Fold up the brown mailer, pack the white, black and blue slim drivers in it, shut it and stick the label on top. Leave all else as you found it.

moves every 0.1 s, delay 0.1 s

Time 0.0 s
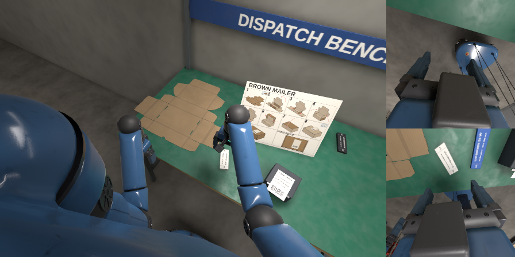C554 R538673347500600500589500455094e549635270 L447686347500600500589500455094e459652272 E527554

hold
R500497500 L500497500
R500490500e500491500 L500490500e500491500
R500481500e500482500 L500481500e500482500
R500477500e500478500 L500477500e500478500
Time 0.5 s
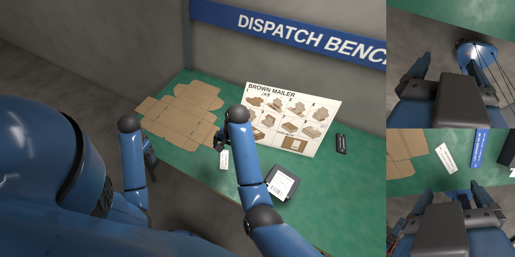C554 R538672347500600500589500455094e549635270 L447685347500600500589500455094e459652272 E527554

R500478499e500479500 L500478499e500479500
R500481499e500480500 L500481500e500479499
R500488500e500485499 L500488500e500484499
hold
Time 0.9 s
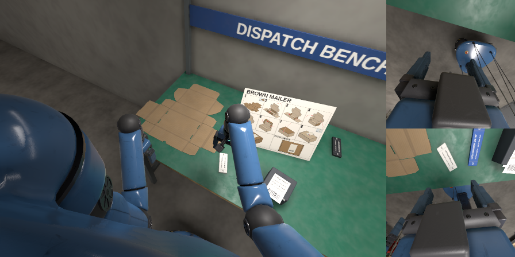C554 R538673347500600500589500455094e549635271 L447686347500600500589500455094e459652272 E527554

R500500500 L500500500
hold
hold
hold
B501502500
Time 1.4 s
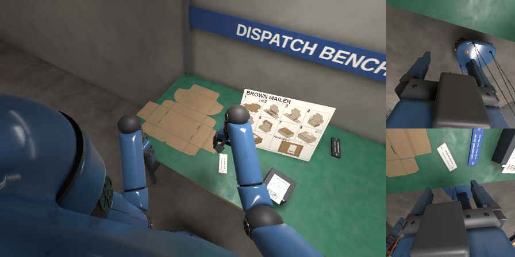C554 R538673347500600500589500455094e549635270 L447686347500600500589500455094e459652272 E527554

B503507499
B505516499
B508524498
B512532497
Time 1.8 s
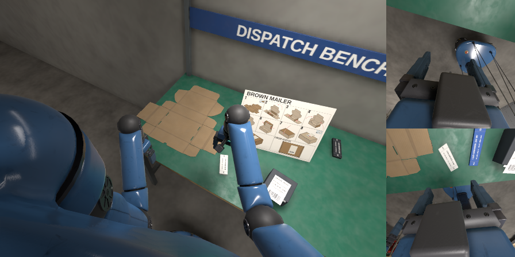C554 R537673348500600500589501455094e546635273 L446685348500600500589501455094e456652275 E527554

B515539497
B516546496
B518550495
B520555495
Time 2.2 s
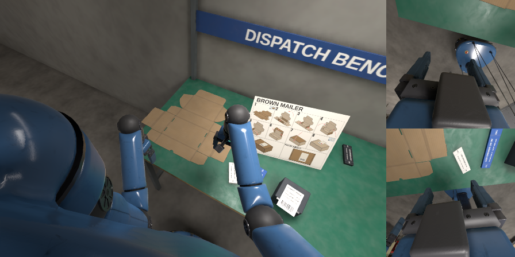C554 R538673347500600500589500455094e547635273 L447686347500600500589500455094e457652274 E527554

B522560495
B522563495
B523564495
B524565494
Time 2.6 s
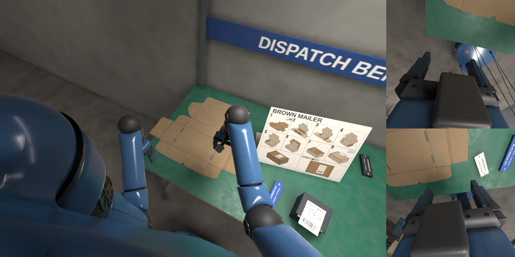C554 R538673347500600500589500455094e546635273 L447686347500600500589500455094e456652275 E527554

B524565494
B523563495
B522560495
B521557495
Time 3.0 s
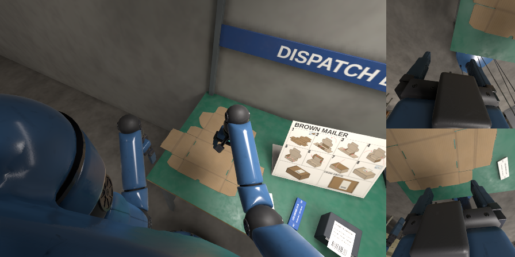C554 R538673347500600500589500455094e547635273 L447686347500600500589500455094e457652274 E527554

B519553495
B517547496
B514541496
B512534497
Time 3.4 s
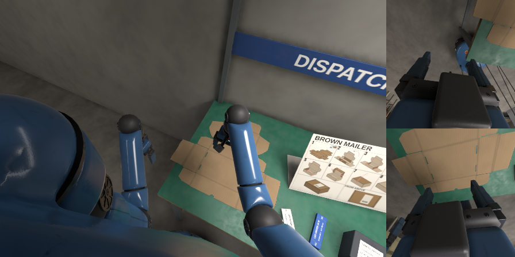C554 R538673347500600500589500455094e548635271 L447686347500600500589500455094e458652273 E527554

B510527498
B507519498
B504511499
hold
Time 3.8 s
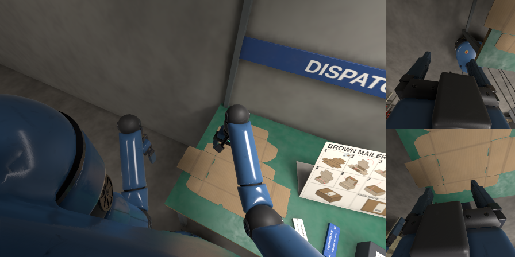C554 R538673347500600500589500455094e549635270 L447686347500600500589500455094e459652272 E527554

hold
hold
hold
hold
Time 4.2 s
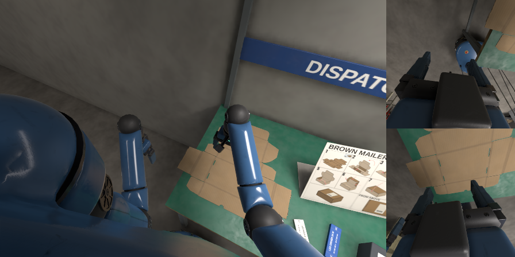C554 R538673347500600500589500455094e548635271 L447686348500600500589500455094e459652273 E527554

hold
R521515499500500501497 L523510510500500499491
R544531496501500502500 L547518519499500499483
R554537494501500502493 L557521522499500499500
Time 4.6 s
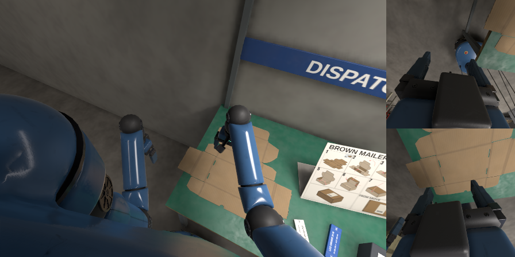C554 R545678347499600500589501455094e554637268 L455689350501600500589499455094e461652274 E527554

R555536495501500502490 L558521523499500498474
R552536495501500502500 L557522523
R550536496502499501496 L555522524500499498491
R550535496502499501500 L554521523500499497500
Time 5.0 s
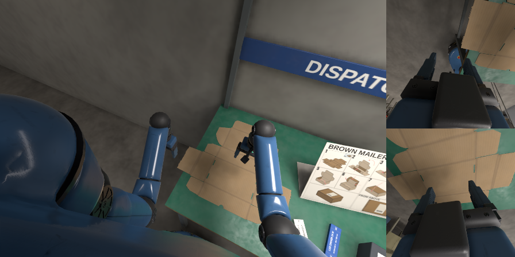C554 R567694344496600501589505455080e562639264 L478698360502600498589497455062e463650285 E527554

R551535495501500501497 L555521523499500497492
R552535495501500501500 L557521523499500497500
R549534496501500502500 L557521523500500498491
R536524497501500501500 L556522524500500498500
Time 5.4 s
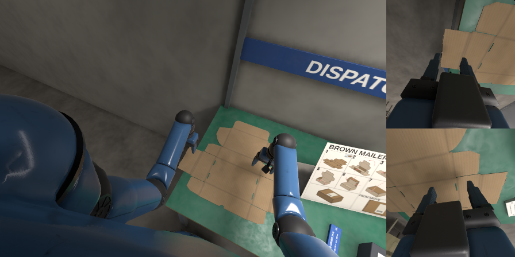C554 R587708343494600503589507456077e570638265 L500707369505600496589494455051e470647296 E527554

R521513498501500500500 L553520522
R508505499 L537513515500499498500
L518506508
L506502503
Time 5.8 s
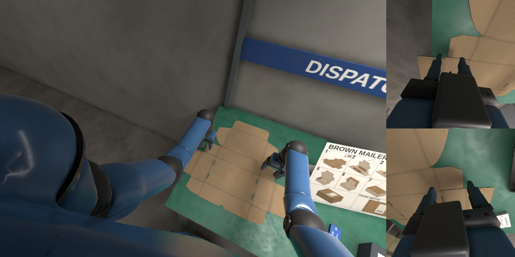C554 R598716341492600504589509456077e575635267 L521716378507600495590492456042e482637312 E527554

hold
hold
hold
R501511501 L502511501500501499500
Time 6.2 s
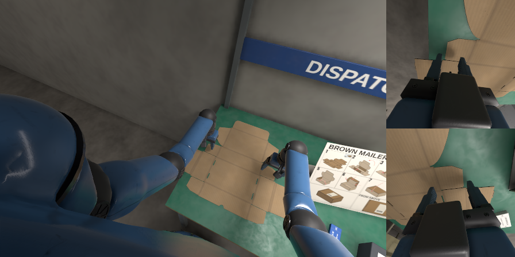C554 R598715342492600504589509456077e575635268 L523716379508600496590491456042e483636312 E527554

R501521501 L502520501
R500517500 L501517500
R500509500 L501509500
R500506499 L500506500
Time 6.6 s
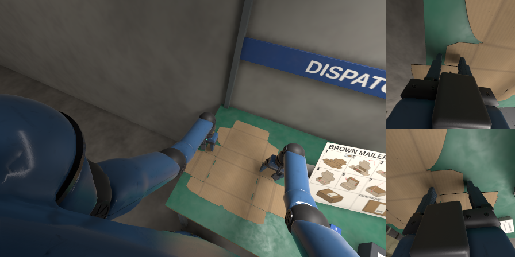C554 R598722342492600504589508456077e576632271 L523722379508600496589491455042e485634315 E527554

R500505499 L499505499
R500503500
L500502499
hold
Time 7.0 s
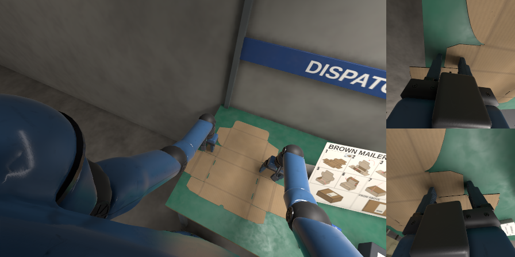C554 R598724342493600504589508456077e577631273 L523724380508600496589491455042e485633317 E527554

hold
R496501502 L504501498500500500500
R492500504 L507500496
L506500497500500500497
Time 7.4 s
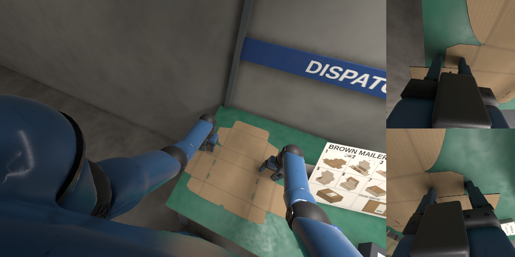C554 R597723342493600503589508456077e576631273 L524724379508600496589491455042e486633316 E527554

R497499501 L503499499
R499497501 L502498499
R499494501501500501497 L502495499
R497489501 L503488499499500498500
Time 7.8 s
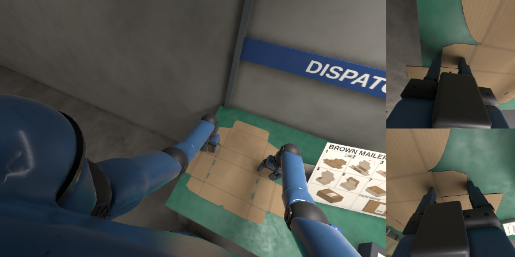C554 R597723343493600503589508456078e576631272 L525723378507600497589492455041e486634315 E527554

R495483501501500503500 L504483498499500497500
R493479503503500506500 L506480496498500495500
R491477504504500508500 L509479495496500492500
R488478505505500510500 L511479494494501489500
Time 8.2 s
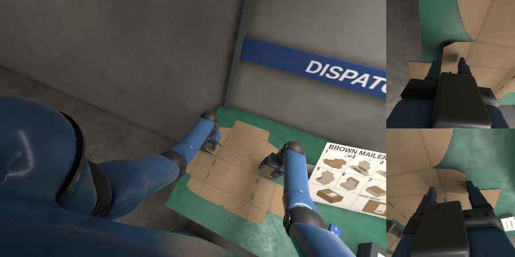C554 R595715343488599506589514456076e575635268 L527716378512599495589487456041e483636312 E527554

R490480504506500512500 L509482495493501487500
R509489495506499513500 L491490504494500488500
R528496486505500511500 L473497514495500490500
R523499489503500507500 L477500511497500493500
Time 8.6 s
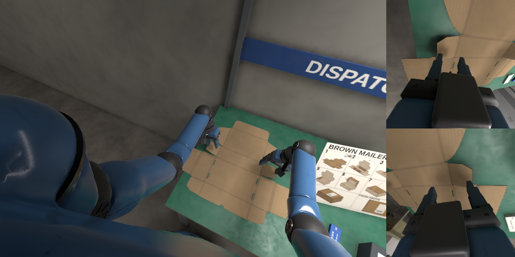C554 R597709342472595514585531458075e580636264 L525710378529595486585468457039e478636315 E527554

hold
R501500499
R500499499 L500499500
hold
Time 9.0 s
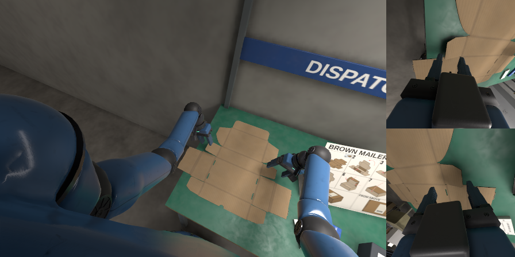C554 R601708341468593516584536459075e581636263 L521710380533593484583464458039e477636316 E527554

hold
R498516501501500502500 L502516499499500498500
R496532502502500504500 L505532498498500496500
R493529504503501505500 L509530496497500496500
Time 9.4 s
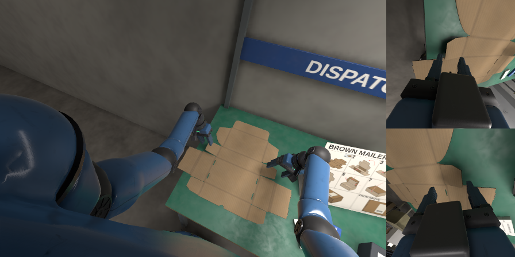C554 R600713341466593516583538459075e583633266 L522715380535592483582462458039e478633320 E527554

R487513508503501504500 L514514494498500496500
R484498508503500504500 L516499492498500495500
R486485505503500506500 L513487492497500493500
R487479504503500506500 L512479493497500494500
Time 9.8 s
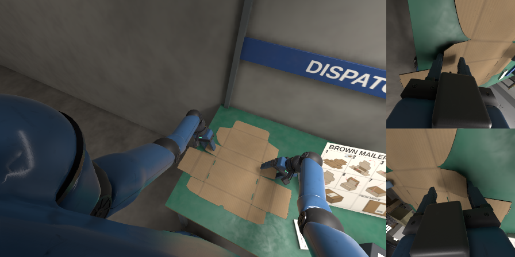C554 R595717343460589520580545460076e583633267 L527719377541589480579454460040e479631321 E527554

R484478506502500504500 L515478491
R481480509 L518480490
R479485511 L521485489500500499500
R477492512 L524492489
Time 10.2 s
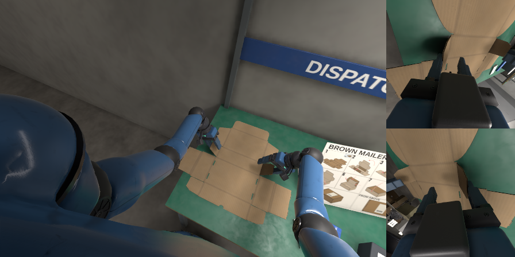C554 R588708347456587522578550461075e579635265 L534710373544587478578450461040e480636315 E527554

R475500513 L525500488
R474508513 L525508487
R476514512 L524514487
R481518509 L519518490
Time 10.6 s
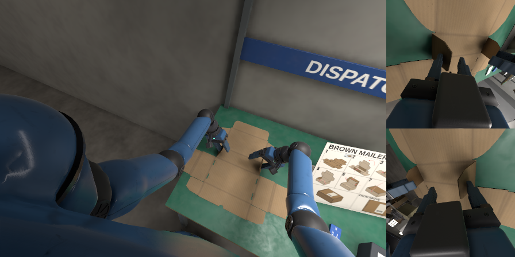C554 R577709353456587522578550461075e575634269 L545712368545587478577450461039e485635314 E527554

R488519506 L513519494
R493516504 L507516497
R497510502 L503510499
R499505500 L501505499
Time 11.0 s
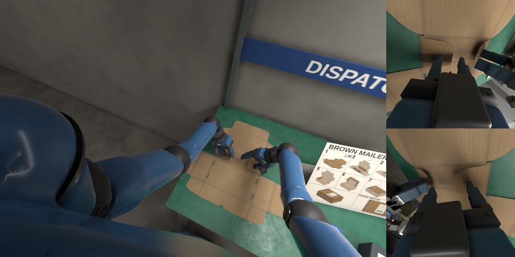C554 R572716355455587522577550461075e575630274 L550718366545586478577450461039e488632317 E527554

hold
R500501500498500498500 L500500500501500503500
R501494499495499492500 L498493501503500509500
R507487496494500487500 L493485504506500513500
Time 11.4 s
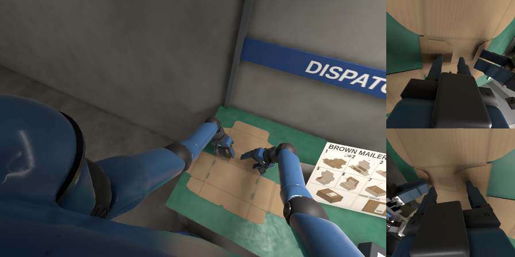C554 R572717355459589520579546460075e573631274 L550719366542589479579454460039e489633315 E527554

R515482491493500485500 L483480507508500515500
R522485487492500484500 L475482510508500516500
R527494486492500484500 L471491513508500516500
R525502479493500485465 L469500505507500515500
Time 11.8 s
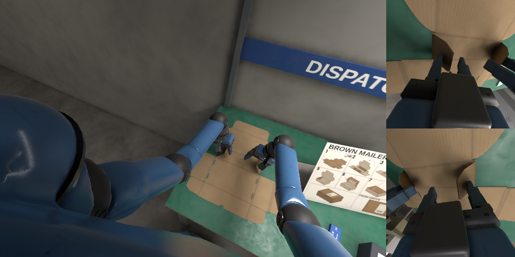C554 R580711351480597510587522457075e571634271 L542711370521597490587477456039e488636310 E527554

R514506464494500488500 L469504484506500512500
R508507453495500492484 L466505473504500508533
R513505451497500495500 L458504477502500505500
R521503454499500498524 L452503488501500503540
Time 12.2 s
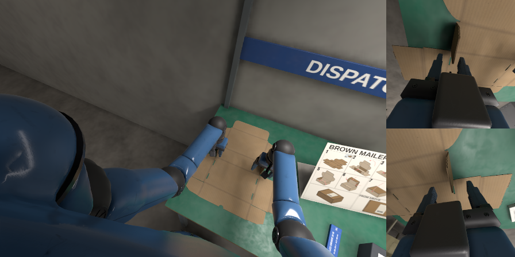C554 R586713335496600502590505456063e567643255 L527713363505600498589494455039e479645296 E527554

R527504458 L450505496500500501540
R530507462 L452508501500500500540
R531510463499500499500 L453512502500500501535
R526513469 L462515502
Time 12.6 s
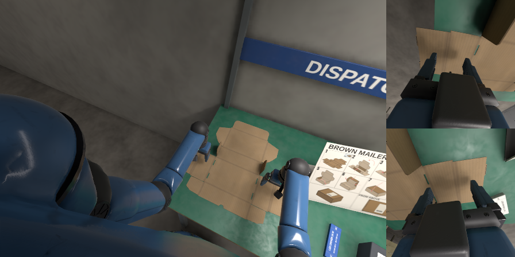C554 R597715319496600502590504456094e568647245 L509715362504600499589496455073e472648291 E527554

R514516481 L480515500
R505514492 L495511499
R502508498
L501501501
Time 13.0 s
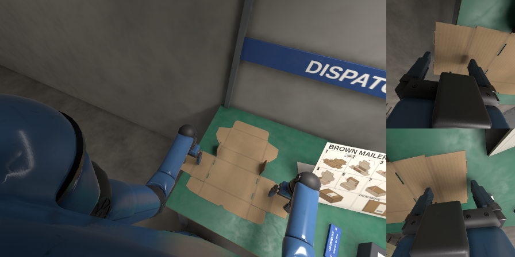C554 R604721310497600501590503456094e568649240 L498721362503600498589496455094e469649289 E527554

hold
hold
R498503501 L500504499
R497507501 L500509498
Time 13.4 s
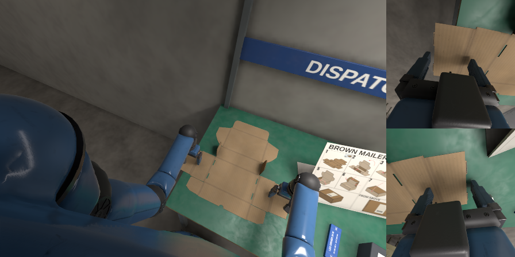C554 R604722310497600501590503456094e568649240 L498722362503600499589497455094e469649289 E527554

R494506502 L504507497
R492502504 L507502497
L505500498
L503499498
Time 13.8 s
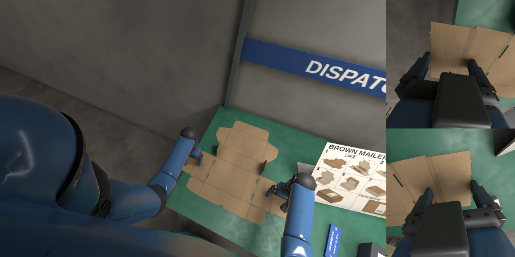C554 R602724311498600501590502455094e567648240 L500724361502600499589497455094e469649289 E527554

R497498501500500500500 L503498498500500500500
R497497501500500499500 L503498498501500501500
R497496501 L502496498
R496494502501500502500 L503494498499500498500
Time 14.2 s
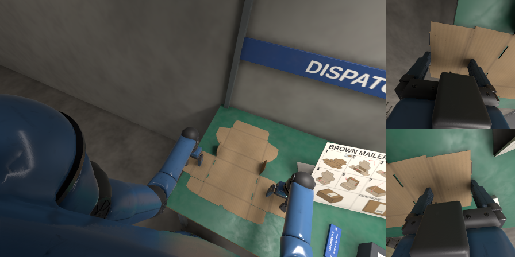C554 R602723311500600500589500455094e567649240 L500723361501600500590500455094e469649289 E527554

R496489502503500505500 L504489498497500495500
R495485502504500507500 L505485497496500493500
R493483503503500507500 L506483496497500493500
R491483504502500506500 L508483495498500495500
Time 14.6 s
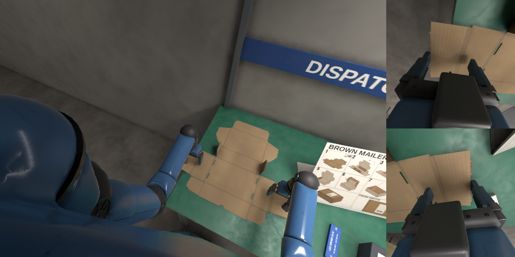C554 R601718311494600503589506455094e567649239 L501718361506600497589493456094e468649289 E527554

R489484505502500505500 L510484494498500495500
R488485506502500504500 L511486494497501495500
R487488506502500504500 L512488493
R490488505 L510488496499500498500
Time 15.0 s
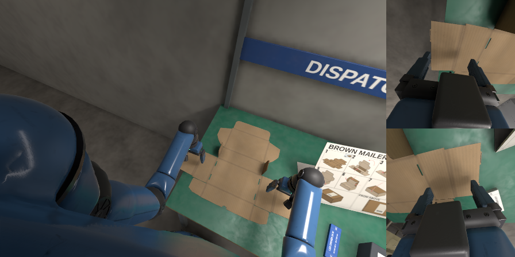C554 R598711313490599505589512455094e567649239 L504712359511599495589488456094e468649288 E527554

R491490504 L509490495
R493493502 L507493497
R503500498 L497500501500500501500
R513507493499500499500 L486507507501500502500
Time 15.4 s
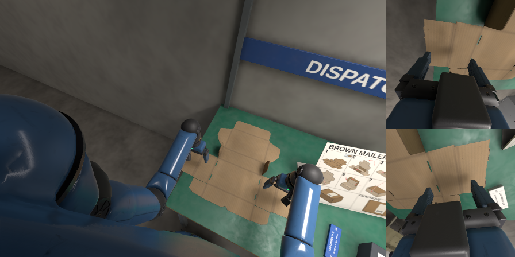C554 R594707315488599506588514455094e566649239 L508708357513599494589486456094e469649288 E527554

R519510491499500498500 L481510510
R518509488499499497460 L480509507501500502460
R504505477498500496460 L479505488502500503460
R487501465498500496460 L480501468502500504460
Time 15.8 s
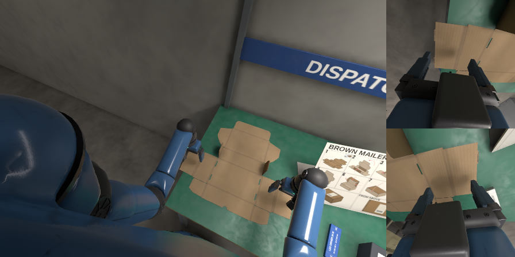C554 R601711309491600504589510456094e566650235 L499712360509599495589490456094e466650285 E527554

R474500462 L486499457502500503500
R468501466500500499500 L492501454
R464505476500500501460 L502506457499500499462
R464511487500500502500 L511511463
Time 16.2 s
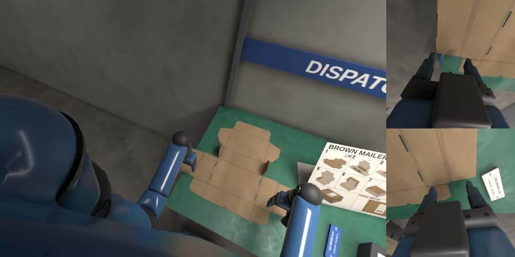C554 R590712295495600504589506455058e557652220 L495712342506600498589493456057e460652268 E527554

R472521497500500502500 L514520475499500499500
R483527502 L512526487499500499500
R492518502 L507518495
L502506499
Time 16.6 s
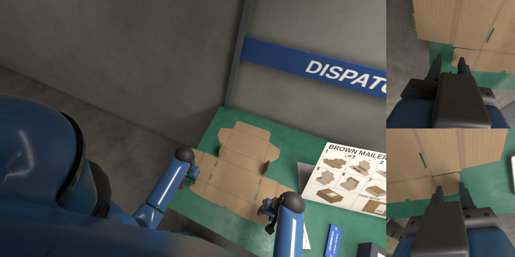C554 R579721293493600503589508455040e555652216 L499721332508600496589491456041e458652264 E527554

R499500500 L500500500
R500499500501500500500
R500499500
hold
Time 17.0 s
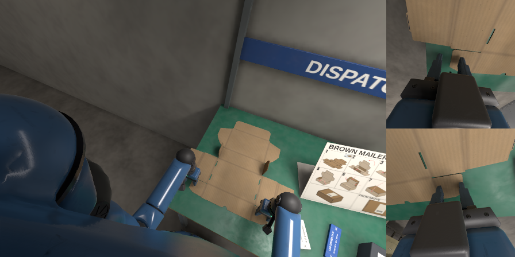C554 R579721293492600504589509455040e555652216 L500721332508600496589491456041e458652264 E527554

hold
R513492508500500500540 L501491515500500500540
R526484517499500499540 L502484531500499500540
R535488522499499499540 L502489541500499501540
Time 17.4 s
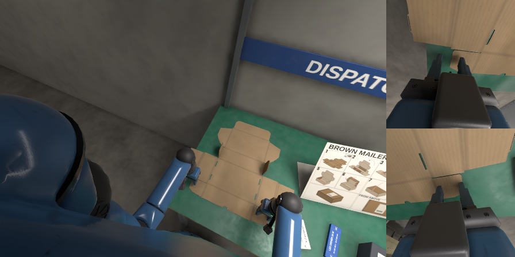C554 R583719296493600504589509455040e558652222 L500719337508600497589491456041e461652269 E527554

R539497522498499498540 L502498544500499502540
R540500522498499498540 L502502545501499501538
R538502521499499498529 L501505541501499501500
R531510516 L500511525
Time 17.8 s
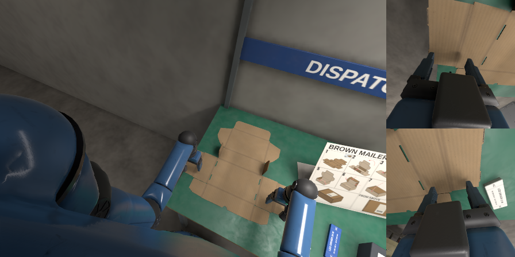C554 R597717304494600502590506457079e563651232 L501718353507600497590492457082e466651281 E527554

R523518512500500498500 L500515509
R512516506 L501512501
R502510502 L501507499
R498504501 L501504498
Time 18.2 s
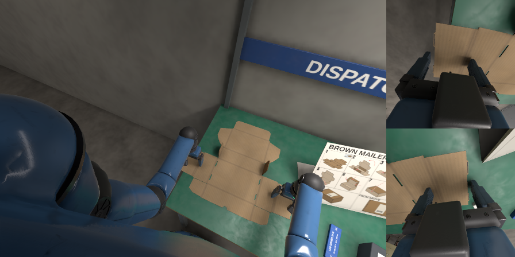C554 R607724309496600501590504457094e570648241 L501724360506600497590493457094e469649289 E527554

R497501502 L502502498
R494501502 L505500498
R492501503 L507500498
L504500498
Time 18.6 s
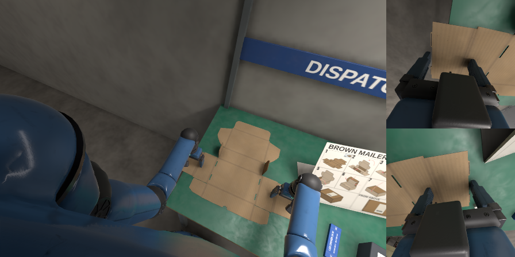C554 R606724310497600501590503457094e569648242 L503724359506600497590493457094e469649289 E527554

hold
hold
R497501501500500501500
hold
hold
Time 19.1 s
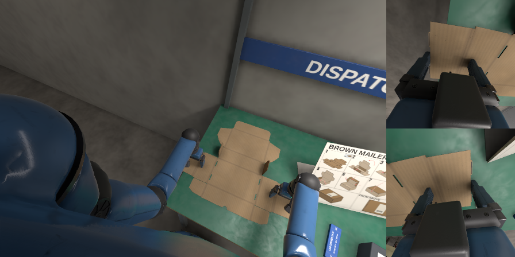C554 R606724310497600501590503457094e569648242 L503724359505600498590494457094e469649289 E527554

R497500501500500500500 L502499499500500501500
R497498501499500499500 L502497499501500502500
R497496501 L502496499500500500500
R497494501501500501500 L503494499499500498500
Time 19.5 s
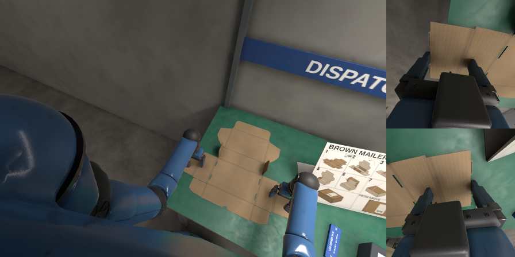C554 R606723310499600500590501457094e569648242 L503723359503600499590497458094e469649288 E527554

R496489501502500504500 L503489498498500495500
R495485502503500507500 L504485497497500493500
R496490502 L504490498
hold
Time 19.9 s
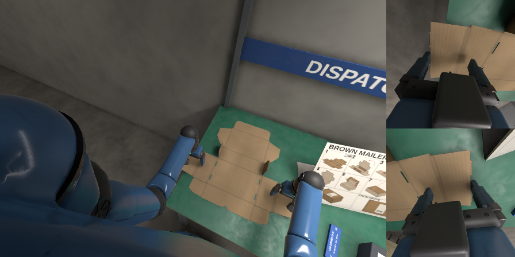C554 R605719311494600502590506457094e569648241 L503719359509600496590491458094e468649288 E527554

R497500501
L502500499499501498500
hold
L502500498499500499500
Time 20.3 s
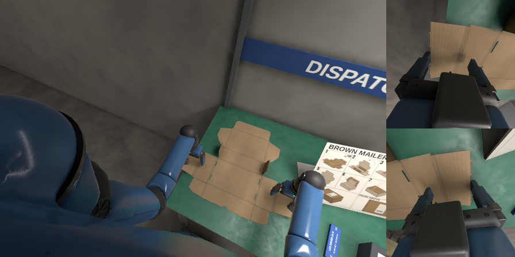C554 R605718311494600502590506457094e569648241 L503719359509599496590490457094e468649288 E527554

R497500501501500502500
hold
L503500499
R497499501 L503499499
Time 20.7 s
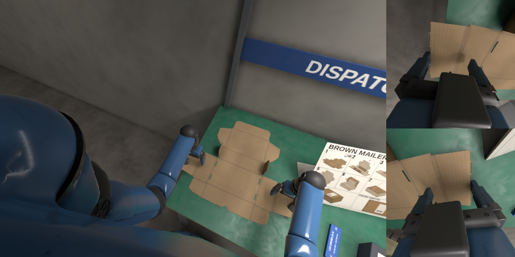C554 R605718311493600503590507457094e569648241 L503719359509600496590490458094e468649288 E527554

R495493502501500502500 L505493497499500497500
R492486503502500504500 L508487496498500496500
R489484504502500505500 L510484495498500496500
R488485505502500505500 L512485494498500495500
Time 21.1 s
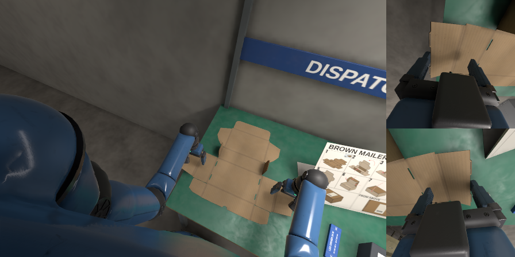C554 R604713312491600504590510457094e569648240 L505713358511599495590487458094e468649287 E527554

R487488505 L513487494
R487490505 L513490494498501497500
R487492505501499503500 L511492494
R490495504 L508494496
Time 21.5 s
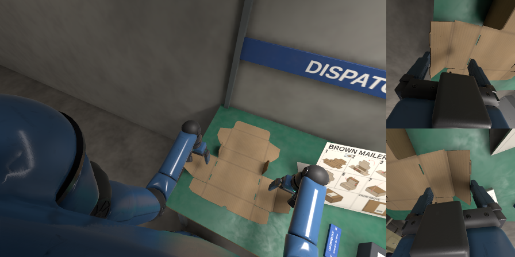C554 R599708314489599505590512457094e568648240 L510708356514599493589484458094e469649287 E527554

R500502499501500501500 L498501501
R511508494500500500500 L488507506500500501500
R517510491499500499500 L482509509
R517509488499500498460 L480508506501500502460
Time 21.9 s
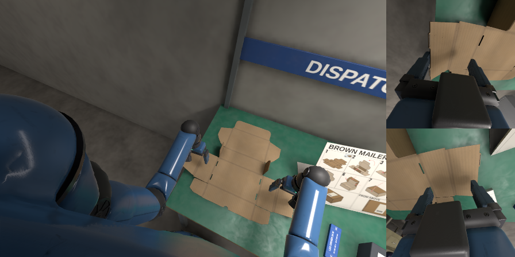C554 R603710312489599505590512458094e569648240 L506711358514599493589485458094e468649288 E527554

R504505476499500497460 L479504488503500505460
R488501465498500496460 L481500468504500507460
R475500462 L486499457
R469501466500500499460 L493501455501500502460
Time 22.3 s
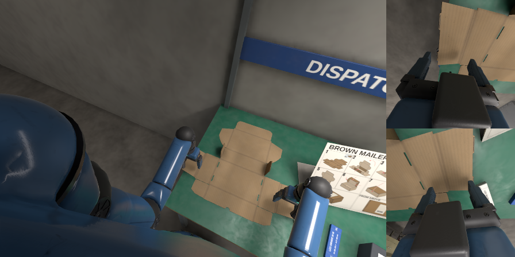C554 R601712300493600503590507457074e565650232 L498712349507600497590493457085e465651279 E527554

R465505475500500500473 L503505457500500500463
R464511485500500502500 L511511463499500499500
R472521496 L514521476498500498500
R482527502 L513527487
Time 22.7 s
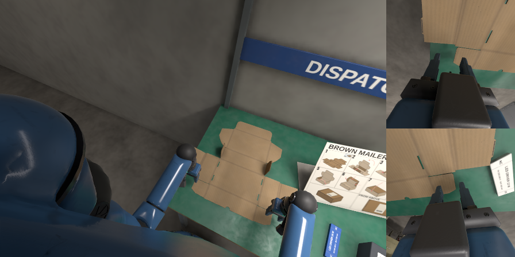C554 R585717292493600503590508457040e556652218 L501717332507600497590492457040e458652264 E527554

R491519502500500501500 L507518495
L502505499
hold
hold
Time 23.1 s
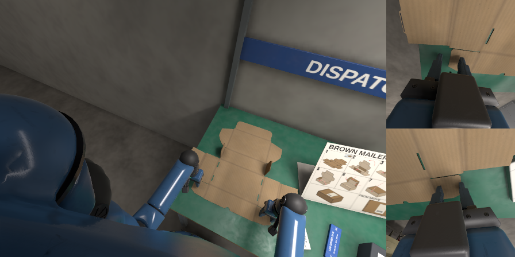C554 R583722292492600503590509457040e556652217 L503721330508600496590491457040e458652264 E527554

hold
L500500500
hold
hold
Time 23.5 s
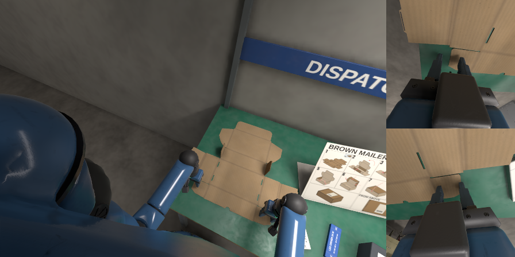C554 R583722292492600503590509457040e556652217 L503721330508600496590491457040e458652264 E527554

hold
R506489499501500500500 L505489497
R511479499501499499500 L510481495500499500500
R509484499 L507486496
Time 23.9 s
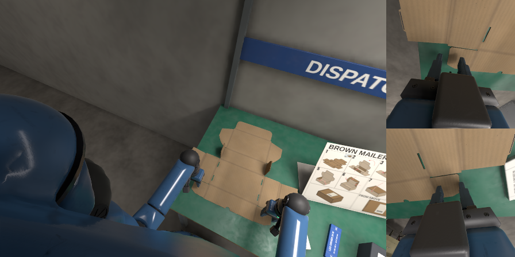C554 R584718292492600504590509457040e556652217 L505718329508600496590491458040e458652264 E527554

L502495498
hold
L500500501
hold
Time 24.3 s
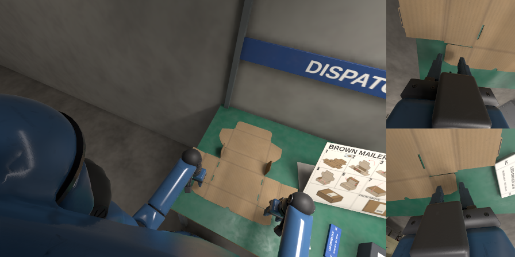C554 R586716292492600504590509458040e556652217 L506716329508600496590491458040e458652264 E527554

hold
R500510499 L500510500
R500520499 L500520500
R500520500 L500519500
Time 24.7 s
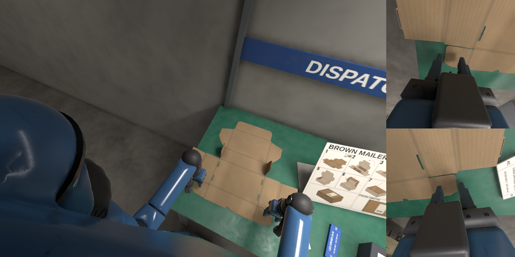C554 R586719292492600504590508458040e556652218 L506719329508600496590491458040e458652264 E527554

R499514501 L501513500
R495507502 L504507498
R492501502 L507501496
R494501502500500501500 L506500497
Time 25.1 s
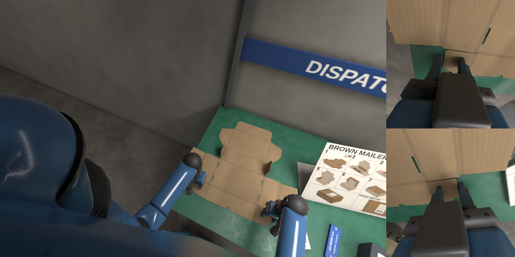C554 R584724292493600504590508458040e556652218 L507724328508600496590491458041e459652265 E527554

R498500501
R499498501 L502498499
R498495501 L502494499
R497489501 L503488499
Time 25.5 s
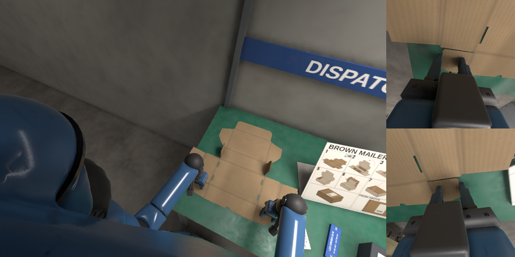C554 R584723292493600504590508458042e556652218 L507723328507600497590492458042e458652265 E527554

R496483501501500503500 L504483498499500497500
R493479502503500506500 L506480497498500494500
R491478504504500509500 L509479496496500492500
R489479505505499511500 L512479495495500489500
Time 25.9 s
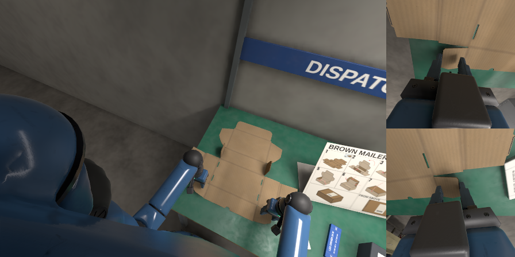C554 R583716293488599506590514458042e556652218 L509716327512599495590487458042e458652264 E527554

R491482505506499512500 L510481496494500487500
R509490496506500512500 L491490504494500488500
R528497487505500511500 L472498513495500489500
R523500489503500507500 L477500510497500493500
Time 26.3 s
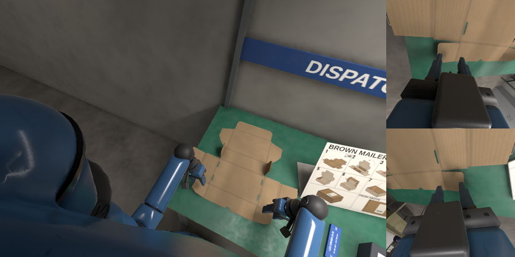C554 R586710291469594515585534461040e557652219 L506710329531594486585466461040e458652263 E527554

R508500496 L492500503
hold
hold
R496519501501500502500 L503519499499500498500
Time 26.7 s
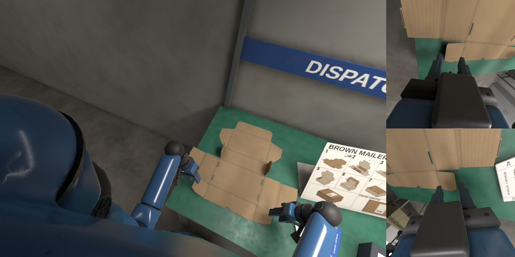C554 R588710290467593515585536461040e557652219 L504710330533593485585464461040e458652263 E527554

R492535503502501505500 L507535498497501495500
R487526506502501506500 L513526494497501495500
R483507509502500505500 L517507493498500495500
R485492507503500505500 L515492493498500494500
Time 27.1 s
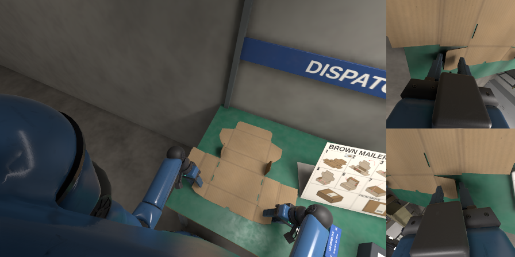C554 R582720293460590518581544462041e558652220 L509720327539590481582457462041e459652264 E527554

R488484504504500507500 L511483493497500493500
R487480505 L512480493498499495500
R483480507 L516480492
R479484509 L520483491
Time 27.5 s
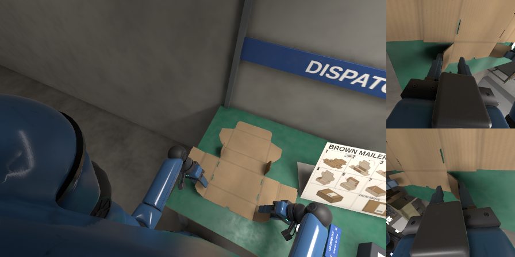C554 R578713295455587521579550463040e557652220 L514713325545587480579450463041e459652264 E527554

R477489511 L523488490
R475497512 L525497489
R474505512 L526505488
R476512511 L525512488
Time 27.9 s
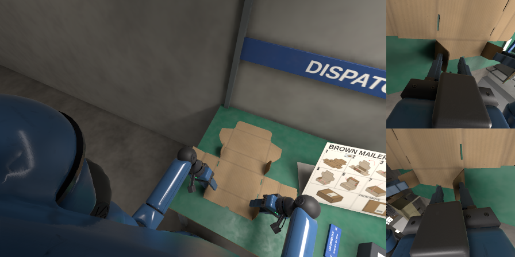C554 R566710301455587521579549463040e556652218 L526710320545587479579451463040e458652264 E527554

R479516510 L522516490
R485519508 L515519493
R490519505 L509518496
R495513502 L504513498
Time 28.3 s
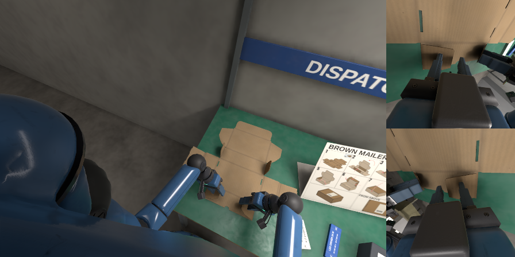C554 R559717304455587521579550463040e556652218 L533717316545587479579450463040e459652265 E527554

R498507500 L502507499
L501504499
R500502500499500500500 L500503499500501501500
R501496499497500495500 L499496500502501506500
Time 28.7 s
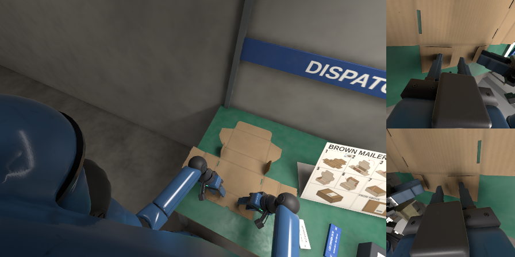C554 R559719305456587521579549463040e557652220 L533719317545587480579451463040e460652267 E527554

R504488497494500489500 L496488502505500512500
R513481493493500485500 L487481506507500514500
R521480490493500484500 L478480509507500515500
R527488487493500484500 L472488512507500517500
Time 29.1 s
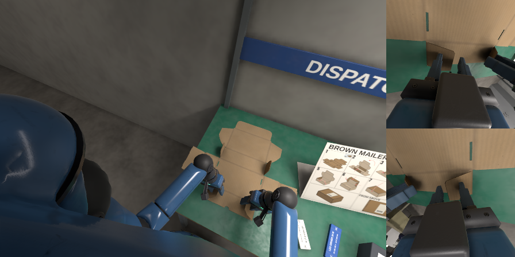C554 R564712302475596512587528459040e556652218 L528712318526596488587472459040e459652266 E527554

R528496487494500484495 L472496514509499515495
R518501490504501484500 L481501508515498507500
R506502495516502485491 L492502501522499498491
R500500495521502485500 L496500497525499493500
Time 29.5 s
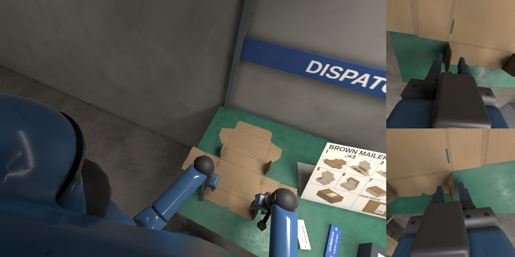C554 R571712297495599515590511458032e554652213 L519712321514599506590490458040e456652262 E527554

R499498494523501485495 L496498495526498492487
R499498495523501485500 L496498496526498492500
R500498496523502485496 L497498498526499492496
R500498497523502485500 L498498498526499492500
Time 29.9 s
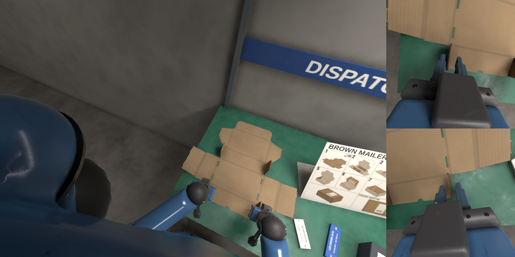C554 R572711296520585549591503458022e554647189 L518711321525585547590497457023e436648253 E527554

R499498497521501487478 L499498497524499492478
R498498498514500492500 L500498497515500495500
L500498499505500498500
hold
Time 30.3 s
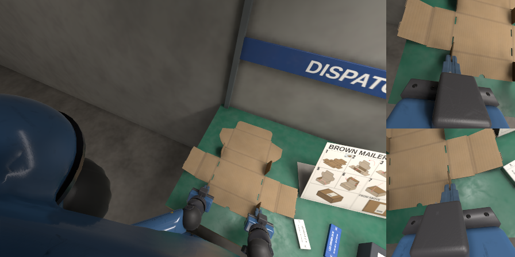C554 R571710295531569565591500458002e559644181 L518710320530569565591500457002e428646256 E527554

R501500500499500501500 L499500502499499501500
R503498503493500503500 L500498504493499504500
R504496506486500505500 L502495507487499507500
R504495508483500507500 L503495509484500508500
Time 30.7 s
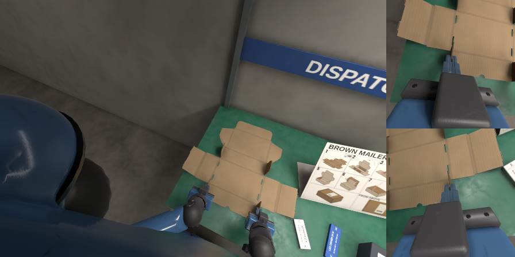C554 R572709296527577558590500457002e556646185 L518709321527577558591500458002e432647254 E527554

R505495509483500508500 L504495510483500508500
R505496509482499508500 L504496510483500509500
R504497509482499507500 L504497510483500509500
R504498509482499507500 L504498510483500509500
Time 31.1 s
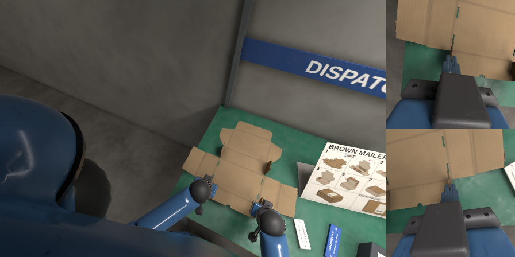C554 R573708300518590540591501457002e554649195 L520708325519590540591500458002e442649255 E527554

R505499509482500508500 L504498510482500509500
R505499509482500508500 L504499510482500509500
R505500510483499508500 L504500510483500509500
R505501510483499508500 L504501510483500509500
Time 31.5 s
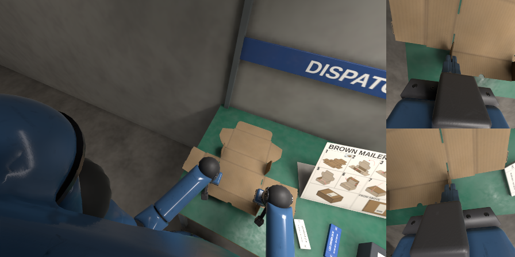C554 R576707304505599512591500458002e556652219 L522707329506599512590500457002e461652268 E527554

R505502510483500508500 L504502510483500509500
R505503510483500507500 L504503511484500508500
R505504510484499507500 L504504510484500508500
R505505509484499508500 L504505510484500508500
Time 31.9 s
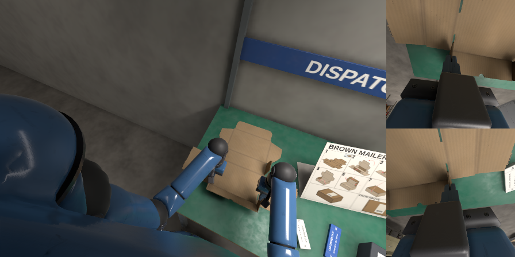C554 R578707309493599486590500457002e562649240 L524707334494599486591499458002e474650283 E527554

R505506509484500508500 L504506510484500508500
R505507509484500507500 L504507510485500508500
R504507508486499506528 L503507508486501508528
R502505504492499504500 L502505505492500505500
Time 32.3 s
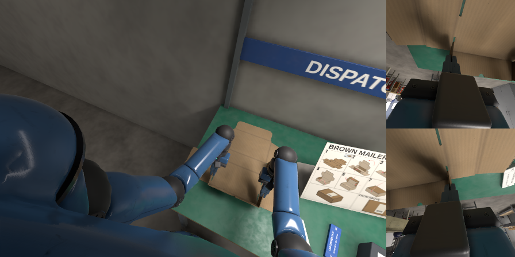C554 R579709312483592464590500457002e567644255 L526709337484592464591500458002e484644295 E527554

R501503501
hold
hold
hold
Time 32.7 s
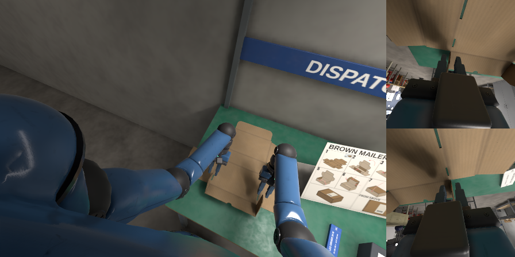C554 R580710312481590460591500458030e569640261 L526709338481590460591500458029e487641300 E527554

hold
hold
R506504513507500496500 L505504513507501496500
R511506526514500493500 L511507526514501493500
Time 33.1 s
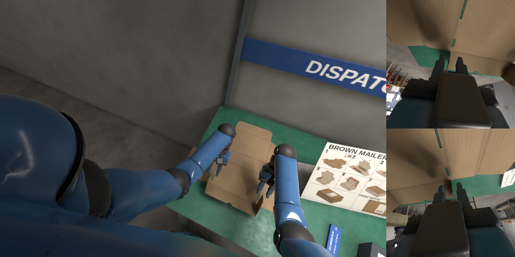C554 R581710315483592464591500458030e568640260 L527710340483592464590500457030e487641300 E527554

R514506534517500492500 L513506531517500492500
R517505538517500492497 L514504532518500491500
R520503543515501493500 L515502533517500491500
R522500546513501494492 L516500534517500492496
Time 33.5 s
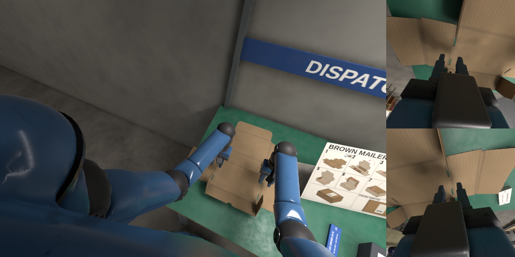C554 R588713331494599487590500457027e570639264 L533712354495599489590500457030e486642299 E527554

R522498548512500494500 L516498533516500493500
R521498544510500495500 L514497530514500494492
R513498527506500497500 L513496528513500494500
L512496526512500494500
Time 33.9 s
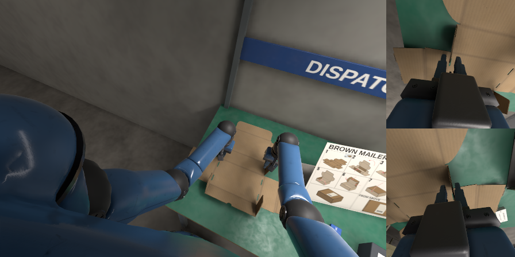C554 R596712348501600500590500457022e573630275 L539711367505599510590500457022e487641300 E527554

R500499500 L507496515508500496500
L502498504
hold
R500500500501500500478
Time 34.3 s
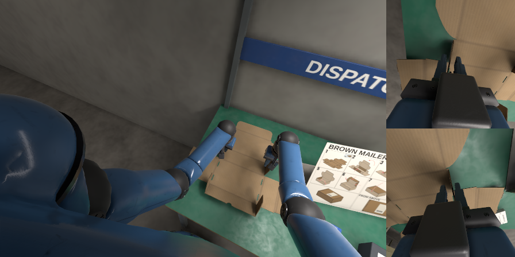C554 R596712349501600501590500457022e573630275 L541710372508598517590500457022e487641300 E527554

hold
R500500500500500500500
hold
hold
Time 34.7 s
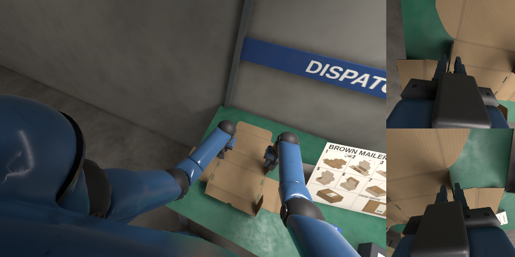C554 R596712348501600502590500457007e573630274 L541711372508598517590500457022e487641300 E527554

hold
R500499500501500499500 L500499500499500500500
R499497497507500497500 L499498498497500501500
R497496494513500494500 L498497496494500503500
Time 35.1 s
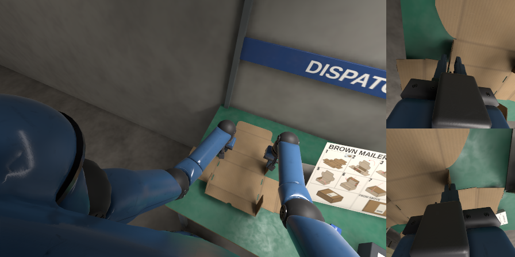C554 R596712348503600506590500457002e572634270 L541710371507599515590500457022e487641300 E527554

R496495491516500492500 L497496494492500504500
R496495491517500492500 L497495494492500504500
R496496492517500492500 L498496495492500503500
R496497492517500492500 L498496495492500503500
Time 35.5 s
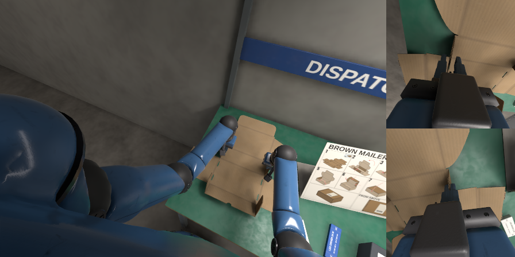C554 R594709345514595529590500457002e565645251 L540709369502600503590500457022e490638305 E527554

R496498492517500492500 L497496496492500504500
R496498492516500492500 L497497495493500504500
R497498495510499495500 L499497497496500502500
R499499498
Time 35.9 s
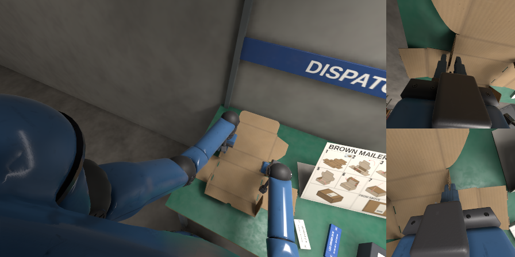C554 R593709341523586546590500457002e561650238 L539707367497600494590500457022e492635308 E527554

hold
hold
L500500500500500500478
hold
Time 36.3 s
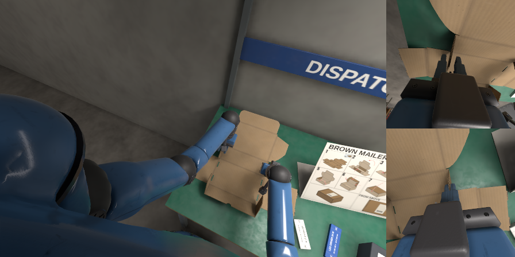C554 R593708341522585547590500457002e561650236 L539707367497600494590500457022e492635309 E527554

R500500500502500499500
hold
hold
hold
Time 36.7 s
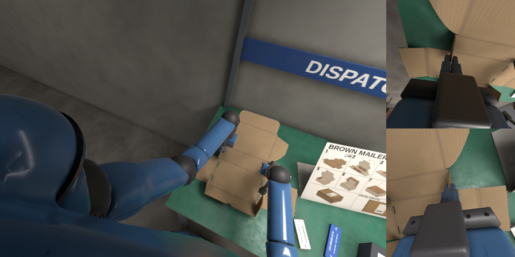C554 R592708342523585548590500457002e560650236 L539707367497600494590500457003e493635309 E527554

hold
hold
R501499500501500499520
hold
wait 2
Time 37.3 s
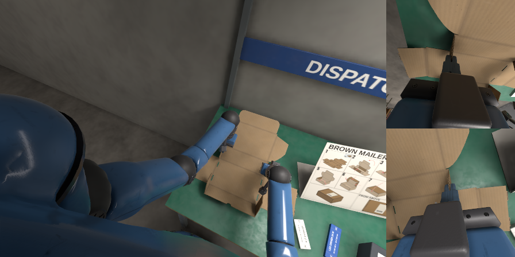C554 R593708342522585548591500458003e561650236 L539707367498600493590499457002e492635309 E527554

R500500500 L500500501
hold
R499500498496500502500 L499500499504500499500
R498501496489500505500 L498500495509500496500
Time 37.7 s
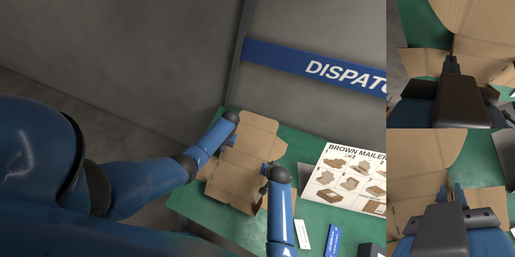C554 R593709341523585548591500458022e561650237 L539707367497600493590500457002e492635308 E527554

R498501496484500507500 L497500493513501494500
R497501495483500508500 L496500492514501493500
R497500495483500508500 L496501492514500494500
R497500495483500508500 L496501491514500494500
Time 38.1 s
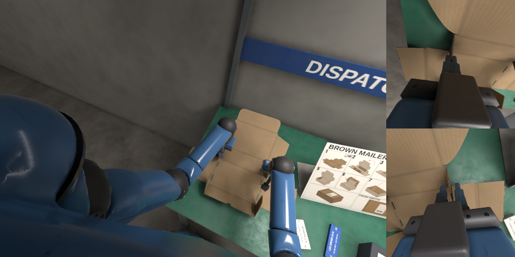C554 R592709339513595527591500458022e564647248 L538707365506599511590500457002e483644295 E527554

R498499495482501508500 L496502491514501494500
R498499494482501508500 L496502492514501494500
R498499494483500509500 L497503492514500494500
R498499495483500508500 L497503492514500494500
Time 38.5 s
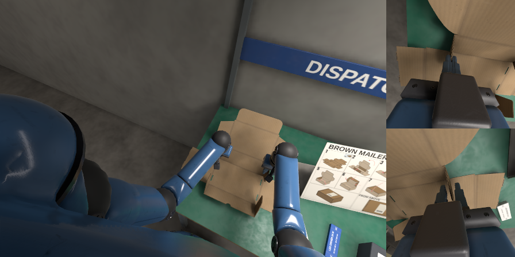C554 R591709337503600504590499457022e567642259 L536707362513595528590500457002e476649285 E527554

R498498497487500506500 L497503493510501495500
R498498498494500503500
L499501499501500500500
R500500500
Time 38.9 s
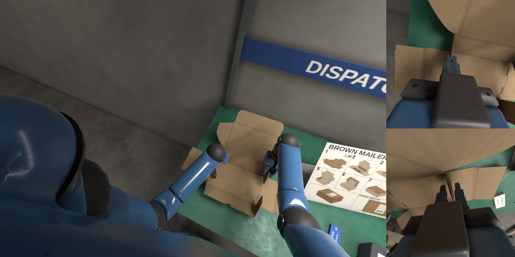C554 R590709336494599486590500457022e571635269 L536708359520589541590500457002e469651277 E527554

R501500500500500500478
hold
hold
hold
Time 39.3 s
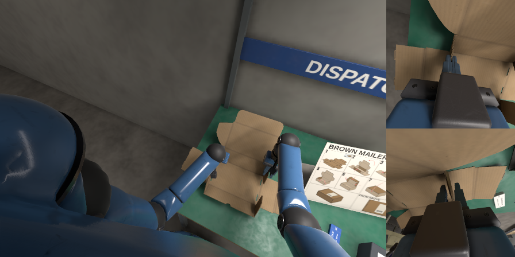C554 R590709336493599486590500457014e571635269 L535708359519589541590500457002e469651277 E527554

L499501500501500500500
hold
L499501500501500500520
hold
hold
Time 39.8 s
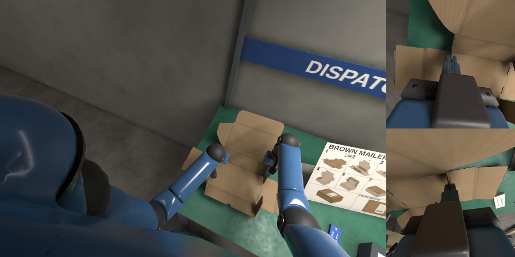C554 R590709336494599486591500458002e571635269 L536708359520589541590499456002e469651277 E527554

hold
hold
hold
R499501499505500498500 L498491494496500502500
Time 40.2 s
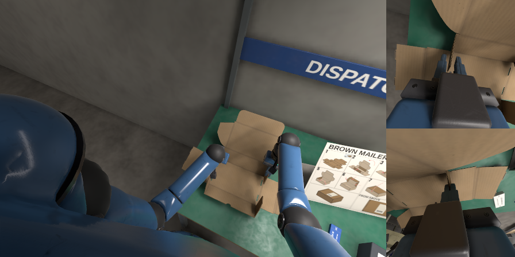C554 R590709335493599485590500457002e571634269 L535708359520589541590500457022e469651276 E527554

R497503495511500495500 L493476485489500505500
R496504492516500492500 L488470475486500507478
R495505490517500492500 L483476466487500506500
R495506490517500492500 L480486461490500505500
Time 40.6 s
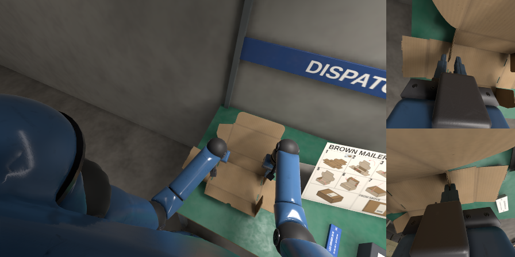C554 R589709333502600502590500457002e566644253 L532699351513595528590500457022e469651276 E527554

R496506491516500492500 L479494459494500503500
R496507492516500492500 L480501461496500502500
R496508493516499493500 L483504466
R497507494513499494500 L488508475
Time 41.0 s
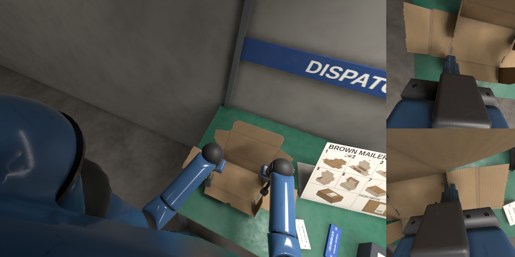C554 R588711330512596524590499457002e561649239 L524697336510597520590500457000e462652269 E527554

L493513485
R500502499501500500500 L498512497498500501500
L503506509496500502500
L507502515496500502500
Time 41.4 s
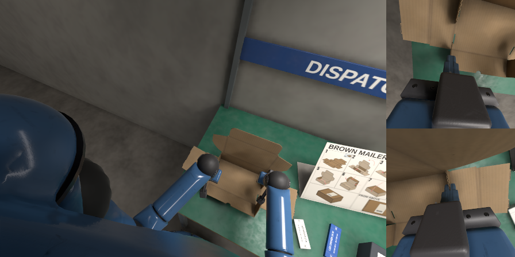C554 R587713329517592535590500457002e559651231 L521701329509598519590500457000e457652265 E527554

L507503514496500502500
L506504513496500502500
L506505513497500501500
L506506512497500501500
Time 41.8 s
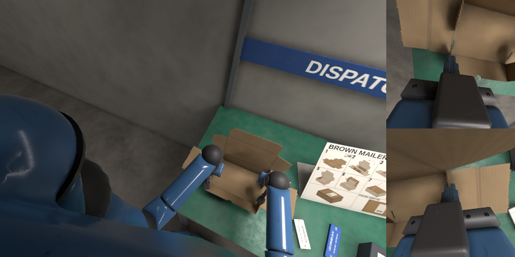C554 R587713329517592535590500457002e559651231 L524701336506599512590500457000e465652273 E527554

L505506511497500502500
L505507511497500502500
L505508512496500502500
L505509512496500502500
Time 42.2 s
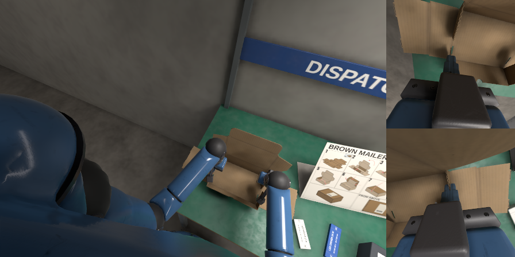C554 R587713329517592535590500457002e559651231 L526703340504600509590500457000e469651277 E527554

L506510512497500502500
L506511512497500501500
L505512511496500501500
L503511509497500501500
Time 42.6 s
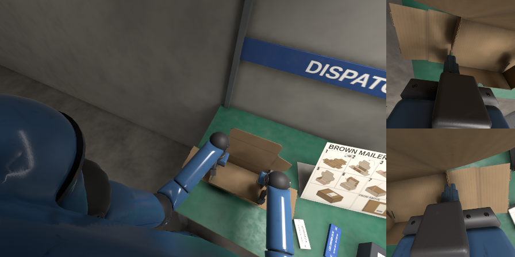C554 R587713329517592535590500457002e559651231 L529706346501600502590500457000e476649286 E527554

L502509505498500501500
L501508501
L500507499
L499508499
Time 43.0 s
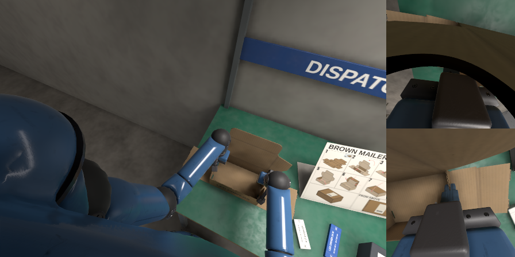C554 R587713329517592535590500457002e559651231 L530709349500600500590500457000e478648288 E527554

hold
hold
R500502500500500500528
hold
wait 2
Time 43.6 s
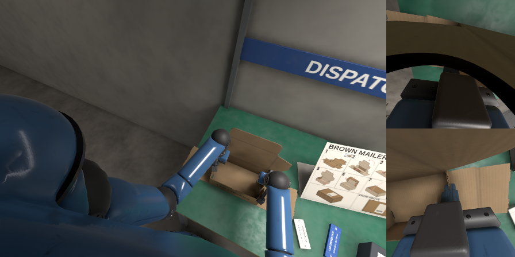C554 R587713329517592535590500457002e559651231 L530709349500600500590500457000e478648288 E527554

hold
R500500502
R500497501499500501500
R497486494493500505500
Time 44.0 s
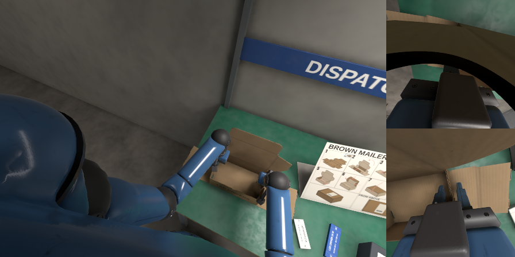C554 R587713329517592535590500457030e559651232 L530709349501600500590500457000e478648288 E527554

R496474487488501510500
R501471483487501513500
R510475480488500514480
R525486478492499516500
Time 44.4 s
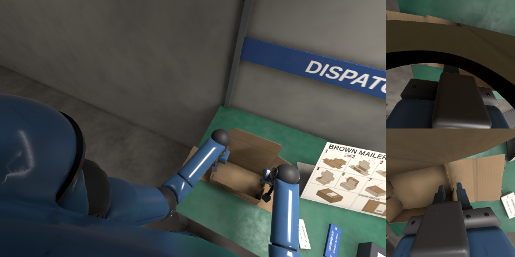C554 R587702323502598520590507456030e562650236 L530709349501600500590500457000e478648288 E527554

R538497477495498517470
R544504476498498516500
R545508476499499514500
R544514478500500510500
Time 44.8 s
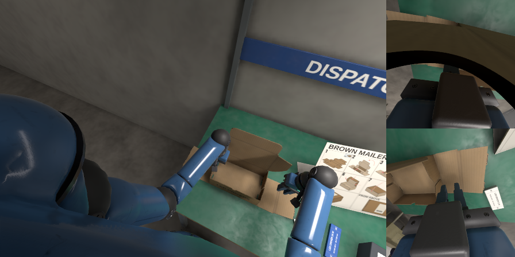C554 R603701312478597514587526458005e572648239 L530709349501600500590500457000e478648288 E527554

R543520480500500506500
R539528481
R533533485500500500500
R518537492
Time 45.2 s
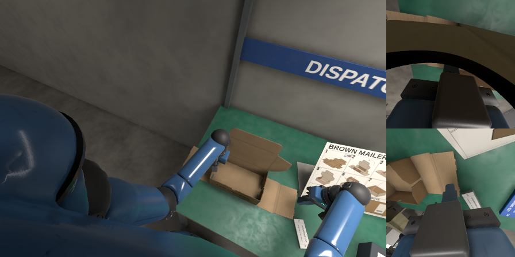C554 R619709304470594515584534458000e579646241 L530709349501600500590500457000e477648288 E527554

R504536499499500498500
R498523502
R499507502 L499508499
hold
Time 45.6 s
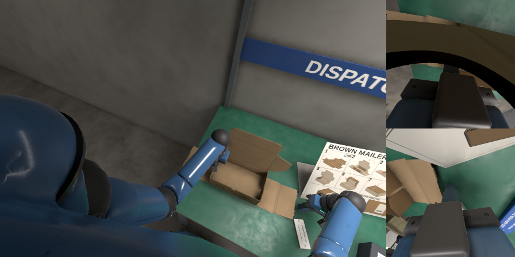C554 R623723302471595514585533458000e583644243 L530709349501600500590500457000e478648288 E527554

hold
hold
hold
hold
R501501502
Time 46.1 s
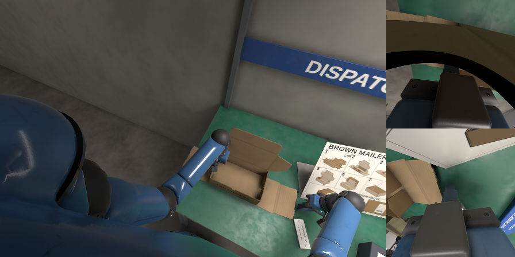C554 R623723302471595514585532458000e583644243 L530709349501600500590500457000e478648288 E527554

hold
hold
hold
R492500505503500506500
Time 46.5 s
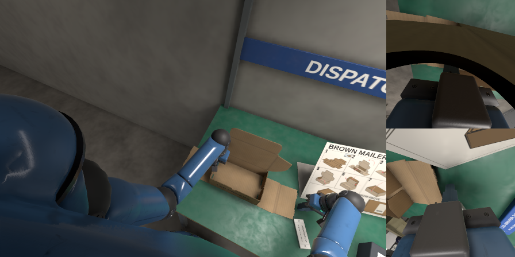C554 R623723302471595514585532458000e584644243 L530709349501600500590500457000e478648288 E527554

R484499509506500512512
R485493509507500515500
R489486507508500516532
R488482507508500517500
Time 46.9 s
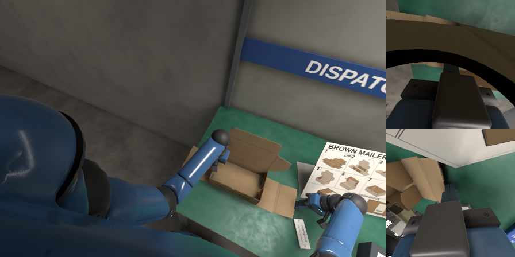C554 R618720305452585524576553463015e587643244 L530709349501600500590500457000e477648288 E527554

R485481508508500517537
R484481509508500515500
R482485510506500513522
R480488511505500511500
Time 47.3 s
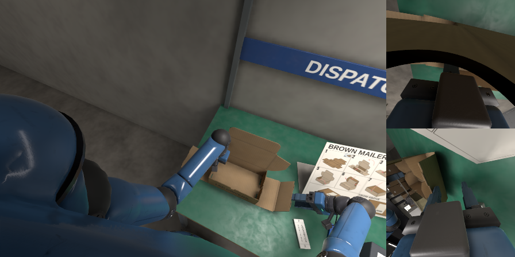C554 R611712308435569532562573470065e590641245 L530709349501600500590500457000e478648288 E527554

R478491512504500509500
R476495513502500505500
R475497513
R474497514499500498500
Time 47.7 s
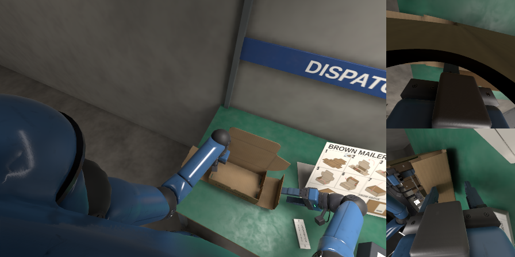C554 R601709313429562535555579473066e586643245 L530709349501600501590500457000e477648288 E527554

R474496514498500496500
R475496513497500494500
R476497513496500492494
R477499512495499490500
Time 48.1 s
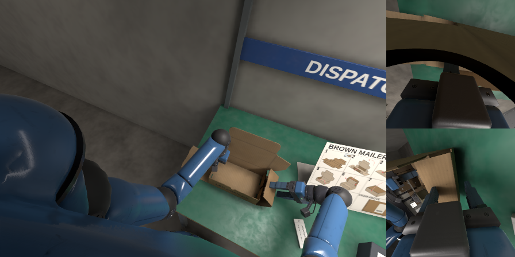C554 R590707319435569532562572469066e577647242 L530709349501600501590500457000e478648288 E527554

R478501512493499487488
R481504510492500485500
R484506509493501484500
R489509509498504481500
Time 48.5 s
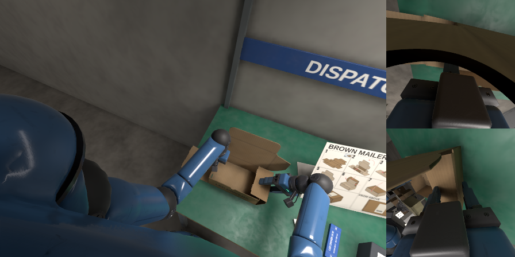C554 R581708323452585524576553462054e569648241 L530709349501600500590500457000e478648288 E527554

R494511509504507478500
R498512508507507476500
R502512507507506476491
R504512506508505476500
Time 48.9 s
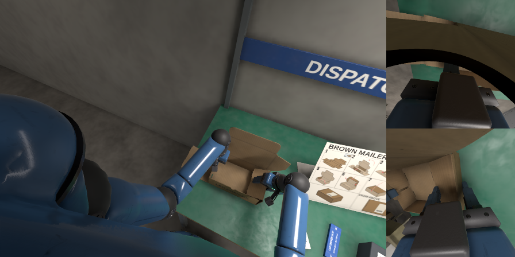C554 R580711326486593535586528458056e561651232 L530709349501600501590499457000e478648288 E527554

R506516505508504475480
R508521506508503475500
R509518506507502478469
R508509501505501486500
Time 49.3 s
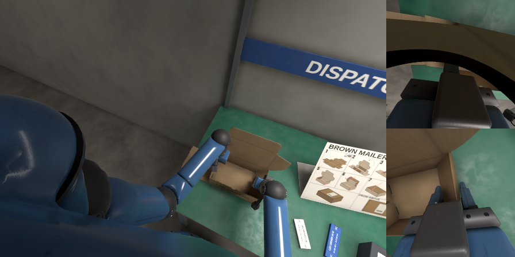C554 R582717328520587546590503456032e557652223 L530708349501600500590500457000e478648288 E527554

R507505497501500493500
R508505495496500492500
R510505495494501489500
R510505495493501488500
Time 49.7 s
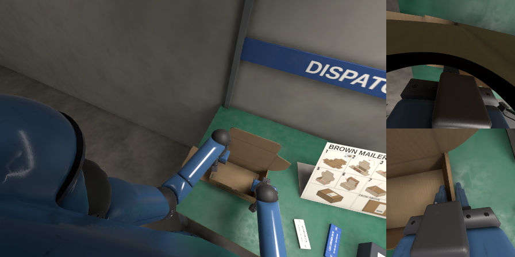C554 R584717327529584546590493456026e557652222 L530709349501600500590499457000e478648288 E527554

R510506495493500488500
R509508496494501491500
R506510497496501495500
R506511497497501497500
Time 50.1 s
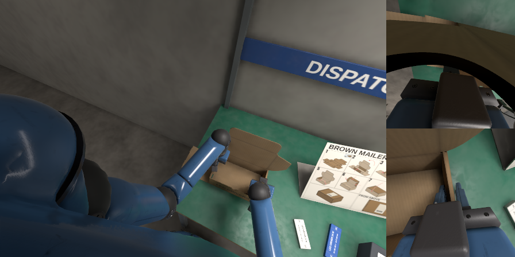C554 R586719326541582540587477457026e557652225 L530709349501600500590499457000e478648288 E527554

R506513496496501497504
R507515496495501495500
R508516495495501493500
R508516496496501494500
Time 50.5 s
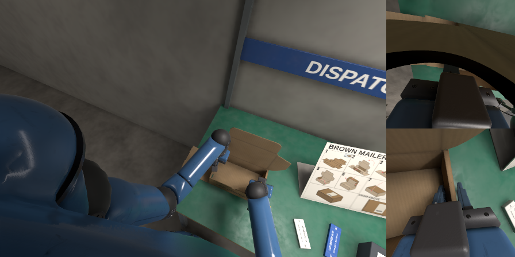C554 R587720326546581537586470458032e557652228 L530709349501600501590499457000e479648289 E527554

R508516495497501495500
R508516495
R508517495499502497503
R506517497501502502500
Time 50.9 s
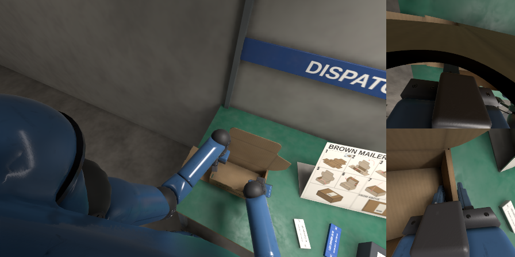C554 R588720326548580536585467459036e557652229 L530709349501600501590499457000e479648289 E527554

R502517498503501507504
R501517499505501509500
R500518500505500510500
R500518500504499507500
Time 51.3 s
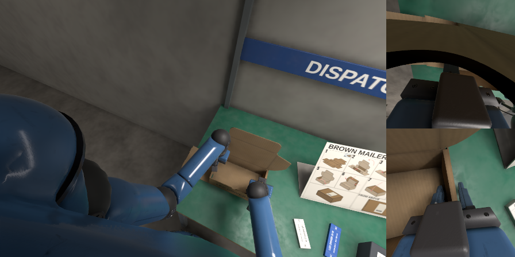C554 R586721327539583539587479456037e558652228 L530709350501600501590499457000e479648289 E527554

R502517499503499504500
R502510499
R503504499502499501500
R503503499
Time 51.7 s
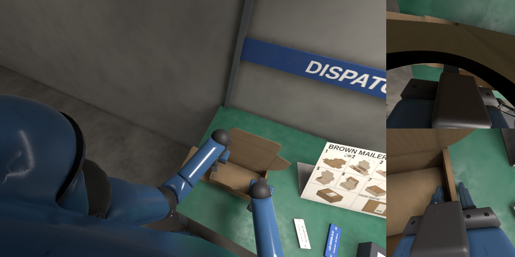C554 R585721326536585540588483456040e557652226 L530708349501600500590499457000e478648288 E527554

hold
hold
hold
R502506499 L492490504497500496500
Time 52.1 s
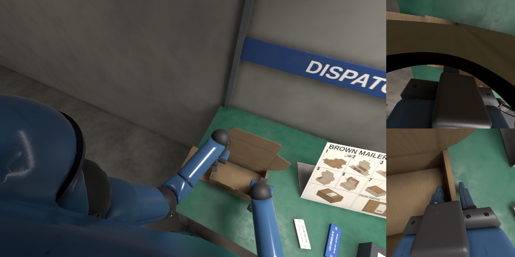C554 R585720326536584541588483456040e557652225 L530709349501600500590499457000e478648288 E527554

R501508499 L483475509495500491500
L471478515494500488500
L459494518493501487500
L454503521494501487500
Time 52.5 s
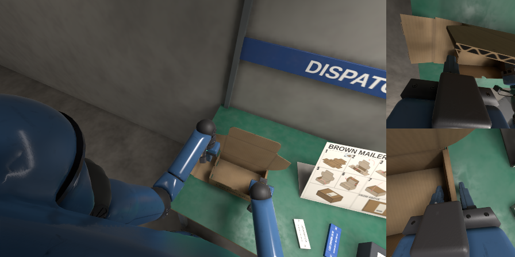C554 R585720326536584541588484456040e557652225 L517701354517598492588481457000e471649288 E527554

L454508521495500489500
L455514521496500493500
L457520521497500496500
L462527519
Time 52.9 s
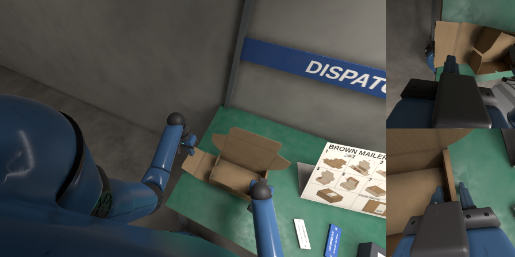C554 R585720326535584541589484456040e557652225 L497707363530594485585467459000e465648293 E527554

L469533516500500500500
L484535509
L497533502501500502500
L502520499
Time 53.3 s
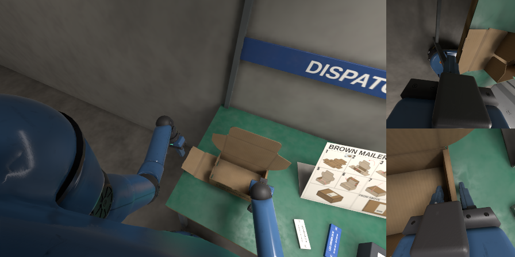C554 R585720326535584541589484456040e557652225 L489720367531594485585466459000e463647298 E527554

L502507500
hold
hold
hold
hold
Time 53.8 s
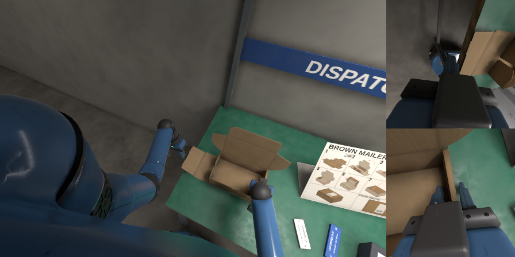C554 R585721326535584541589484457040e557652225 L489723367529595486585467459000e464646299 E527554

hold
L502501501
hold
hold
hold
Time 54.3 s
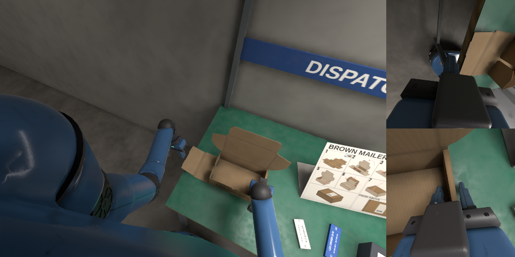C554 R585721326535584541589484457040e557652225 L489723367529595486585467459000e464646299 E527554

L509500496497500494500
L516498492494500487512
L515493493493499485500
L511487496492500484532
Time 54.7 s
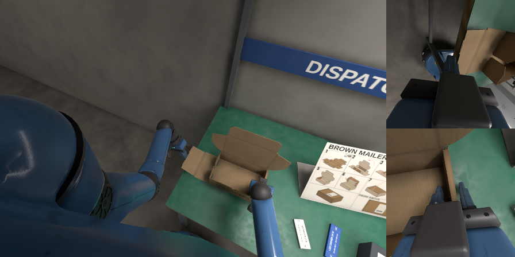C554 R585720326535584541589484457040e557652225 L494722365543588480579452462004e463646301 E527554

L512482495492500483500
L515480493492500484534
L517481493493500485500
L518484493494500487521
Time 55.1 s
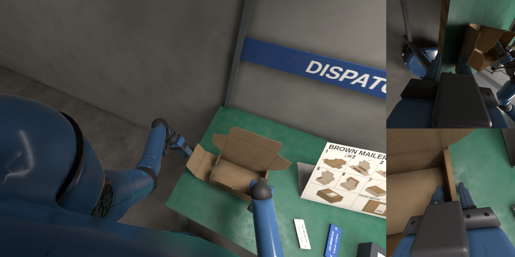C554 R585720326535584541589484457040e557652225 L500713362563572471565431468052e461644304 E527554

L521489491494500489500
L524492489495500491500
L525494489
L525496489
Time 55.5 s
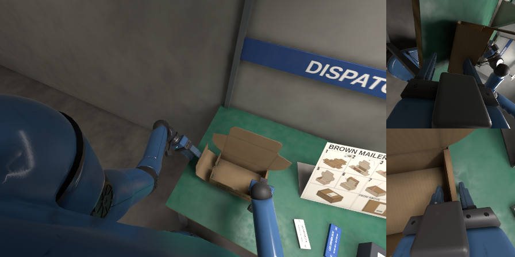C554 R585720326535584541589484457040e557652225 L508709358571562467556421473066e462644304 E527554

L526497488501501502500
L527497488502501504500
L526497488503500506500
L525497489504500508494
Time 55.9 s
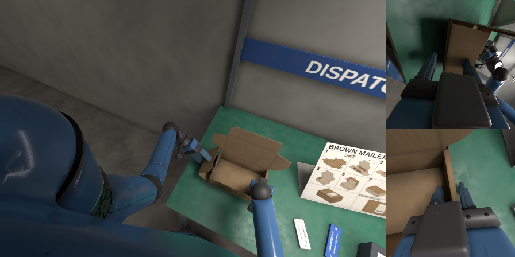C554 R585720326535584541589484457040e557652225 L520707352568566468560425471066e466647295 E527554

L524499489505500511500
L522501490506500513488
L519503492507500515500
L517506494508500516500
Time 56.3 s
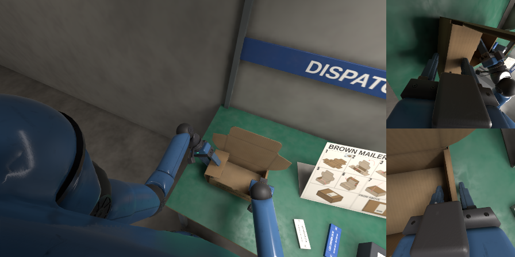C554 R585720326535584541589484457040e557652225 L530707348553581475573441465055e469649289 E527554

L514509497513496513500
L511511501520493510500
L507512504523493510500
L504512506523494509491
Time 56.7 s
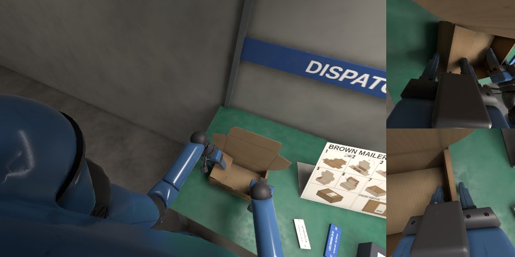C554 R585720326535584541589484457040e557652225 L534710347541591497583462460055e469650282 E527554

L502512507524495509500
L501511507524496509482
L501511508524497508500
L501512507522499506490
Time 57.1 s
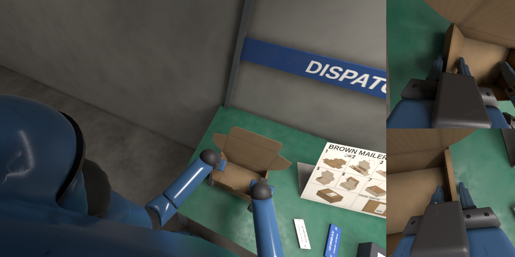C554 R585720326535584541589484457040e557652225 L535715350527591533590489457037e466652273 E527554

L497509505514500504488
L494508502505500503500
L492508503503499507500
L490508504504499511500
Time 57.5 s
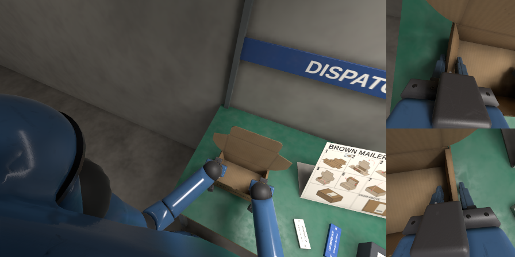C554 R585721326535584541589484457040e557652225 L533717351520584550590505456026e463652270 E527554

L490506504505499513500
L490506504505499513500
L492508504503500510500
L493510503501500506500
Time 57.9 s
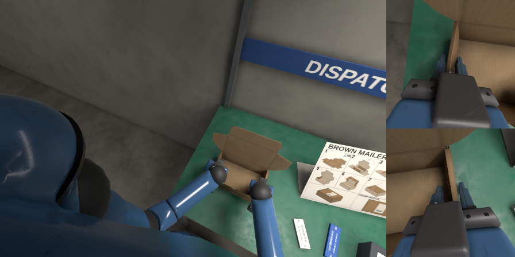C554 R585721326535584541589484457040e557652226 L531718353508582557588521457027e465652272 E527554

L494511502500499505500
L493512502500499505504
L493514502501499506500
L492515503503499508500
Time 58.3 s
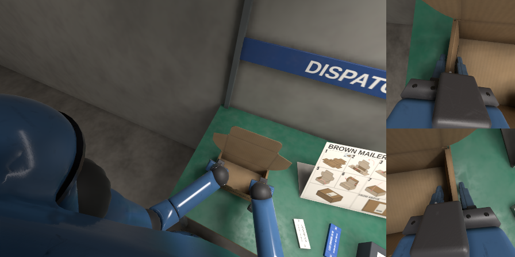C554 R585721327535584541589484457040e557652226 L531719353503581558587527458029e467652273 E527554

L491516503503499508500
L491516503502499506500
L491516503
L492516503501498503503
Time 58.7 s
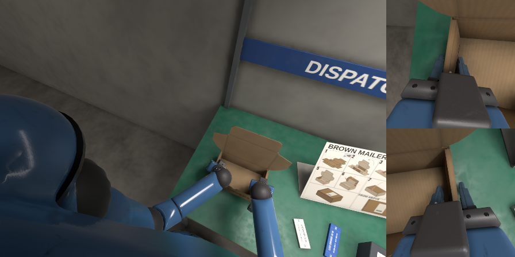C554 R585721327535584541589484457040e557652227 L530720354499580560585532458033e468652274 E527554

L494516502499498499500
L498517500497499493504
L500517500496499491500
L501518499495500490500
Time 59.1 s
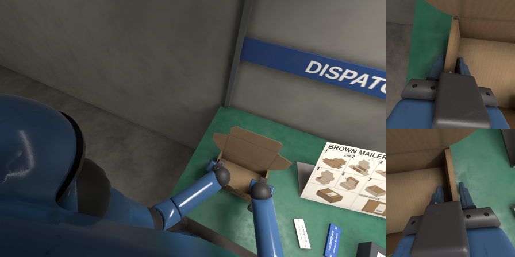C554 R585721327535584541589484457040e557652227 L531721353504583556588524458037e468652274 E527554

L500518500497500492500
L498516501499501495500
L498510501500501497500
L497504502
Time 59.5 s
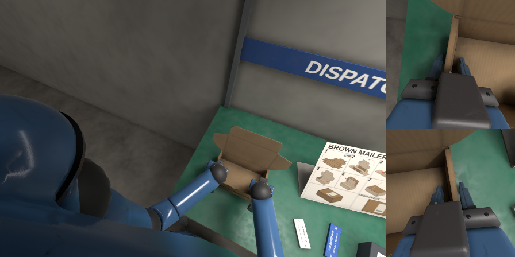C554 R585720327535584541589484457040e557652226 L532721352510585553589516457040e466652273 E527554

L497503502
hold
hold
hold
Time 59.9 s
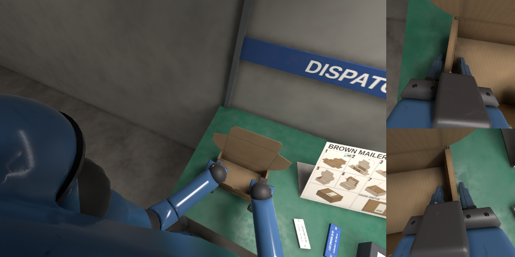C554 R585720326535584541589484457040e557652226 L532720352510584554589516457040e466652272 E527554

R502500500501500501504 L498499502500501499504
R503491501502501502500 L500492504499502497500
R502480501504501504500 L501481503497502494500
R499471498503500507500 L500471498495500493500
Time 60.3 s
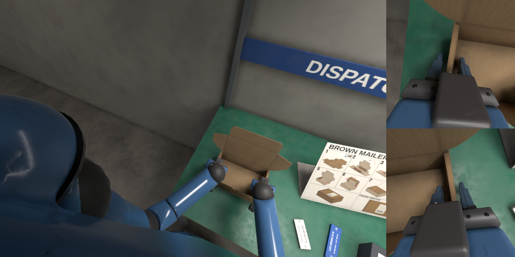C554 R585716326533584543589488456044e556652222 L532716352515584551589511455044e464652270 E527554

R494462489495501512500 L495462488488499497500
R491458478488501515500 L492456479481499501500
R505466469491501510500 L494452483484500502500
R524477462497501504500 L497454492491500502500
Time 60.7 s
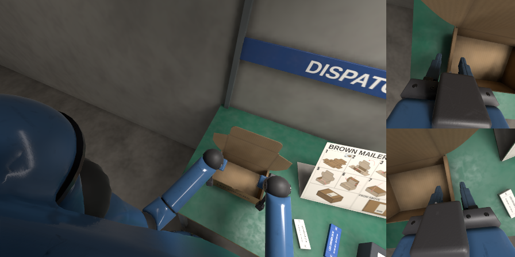C554 R585700318518592534589499455044e557652220 L529697346516593534589501455044e464652271 E527554

R536483457502501500500 L499471497
R538486457504501498500 L500490499
R526491470
R512497487501501499500 L500500500500500500500
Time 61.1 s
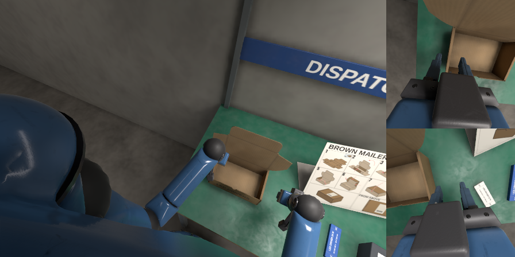C554 R598693302519591537589500454044e551651209 L529689346515594531590500455044e465652273 E527554

R504500497
L500501501
hold
hold
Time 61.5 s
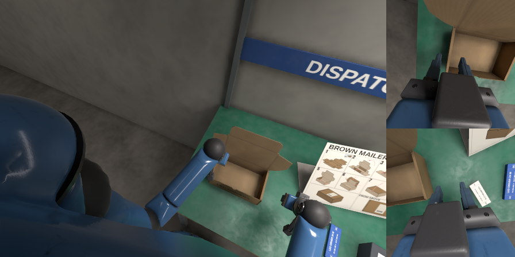C554 R599693300520591537588500453044e551651208 L529690345515594531589500455044e465652272 E527554

hold
hold
R500500499
R499500499 L499500499
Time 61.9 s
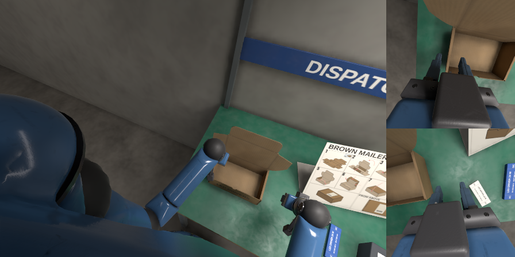C554 R599693300520591537588500453044e551651208 L529689345515594531589500455044e465652272 E527554

R499500499
hold
hold
E499500
E485501
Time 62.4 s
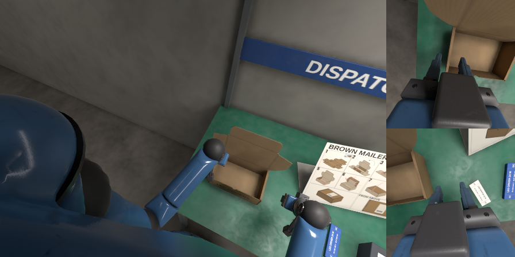C554 R599693300520591537588500453044e551651208 L529689345515594531590500455044e465652272 E527554

E457502
E423503
E394504
E378505
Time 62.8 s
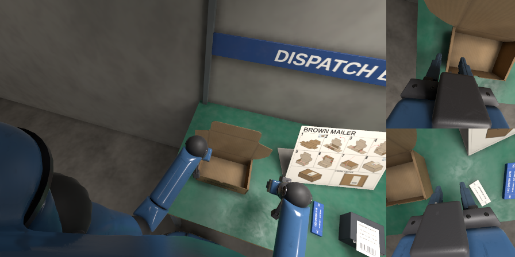C554 R577693324509591541598500479044e555651222 L497689348506594534598500481044e455652260 E511555

E377505
E393504
E423503
hold
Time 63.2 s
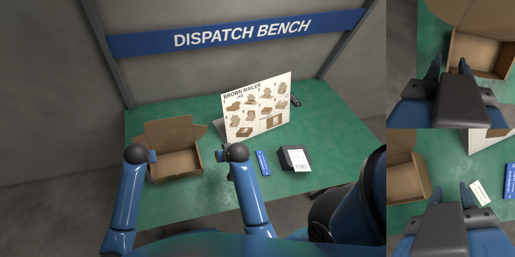C555 R530693347490591541597500523044e554651246 L447689335491594533597500525044e447651238 E486556

hold
hold
hold
hold
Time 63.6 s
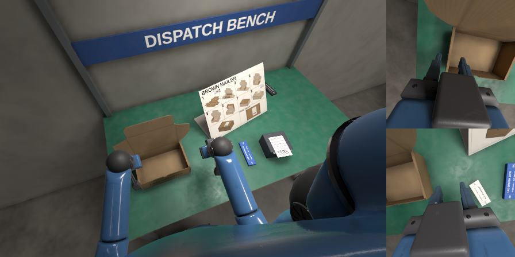C556 R518693349486591540594500533044e552651251 L437689329488594532594500535044e447651232 E480556

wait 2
B500499500
B499496502
B499491504
L501499500 B499485506
B498480508
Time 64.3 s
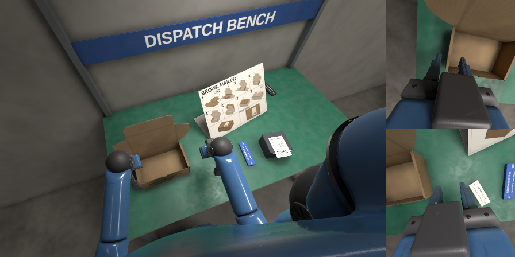C556 R519692350487591540594499533044e554651252 L438689329488594532594500535044e449651233 E480556

R503500501 B497476510
B497472511
B497467513
R500500500 B497463516
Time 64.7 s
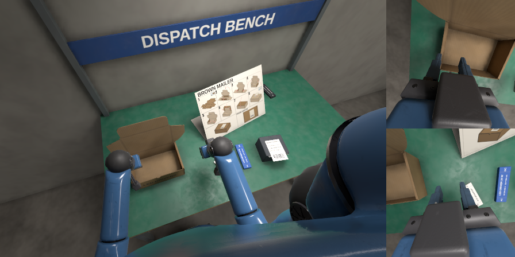C556 R519692350486591540594500533044e554651252 L437689329488594532594500535044e449651232 E480556

B496460517
B496457518
B496453520
B495449521
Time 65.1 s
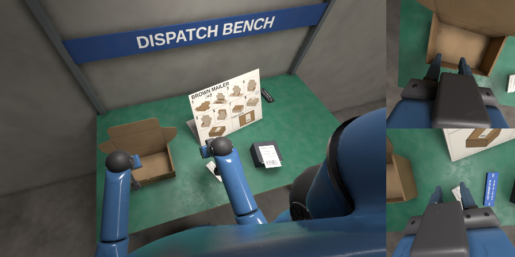C556 R519692350486591540594500533044e553651251 L437689329488594532594500535044e448651232 E480556

B495447522
B495446523
B495445523
B495444523
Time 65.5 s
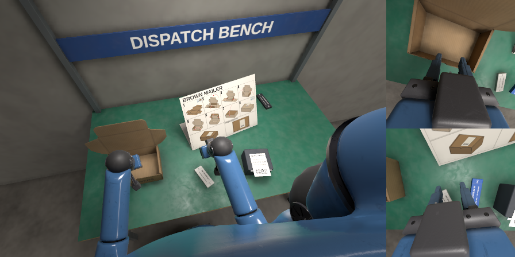C556 R518692350486591540594500533044e552651252 L437689329488594532594500535044e447651232 E480556

B495443524
B495442524
B495443524
B495444523
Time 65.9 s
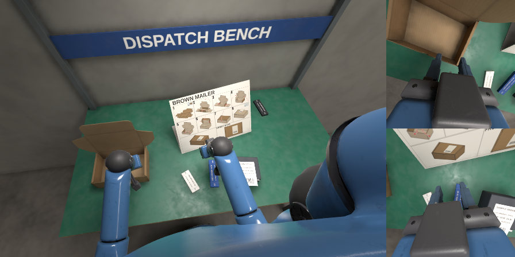C556 R519692350486591540594500533044e553651251 L437689329488594532594500535044e447651232 E480556

B495446523
B495447522
B495449521
B495452520
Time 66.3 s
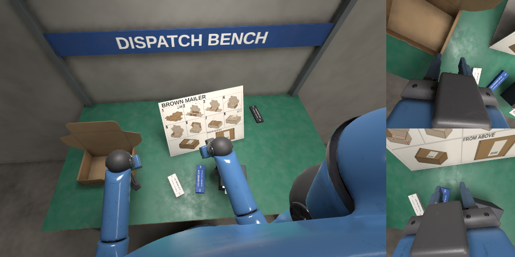C556 R518692350486591540594500533044e555651252 L437689329488594532594500535044e450651232 E480556

B496455519
B496457518
B496461516
B497465515
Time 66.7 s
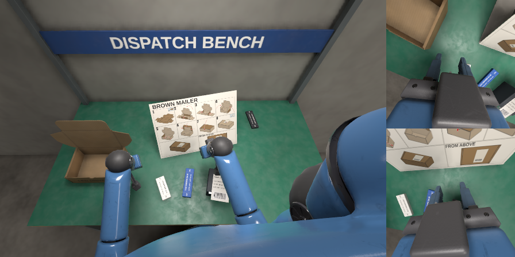C556 R518693350486591540594500533044e554651252 L437689329488594532594500535044e449651232 E480556

B497470513
B497474511
B498479509
B499483507
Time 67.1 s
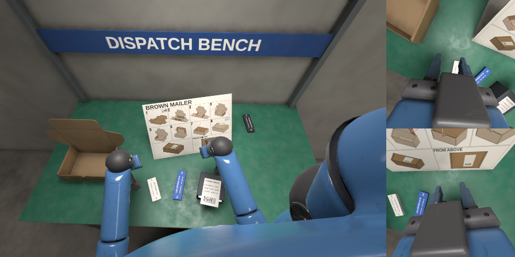C556 R518693350486591540594500533044e553651252 L437689329488594532594500535044e448651232 E480556

B499489505
B499494503
hold
hold
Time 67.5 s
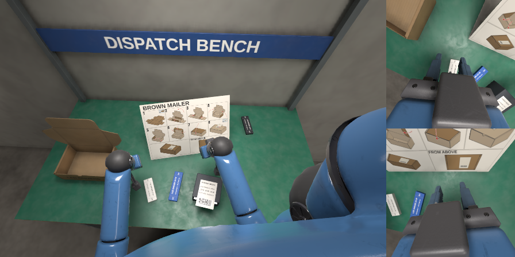C556 R518693349486591540594500533044e552651251 L437689329488594532594500535044e446651232 E480556

hold
hold
hold
R527500508499503500516
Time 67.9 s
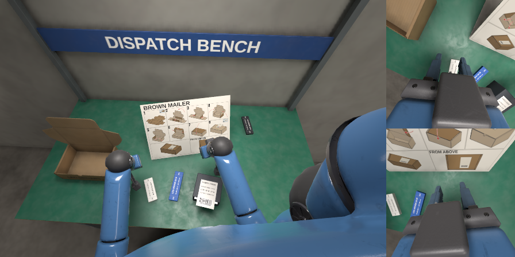C556 R519692350486591540594500533044e553651251 L437689329488594532594500535044e448651232 E480556

R553500516498505500522
R561501520497506500500
R559502523498506499500
R556506529498506499500
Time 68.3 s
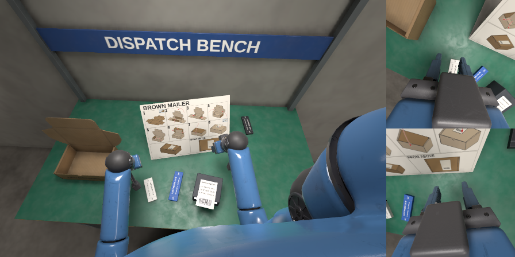C556 R539693357489592538597501526066e549651257 L437689329488594532594500535044e447651232 E480556

R552510536498506499500
R546513543498506499500
R541516548498505499500
R537518549499505499500
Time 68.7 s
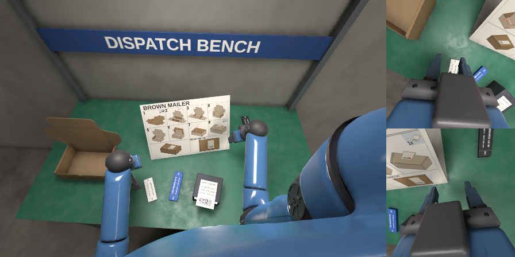C556 R561698373492593536598501518066e552650277 L437689329488594532594500535044e447651232 E480556

R536518550499505498500
R536518550499505498500
R534516547499504499500
R525512534499503500500
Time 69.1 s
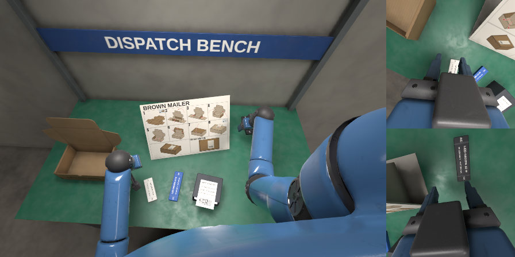C556 R577707394496594534599501511066e559642300 L437689329488594532594500535044e447651232 E480556

R516506521500502499500
R507502509
hold
R499499500
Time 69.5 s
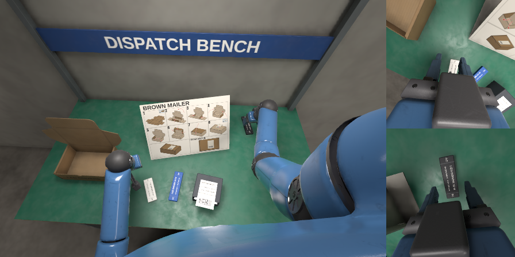C556 R582709402497594534600500509066e562638307 L437689329488594532594500535044e447651232 E480556

hold
R500503501
R499517506
R498530510500501500500
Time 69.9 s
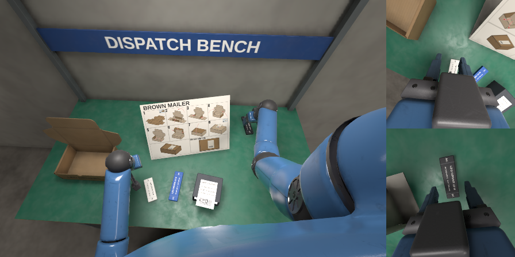C556 R582711403497594534600500509066e562637309 L437689329488594532594500535044e447651232 E480556

R498528509
R499520506500500500460
R500510504500500500460
R500503501500500500460
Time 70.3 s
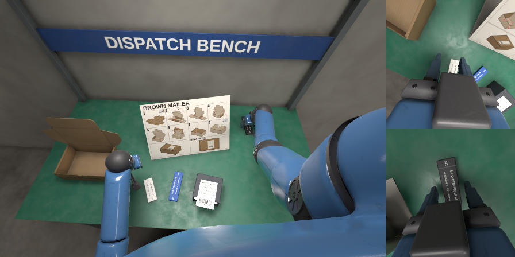C556 R582721406497594534600500508066e564632316 L437689329488594532594500535044e447651232 E480556

R500500500500500500460
R500500499500500500460
R500500500500500500490
R500500500500500500490
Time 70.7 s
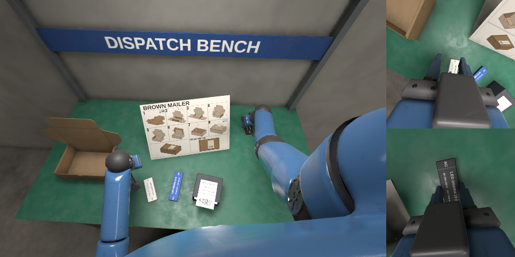C556 R582722407497594534600500508041e564630318 L437689329488594532594500535044e447651232 E480556

R500500500500500500490
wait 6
R499500500
hold
hold
hold
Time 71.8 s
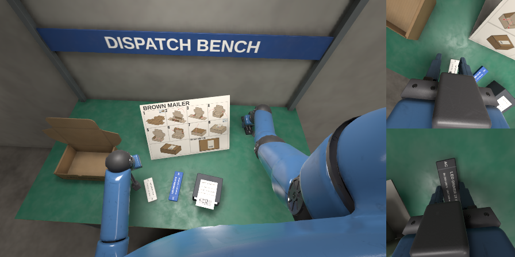C556 R581722407497594534600500508041e564630318 L437689329488594532594500535044e447651232 E480556

R500489496 L525511494494508499507
R501478492 L550523488489517499513
R502471489 L558526485487520499500
R501469489 L559526484487520499519
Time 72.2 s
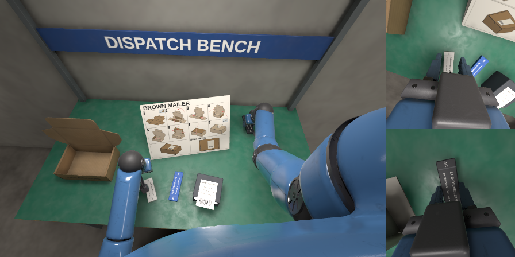C556 R582714404497594534600500508041e562637310 L454697325494598521599503516048e448651234 E480556

R500480493 L559526485487520498500
R500493498 L556525485487519498504
L546520489489516498500
L533515492492512498500
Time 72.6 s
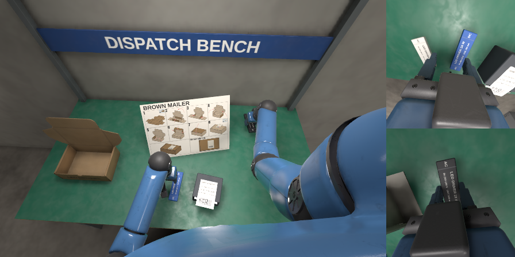C556 R582709402497594534600500508041e562639307 L477707319499600504599502488066e453650241 E480556

L517507495496506499500
L505501498
hold
hold
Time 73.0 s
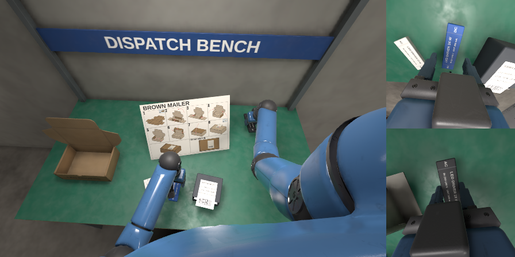C556 R582709402497594534600500508041e562639307 L482709318500600500598500483066e454649243 E480556

L500500500
hold
hold
R500500501 L499500500
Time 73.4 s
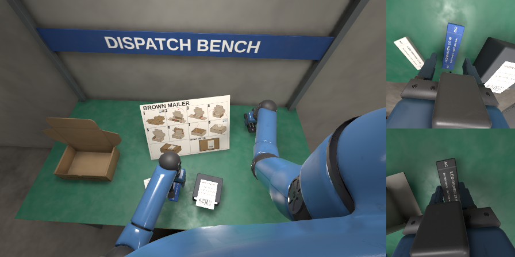C556 R582709402497594534600500508041e562639307 L482709318500600500598500483066e454649242 E480556

L499500500
R500499500
hold
hold
L501518500
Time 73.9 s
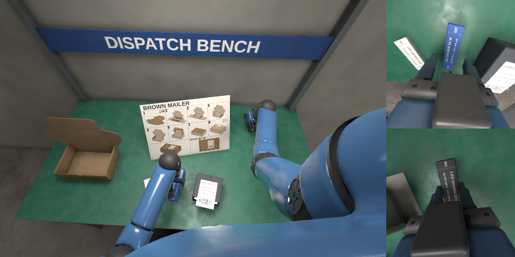C556 R582709402497594534600500508041e562638307 L482709318500600500598500483066e454649243 E480556

L501534500500501500500
L500531500
L500521500500500500460
L500511500500500500460
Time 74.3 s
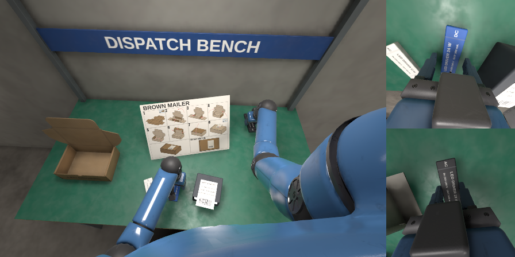C556 R582709402497594534600500508041e562638307 L482722318500600500598500482066e455649244 E480556

L500504500500500500460
L500501500
L500500499500500500460
L500500499500500500490
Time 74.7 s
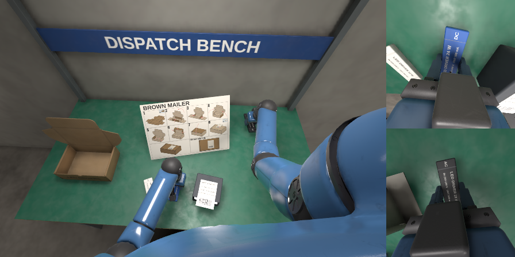C556 R582709402497594534600500508041e562638307 L482723318500600500598500482042e455649245 E480556

L500500500500500500490
L500500500500500500490
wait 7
L499500499
hold
hold
hold
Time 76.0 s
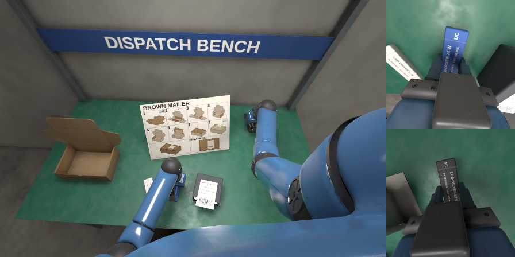C556 R582709402497594534600500508041e562638307 L482723318500600500598500482042e455649244 E480556

R496483484 L500490499
R493467469 L500480499
R491459460 L498472493
R490457457 L494468483
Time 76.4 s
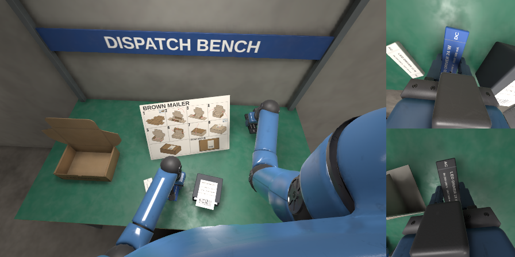C556 R579698391498594534600500508041e558645294 L481716316500600500598500482042e454650242 E480556

R492467467 L488475468
R496485485 L482489453
R499497497 L484498458
L492501479
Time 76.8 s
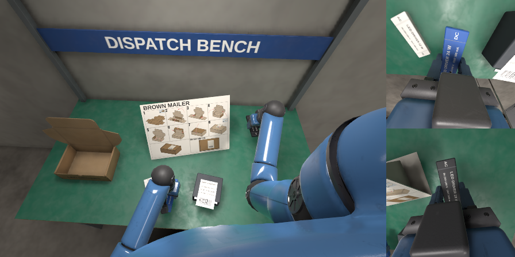C556 R577689383497594534600500508041e556647288 L475709301500600500598500482042e448651226 E480556

hold
hold
hold
hold
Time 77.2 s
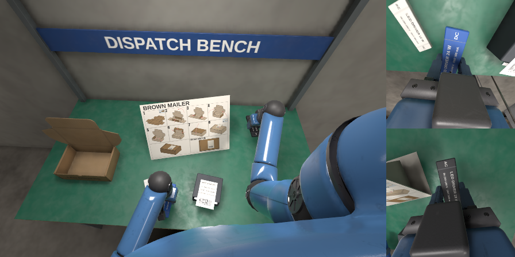C556 R577690383497594534600500508041e556647287 L475709299500600500598500482042e447651224 E480556

hold
hold
hold
R500499499
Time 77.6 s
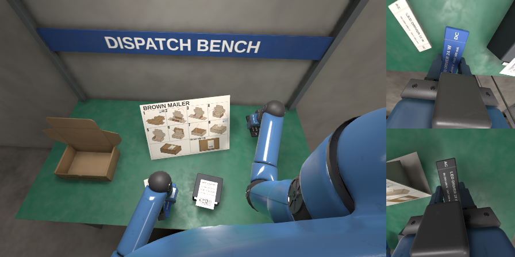C556 R577689383497594534600500508041e556647288 L475709299500600500598500482042e447651224 E480556

hold
hold
L500499499
B500502499
R499499500 B500508497
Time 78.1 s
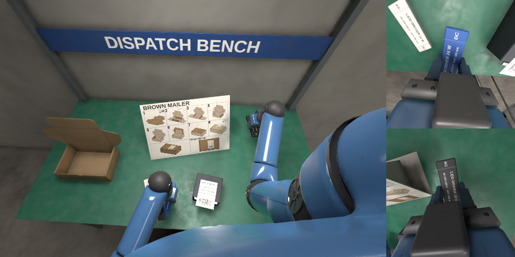C556 R577689382497594534600500508041e556648287 L475709299500600500598500482042e447651224 E480556

B501516493
R498498499 B502523490
B502530486
B503537483
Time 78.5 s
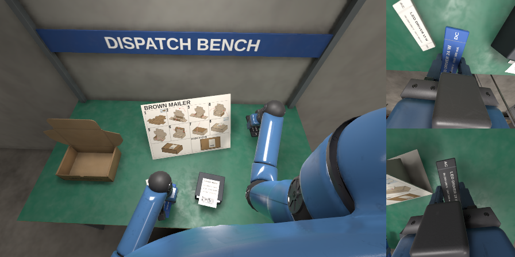C556 R577689382497594534600500508041e554648286 L474709299499600500598501482042e444651224 E480556

B503543481
B504549478
B504554475
B505558473
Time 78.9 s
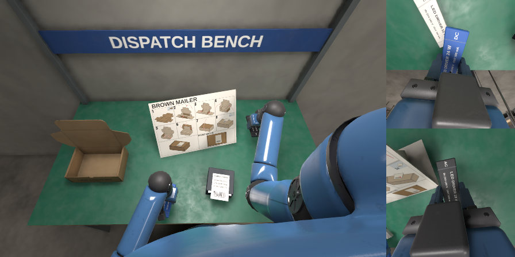C556 R577689382497594534600500508041e553648286 L474709299499600500598501482042e443651224 E480556

B505561472
B506564471
B506566470
B506566470
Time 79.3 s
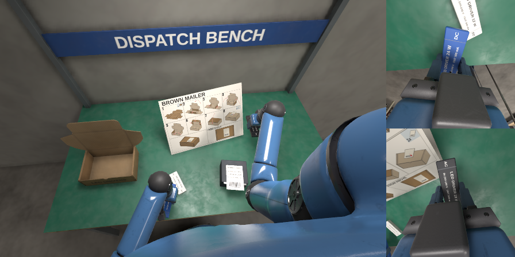C556 R577689383497594534600500508041e556648287 L475709299499600500598500482042e447651224 E480556

B505566470
B505565471
B505563472
B505560473
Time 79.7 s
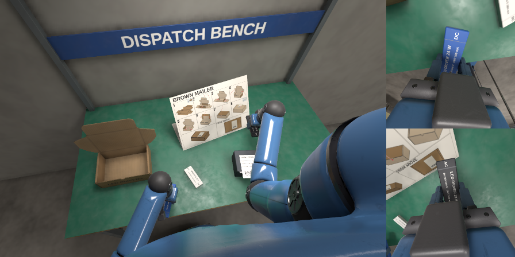C556 R577689383497594534600500508041e554648286 L475709299500600500598500482042e444651224 E480556

B505557474
B505553476
B504547478
B503541481
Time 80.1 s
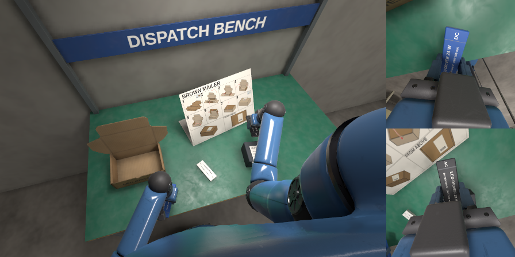C556 R577689383497594534600500508041e557648288 L475709299500600500598500482042e448651225 E480556

B502534484
B502528488
B501521491
B501513494
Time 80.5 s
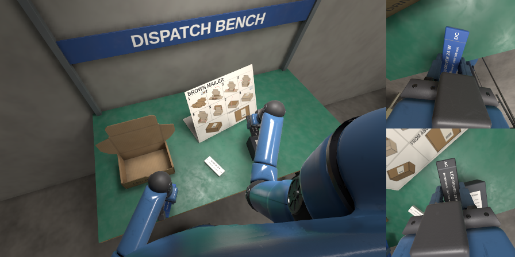C556 R577689383497594534600500508041e557648288 L475709299500600500598500482042e448651225 E480556

hold
L501500501500500500500
hold
L501499500
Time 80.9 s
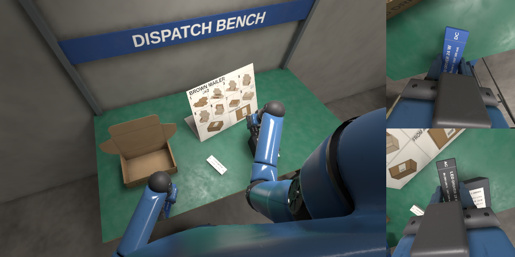C556 R577689382497594534600500508041e556648287 L475709299500600500598500482042e447651224 E480556

L500499499
hold
hold
hold
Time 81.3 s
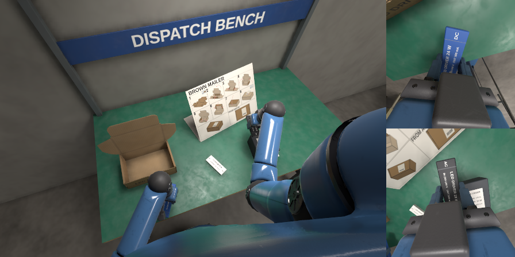C556 R577689383497594534600500508041e556648287 L475709299500600500598500482042e447651224 E480556

hold
R474501492500489500500
R446502484500479500500
R435503481500475500500
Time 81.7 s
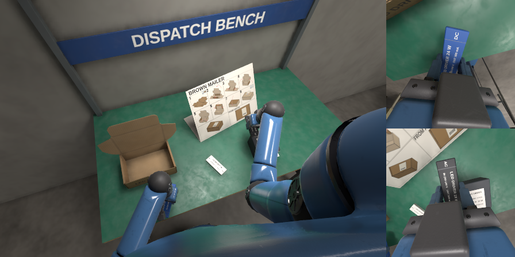C556 R569690380494594533598500519041e553649283 L474709299500600500598500482042e446651224 E480556

R435503481500474500500
R436503481500474501500
R438503482500475501500
R438503482500475501500
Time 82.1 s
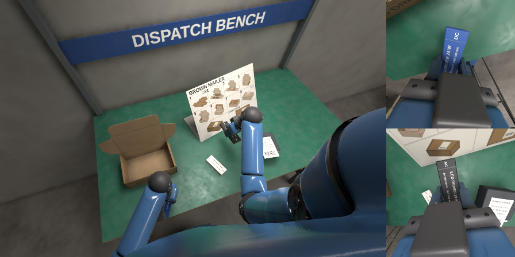C556 R542691372482594529584499554041e549650277 L475709299500600500598500482042e447651224 E480556

R437504480500474501500
R437503480500474501500
R436503480500474500500
R437503481500474500500
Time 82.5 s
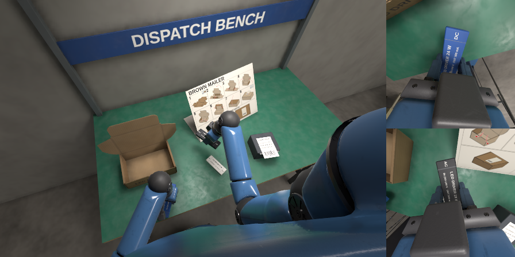C556 R514693364472594520557500582041e545650275 L475709299500600500598500482042e447651224 E480556

R438503481499475501500
R438502481499475501500
R438502480500474501500
R438503480500474501500
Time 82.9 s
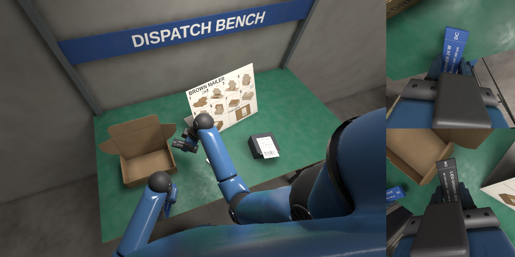C556 R490694356468594509527500596041e541650279 L475709299500600500598500482042e447651224 E480556

R438503480500474500500
R438502480500475500500
R440502481500476501500
R452501485500480501500
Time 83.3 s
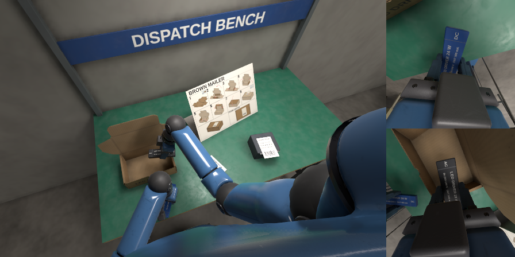C556 R460696346467594494484500599041e527645288 L475709299500600500598500482042e447651224 E480556

R466500489500486501500
R483500494500492501500
R495499499
hold
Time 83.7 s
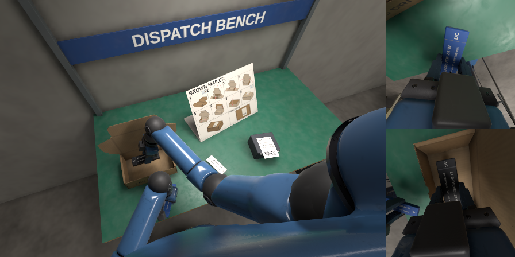C556 R448697342468594489466500594041e522642291 L475709299500600500598500482042e447651224 E480556

R500499500
R500503500
R500521500
R500539501
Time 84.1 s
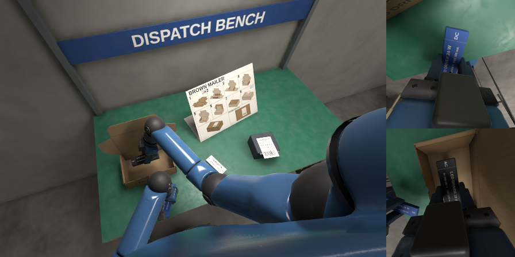C556 R447698343468594488466500594041e521642291 L475709299500600500598500482042e447651224 E480556

R500546501
R500543501
R501530500
R501516500
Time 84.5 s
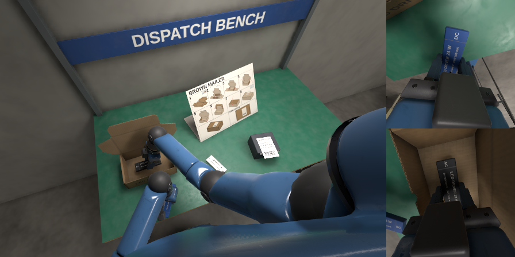C556 R448717343468594488466501594041e519640294 L475709299500600500598500482042e447651224 E480556

R500508500
R500506500500500500517
R500504499
R500502500
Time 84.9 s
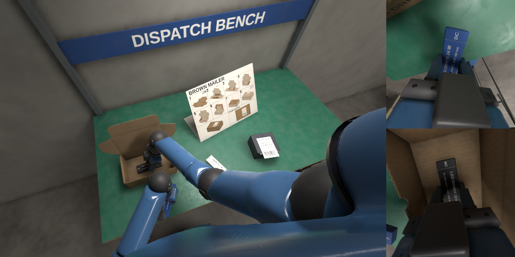C556 R448721343468594488466500594041e518640295 L475709299500600500598500482042e447651224 E480556

R500501500
hold
hold
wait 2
R500486500
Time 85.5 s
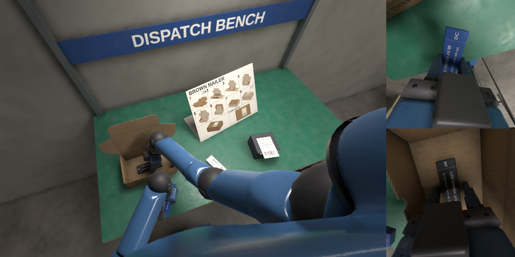C556 R447721343468594488466500594058e518640295 L475709299500600500598500482042e447651224 E480556

R500470500
R500455499
R504447499500502499505
R522459501499509497500
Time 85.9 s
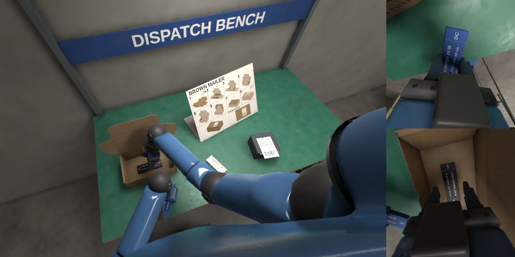C556 R448704343468594489467500595058e522642291 L475709299500600500598500482042e447651224 E480556

R541477502498517495508 L498498503500502500500
R556491502498523493500 L488488521500514500500
R563498503498526492500 L476478540500527500500
R566503503497526491500 L470476549500533500500
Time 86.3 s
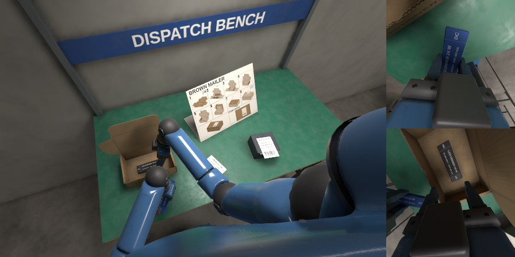C556 R470697344474597496499504600066e533648283 L469705308501600500592499462042e449651231 E480556

R566507503497526491500 L469479550500534501500
R565511502498526491500 L468484550500534501500
R565514500498525492500 L468490550501534501500
R565515499498525492500 L468495550501535500500
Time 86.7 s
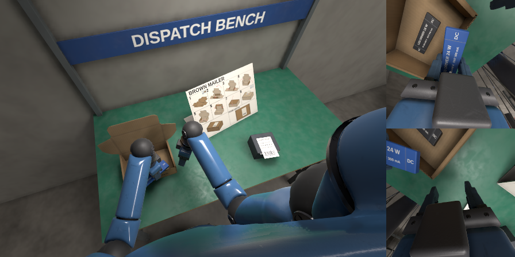C556 R498701344485599500537505593066e543651273 L456698330500600500561500421042e449648251 E480556

R566515499498525491500 L471497546500533500500
R565515499498524491500 L482498529501520501500
R562515499498523492500 L494500511501507501500
R544511499499517494500
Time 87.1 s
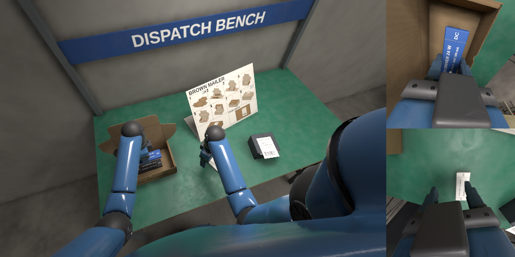C556 R526708344497600500568502573066e548651266 L447698343500600500534500406042e448643263 E480556

R524505499500509496500
R510502499500504498500 L500499499
hold
hold
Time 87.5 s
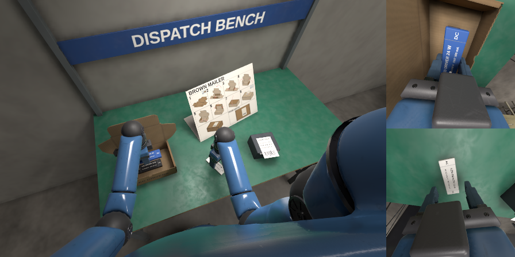C556 R532709344500600500574500567066e548651266 L447697343500600500534500406042e447643263 E480556

hold
hold
hold
hold
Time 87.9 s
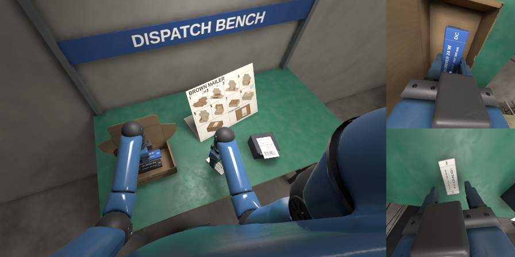C556 R532710344500600500574500567066e548651265 L447697343500600500534500406042e447643263 E480556

L501499499
hold
L500499500
hold
hold
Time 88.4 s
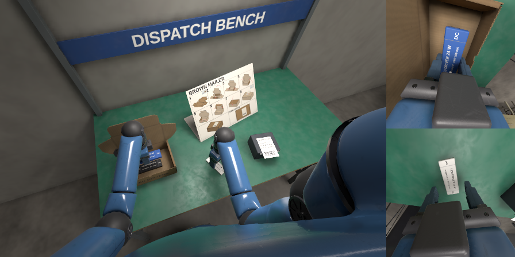C556 R532710344500600500574500567066e548651266 L448697343500600500534500406042e448643263 E480556

L500520500
L500540500
L500544499
L500537500
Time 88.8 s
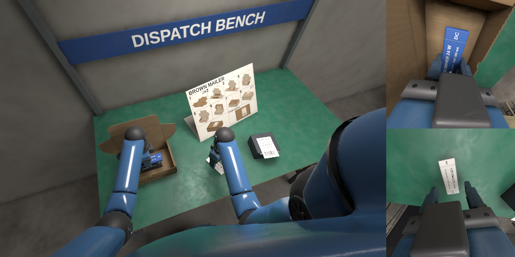C556 R532709344500600500574500567066e548651266 L448711343500600500534500406042e448643264 E480556

L500524500
L500513500501500500517
L500507499
hold
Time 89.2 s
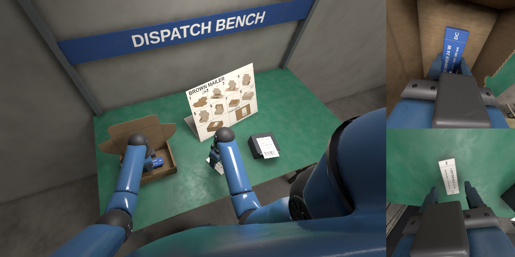C556 R532710344500600500574500567066e548651265 L448718343500600500534500406042e448642264 E480556

hold
L500500500
hold
hold
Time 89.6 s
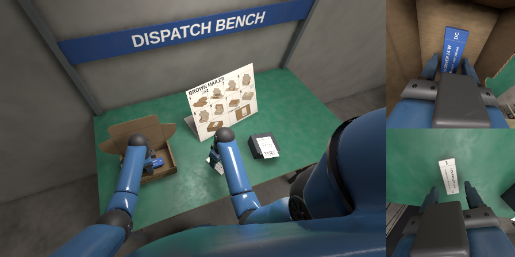C556 R532710344500600500574500567066e548651266 L448719343500600500534501406059e447642265 E480556

hold
hold
L500486500
L500470500
L500456500
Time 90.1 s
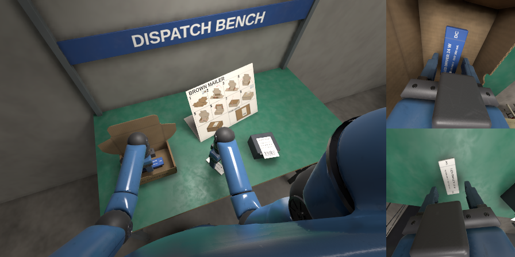C556 R532710344500600500574500567066e548651265 L448714343500600501534501406059e448643264 E480556

L500450500
L500466500
hold
hold
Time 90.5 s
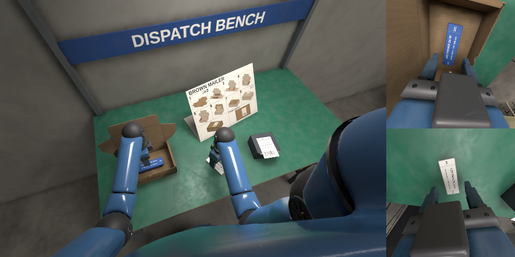C556 R532710344500600500574500567066e548651266 L447698343500600501534501406059e447643263 E480556

L500500500
hold
hold
R500517500
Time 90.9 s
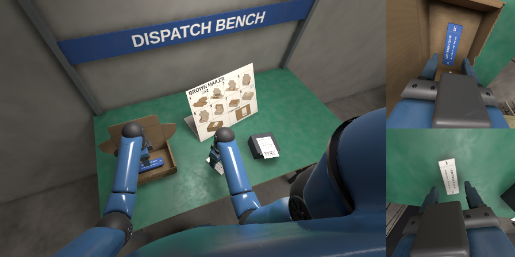C556 R532710344500600500574500567066e548651266 L448698343500600500534500406059e448643263 E480556

R500534500
R500532500
R500521500500500500460
R500511500500500500460
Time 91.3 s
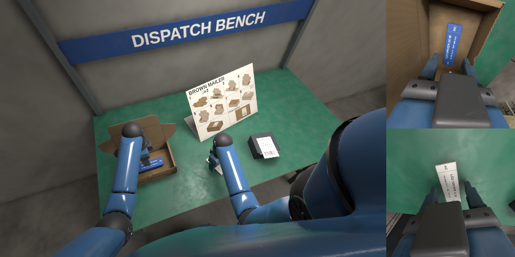C556 R532722344500600499574500567066e548651267 L448698343500600500534500406059e447643263 E480556

R500504500500500500460
hold
R500499499500500500460
R500500500500500500460
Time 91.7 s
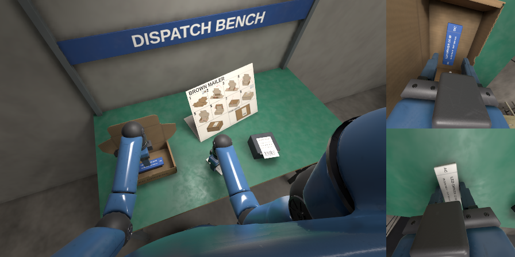C556 R532723344500600500574500567041e548651267 L448698343500600500534501406059e447643263 E480556

R500500500500500500490
R500500500500500500490
R500500500500500500490
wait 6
R500490500 L500500479507500500500
R500479500 L500500457515500500500
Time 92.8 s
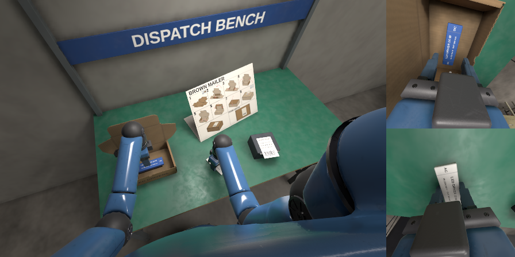C556 R532723344500600499574500567041e548651267 L448698342500600502534502406059e447643263 E480556

R493469499501497500500 L500500444519500500500
R482462498501493500500 L500498441521500500500
R466466498500487500500 L500498440522500500500
R449476500499480500500 L500498441521500500500
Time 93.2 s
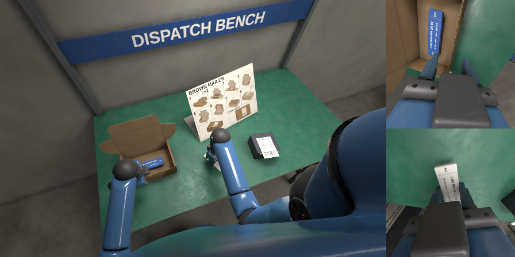C556 R527709344500600501569499573041e548651267 L447698319500595531534529410059e447651227 E480556

R440483501499476500500 L500498459515500500500
R438484500499475500500 L499499482507500500500
R438486500500475501500
R437488501500475501500 L500500500
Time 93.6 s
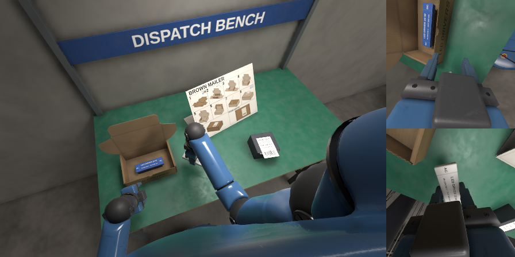C556 R498700344501600500535499594041e540650276 L447698304500588547534544417059e447647197 E480556

R437492500499475501500
R436495499500475501500
R436497498500475501500
R436498499500474501500
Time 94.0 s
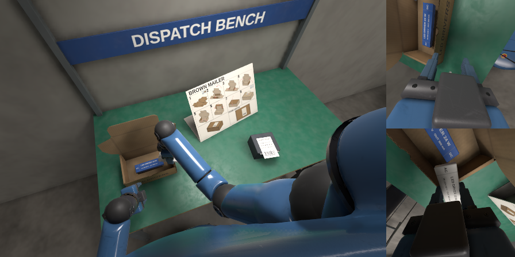C556 R470698343501600500497500600041e525645286 L447698304499588547534544417059e447647196 E480556

R440499500500476501500
R447500500500479500500
R465500499500486500500
R486499500
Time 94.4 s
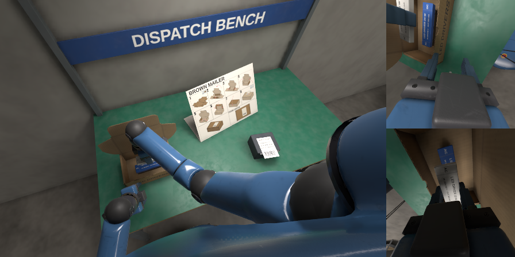C556 R448698343501600500467501595041e510637293 L448698304500588547534544417059e448647196 E480556

hold
R501499500500500501500
R501500500
R500515500
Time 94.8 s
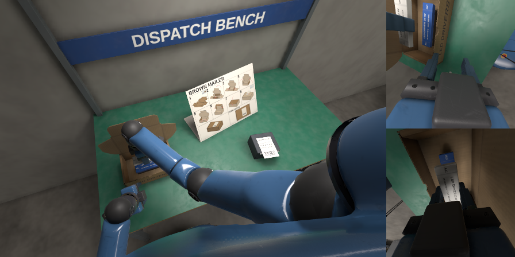C556 R447697343500600500467500594041e509637293 L447698304500588547534544417059e447647196 E480556

R500535499
R499538499
R499528500
R500518500
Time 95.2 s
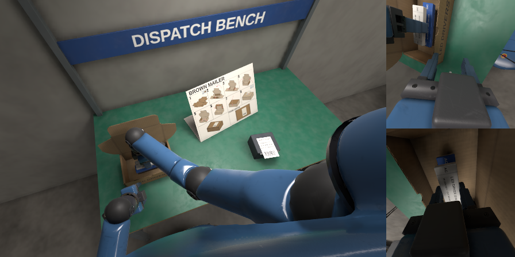C556 R447712343500600500467501594041e508635294 L448698304500588547534544417059e447647196 E480556

R501511500501500500517
R501505500
R500502500
R500501500
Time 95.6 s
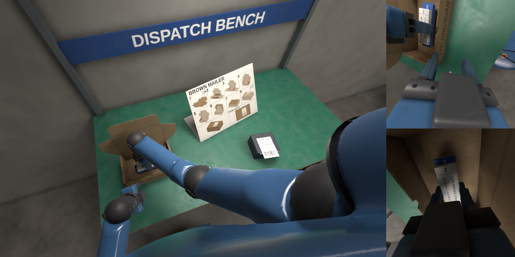C556 R447715343500600500467500594048e507635295 L447698304500588547534544417059e447647196 E480556

hold
hold
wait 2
R500486500 L483488515498501497495
R501471500500500501496 L465477531495502494490
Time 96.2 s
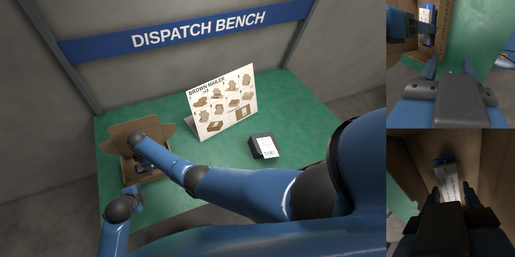C556 R447715343500600500467500594058e508635295 L447698304500588547534544417059e447647196 E480556

R505459500501500503500 L459473536494502494500
R510452500502500505487 L460474535494502494485
R518454500505499510500 L463475532494502495500
R525459498508498514500 L466476529495502495500
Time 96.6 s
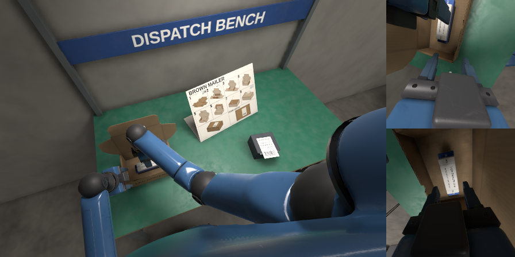C556 R450696343493600504467494594049e518642288 L429686320510592539535533412058e447651226 E480556

R531461497510498516490 L467476528495502495490
R535457497511497519500 L464475531494501495500
R537453501510497520500 L461474536493502494500
R536453510508497520500 L462478541493502493500
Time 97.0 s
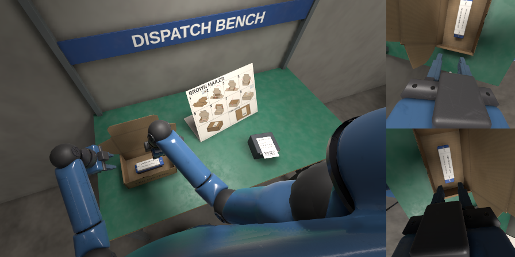C556 R462680342471594516467474591035e533649279 L416677332518593532535524409041e438649245 E480556

R530460524503497517500 L468484539493502493500
R518475541494497510500 L482492527495502495500
R508488554487497504500 L493498514497501498500
R503495559484497501500
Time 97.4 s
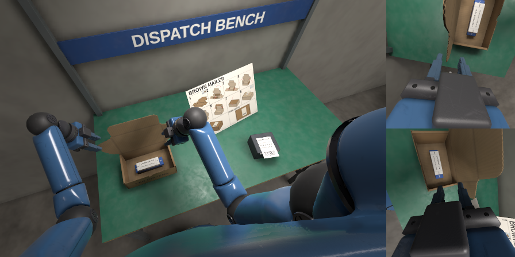C556 R474663352449584517471464589035e539649279 L403669347528593522533512406041e423637267 E480556

R501498550486497500500 L500500501
R501498529492498499500
R501498510497499499500
hold
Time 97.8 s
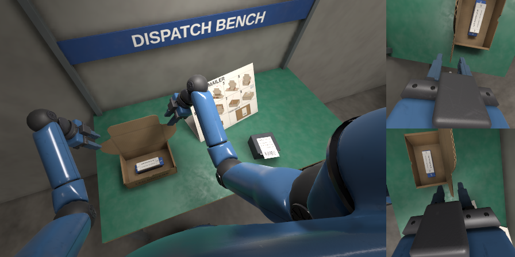C556 R475662372448585498467482593035e533640303 L402670348529594520533510406041e423636268 E480556

R500499499
hold
hold
hold
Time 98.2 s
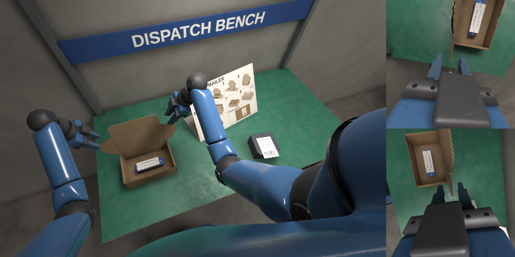C556 R475662373448585497467483593035e532639305 L402669348529594521533511406041e423636269 E480556

hold
R500500499 L500500500
hold
hold
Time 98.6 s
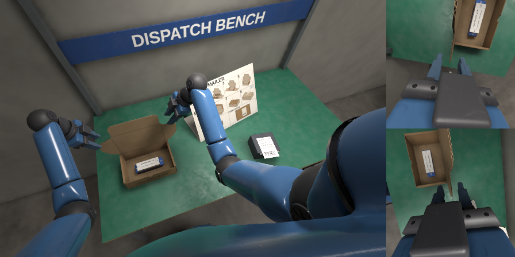C556 R475662373448585497467483593035e532639304 L402670348529594520533510406041e423636269 E480556

hold
R478499496495500499500 L503510502493499497500
R457499491490500497493 L506519503488498495460
R453499488492500497500 L506519503491499496500
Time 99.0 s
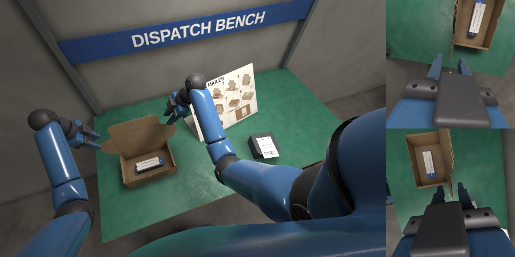C556 R468662372449586493467488593035e527636308 L403673349531594514534503406041e421634273 E480556

R460500487496501498465 L504514501
R476499490 L502507499
R492498494501500501500
R500498496507500503500
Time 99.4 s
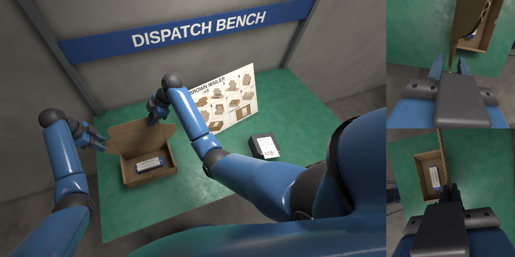C556 R455662367452587488467494594007e523634307 L405678349534594510535497406024e423633273 E480556

R502499497513500505500 L502499500
R502501497519500508500
R501501496523500509500
R501501495525500509500
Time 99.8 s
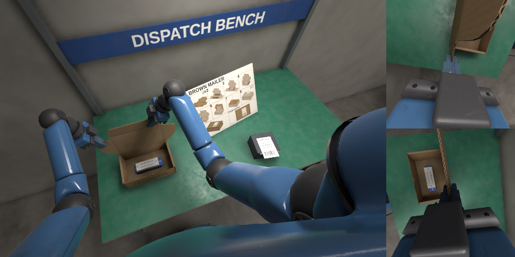C556 R455662366445583507468471590007e528642295 L405678349533594510534498406002e422634273 E480556

R501501495526500510500
R501502495527499510500
R501503495528499510500
R501504496528500511500
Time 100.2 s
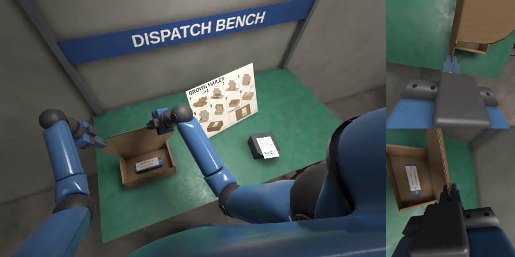C556 R456663364434566537474435571007e538650277 L405678349533594511534499406002e422634273 E480556

R500504496528500511500
R500504496528499511500
R500505496526499510500
R499504497522499509500
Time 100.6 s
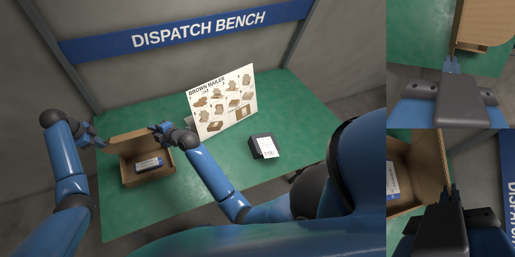C556 R456665363426535558487408538007e548651263 L405678349532594510534499406002e423634273 E480556

R499503498517499506540
R499501499503500501540
R499499500489500497540
R498497501482499494540
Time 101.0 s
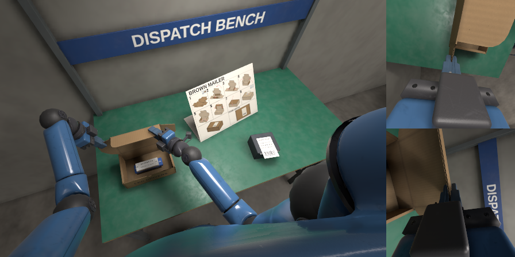C556 R456666362425522562492403524007e549651262 L405678349532594510535498406002e422634273 E480556

R498496502476499492540
R499496503473500490534
R499496504473500490500
R506497506473500490500
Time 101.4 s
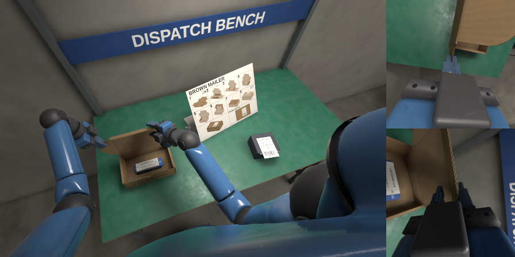C556 R456664363428548551482417552045e544651269 L405678349532594510535498406002e422634273 E480556

R522497511474500490500
R536498515474500491500
R544499518474500491500
R541500518476500489495
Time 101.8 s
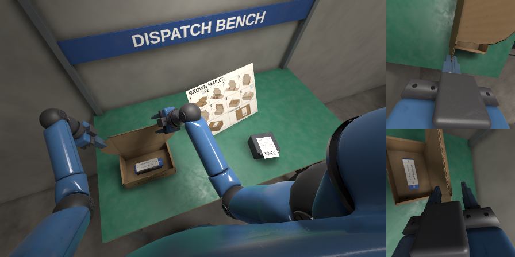C556 R467663368438575523471451583050e536646290 L405678349533594510535498406002e423634273 E480556

R527507515481501486500
R514514512485502484490
R508516511487503483500
R506513509490502486500
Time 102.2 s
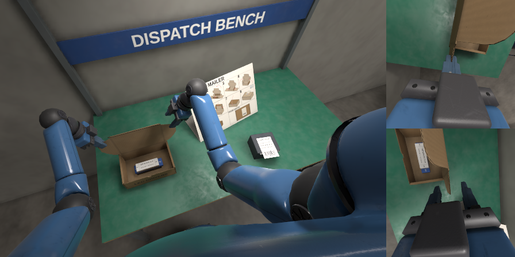C556 R477667374456590501467482593044e531639305 L405678349533594510535498406002e422634273 E480556

R504506504495501493500
hold
hold
hold
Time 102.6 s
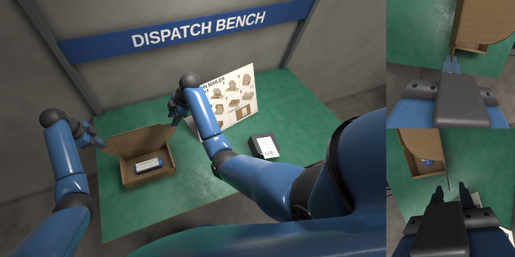C556 R479670376465593495467492594040e529636308 L405678349533594510535498406002e423634273 E480556

hold
R500500500
hold
hold
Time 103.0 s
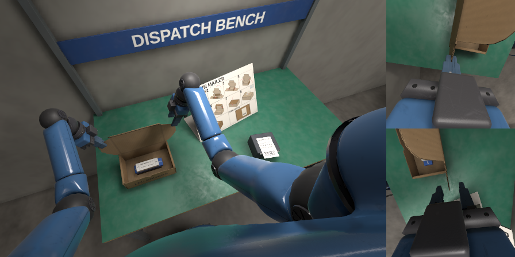C556 R479670376465593496467492594040e529636308 L405678349533594510535498406002e422634273 E480556

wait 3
L500498499
hold
hold
R497508497497500499500 L501499500500500499512
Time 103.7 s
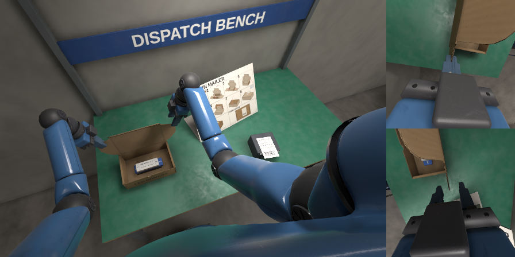C556 R479670376465593496467492594040e529637308 L405678349533594510535498406002e422634273 E480556

R494515495495500498500 L500498499
R492518494494501497500 L499499498500499499500
R493516494494501498460 L497499497500498499495
R496510496
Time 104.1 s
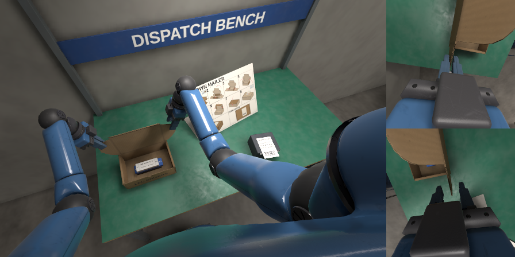C556 R476677374468594488468501595040e527635309 L404677348533594510536497407014e422634272 E480556

hold
R500500500500500499500
hold
R500499500500500500500
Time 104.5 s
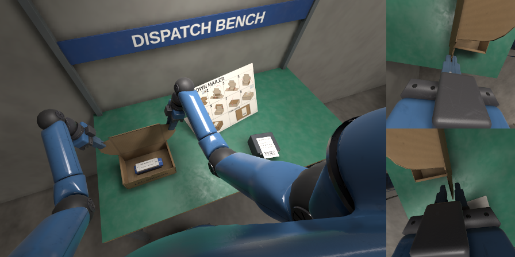C556 R475678374469594487468502595008e527635310 L404677348533594510536497407002e422634272 E480556

hold
hold
R500499499500501500500 L500500499500499500500
R501499496500509500500 L502500496500491500500
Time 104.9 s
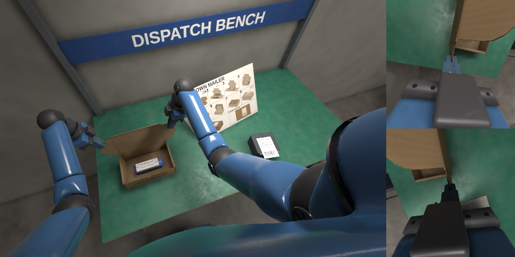C556 R475678374469594487468502595002e527635309 L404677348533594510537497407002e422634272 E480556

R502499493500518500500 L503500493500482501500
R502499491500521500500 L504499492500479501500
R501499491500522500500 L505499492499478500500
R500499492500522500500 L505500494499478500500
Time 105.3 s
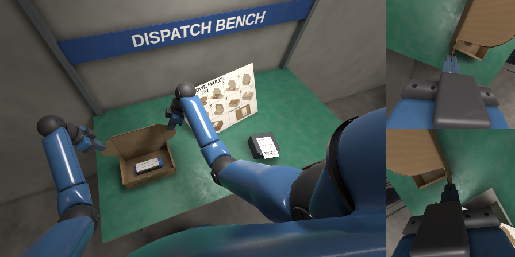C556 R476678371466594498498502600002e529640302 L406677345528594520562498422002e426639265 E480556

R499499492500522500500 L505500495499479501500
R499499492500522500500 L506500495499479501500
R498499492500521500500 L507500495499478501500
R497499493500521500500 L507500495499478500500
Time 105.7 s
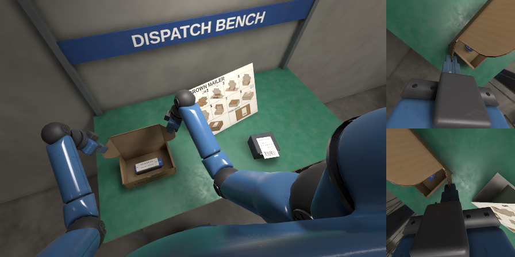C556 R476678367468594507527502596002e531643296 L408677343521594527582498443002e430643260 E480556

R497499493500522500500 L507500495500479500500
R497499493500522500500 L508500496499479501500
R496500492500522500500 L508500497499478501500
R496500492502522501500 L508500496501478501500
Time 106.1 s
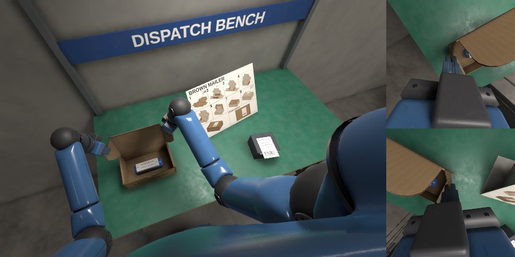C556 R474678365473595518557501582002e531645290 L411677342510594531596499472002e435646254 E480556

R496500491504521501500 L509501495503479501500
R496501490504521502500 L509502495504479501500
R495501490504522502500 L509502495504479501500
R495501491504522503500 L509502496504478500500
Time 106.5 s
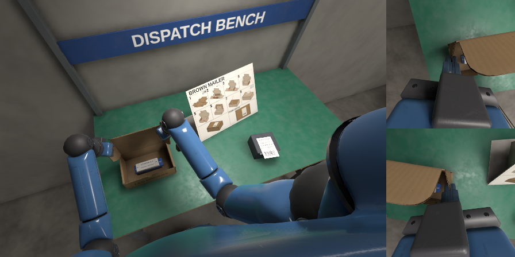C556 R472678360480592533583498556002e532648282 L415678340495592538600501509002e441649245 E480556

R495502492503521503500 L509502498505478500500
R494502493503521503500 L509502498505479500500
R495502493504520504500 L508503498506481499500
R499506489510513506500 L508506492511488502500
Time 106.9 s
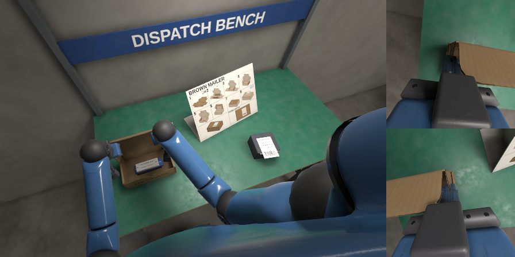C556 R469679357487589543596501527002e532648278 L419679339482589542592499540002e445650239 E480556

R504510485517505507500 L507510486517496505500
R507512483520501506500 L506513482520499506500
R507514483519500506500 L506514483519500507500
R506515486519501507500 L505516485520500507500
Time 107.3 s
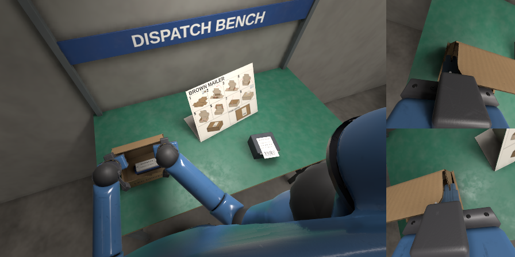C556 R471684351480572566597504524002e546651264 L422683333473572564590496543002e448651218 E480556

R505517488520501507500 L503518487520500507500
R504517490519501506500 L502518489519499507500
R504517491518500506500 L502517489518499506500
R504515492514500506500 L502515491515500505500
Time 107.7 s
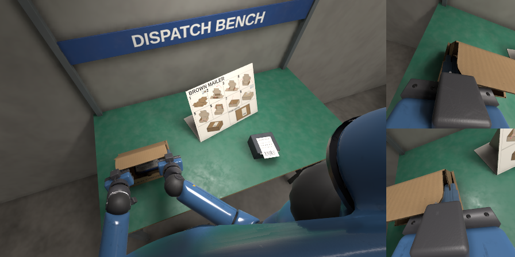C556 R473691346474547584596507526002e557651257 L423691328467547582591493541002e449648202 E480556

R503513494511500505500 L502513494512500504500
R502511496509501503500 L501511496509499503500
R502510497508501503500 L501509497508499503500
R502508498507500502500 L500507497507500503500
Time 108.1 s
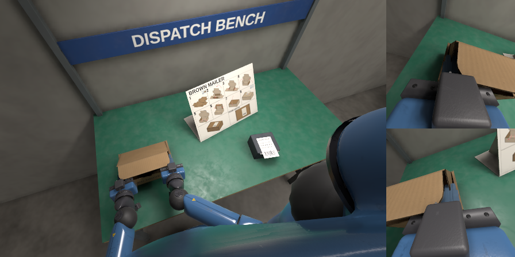C556 R473695344472534590596508527002e558651257 L424695326464533587591492540002e449648200 E480556

R503506499506498499500 L499506497505502504500
R504505499506497497500 L498504498503503506500
R504505499506496497500 L498504498503504507500
R503504499505497497500 L499504498502503505500
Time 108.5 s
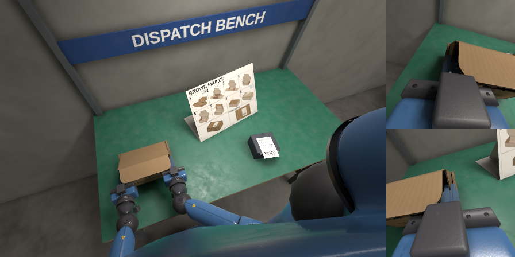C556 R475698343468524592595502532002e559651257 L424698325467523591594498535002e450648200 E480556

R502503500
R501501500 L500500500500500501500
hold
hold
R500501500500500500516 L500500500
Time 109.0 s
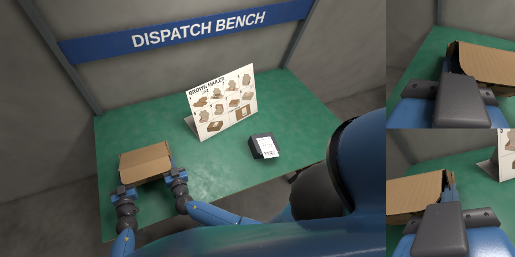C556 R475699343467522592594500533002e559651257 L424698325467522592594500534002e450648200 E480556

hold
hold
R500500500
hold
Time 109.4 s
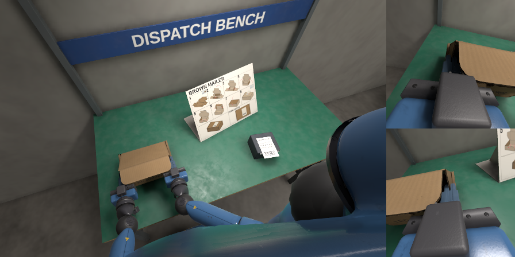C556 R475699343467522592594500533011e559651257 L424698325467522592594500534002e450648200 E480556

hold
R505498494499500500500
R518492477496500499500
R528489470493500497500
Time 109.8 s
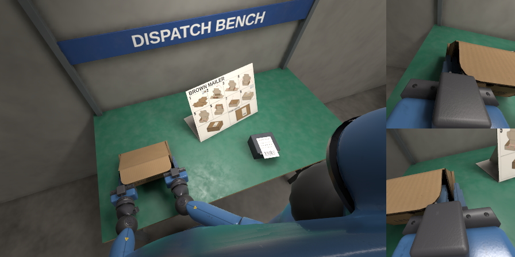C556 R477698341468524592594500533018e564650255 L424698325467522592594500534002e450648200 E480556

R529492482490500496500
R526494497489500496500
R522493505488500496500
R517492507487500495500
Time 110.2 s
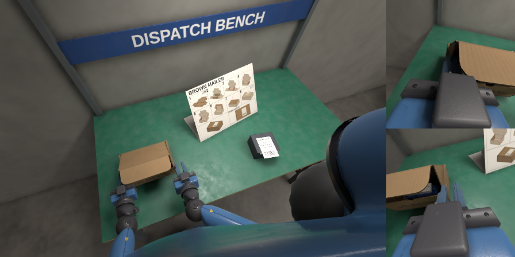C556 R489695335469539587594500533018e575646248 L423698325467522592594500534002e449648200 E480556

R511490509487500495500
R506489511488501496515
R501487513488501496500
R496486515485500495532
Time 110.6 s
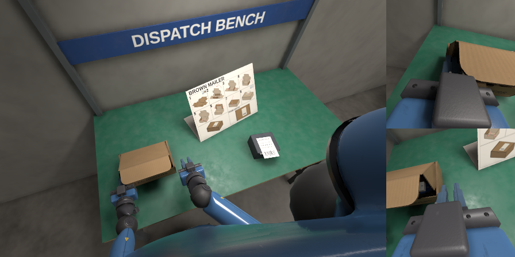C556 R494690339473557578595500532018e570647244 L424698325467522592594500534002e450648201 E480556

R491482520479499494500
R484483522475498494523
R476490520473497498500
R471497518472497501535
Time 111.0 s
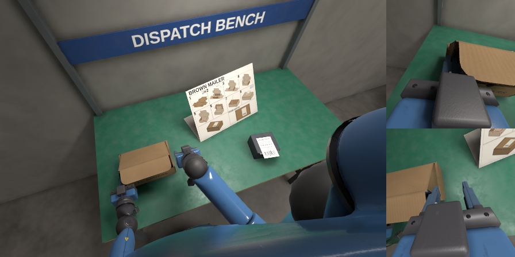C556 R488683347477580555594504534059e551651259 L424698325467522592594500534002e450648200 E480556

R468502516473497503500
R467506513473496505500
R467512508474495507500
R468518504475495509500
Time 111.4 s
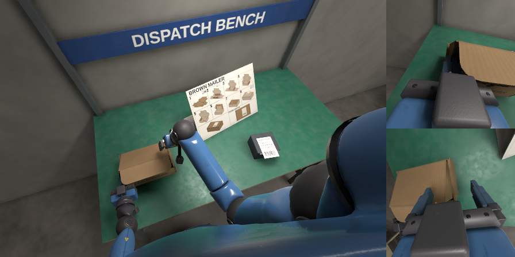C556 R476684353471593521592521534094e538650277 L424698324467522592594500534002e450648200 E480556

R470525501477494511500
R476527499481495510500
R487522498490498506500
R495516498
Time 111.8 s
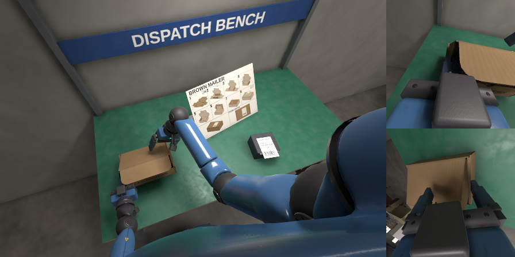C556 R463695354456589484584546529094e529643295 L424698324467522592594500534002e450648200 E480556

R498512498
R499508499 L500500500500500500516
R500508499
hold
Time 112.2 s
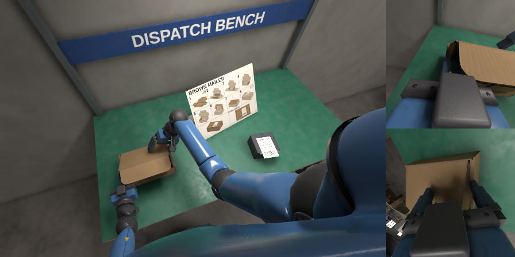C556 R461698354455588484583548529094e529643295 L423698325467522592594500534002e449648201 E480556

hold
hold
hold
L502499494
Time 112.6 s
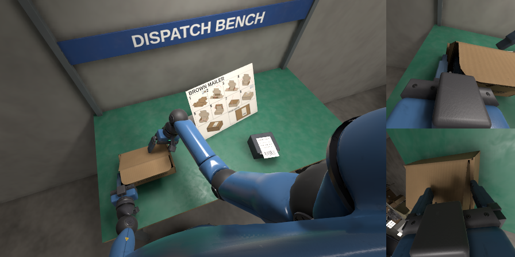C556 R461698354455588484583547529093e529643295 L424698325467522592594500534018e449648201 E480556

L509494476
L515491462498500499500
L520492461495500498500
L522494467493500497533
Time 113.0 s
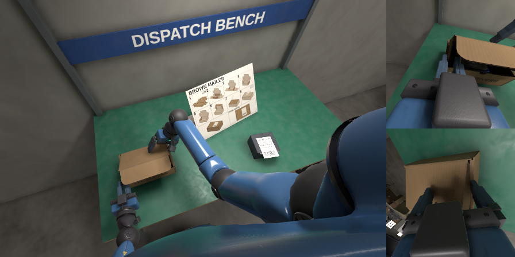C556 R461698354456588484583547529093e529643296 L430695311467526591594500534018e445643187 E480556

L524492479491500497500
L526488491489500496500
L528485498488500496540
L531482508486500495540
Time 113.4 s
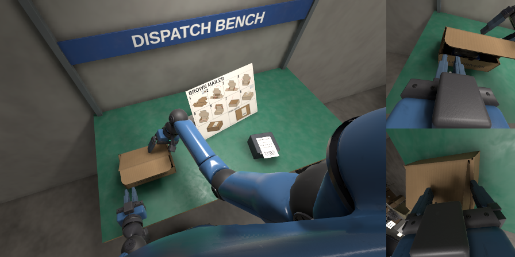C556 R462698354456588484583547529093e529643295 L441690304469541586594500534018e430640185 E480556

L533480516484500494540
L527484520485500495540
L518489518489500496540
L508494511495500498540
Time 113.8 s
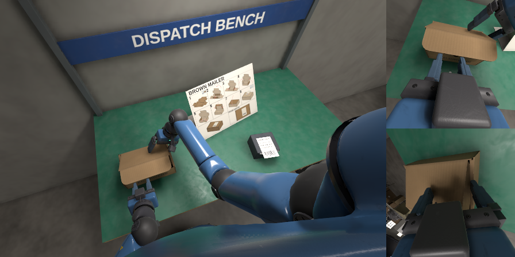C556 R461698354456588484583547529093e529643295 L452684310472559576594500534048e430644194 E480556

L502498505498500499539
hold
hold
hold
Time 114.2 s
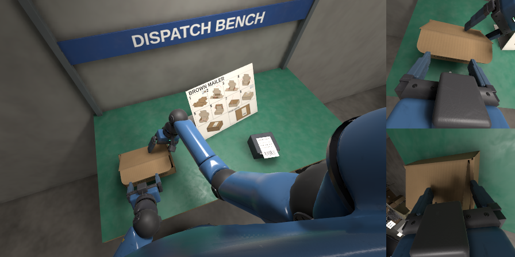C556 R461698354456588484583547529093e529643295 L453683312473561574594500534094e433646197 E480556

hold
L499501502
L499502502
hold
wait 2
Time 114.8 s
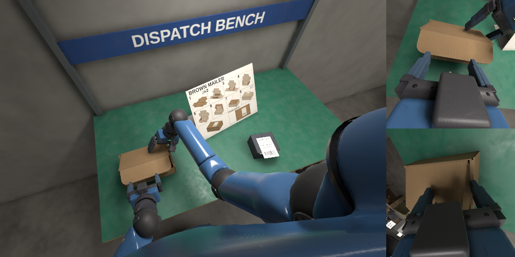C556 R461698354456588484583547529093e529643295 L453683312473561574594500534094e433646197 E480556

L498502506
L497505510
L497511508
L498516504
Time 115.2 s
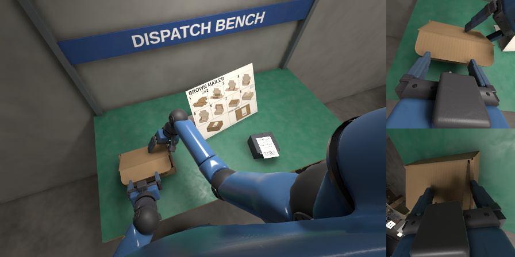C556 R461698354456588484583547529093e529643295 L452685315473561574594500534094e435646198 E480556

R500507499 L498517505
L498517506
L497516508
L496516510
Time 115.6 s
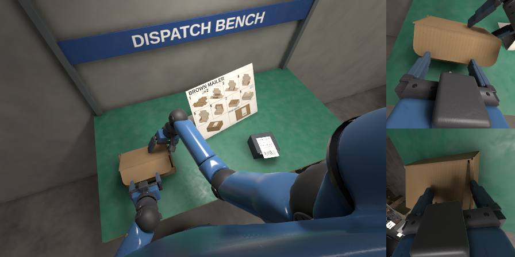C556 R462699354456588485583547529093e529643296 L452692317473561574594500534094e436647200 E480556

L496514511
L495512512
L495510512
L495508513
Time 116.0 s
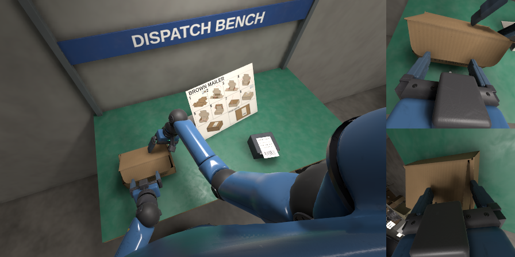C556 R461699354456588485584547529093e529643295 L450697321473561574594500534094e439648203 E480556

L495506513
L495505513
L497503509
hold
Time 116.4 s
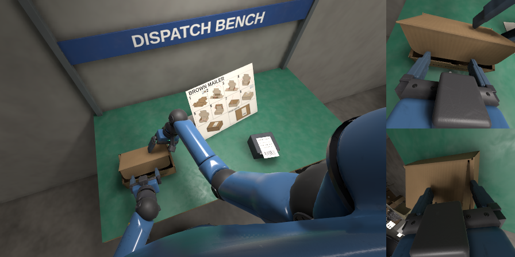C556 R461699354456588485584547529093e529643295 L448700325473561574594500534094e441649206 E480556

hold
hold
R498510499502499494500 L499498502
R497513499505499487500 L499497501
R497514499506500486500 L499499500
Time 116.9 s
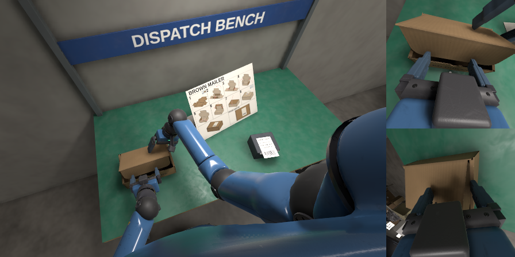C556 R461699354459590485585543530093e527643296 L448699326473561574594500534094e441649207 E480556

R498513499504500487500 L500500498
R498513499504500487500 L503500491
R498513499505500487500 L505498484
R499512499505500487500 L506495480
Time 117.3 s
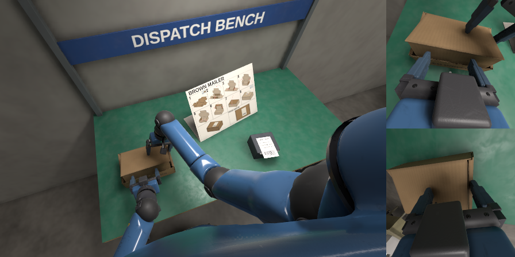C556 R460702354481598493592520533093e520640296 L449699322473561574594500534094e439648203 E480556

R499510499505500488500 L507491480
R500509499504500489500 L506488482
R500509499503500491500 L505485485
R500508499503500493500 L504484489
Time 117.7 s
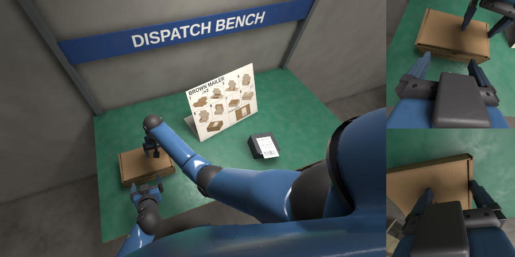C556 R460704354497600499594504534094e517638297 L452695314473561574594500534094e435647199 E480556

R500507499502500495500 L503485494
L501491498
hold
hold
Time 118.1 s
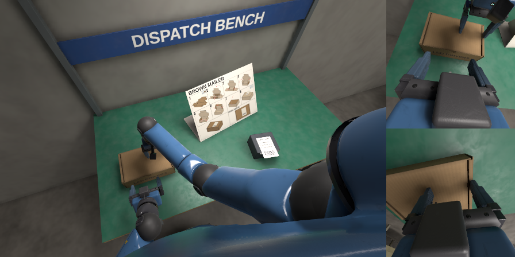C556 R460704354503600502594497534093e514637297 L453689311473561574594500534094e432646197 E480556

L499500501
hold
R503495500500500499500
R506476501499500502500
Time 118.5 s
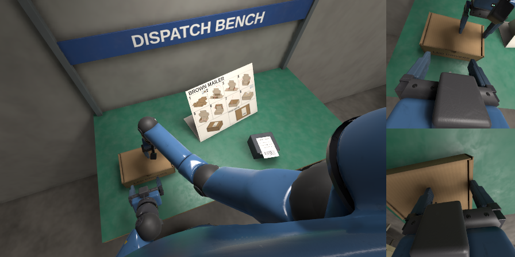C556 R460704354502600501594498534094e515638296 L453689311473561574594500534094e432646197 E480556

R519466502500503505494
R542474499502508508500
R557484496504511510488
R562486495505512511500
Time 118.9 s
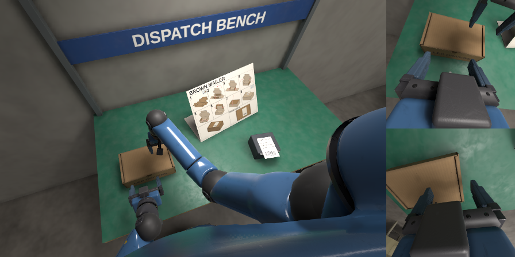C556 R470694353495600502596505529088e525643291 L454689310473562574594500534094e433645196 E480556

R561486495505513511494 L501500500
R560487496505513510500
R560487497505512510494
R560487497505512510500
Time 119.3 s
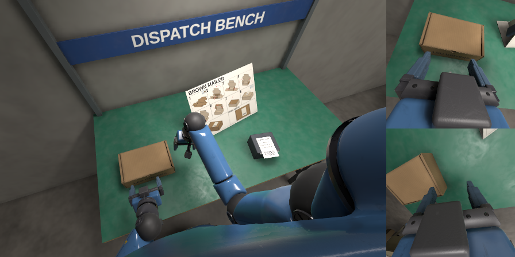C556 R499687352477596513597522509070e545651271 L454689311473561574594500534094e432646196 E480556

R561487496504512510494
R562486496504513511500
R562485497505513511494
R561486497505512510500
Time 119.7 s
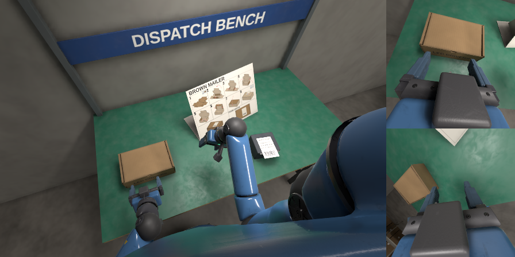C556 R525680350464590525592538494058e548651259 L454689311473561574594500534094e432646197 E480556

R561486497505512510494
R561486497505513510500
R561486497505513510494
R562485497504513510500
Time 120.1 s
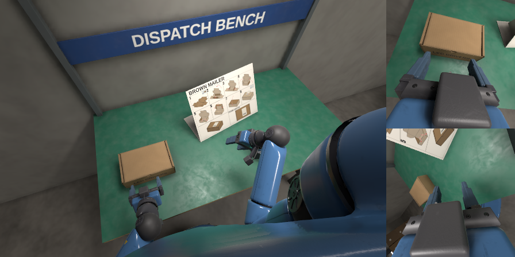C556 R552674349456581538582553481046e547651258 L454689311473561574594500534094e432646196 E480556

R563485497504513511494
R563485497505512511500
R563485497505512510494
R562485497504513510500
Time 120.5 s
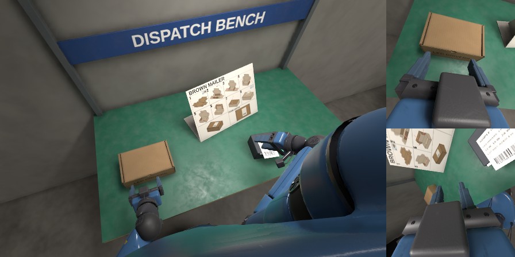C556 R579667348451570552568568472034e553651266 L454689311473561574594500534094e432645196 E480556

R561491496504514512500
R559502495504516515500
R545520493503516516500
R522542491501516516500
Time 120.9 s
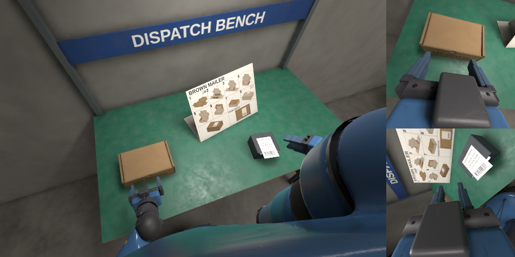C556 R604666346451556567545582465034e564650270 L454689311473561574594500534094e432646196 E480556

R504556490500515516500
R494561490499513516500
R492553491498511513500
R495539493498508509500
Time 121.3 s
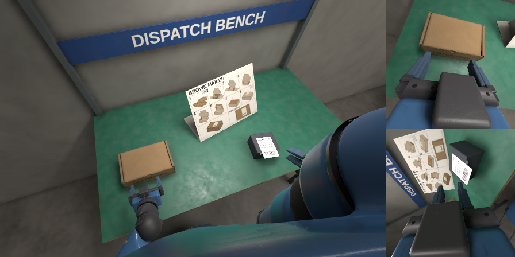C556 R606690342453544576516589458034e560651267 L454689311473561574594500534094e432645197 E480556

R498523496499505505500
R499510499
hold
hold
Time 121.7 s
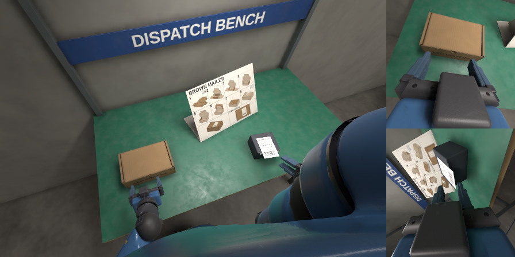C556 R605698340455542579507590457034e560651266 L454689311473561574594500534094e432646196 E480556

hold
R494510507
R489519515
R488515519
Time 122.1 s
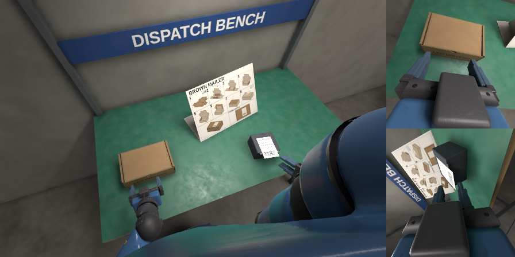C556 R604700342455542579508590456034e560651267 L454689311473561574594500534094e432646197 E480556

R489507519
R492502515
R495500509500500500466
R497495505
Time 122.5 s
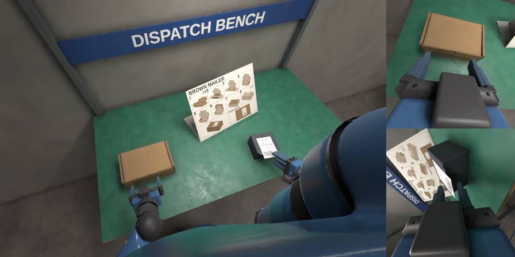C556 R599704349455542579508590456034e560651268 L454689310473561574594500534094e432645196 E480556

R499492502
hold
R500498500
hold
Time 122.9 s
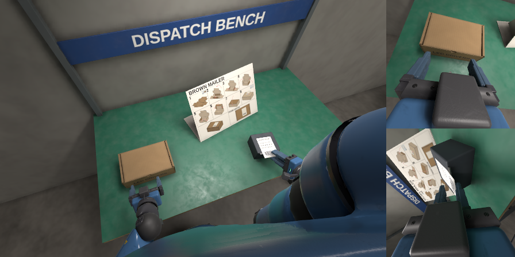C556 R599702351455542579508590456011e559651268 L454689311473561574594500534094e432646197 E480556

hold
hold
hold
hold
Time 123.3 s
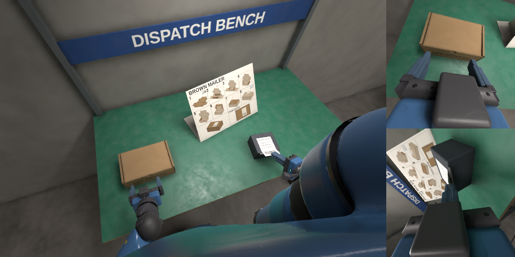C556 R599702351455542579508590456000e559651268 L454689311473561574594500534094e432646196 E480556

R500494499
R499487500
R499478503
R499469507
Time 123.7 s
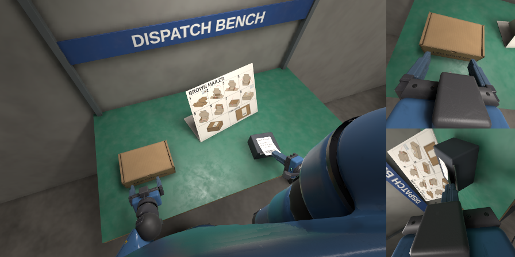C556 R598698351455542579508590456000e558651267 L454689310473561574594500534094e432645196 E480556

R499464509
R499465507
R499478504
R499493502
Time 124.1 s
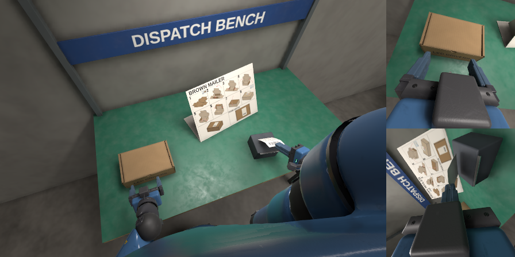C556 R598683354455543579508589456000e556651267 L454689311473561574594500534094e432646197 E480556

hold
hold
R479492508505493489500
R457485517508486476500
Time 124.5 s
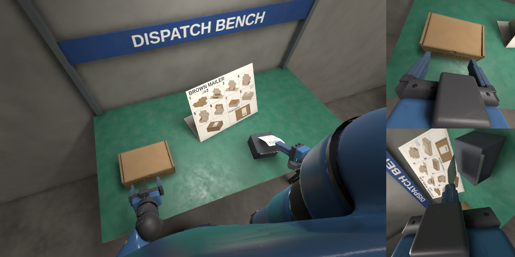C556 R594682356454543578515590459000e554651266 L453689311473561574594500534094e432646197 E480556

R449482521509484472500
R449482520510483472500
R450483518509482472500
R450485515508482472500
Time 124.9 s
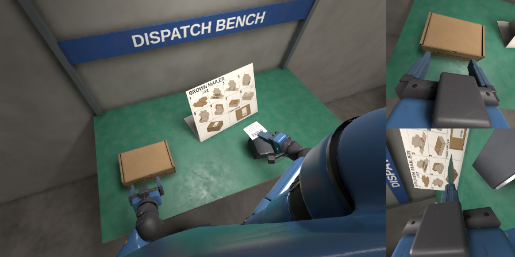C556 R575675364455551573555580478000e549651262 L454689311473561574594500534094e433646197 E480556

R447488508506482472500
R445492499502481472500
R443496488497481472500
R443500479494481472500
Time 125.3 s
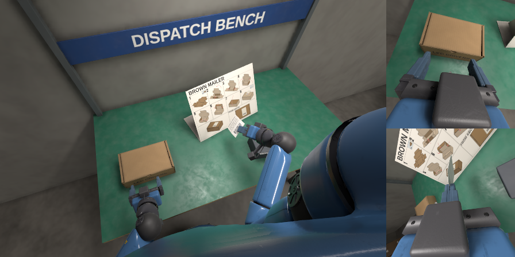C556 R548671364462569562589545504000e546651254 L454689311473561574594500534094e432646197 E480556

R445502475492482474500
R447503474492483475500
R451503475492484476500
R457502478492486479500
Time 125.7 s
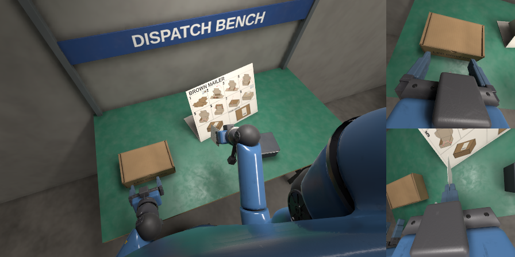C556 R525672353480587545596509526000e550651254 L454689311473561574594500534094e432646197 E480556

R473500487495491488500
R491500496498497496500
hold
hold
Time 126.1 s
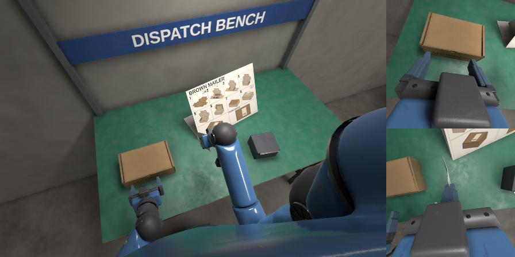C556 R518672350487591540595500532000e551651257 L454689311473561574594500534094e433646196 E480556

R500500500
hold
B499502498
B497507490
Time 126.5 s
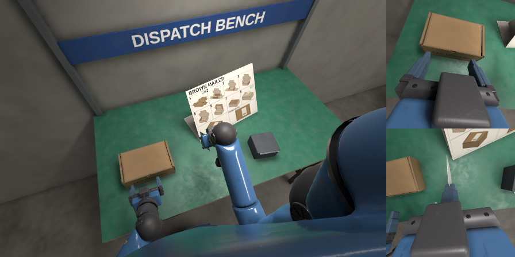C556 R518672350486591540595500532000e550651257 L454689310473561574594500534094e432645196 E480556

B494514478
B490521465
B487529455
B485535447
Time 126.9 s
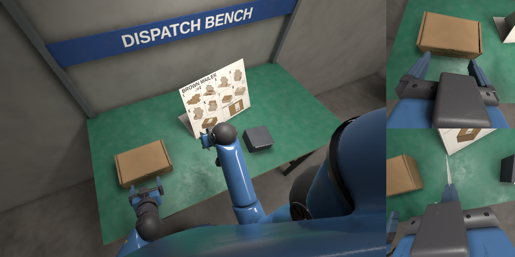C556 R518672350486591540595500533000e550651257 L453689310473562574594500534094e432645196 E480556

B484539439
B483541434
B482543432
B482543432
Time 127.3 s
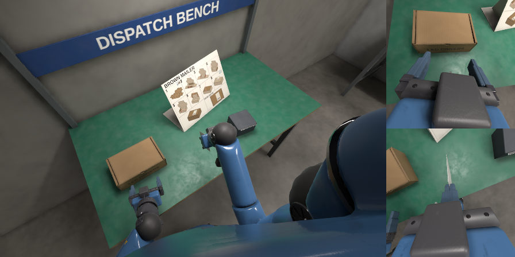C556 R518672350486591540595500533000e550651258 L454689311473561574594500534094e432646197 E480556

B483541435
B485538440
B486533448
B488527456
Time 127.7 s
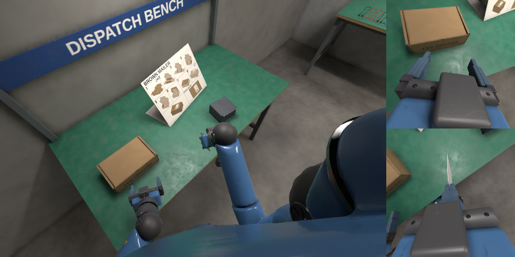C555 R518672350486590540595500533000e551651258 L454689311473561574594500534094e433646197 E480556

B491520467
B494513480
B497505492
hold
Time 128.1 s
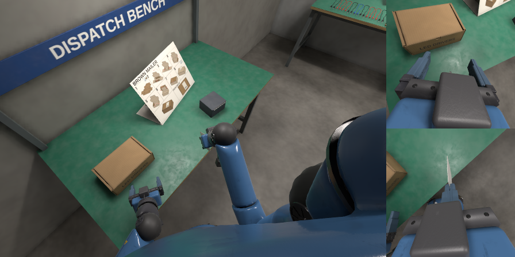C556 R518672350486590540595500533000e551651258 L454689311473561574594500534094e433646197 E480556

hold
hold
hold
hold
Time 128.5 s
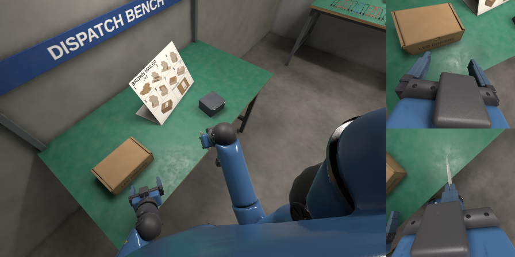C556 R518672350486591540595500533000e550651257 L454689310473561574594500534094e432645196 E480556

R477499497497503508500 L481500507493496495489
R455500496494507516500 L463501515487491490500
R445500496492508519500 L454501519484489488478
R439499496490509522500 L449501521481488487500
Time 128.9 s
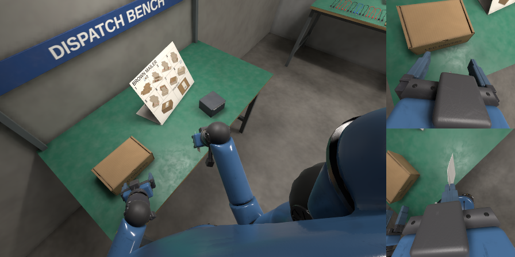C556 R502672349472589535595520524000e549651262 L440690316474576560589495545091e444648202 E480556

R433499495490510525500 L445500522479486486470
R431501494490510525500 L444500522479486486500
R431502494490509525500 L444499521479486486487
R432505495490509525500 L445498521479486486500
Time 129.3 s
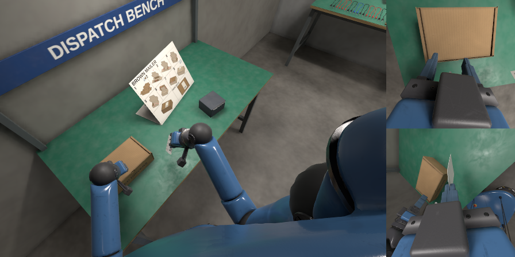C556 R473673346446579528583555505000e546651266 L416690325484594529577493563049e445651232 E480556

R433509495491509525500 L448497520479487486492
R435512495491509525500 L454497518481488488500
R436514495491509525500 L466497514487491492500
R437514496491509525500 L484497506494495496500
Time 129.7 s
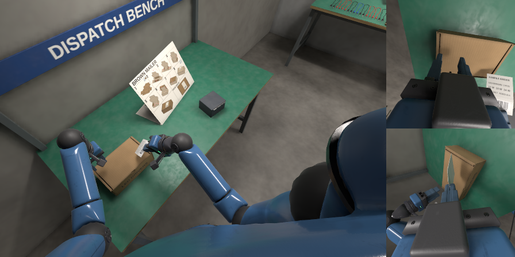C556 R444678344424560527558580485000e542651269 L397689333499600502564499577041e431643260 E480556

R445512496492508521500 L497498500
R461507496494507516500 L501499499
R478504497496504510500
R491502499
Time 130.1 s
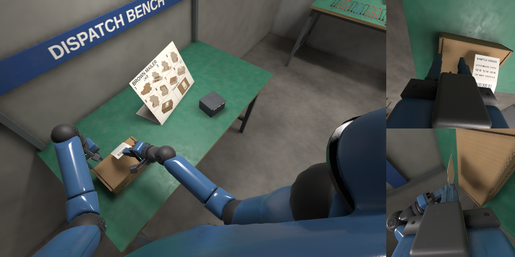C556 R427682343415544530536589473000e537650273 L396689333500600500563499578041e430642262 E480556

hold
hold
hold
hold
hold
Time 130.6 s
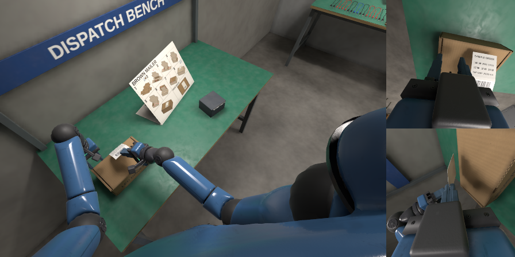C556 R425682343415542530535590472000e536650273 L396689333500600500563500578041e430642262 E480556

L501499499
L501499499
hold
hold
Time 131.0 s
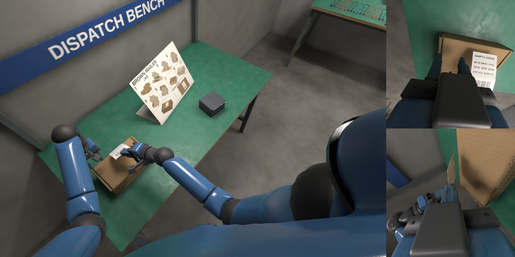C556 R425682343415542530535590472000e536650273 L396688333500600501563500578041e430642262 E480556

R502513498 L509501509
R505525495 L518502519
R508526494 L521502524
R509522494 L521503525
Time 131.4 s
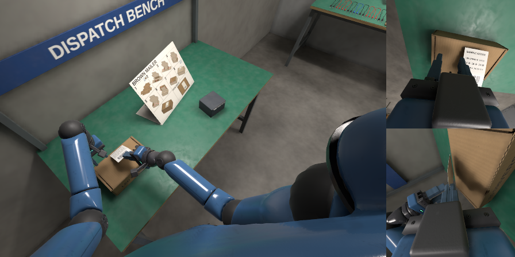C556 R427690341415542530535590472000e537650273 L402689340500600500563500578041e431640266 E480556

R508520494 L522508524
R506519495 L523515522
R503514497 L519520518
R502511498 L514522513
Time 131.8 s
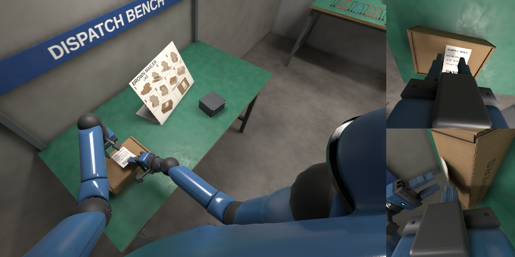C556 R430698339415542530534590472000e537650272 L411695350500600500563500578041e433637273 E480556

R501506499 L508521506
L503518501
L501514499
R500499500500500500512 L500510499
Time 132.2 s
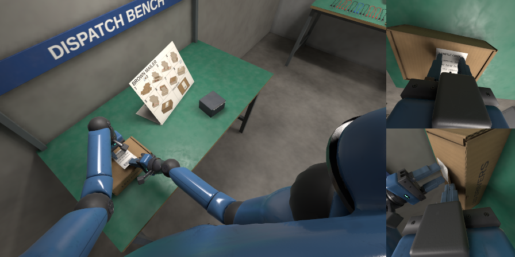C556 R430700339415542530534590472000e538650272 L413704351500600500563500578041e434636274 E480556

R500498500 L500506500
R500497499
R500498499500500500500
R502499500 L500503500
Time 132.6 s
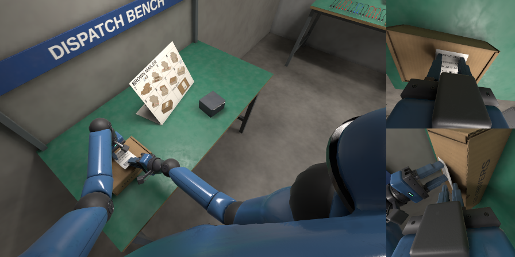C556 R430699339415542530534590472012e537650272 L413704352500600500563500578041e434636275 E480556

R515499496 L500499499
R529497491 L502494497
R536494490 L513492490
R537491492500500501516 L522494482
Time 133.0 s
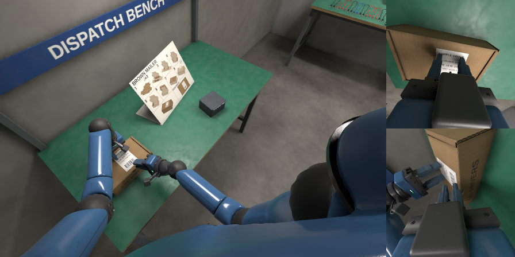C556 R441698336415542530535590472012e547651264 L416703349500600500563500578041e436638271 E480556

R536488496 L518501484
R532486500500500500518 L509506492
R520491502 L503509498
R507497503 L500509500
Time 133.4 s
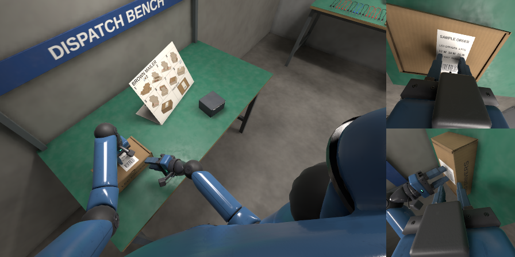C556 R454693335414542530534590472030e553651257 L420704345500600501563499578041e438641267 E480556

L499505501
L499503500
L500498500
L502494498
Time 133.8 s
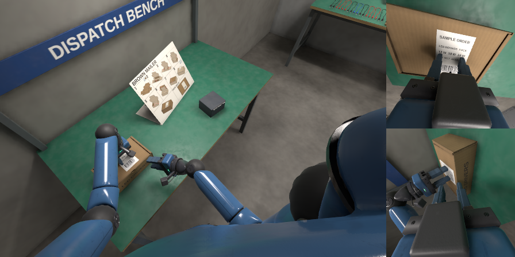C556 R454693336414542530534590472030e553651257 L421704345500600500563500578041e438641267 E480556

L512492490
L521495482
L518501485
L509506492
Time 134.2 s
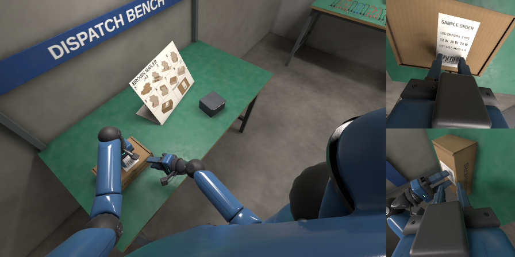C556 R454693336414542530534590472030e553651256 L427703340500600501563499578041e441643262 E480556

L503508498
L500508501
L500505501
R500500500
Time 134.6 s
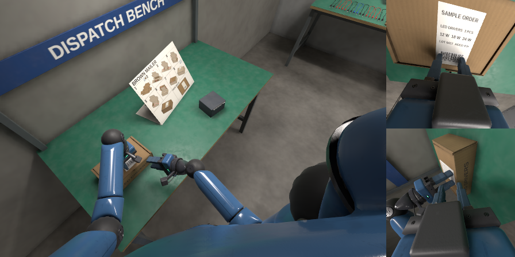C556 R454693336414542530534590472030e553651257 L428705339500600501563500578041e441644260 E480556

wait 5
R500500501
hold
hold
hold
L497479494501501501500
L493457485503501504506
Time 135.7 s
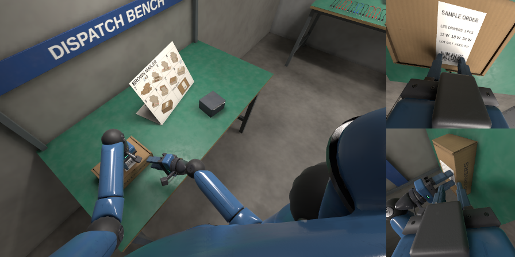C556 R454693336414542530534590472030e553651257 L428702338499600501564500577041e442645258 E480556

R500500500 L487456470507500509500
L482465457510500512518
L480471450511500514500
L480476451511500514504
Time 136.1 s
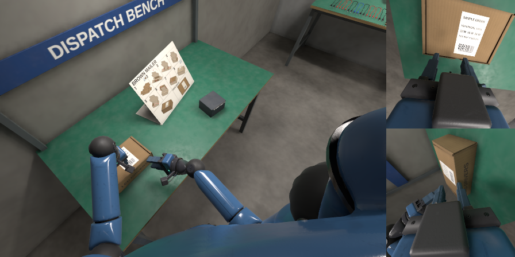C556 R454693336414542530534590472030e553651257 L421685322483597515564499577059e445651238 E480556

L485485467508500510500
L493493486503499505500
L497498497
hold
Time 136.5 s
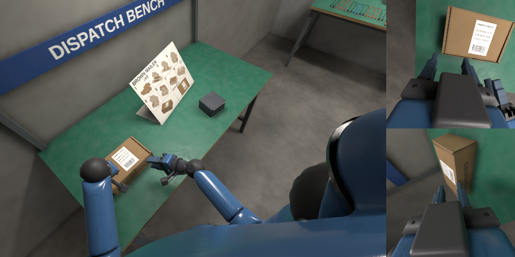C556 R454693336414542530534590472030e553651257 L417681313474594522563500577060e447651226 E480556

hold
hold
hold
hold
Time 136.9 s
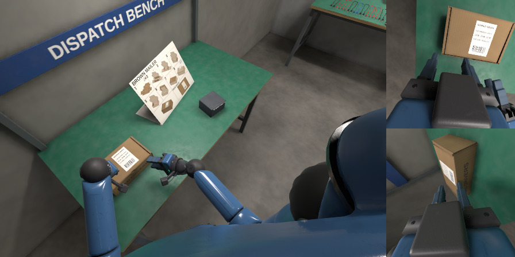C556 R454693336414542530534590472030e553651257 L417681313474594522563500578060e447651226 E480556

hold
hold
L500500500
hold
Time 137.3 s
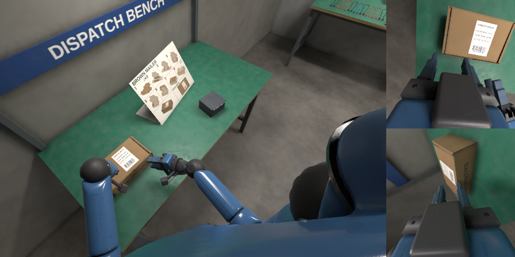C556 R454693336414542530534590472030e553651257 L417681313474594521563500578060e447651226 E480556

hold
hold
hold
hold
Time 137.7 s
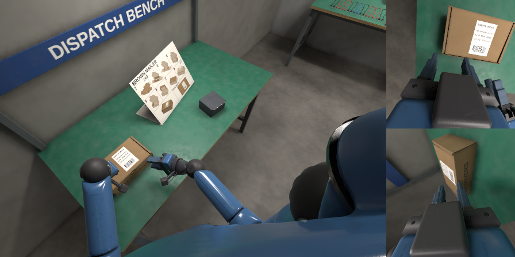C556 R454693336414542530534590472030e553651257 L417681313474594522563500578060e447651226 E480556

hold
hold
hold
hold
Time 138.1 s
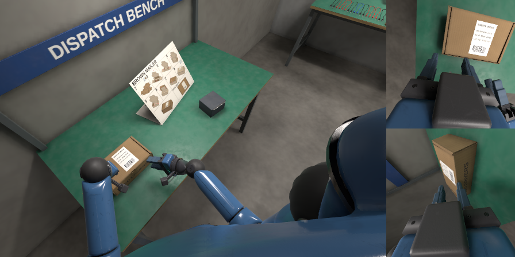C556 R454693336414542530534590472030e553651257 L417681313474594522563500578060e447651226 E480556

done
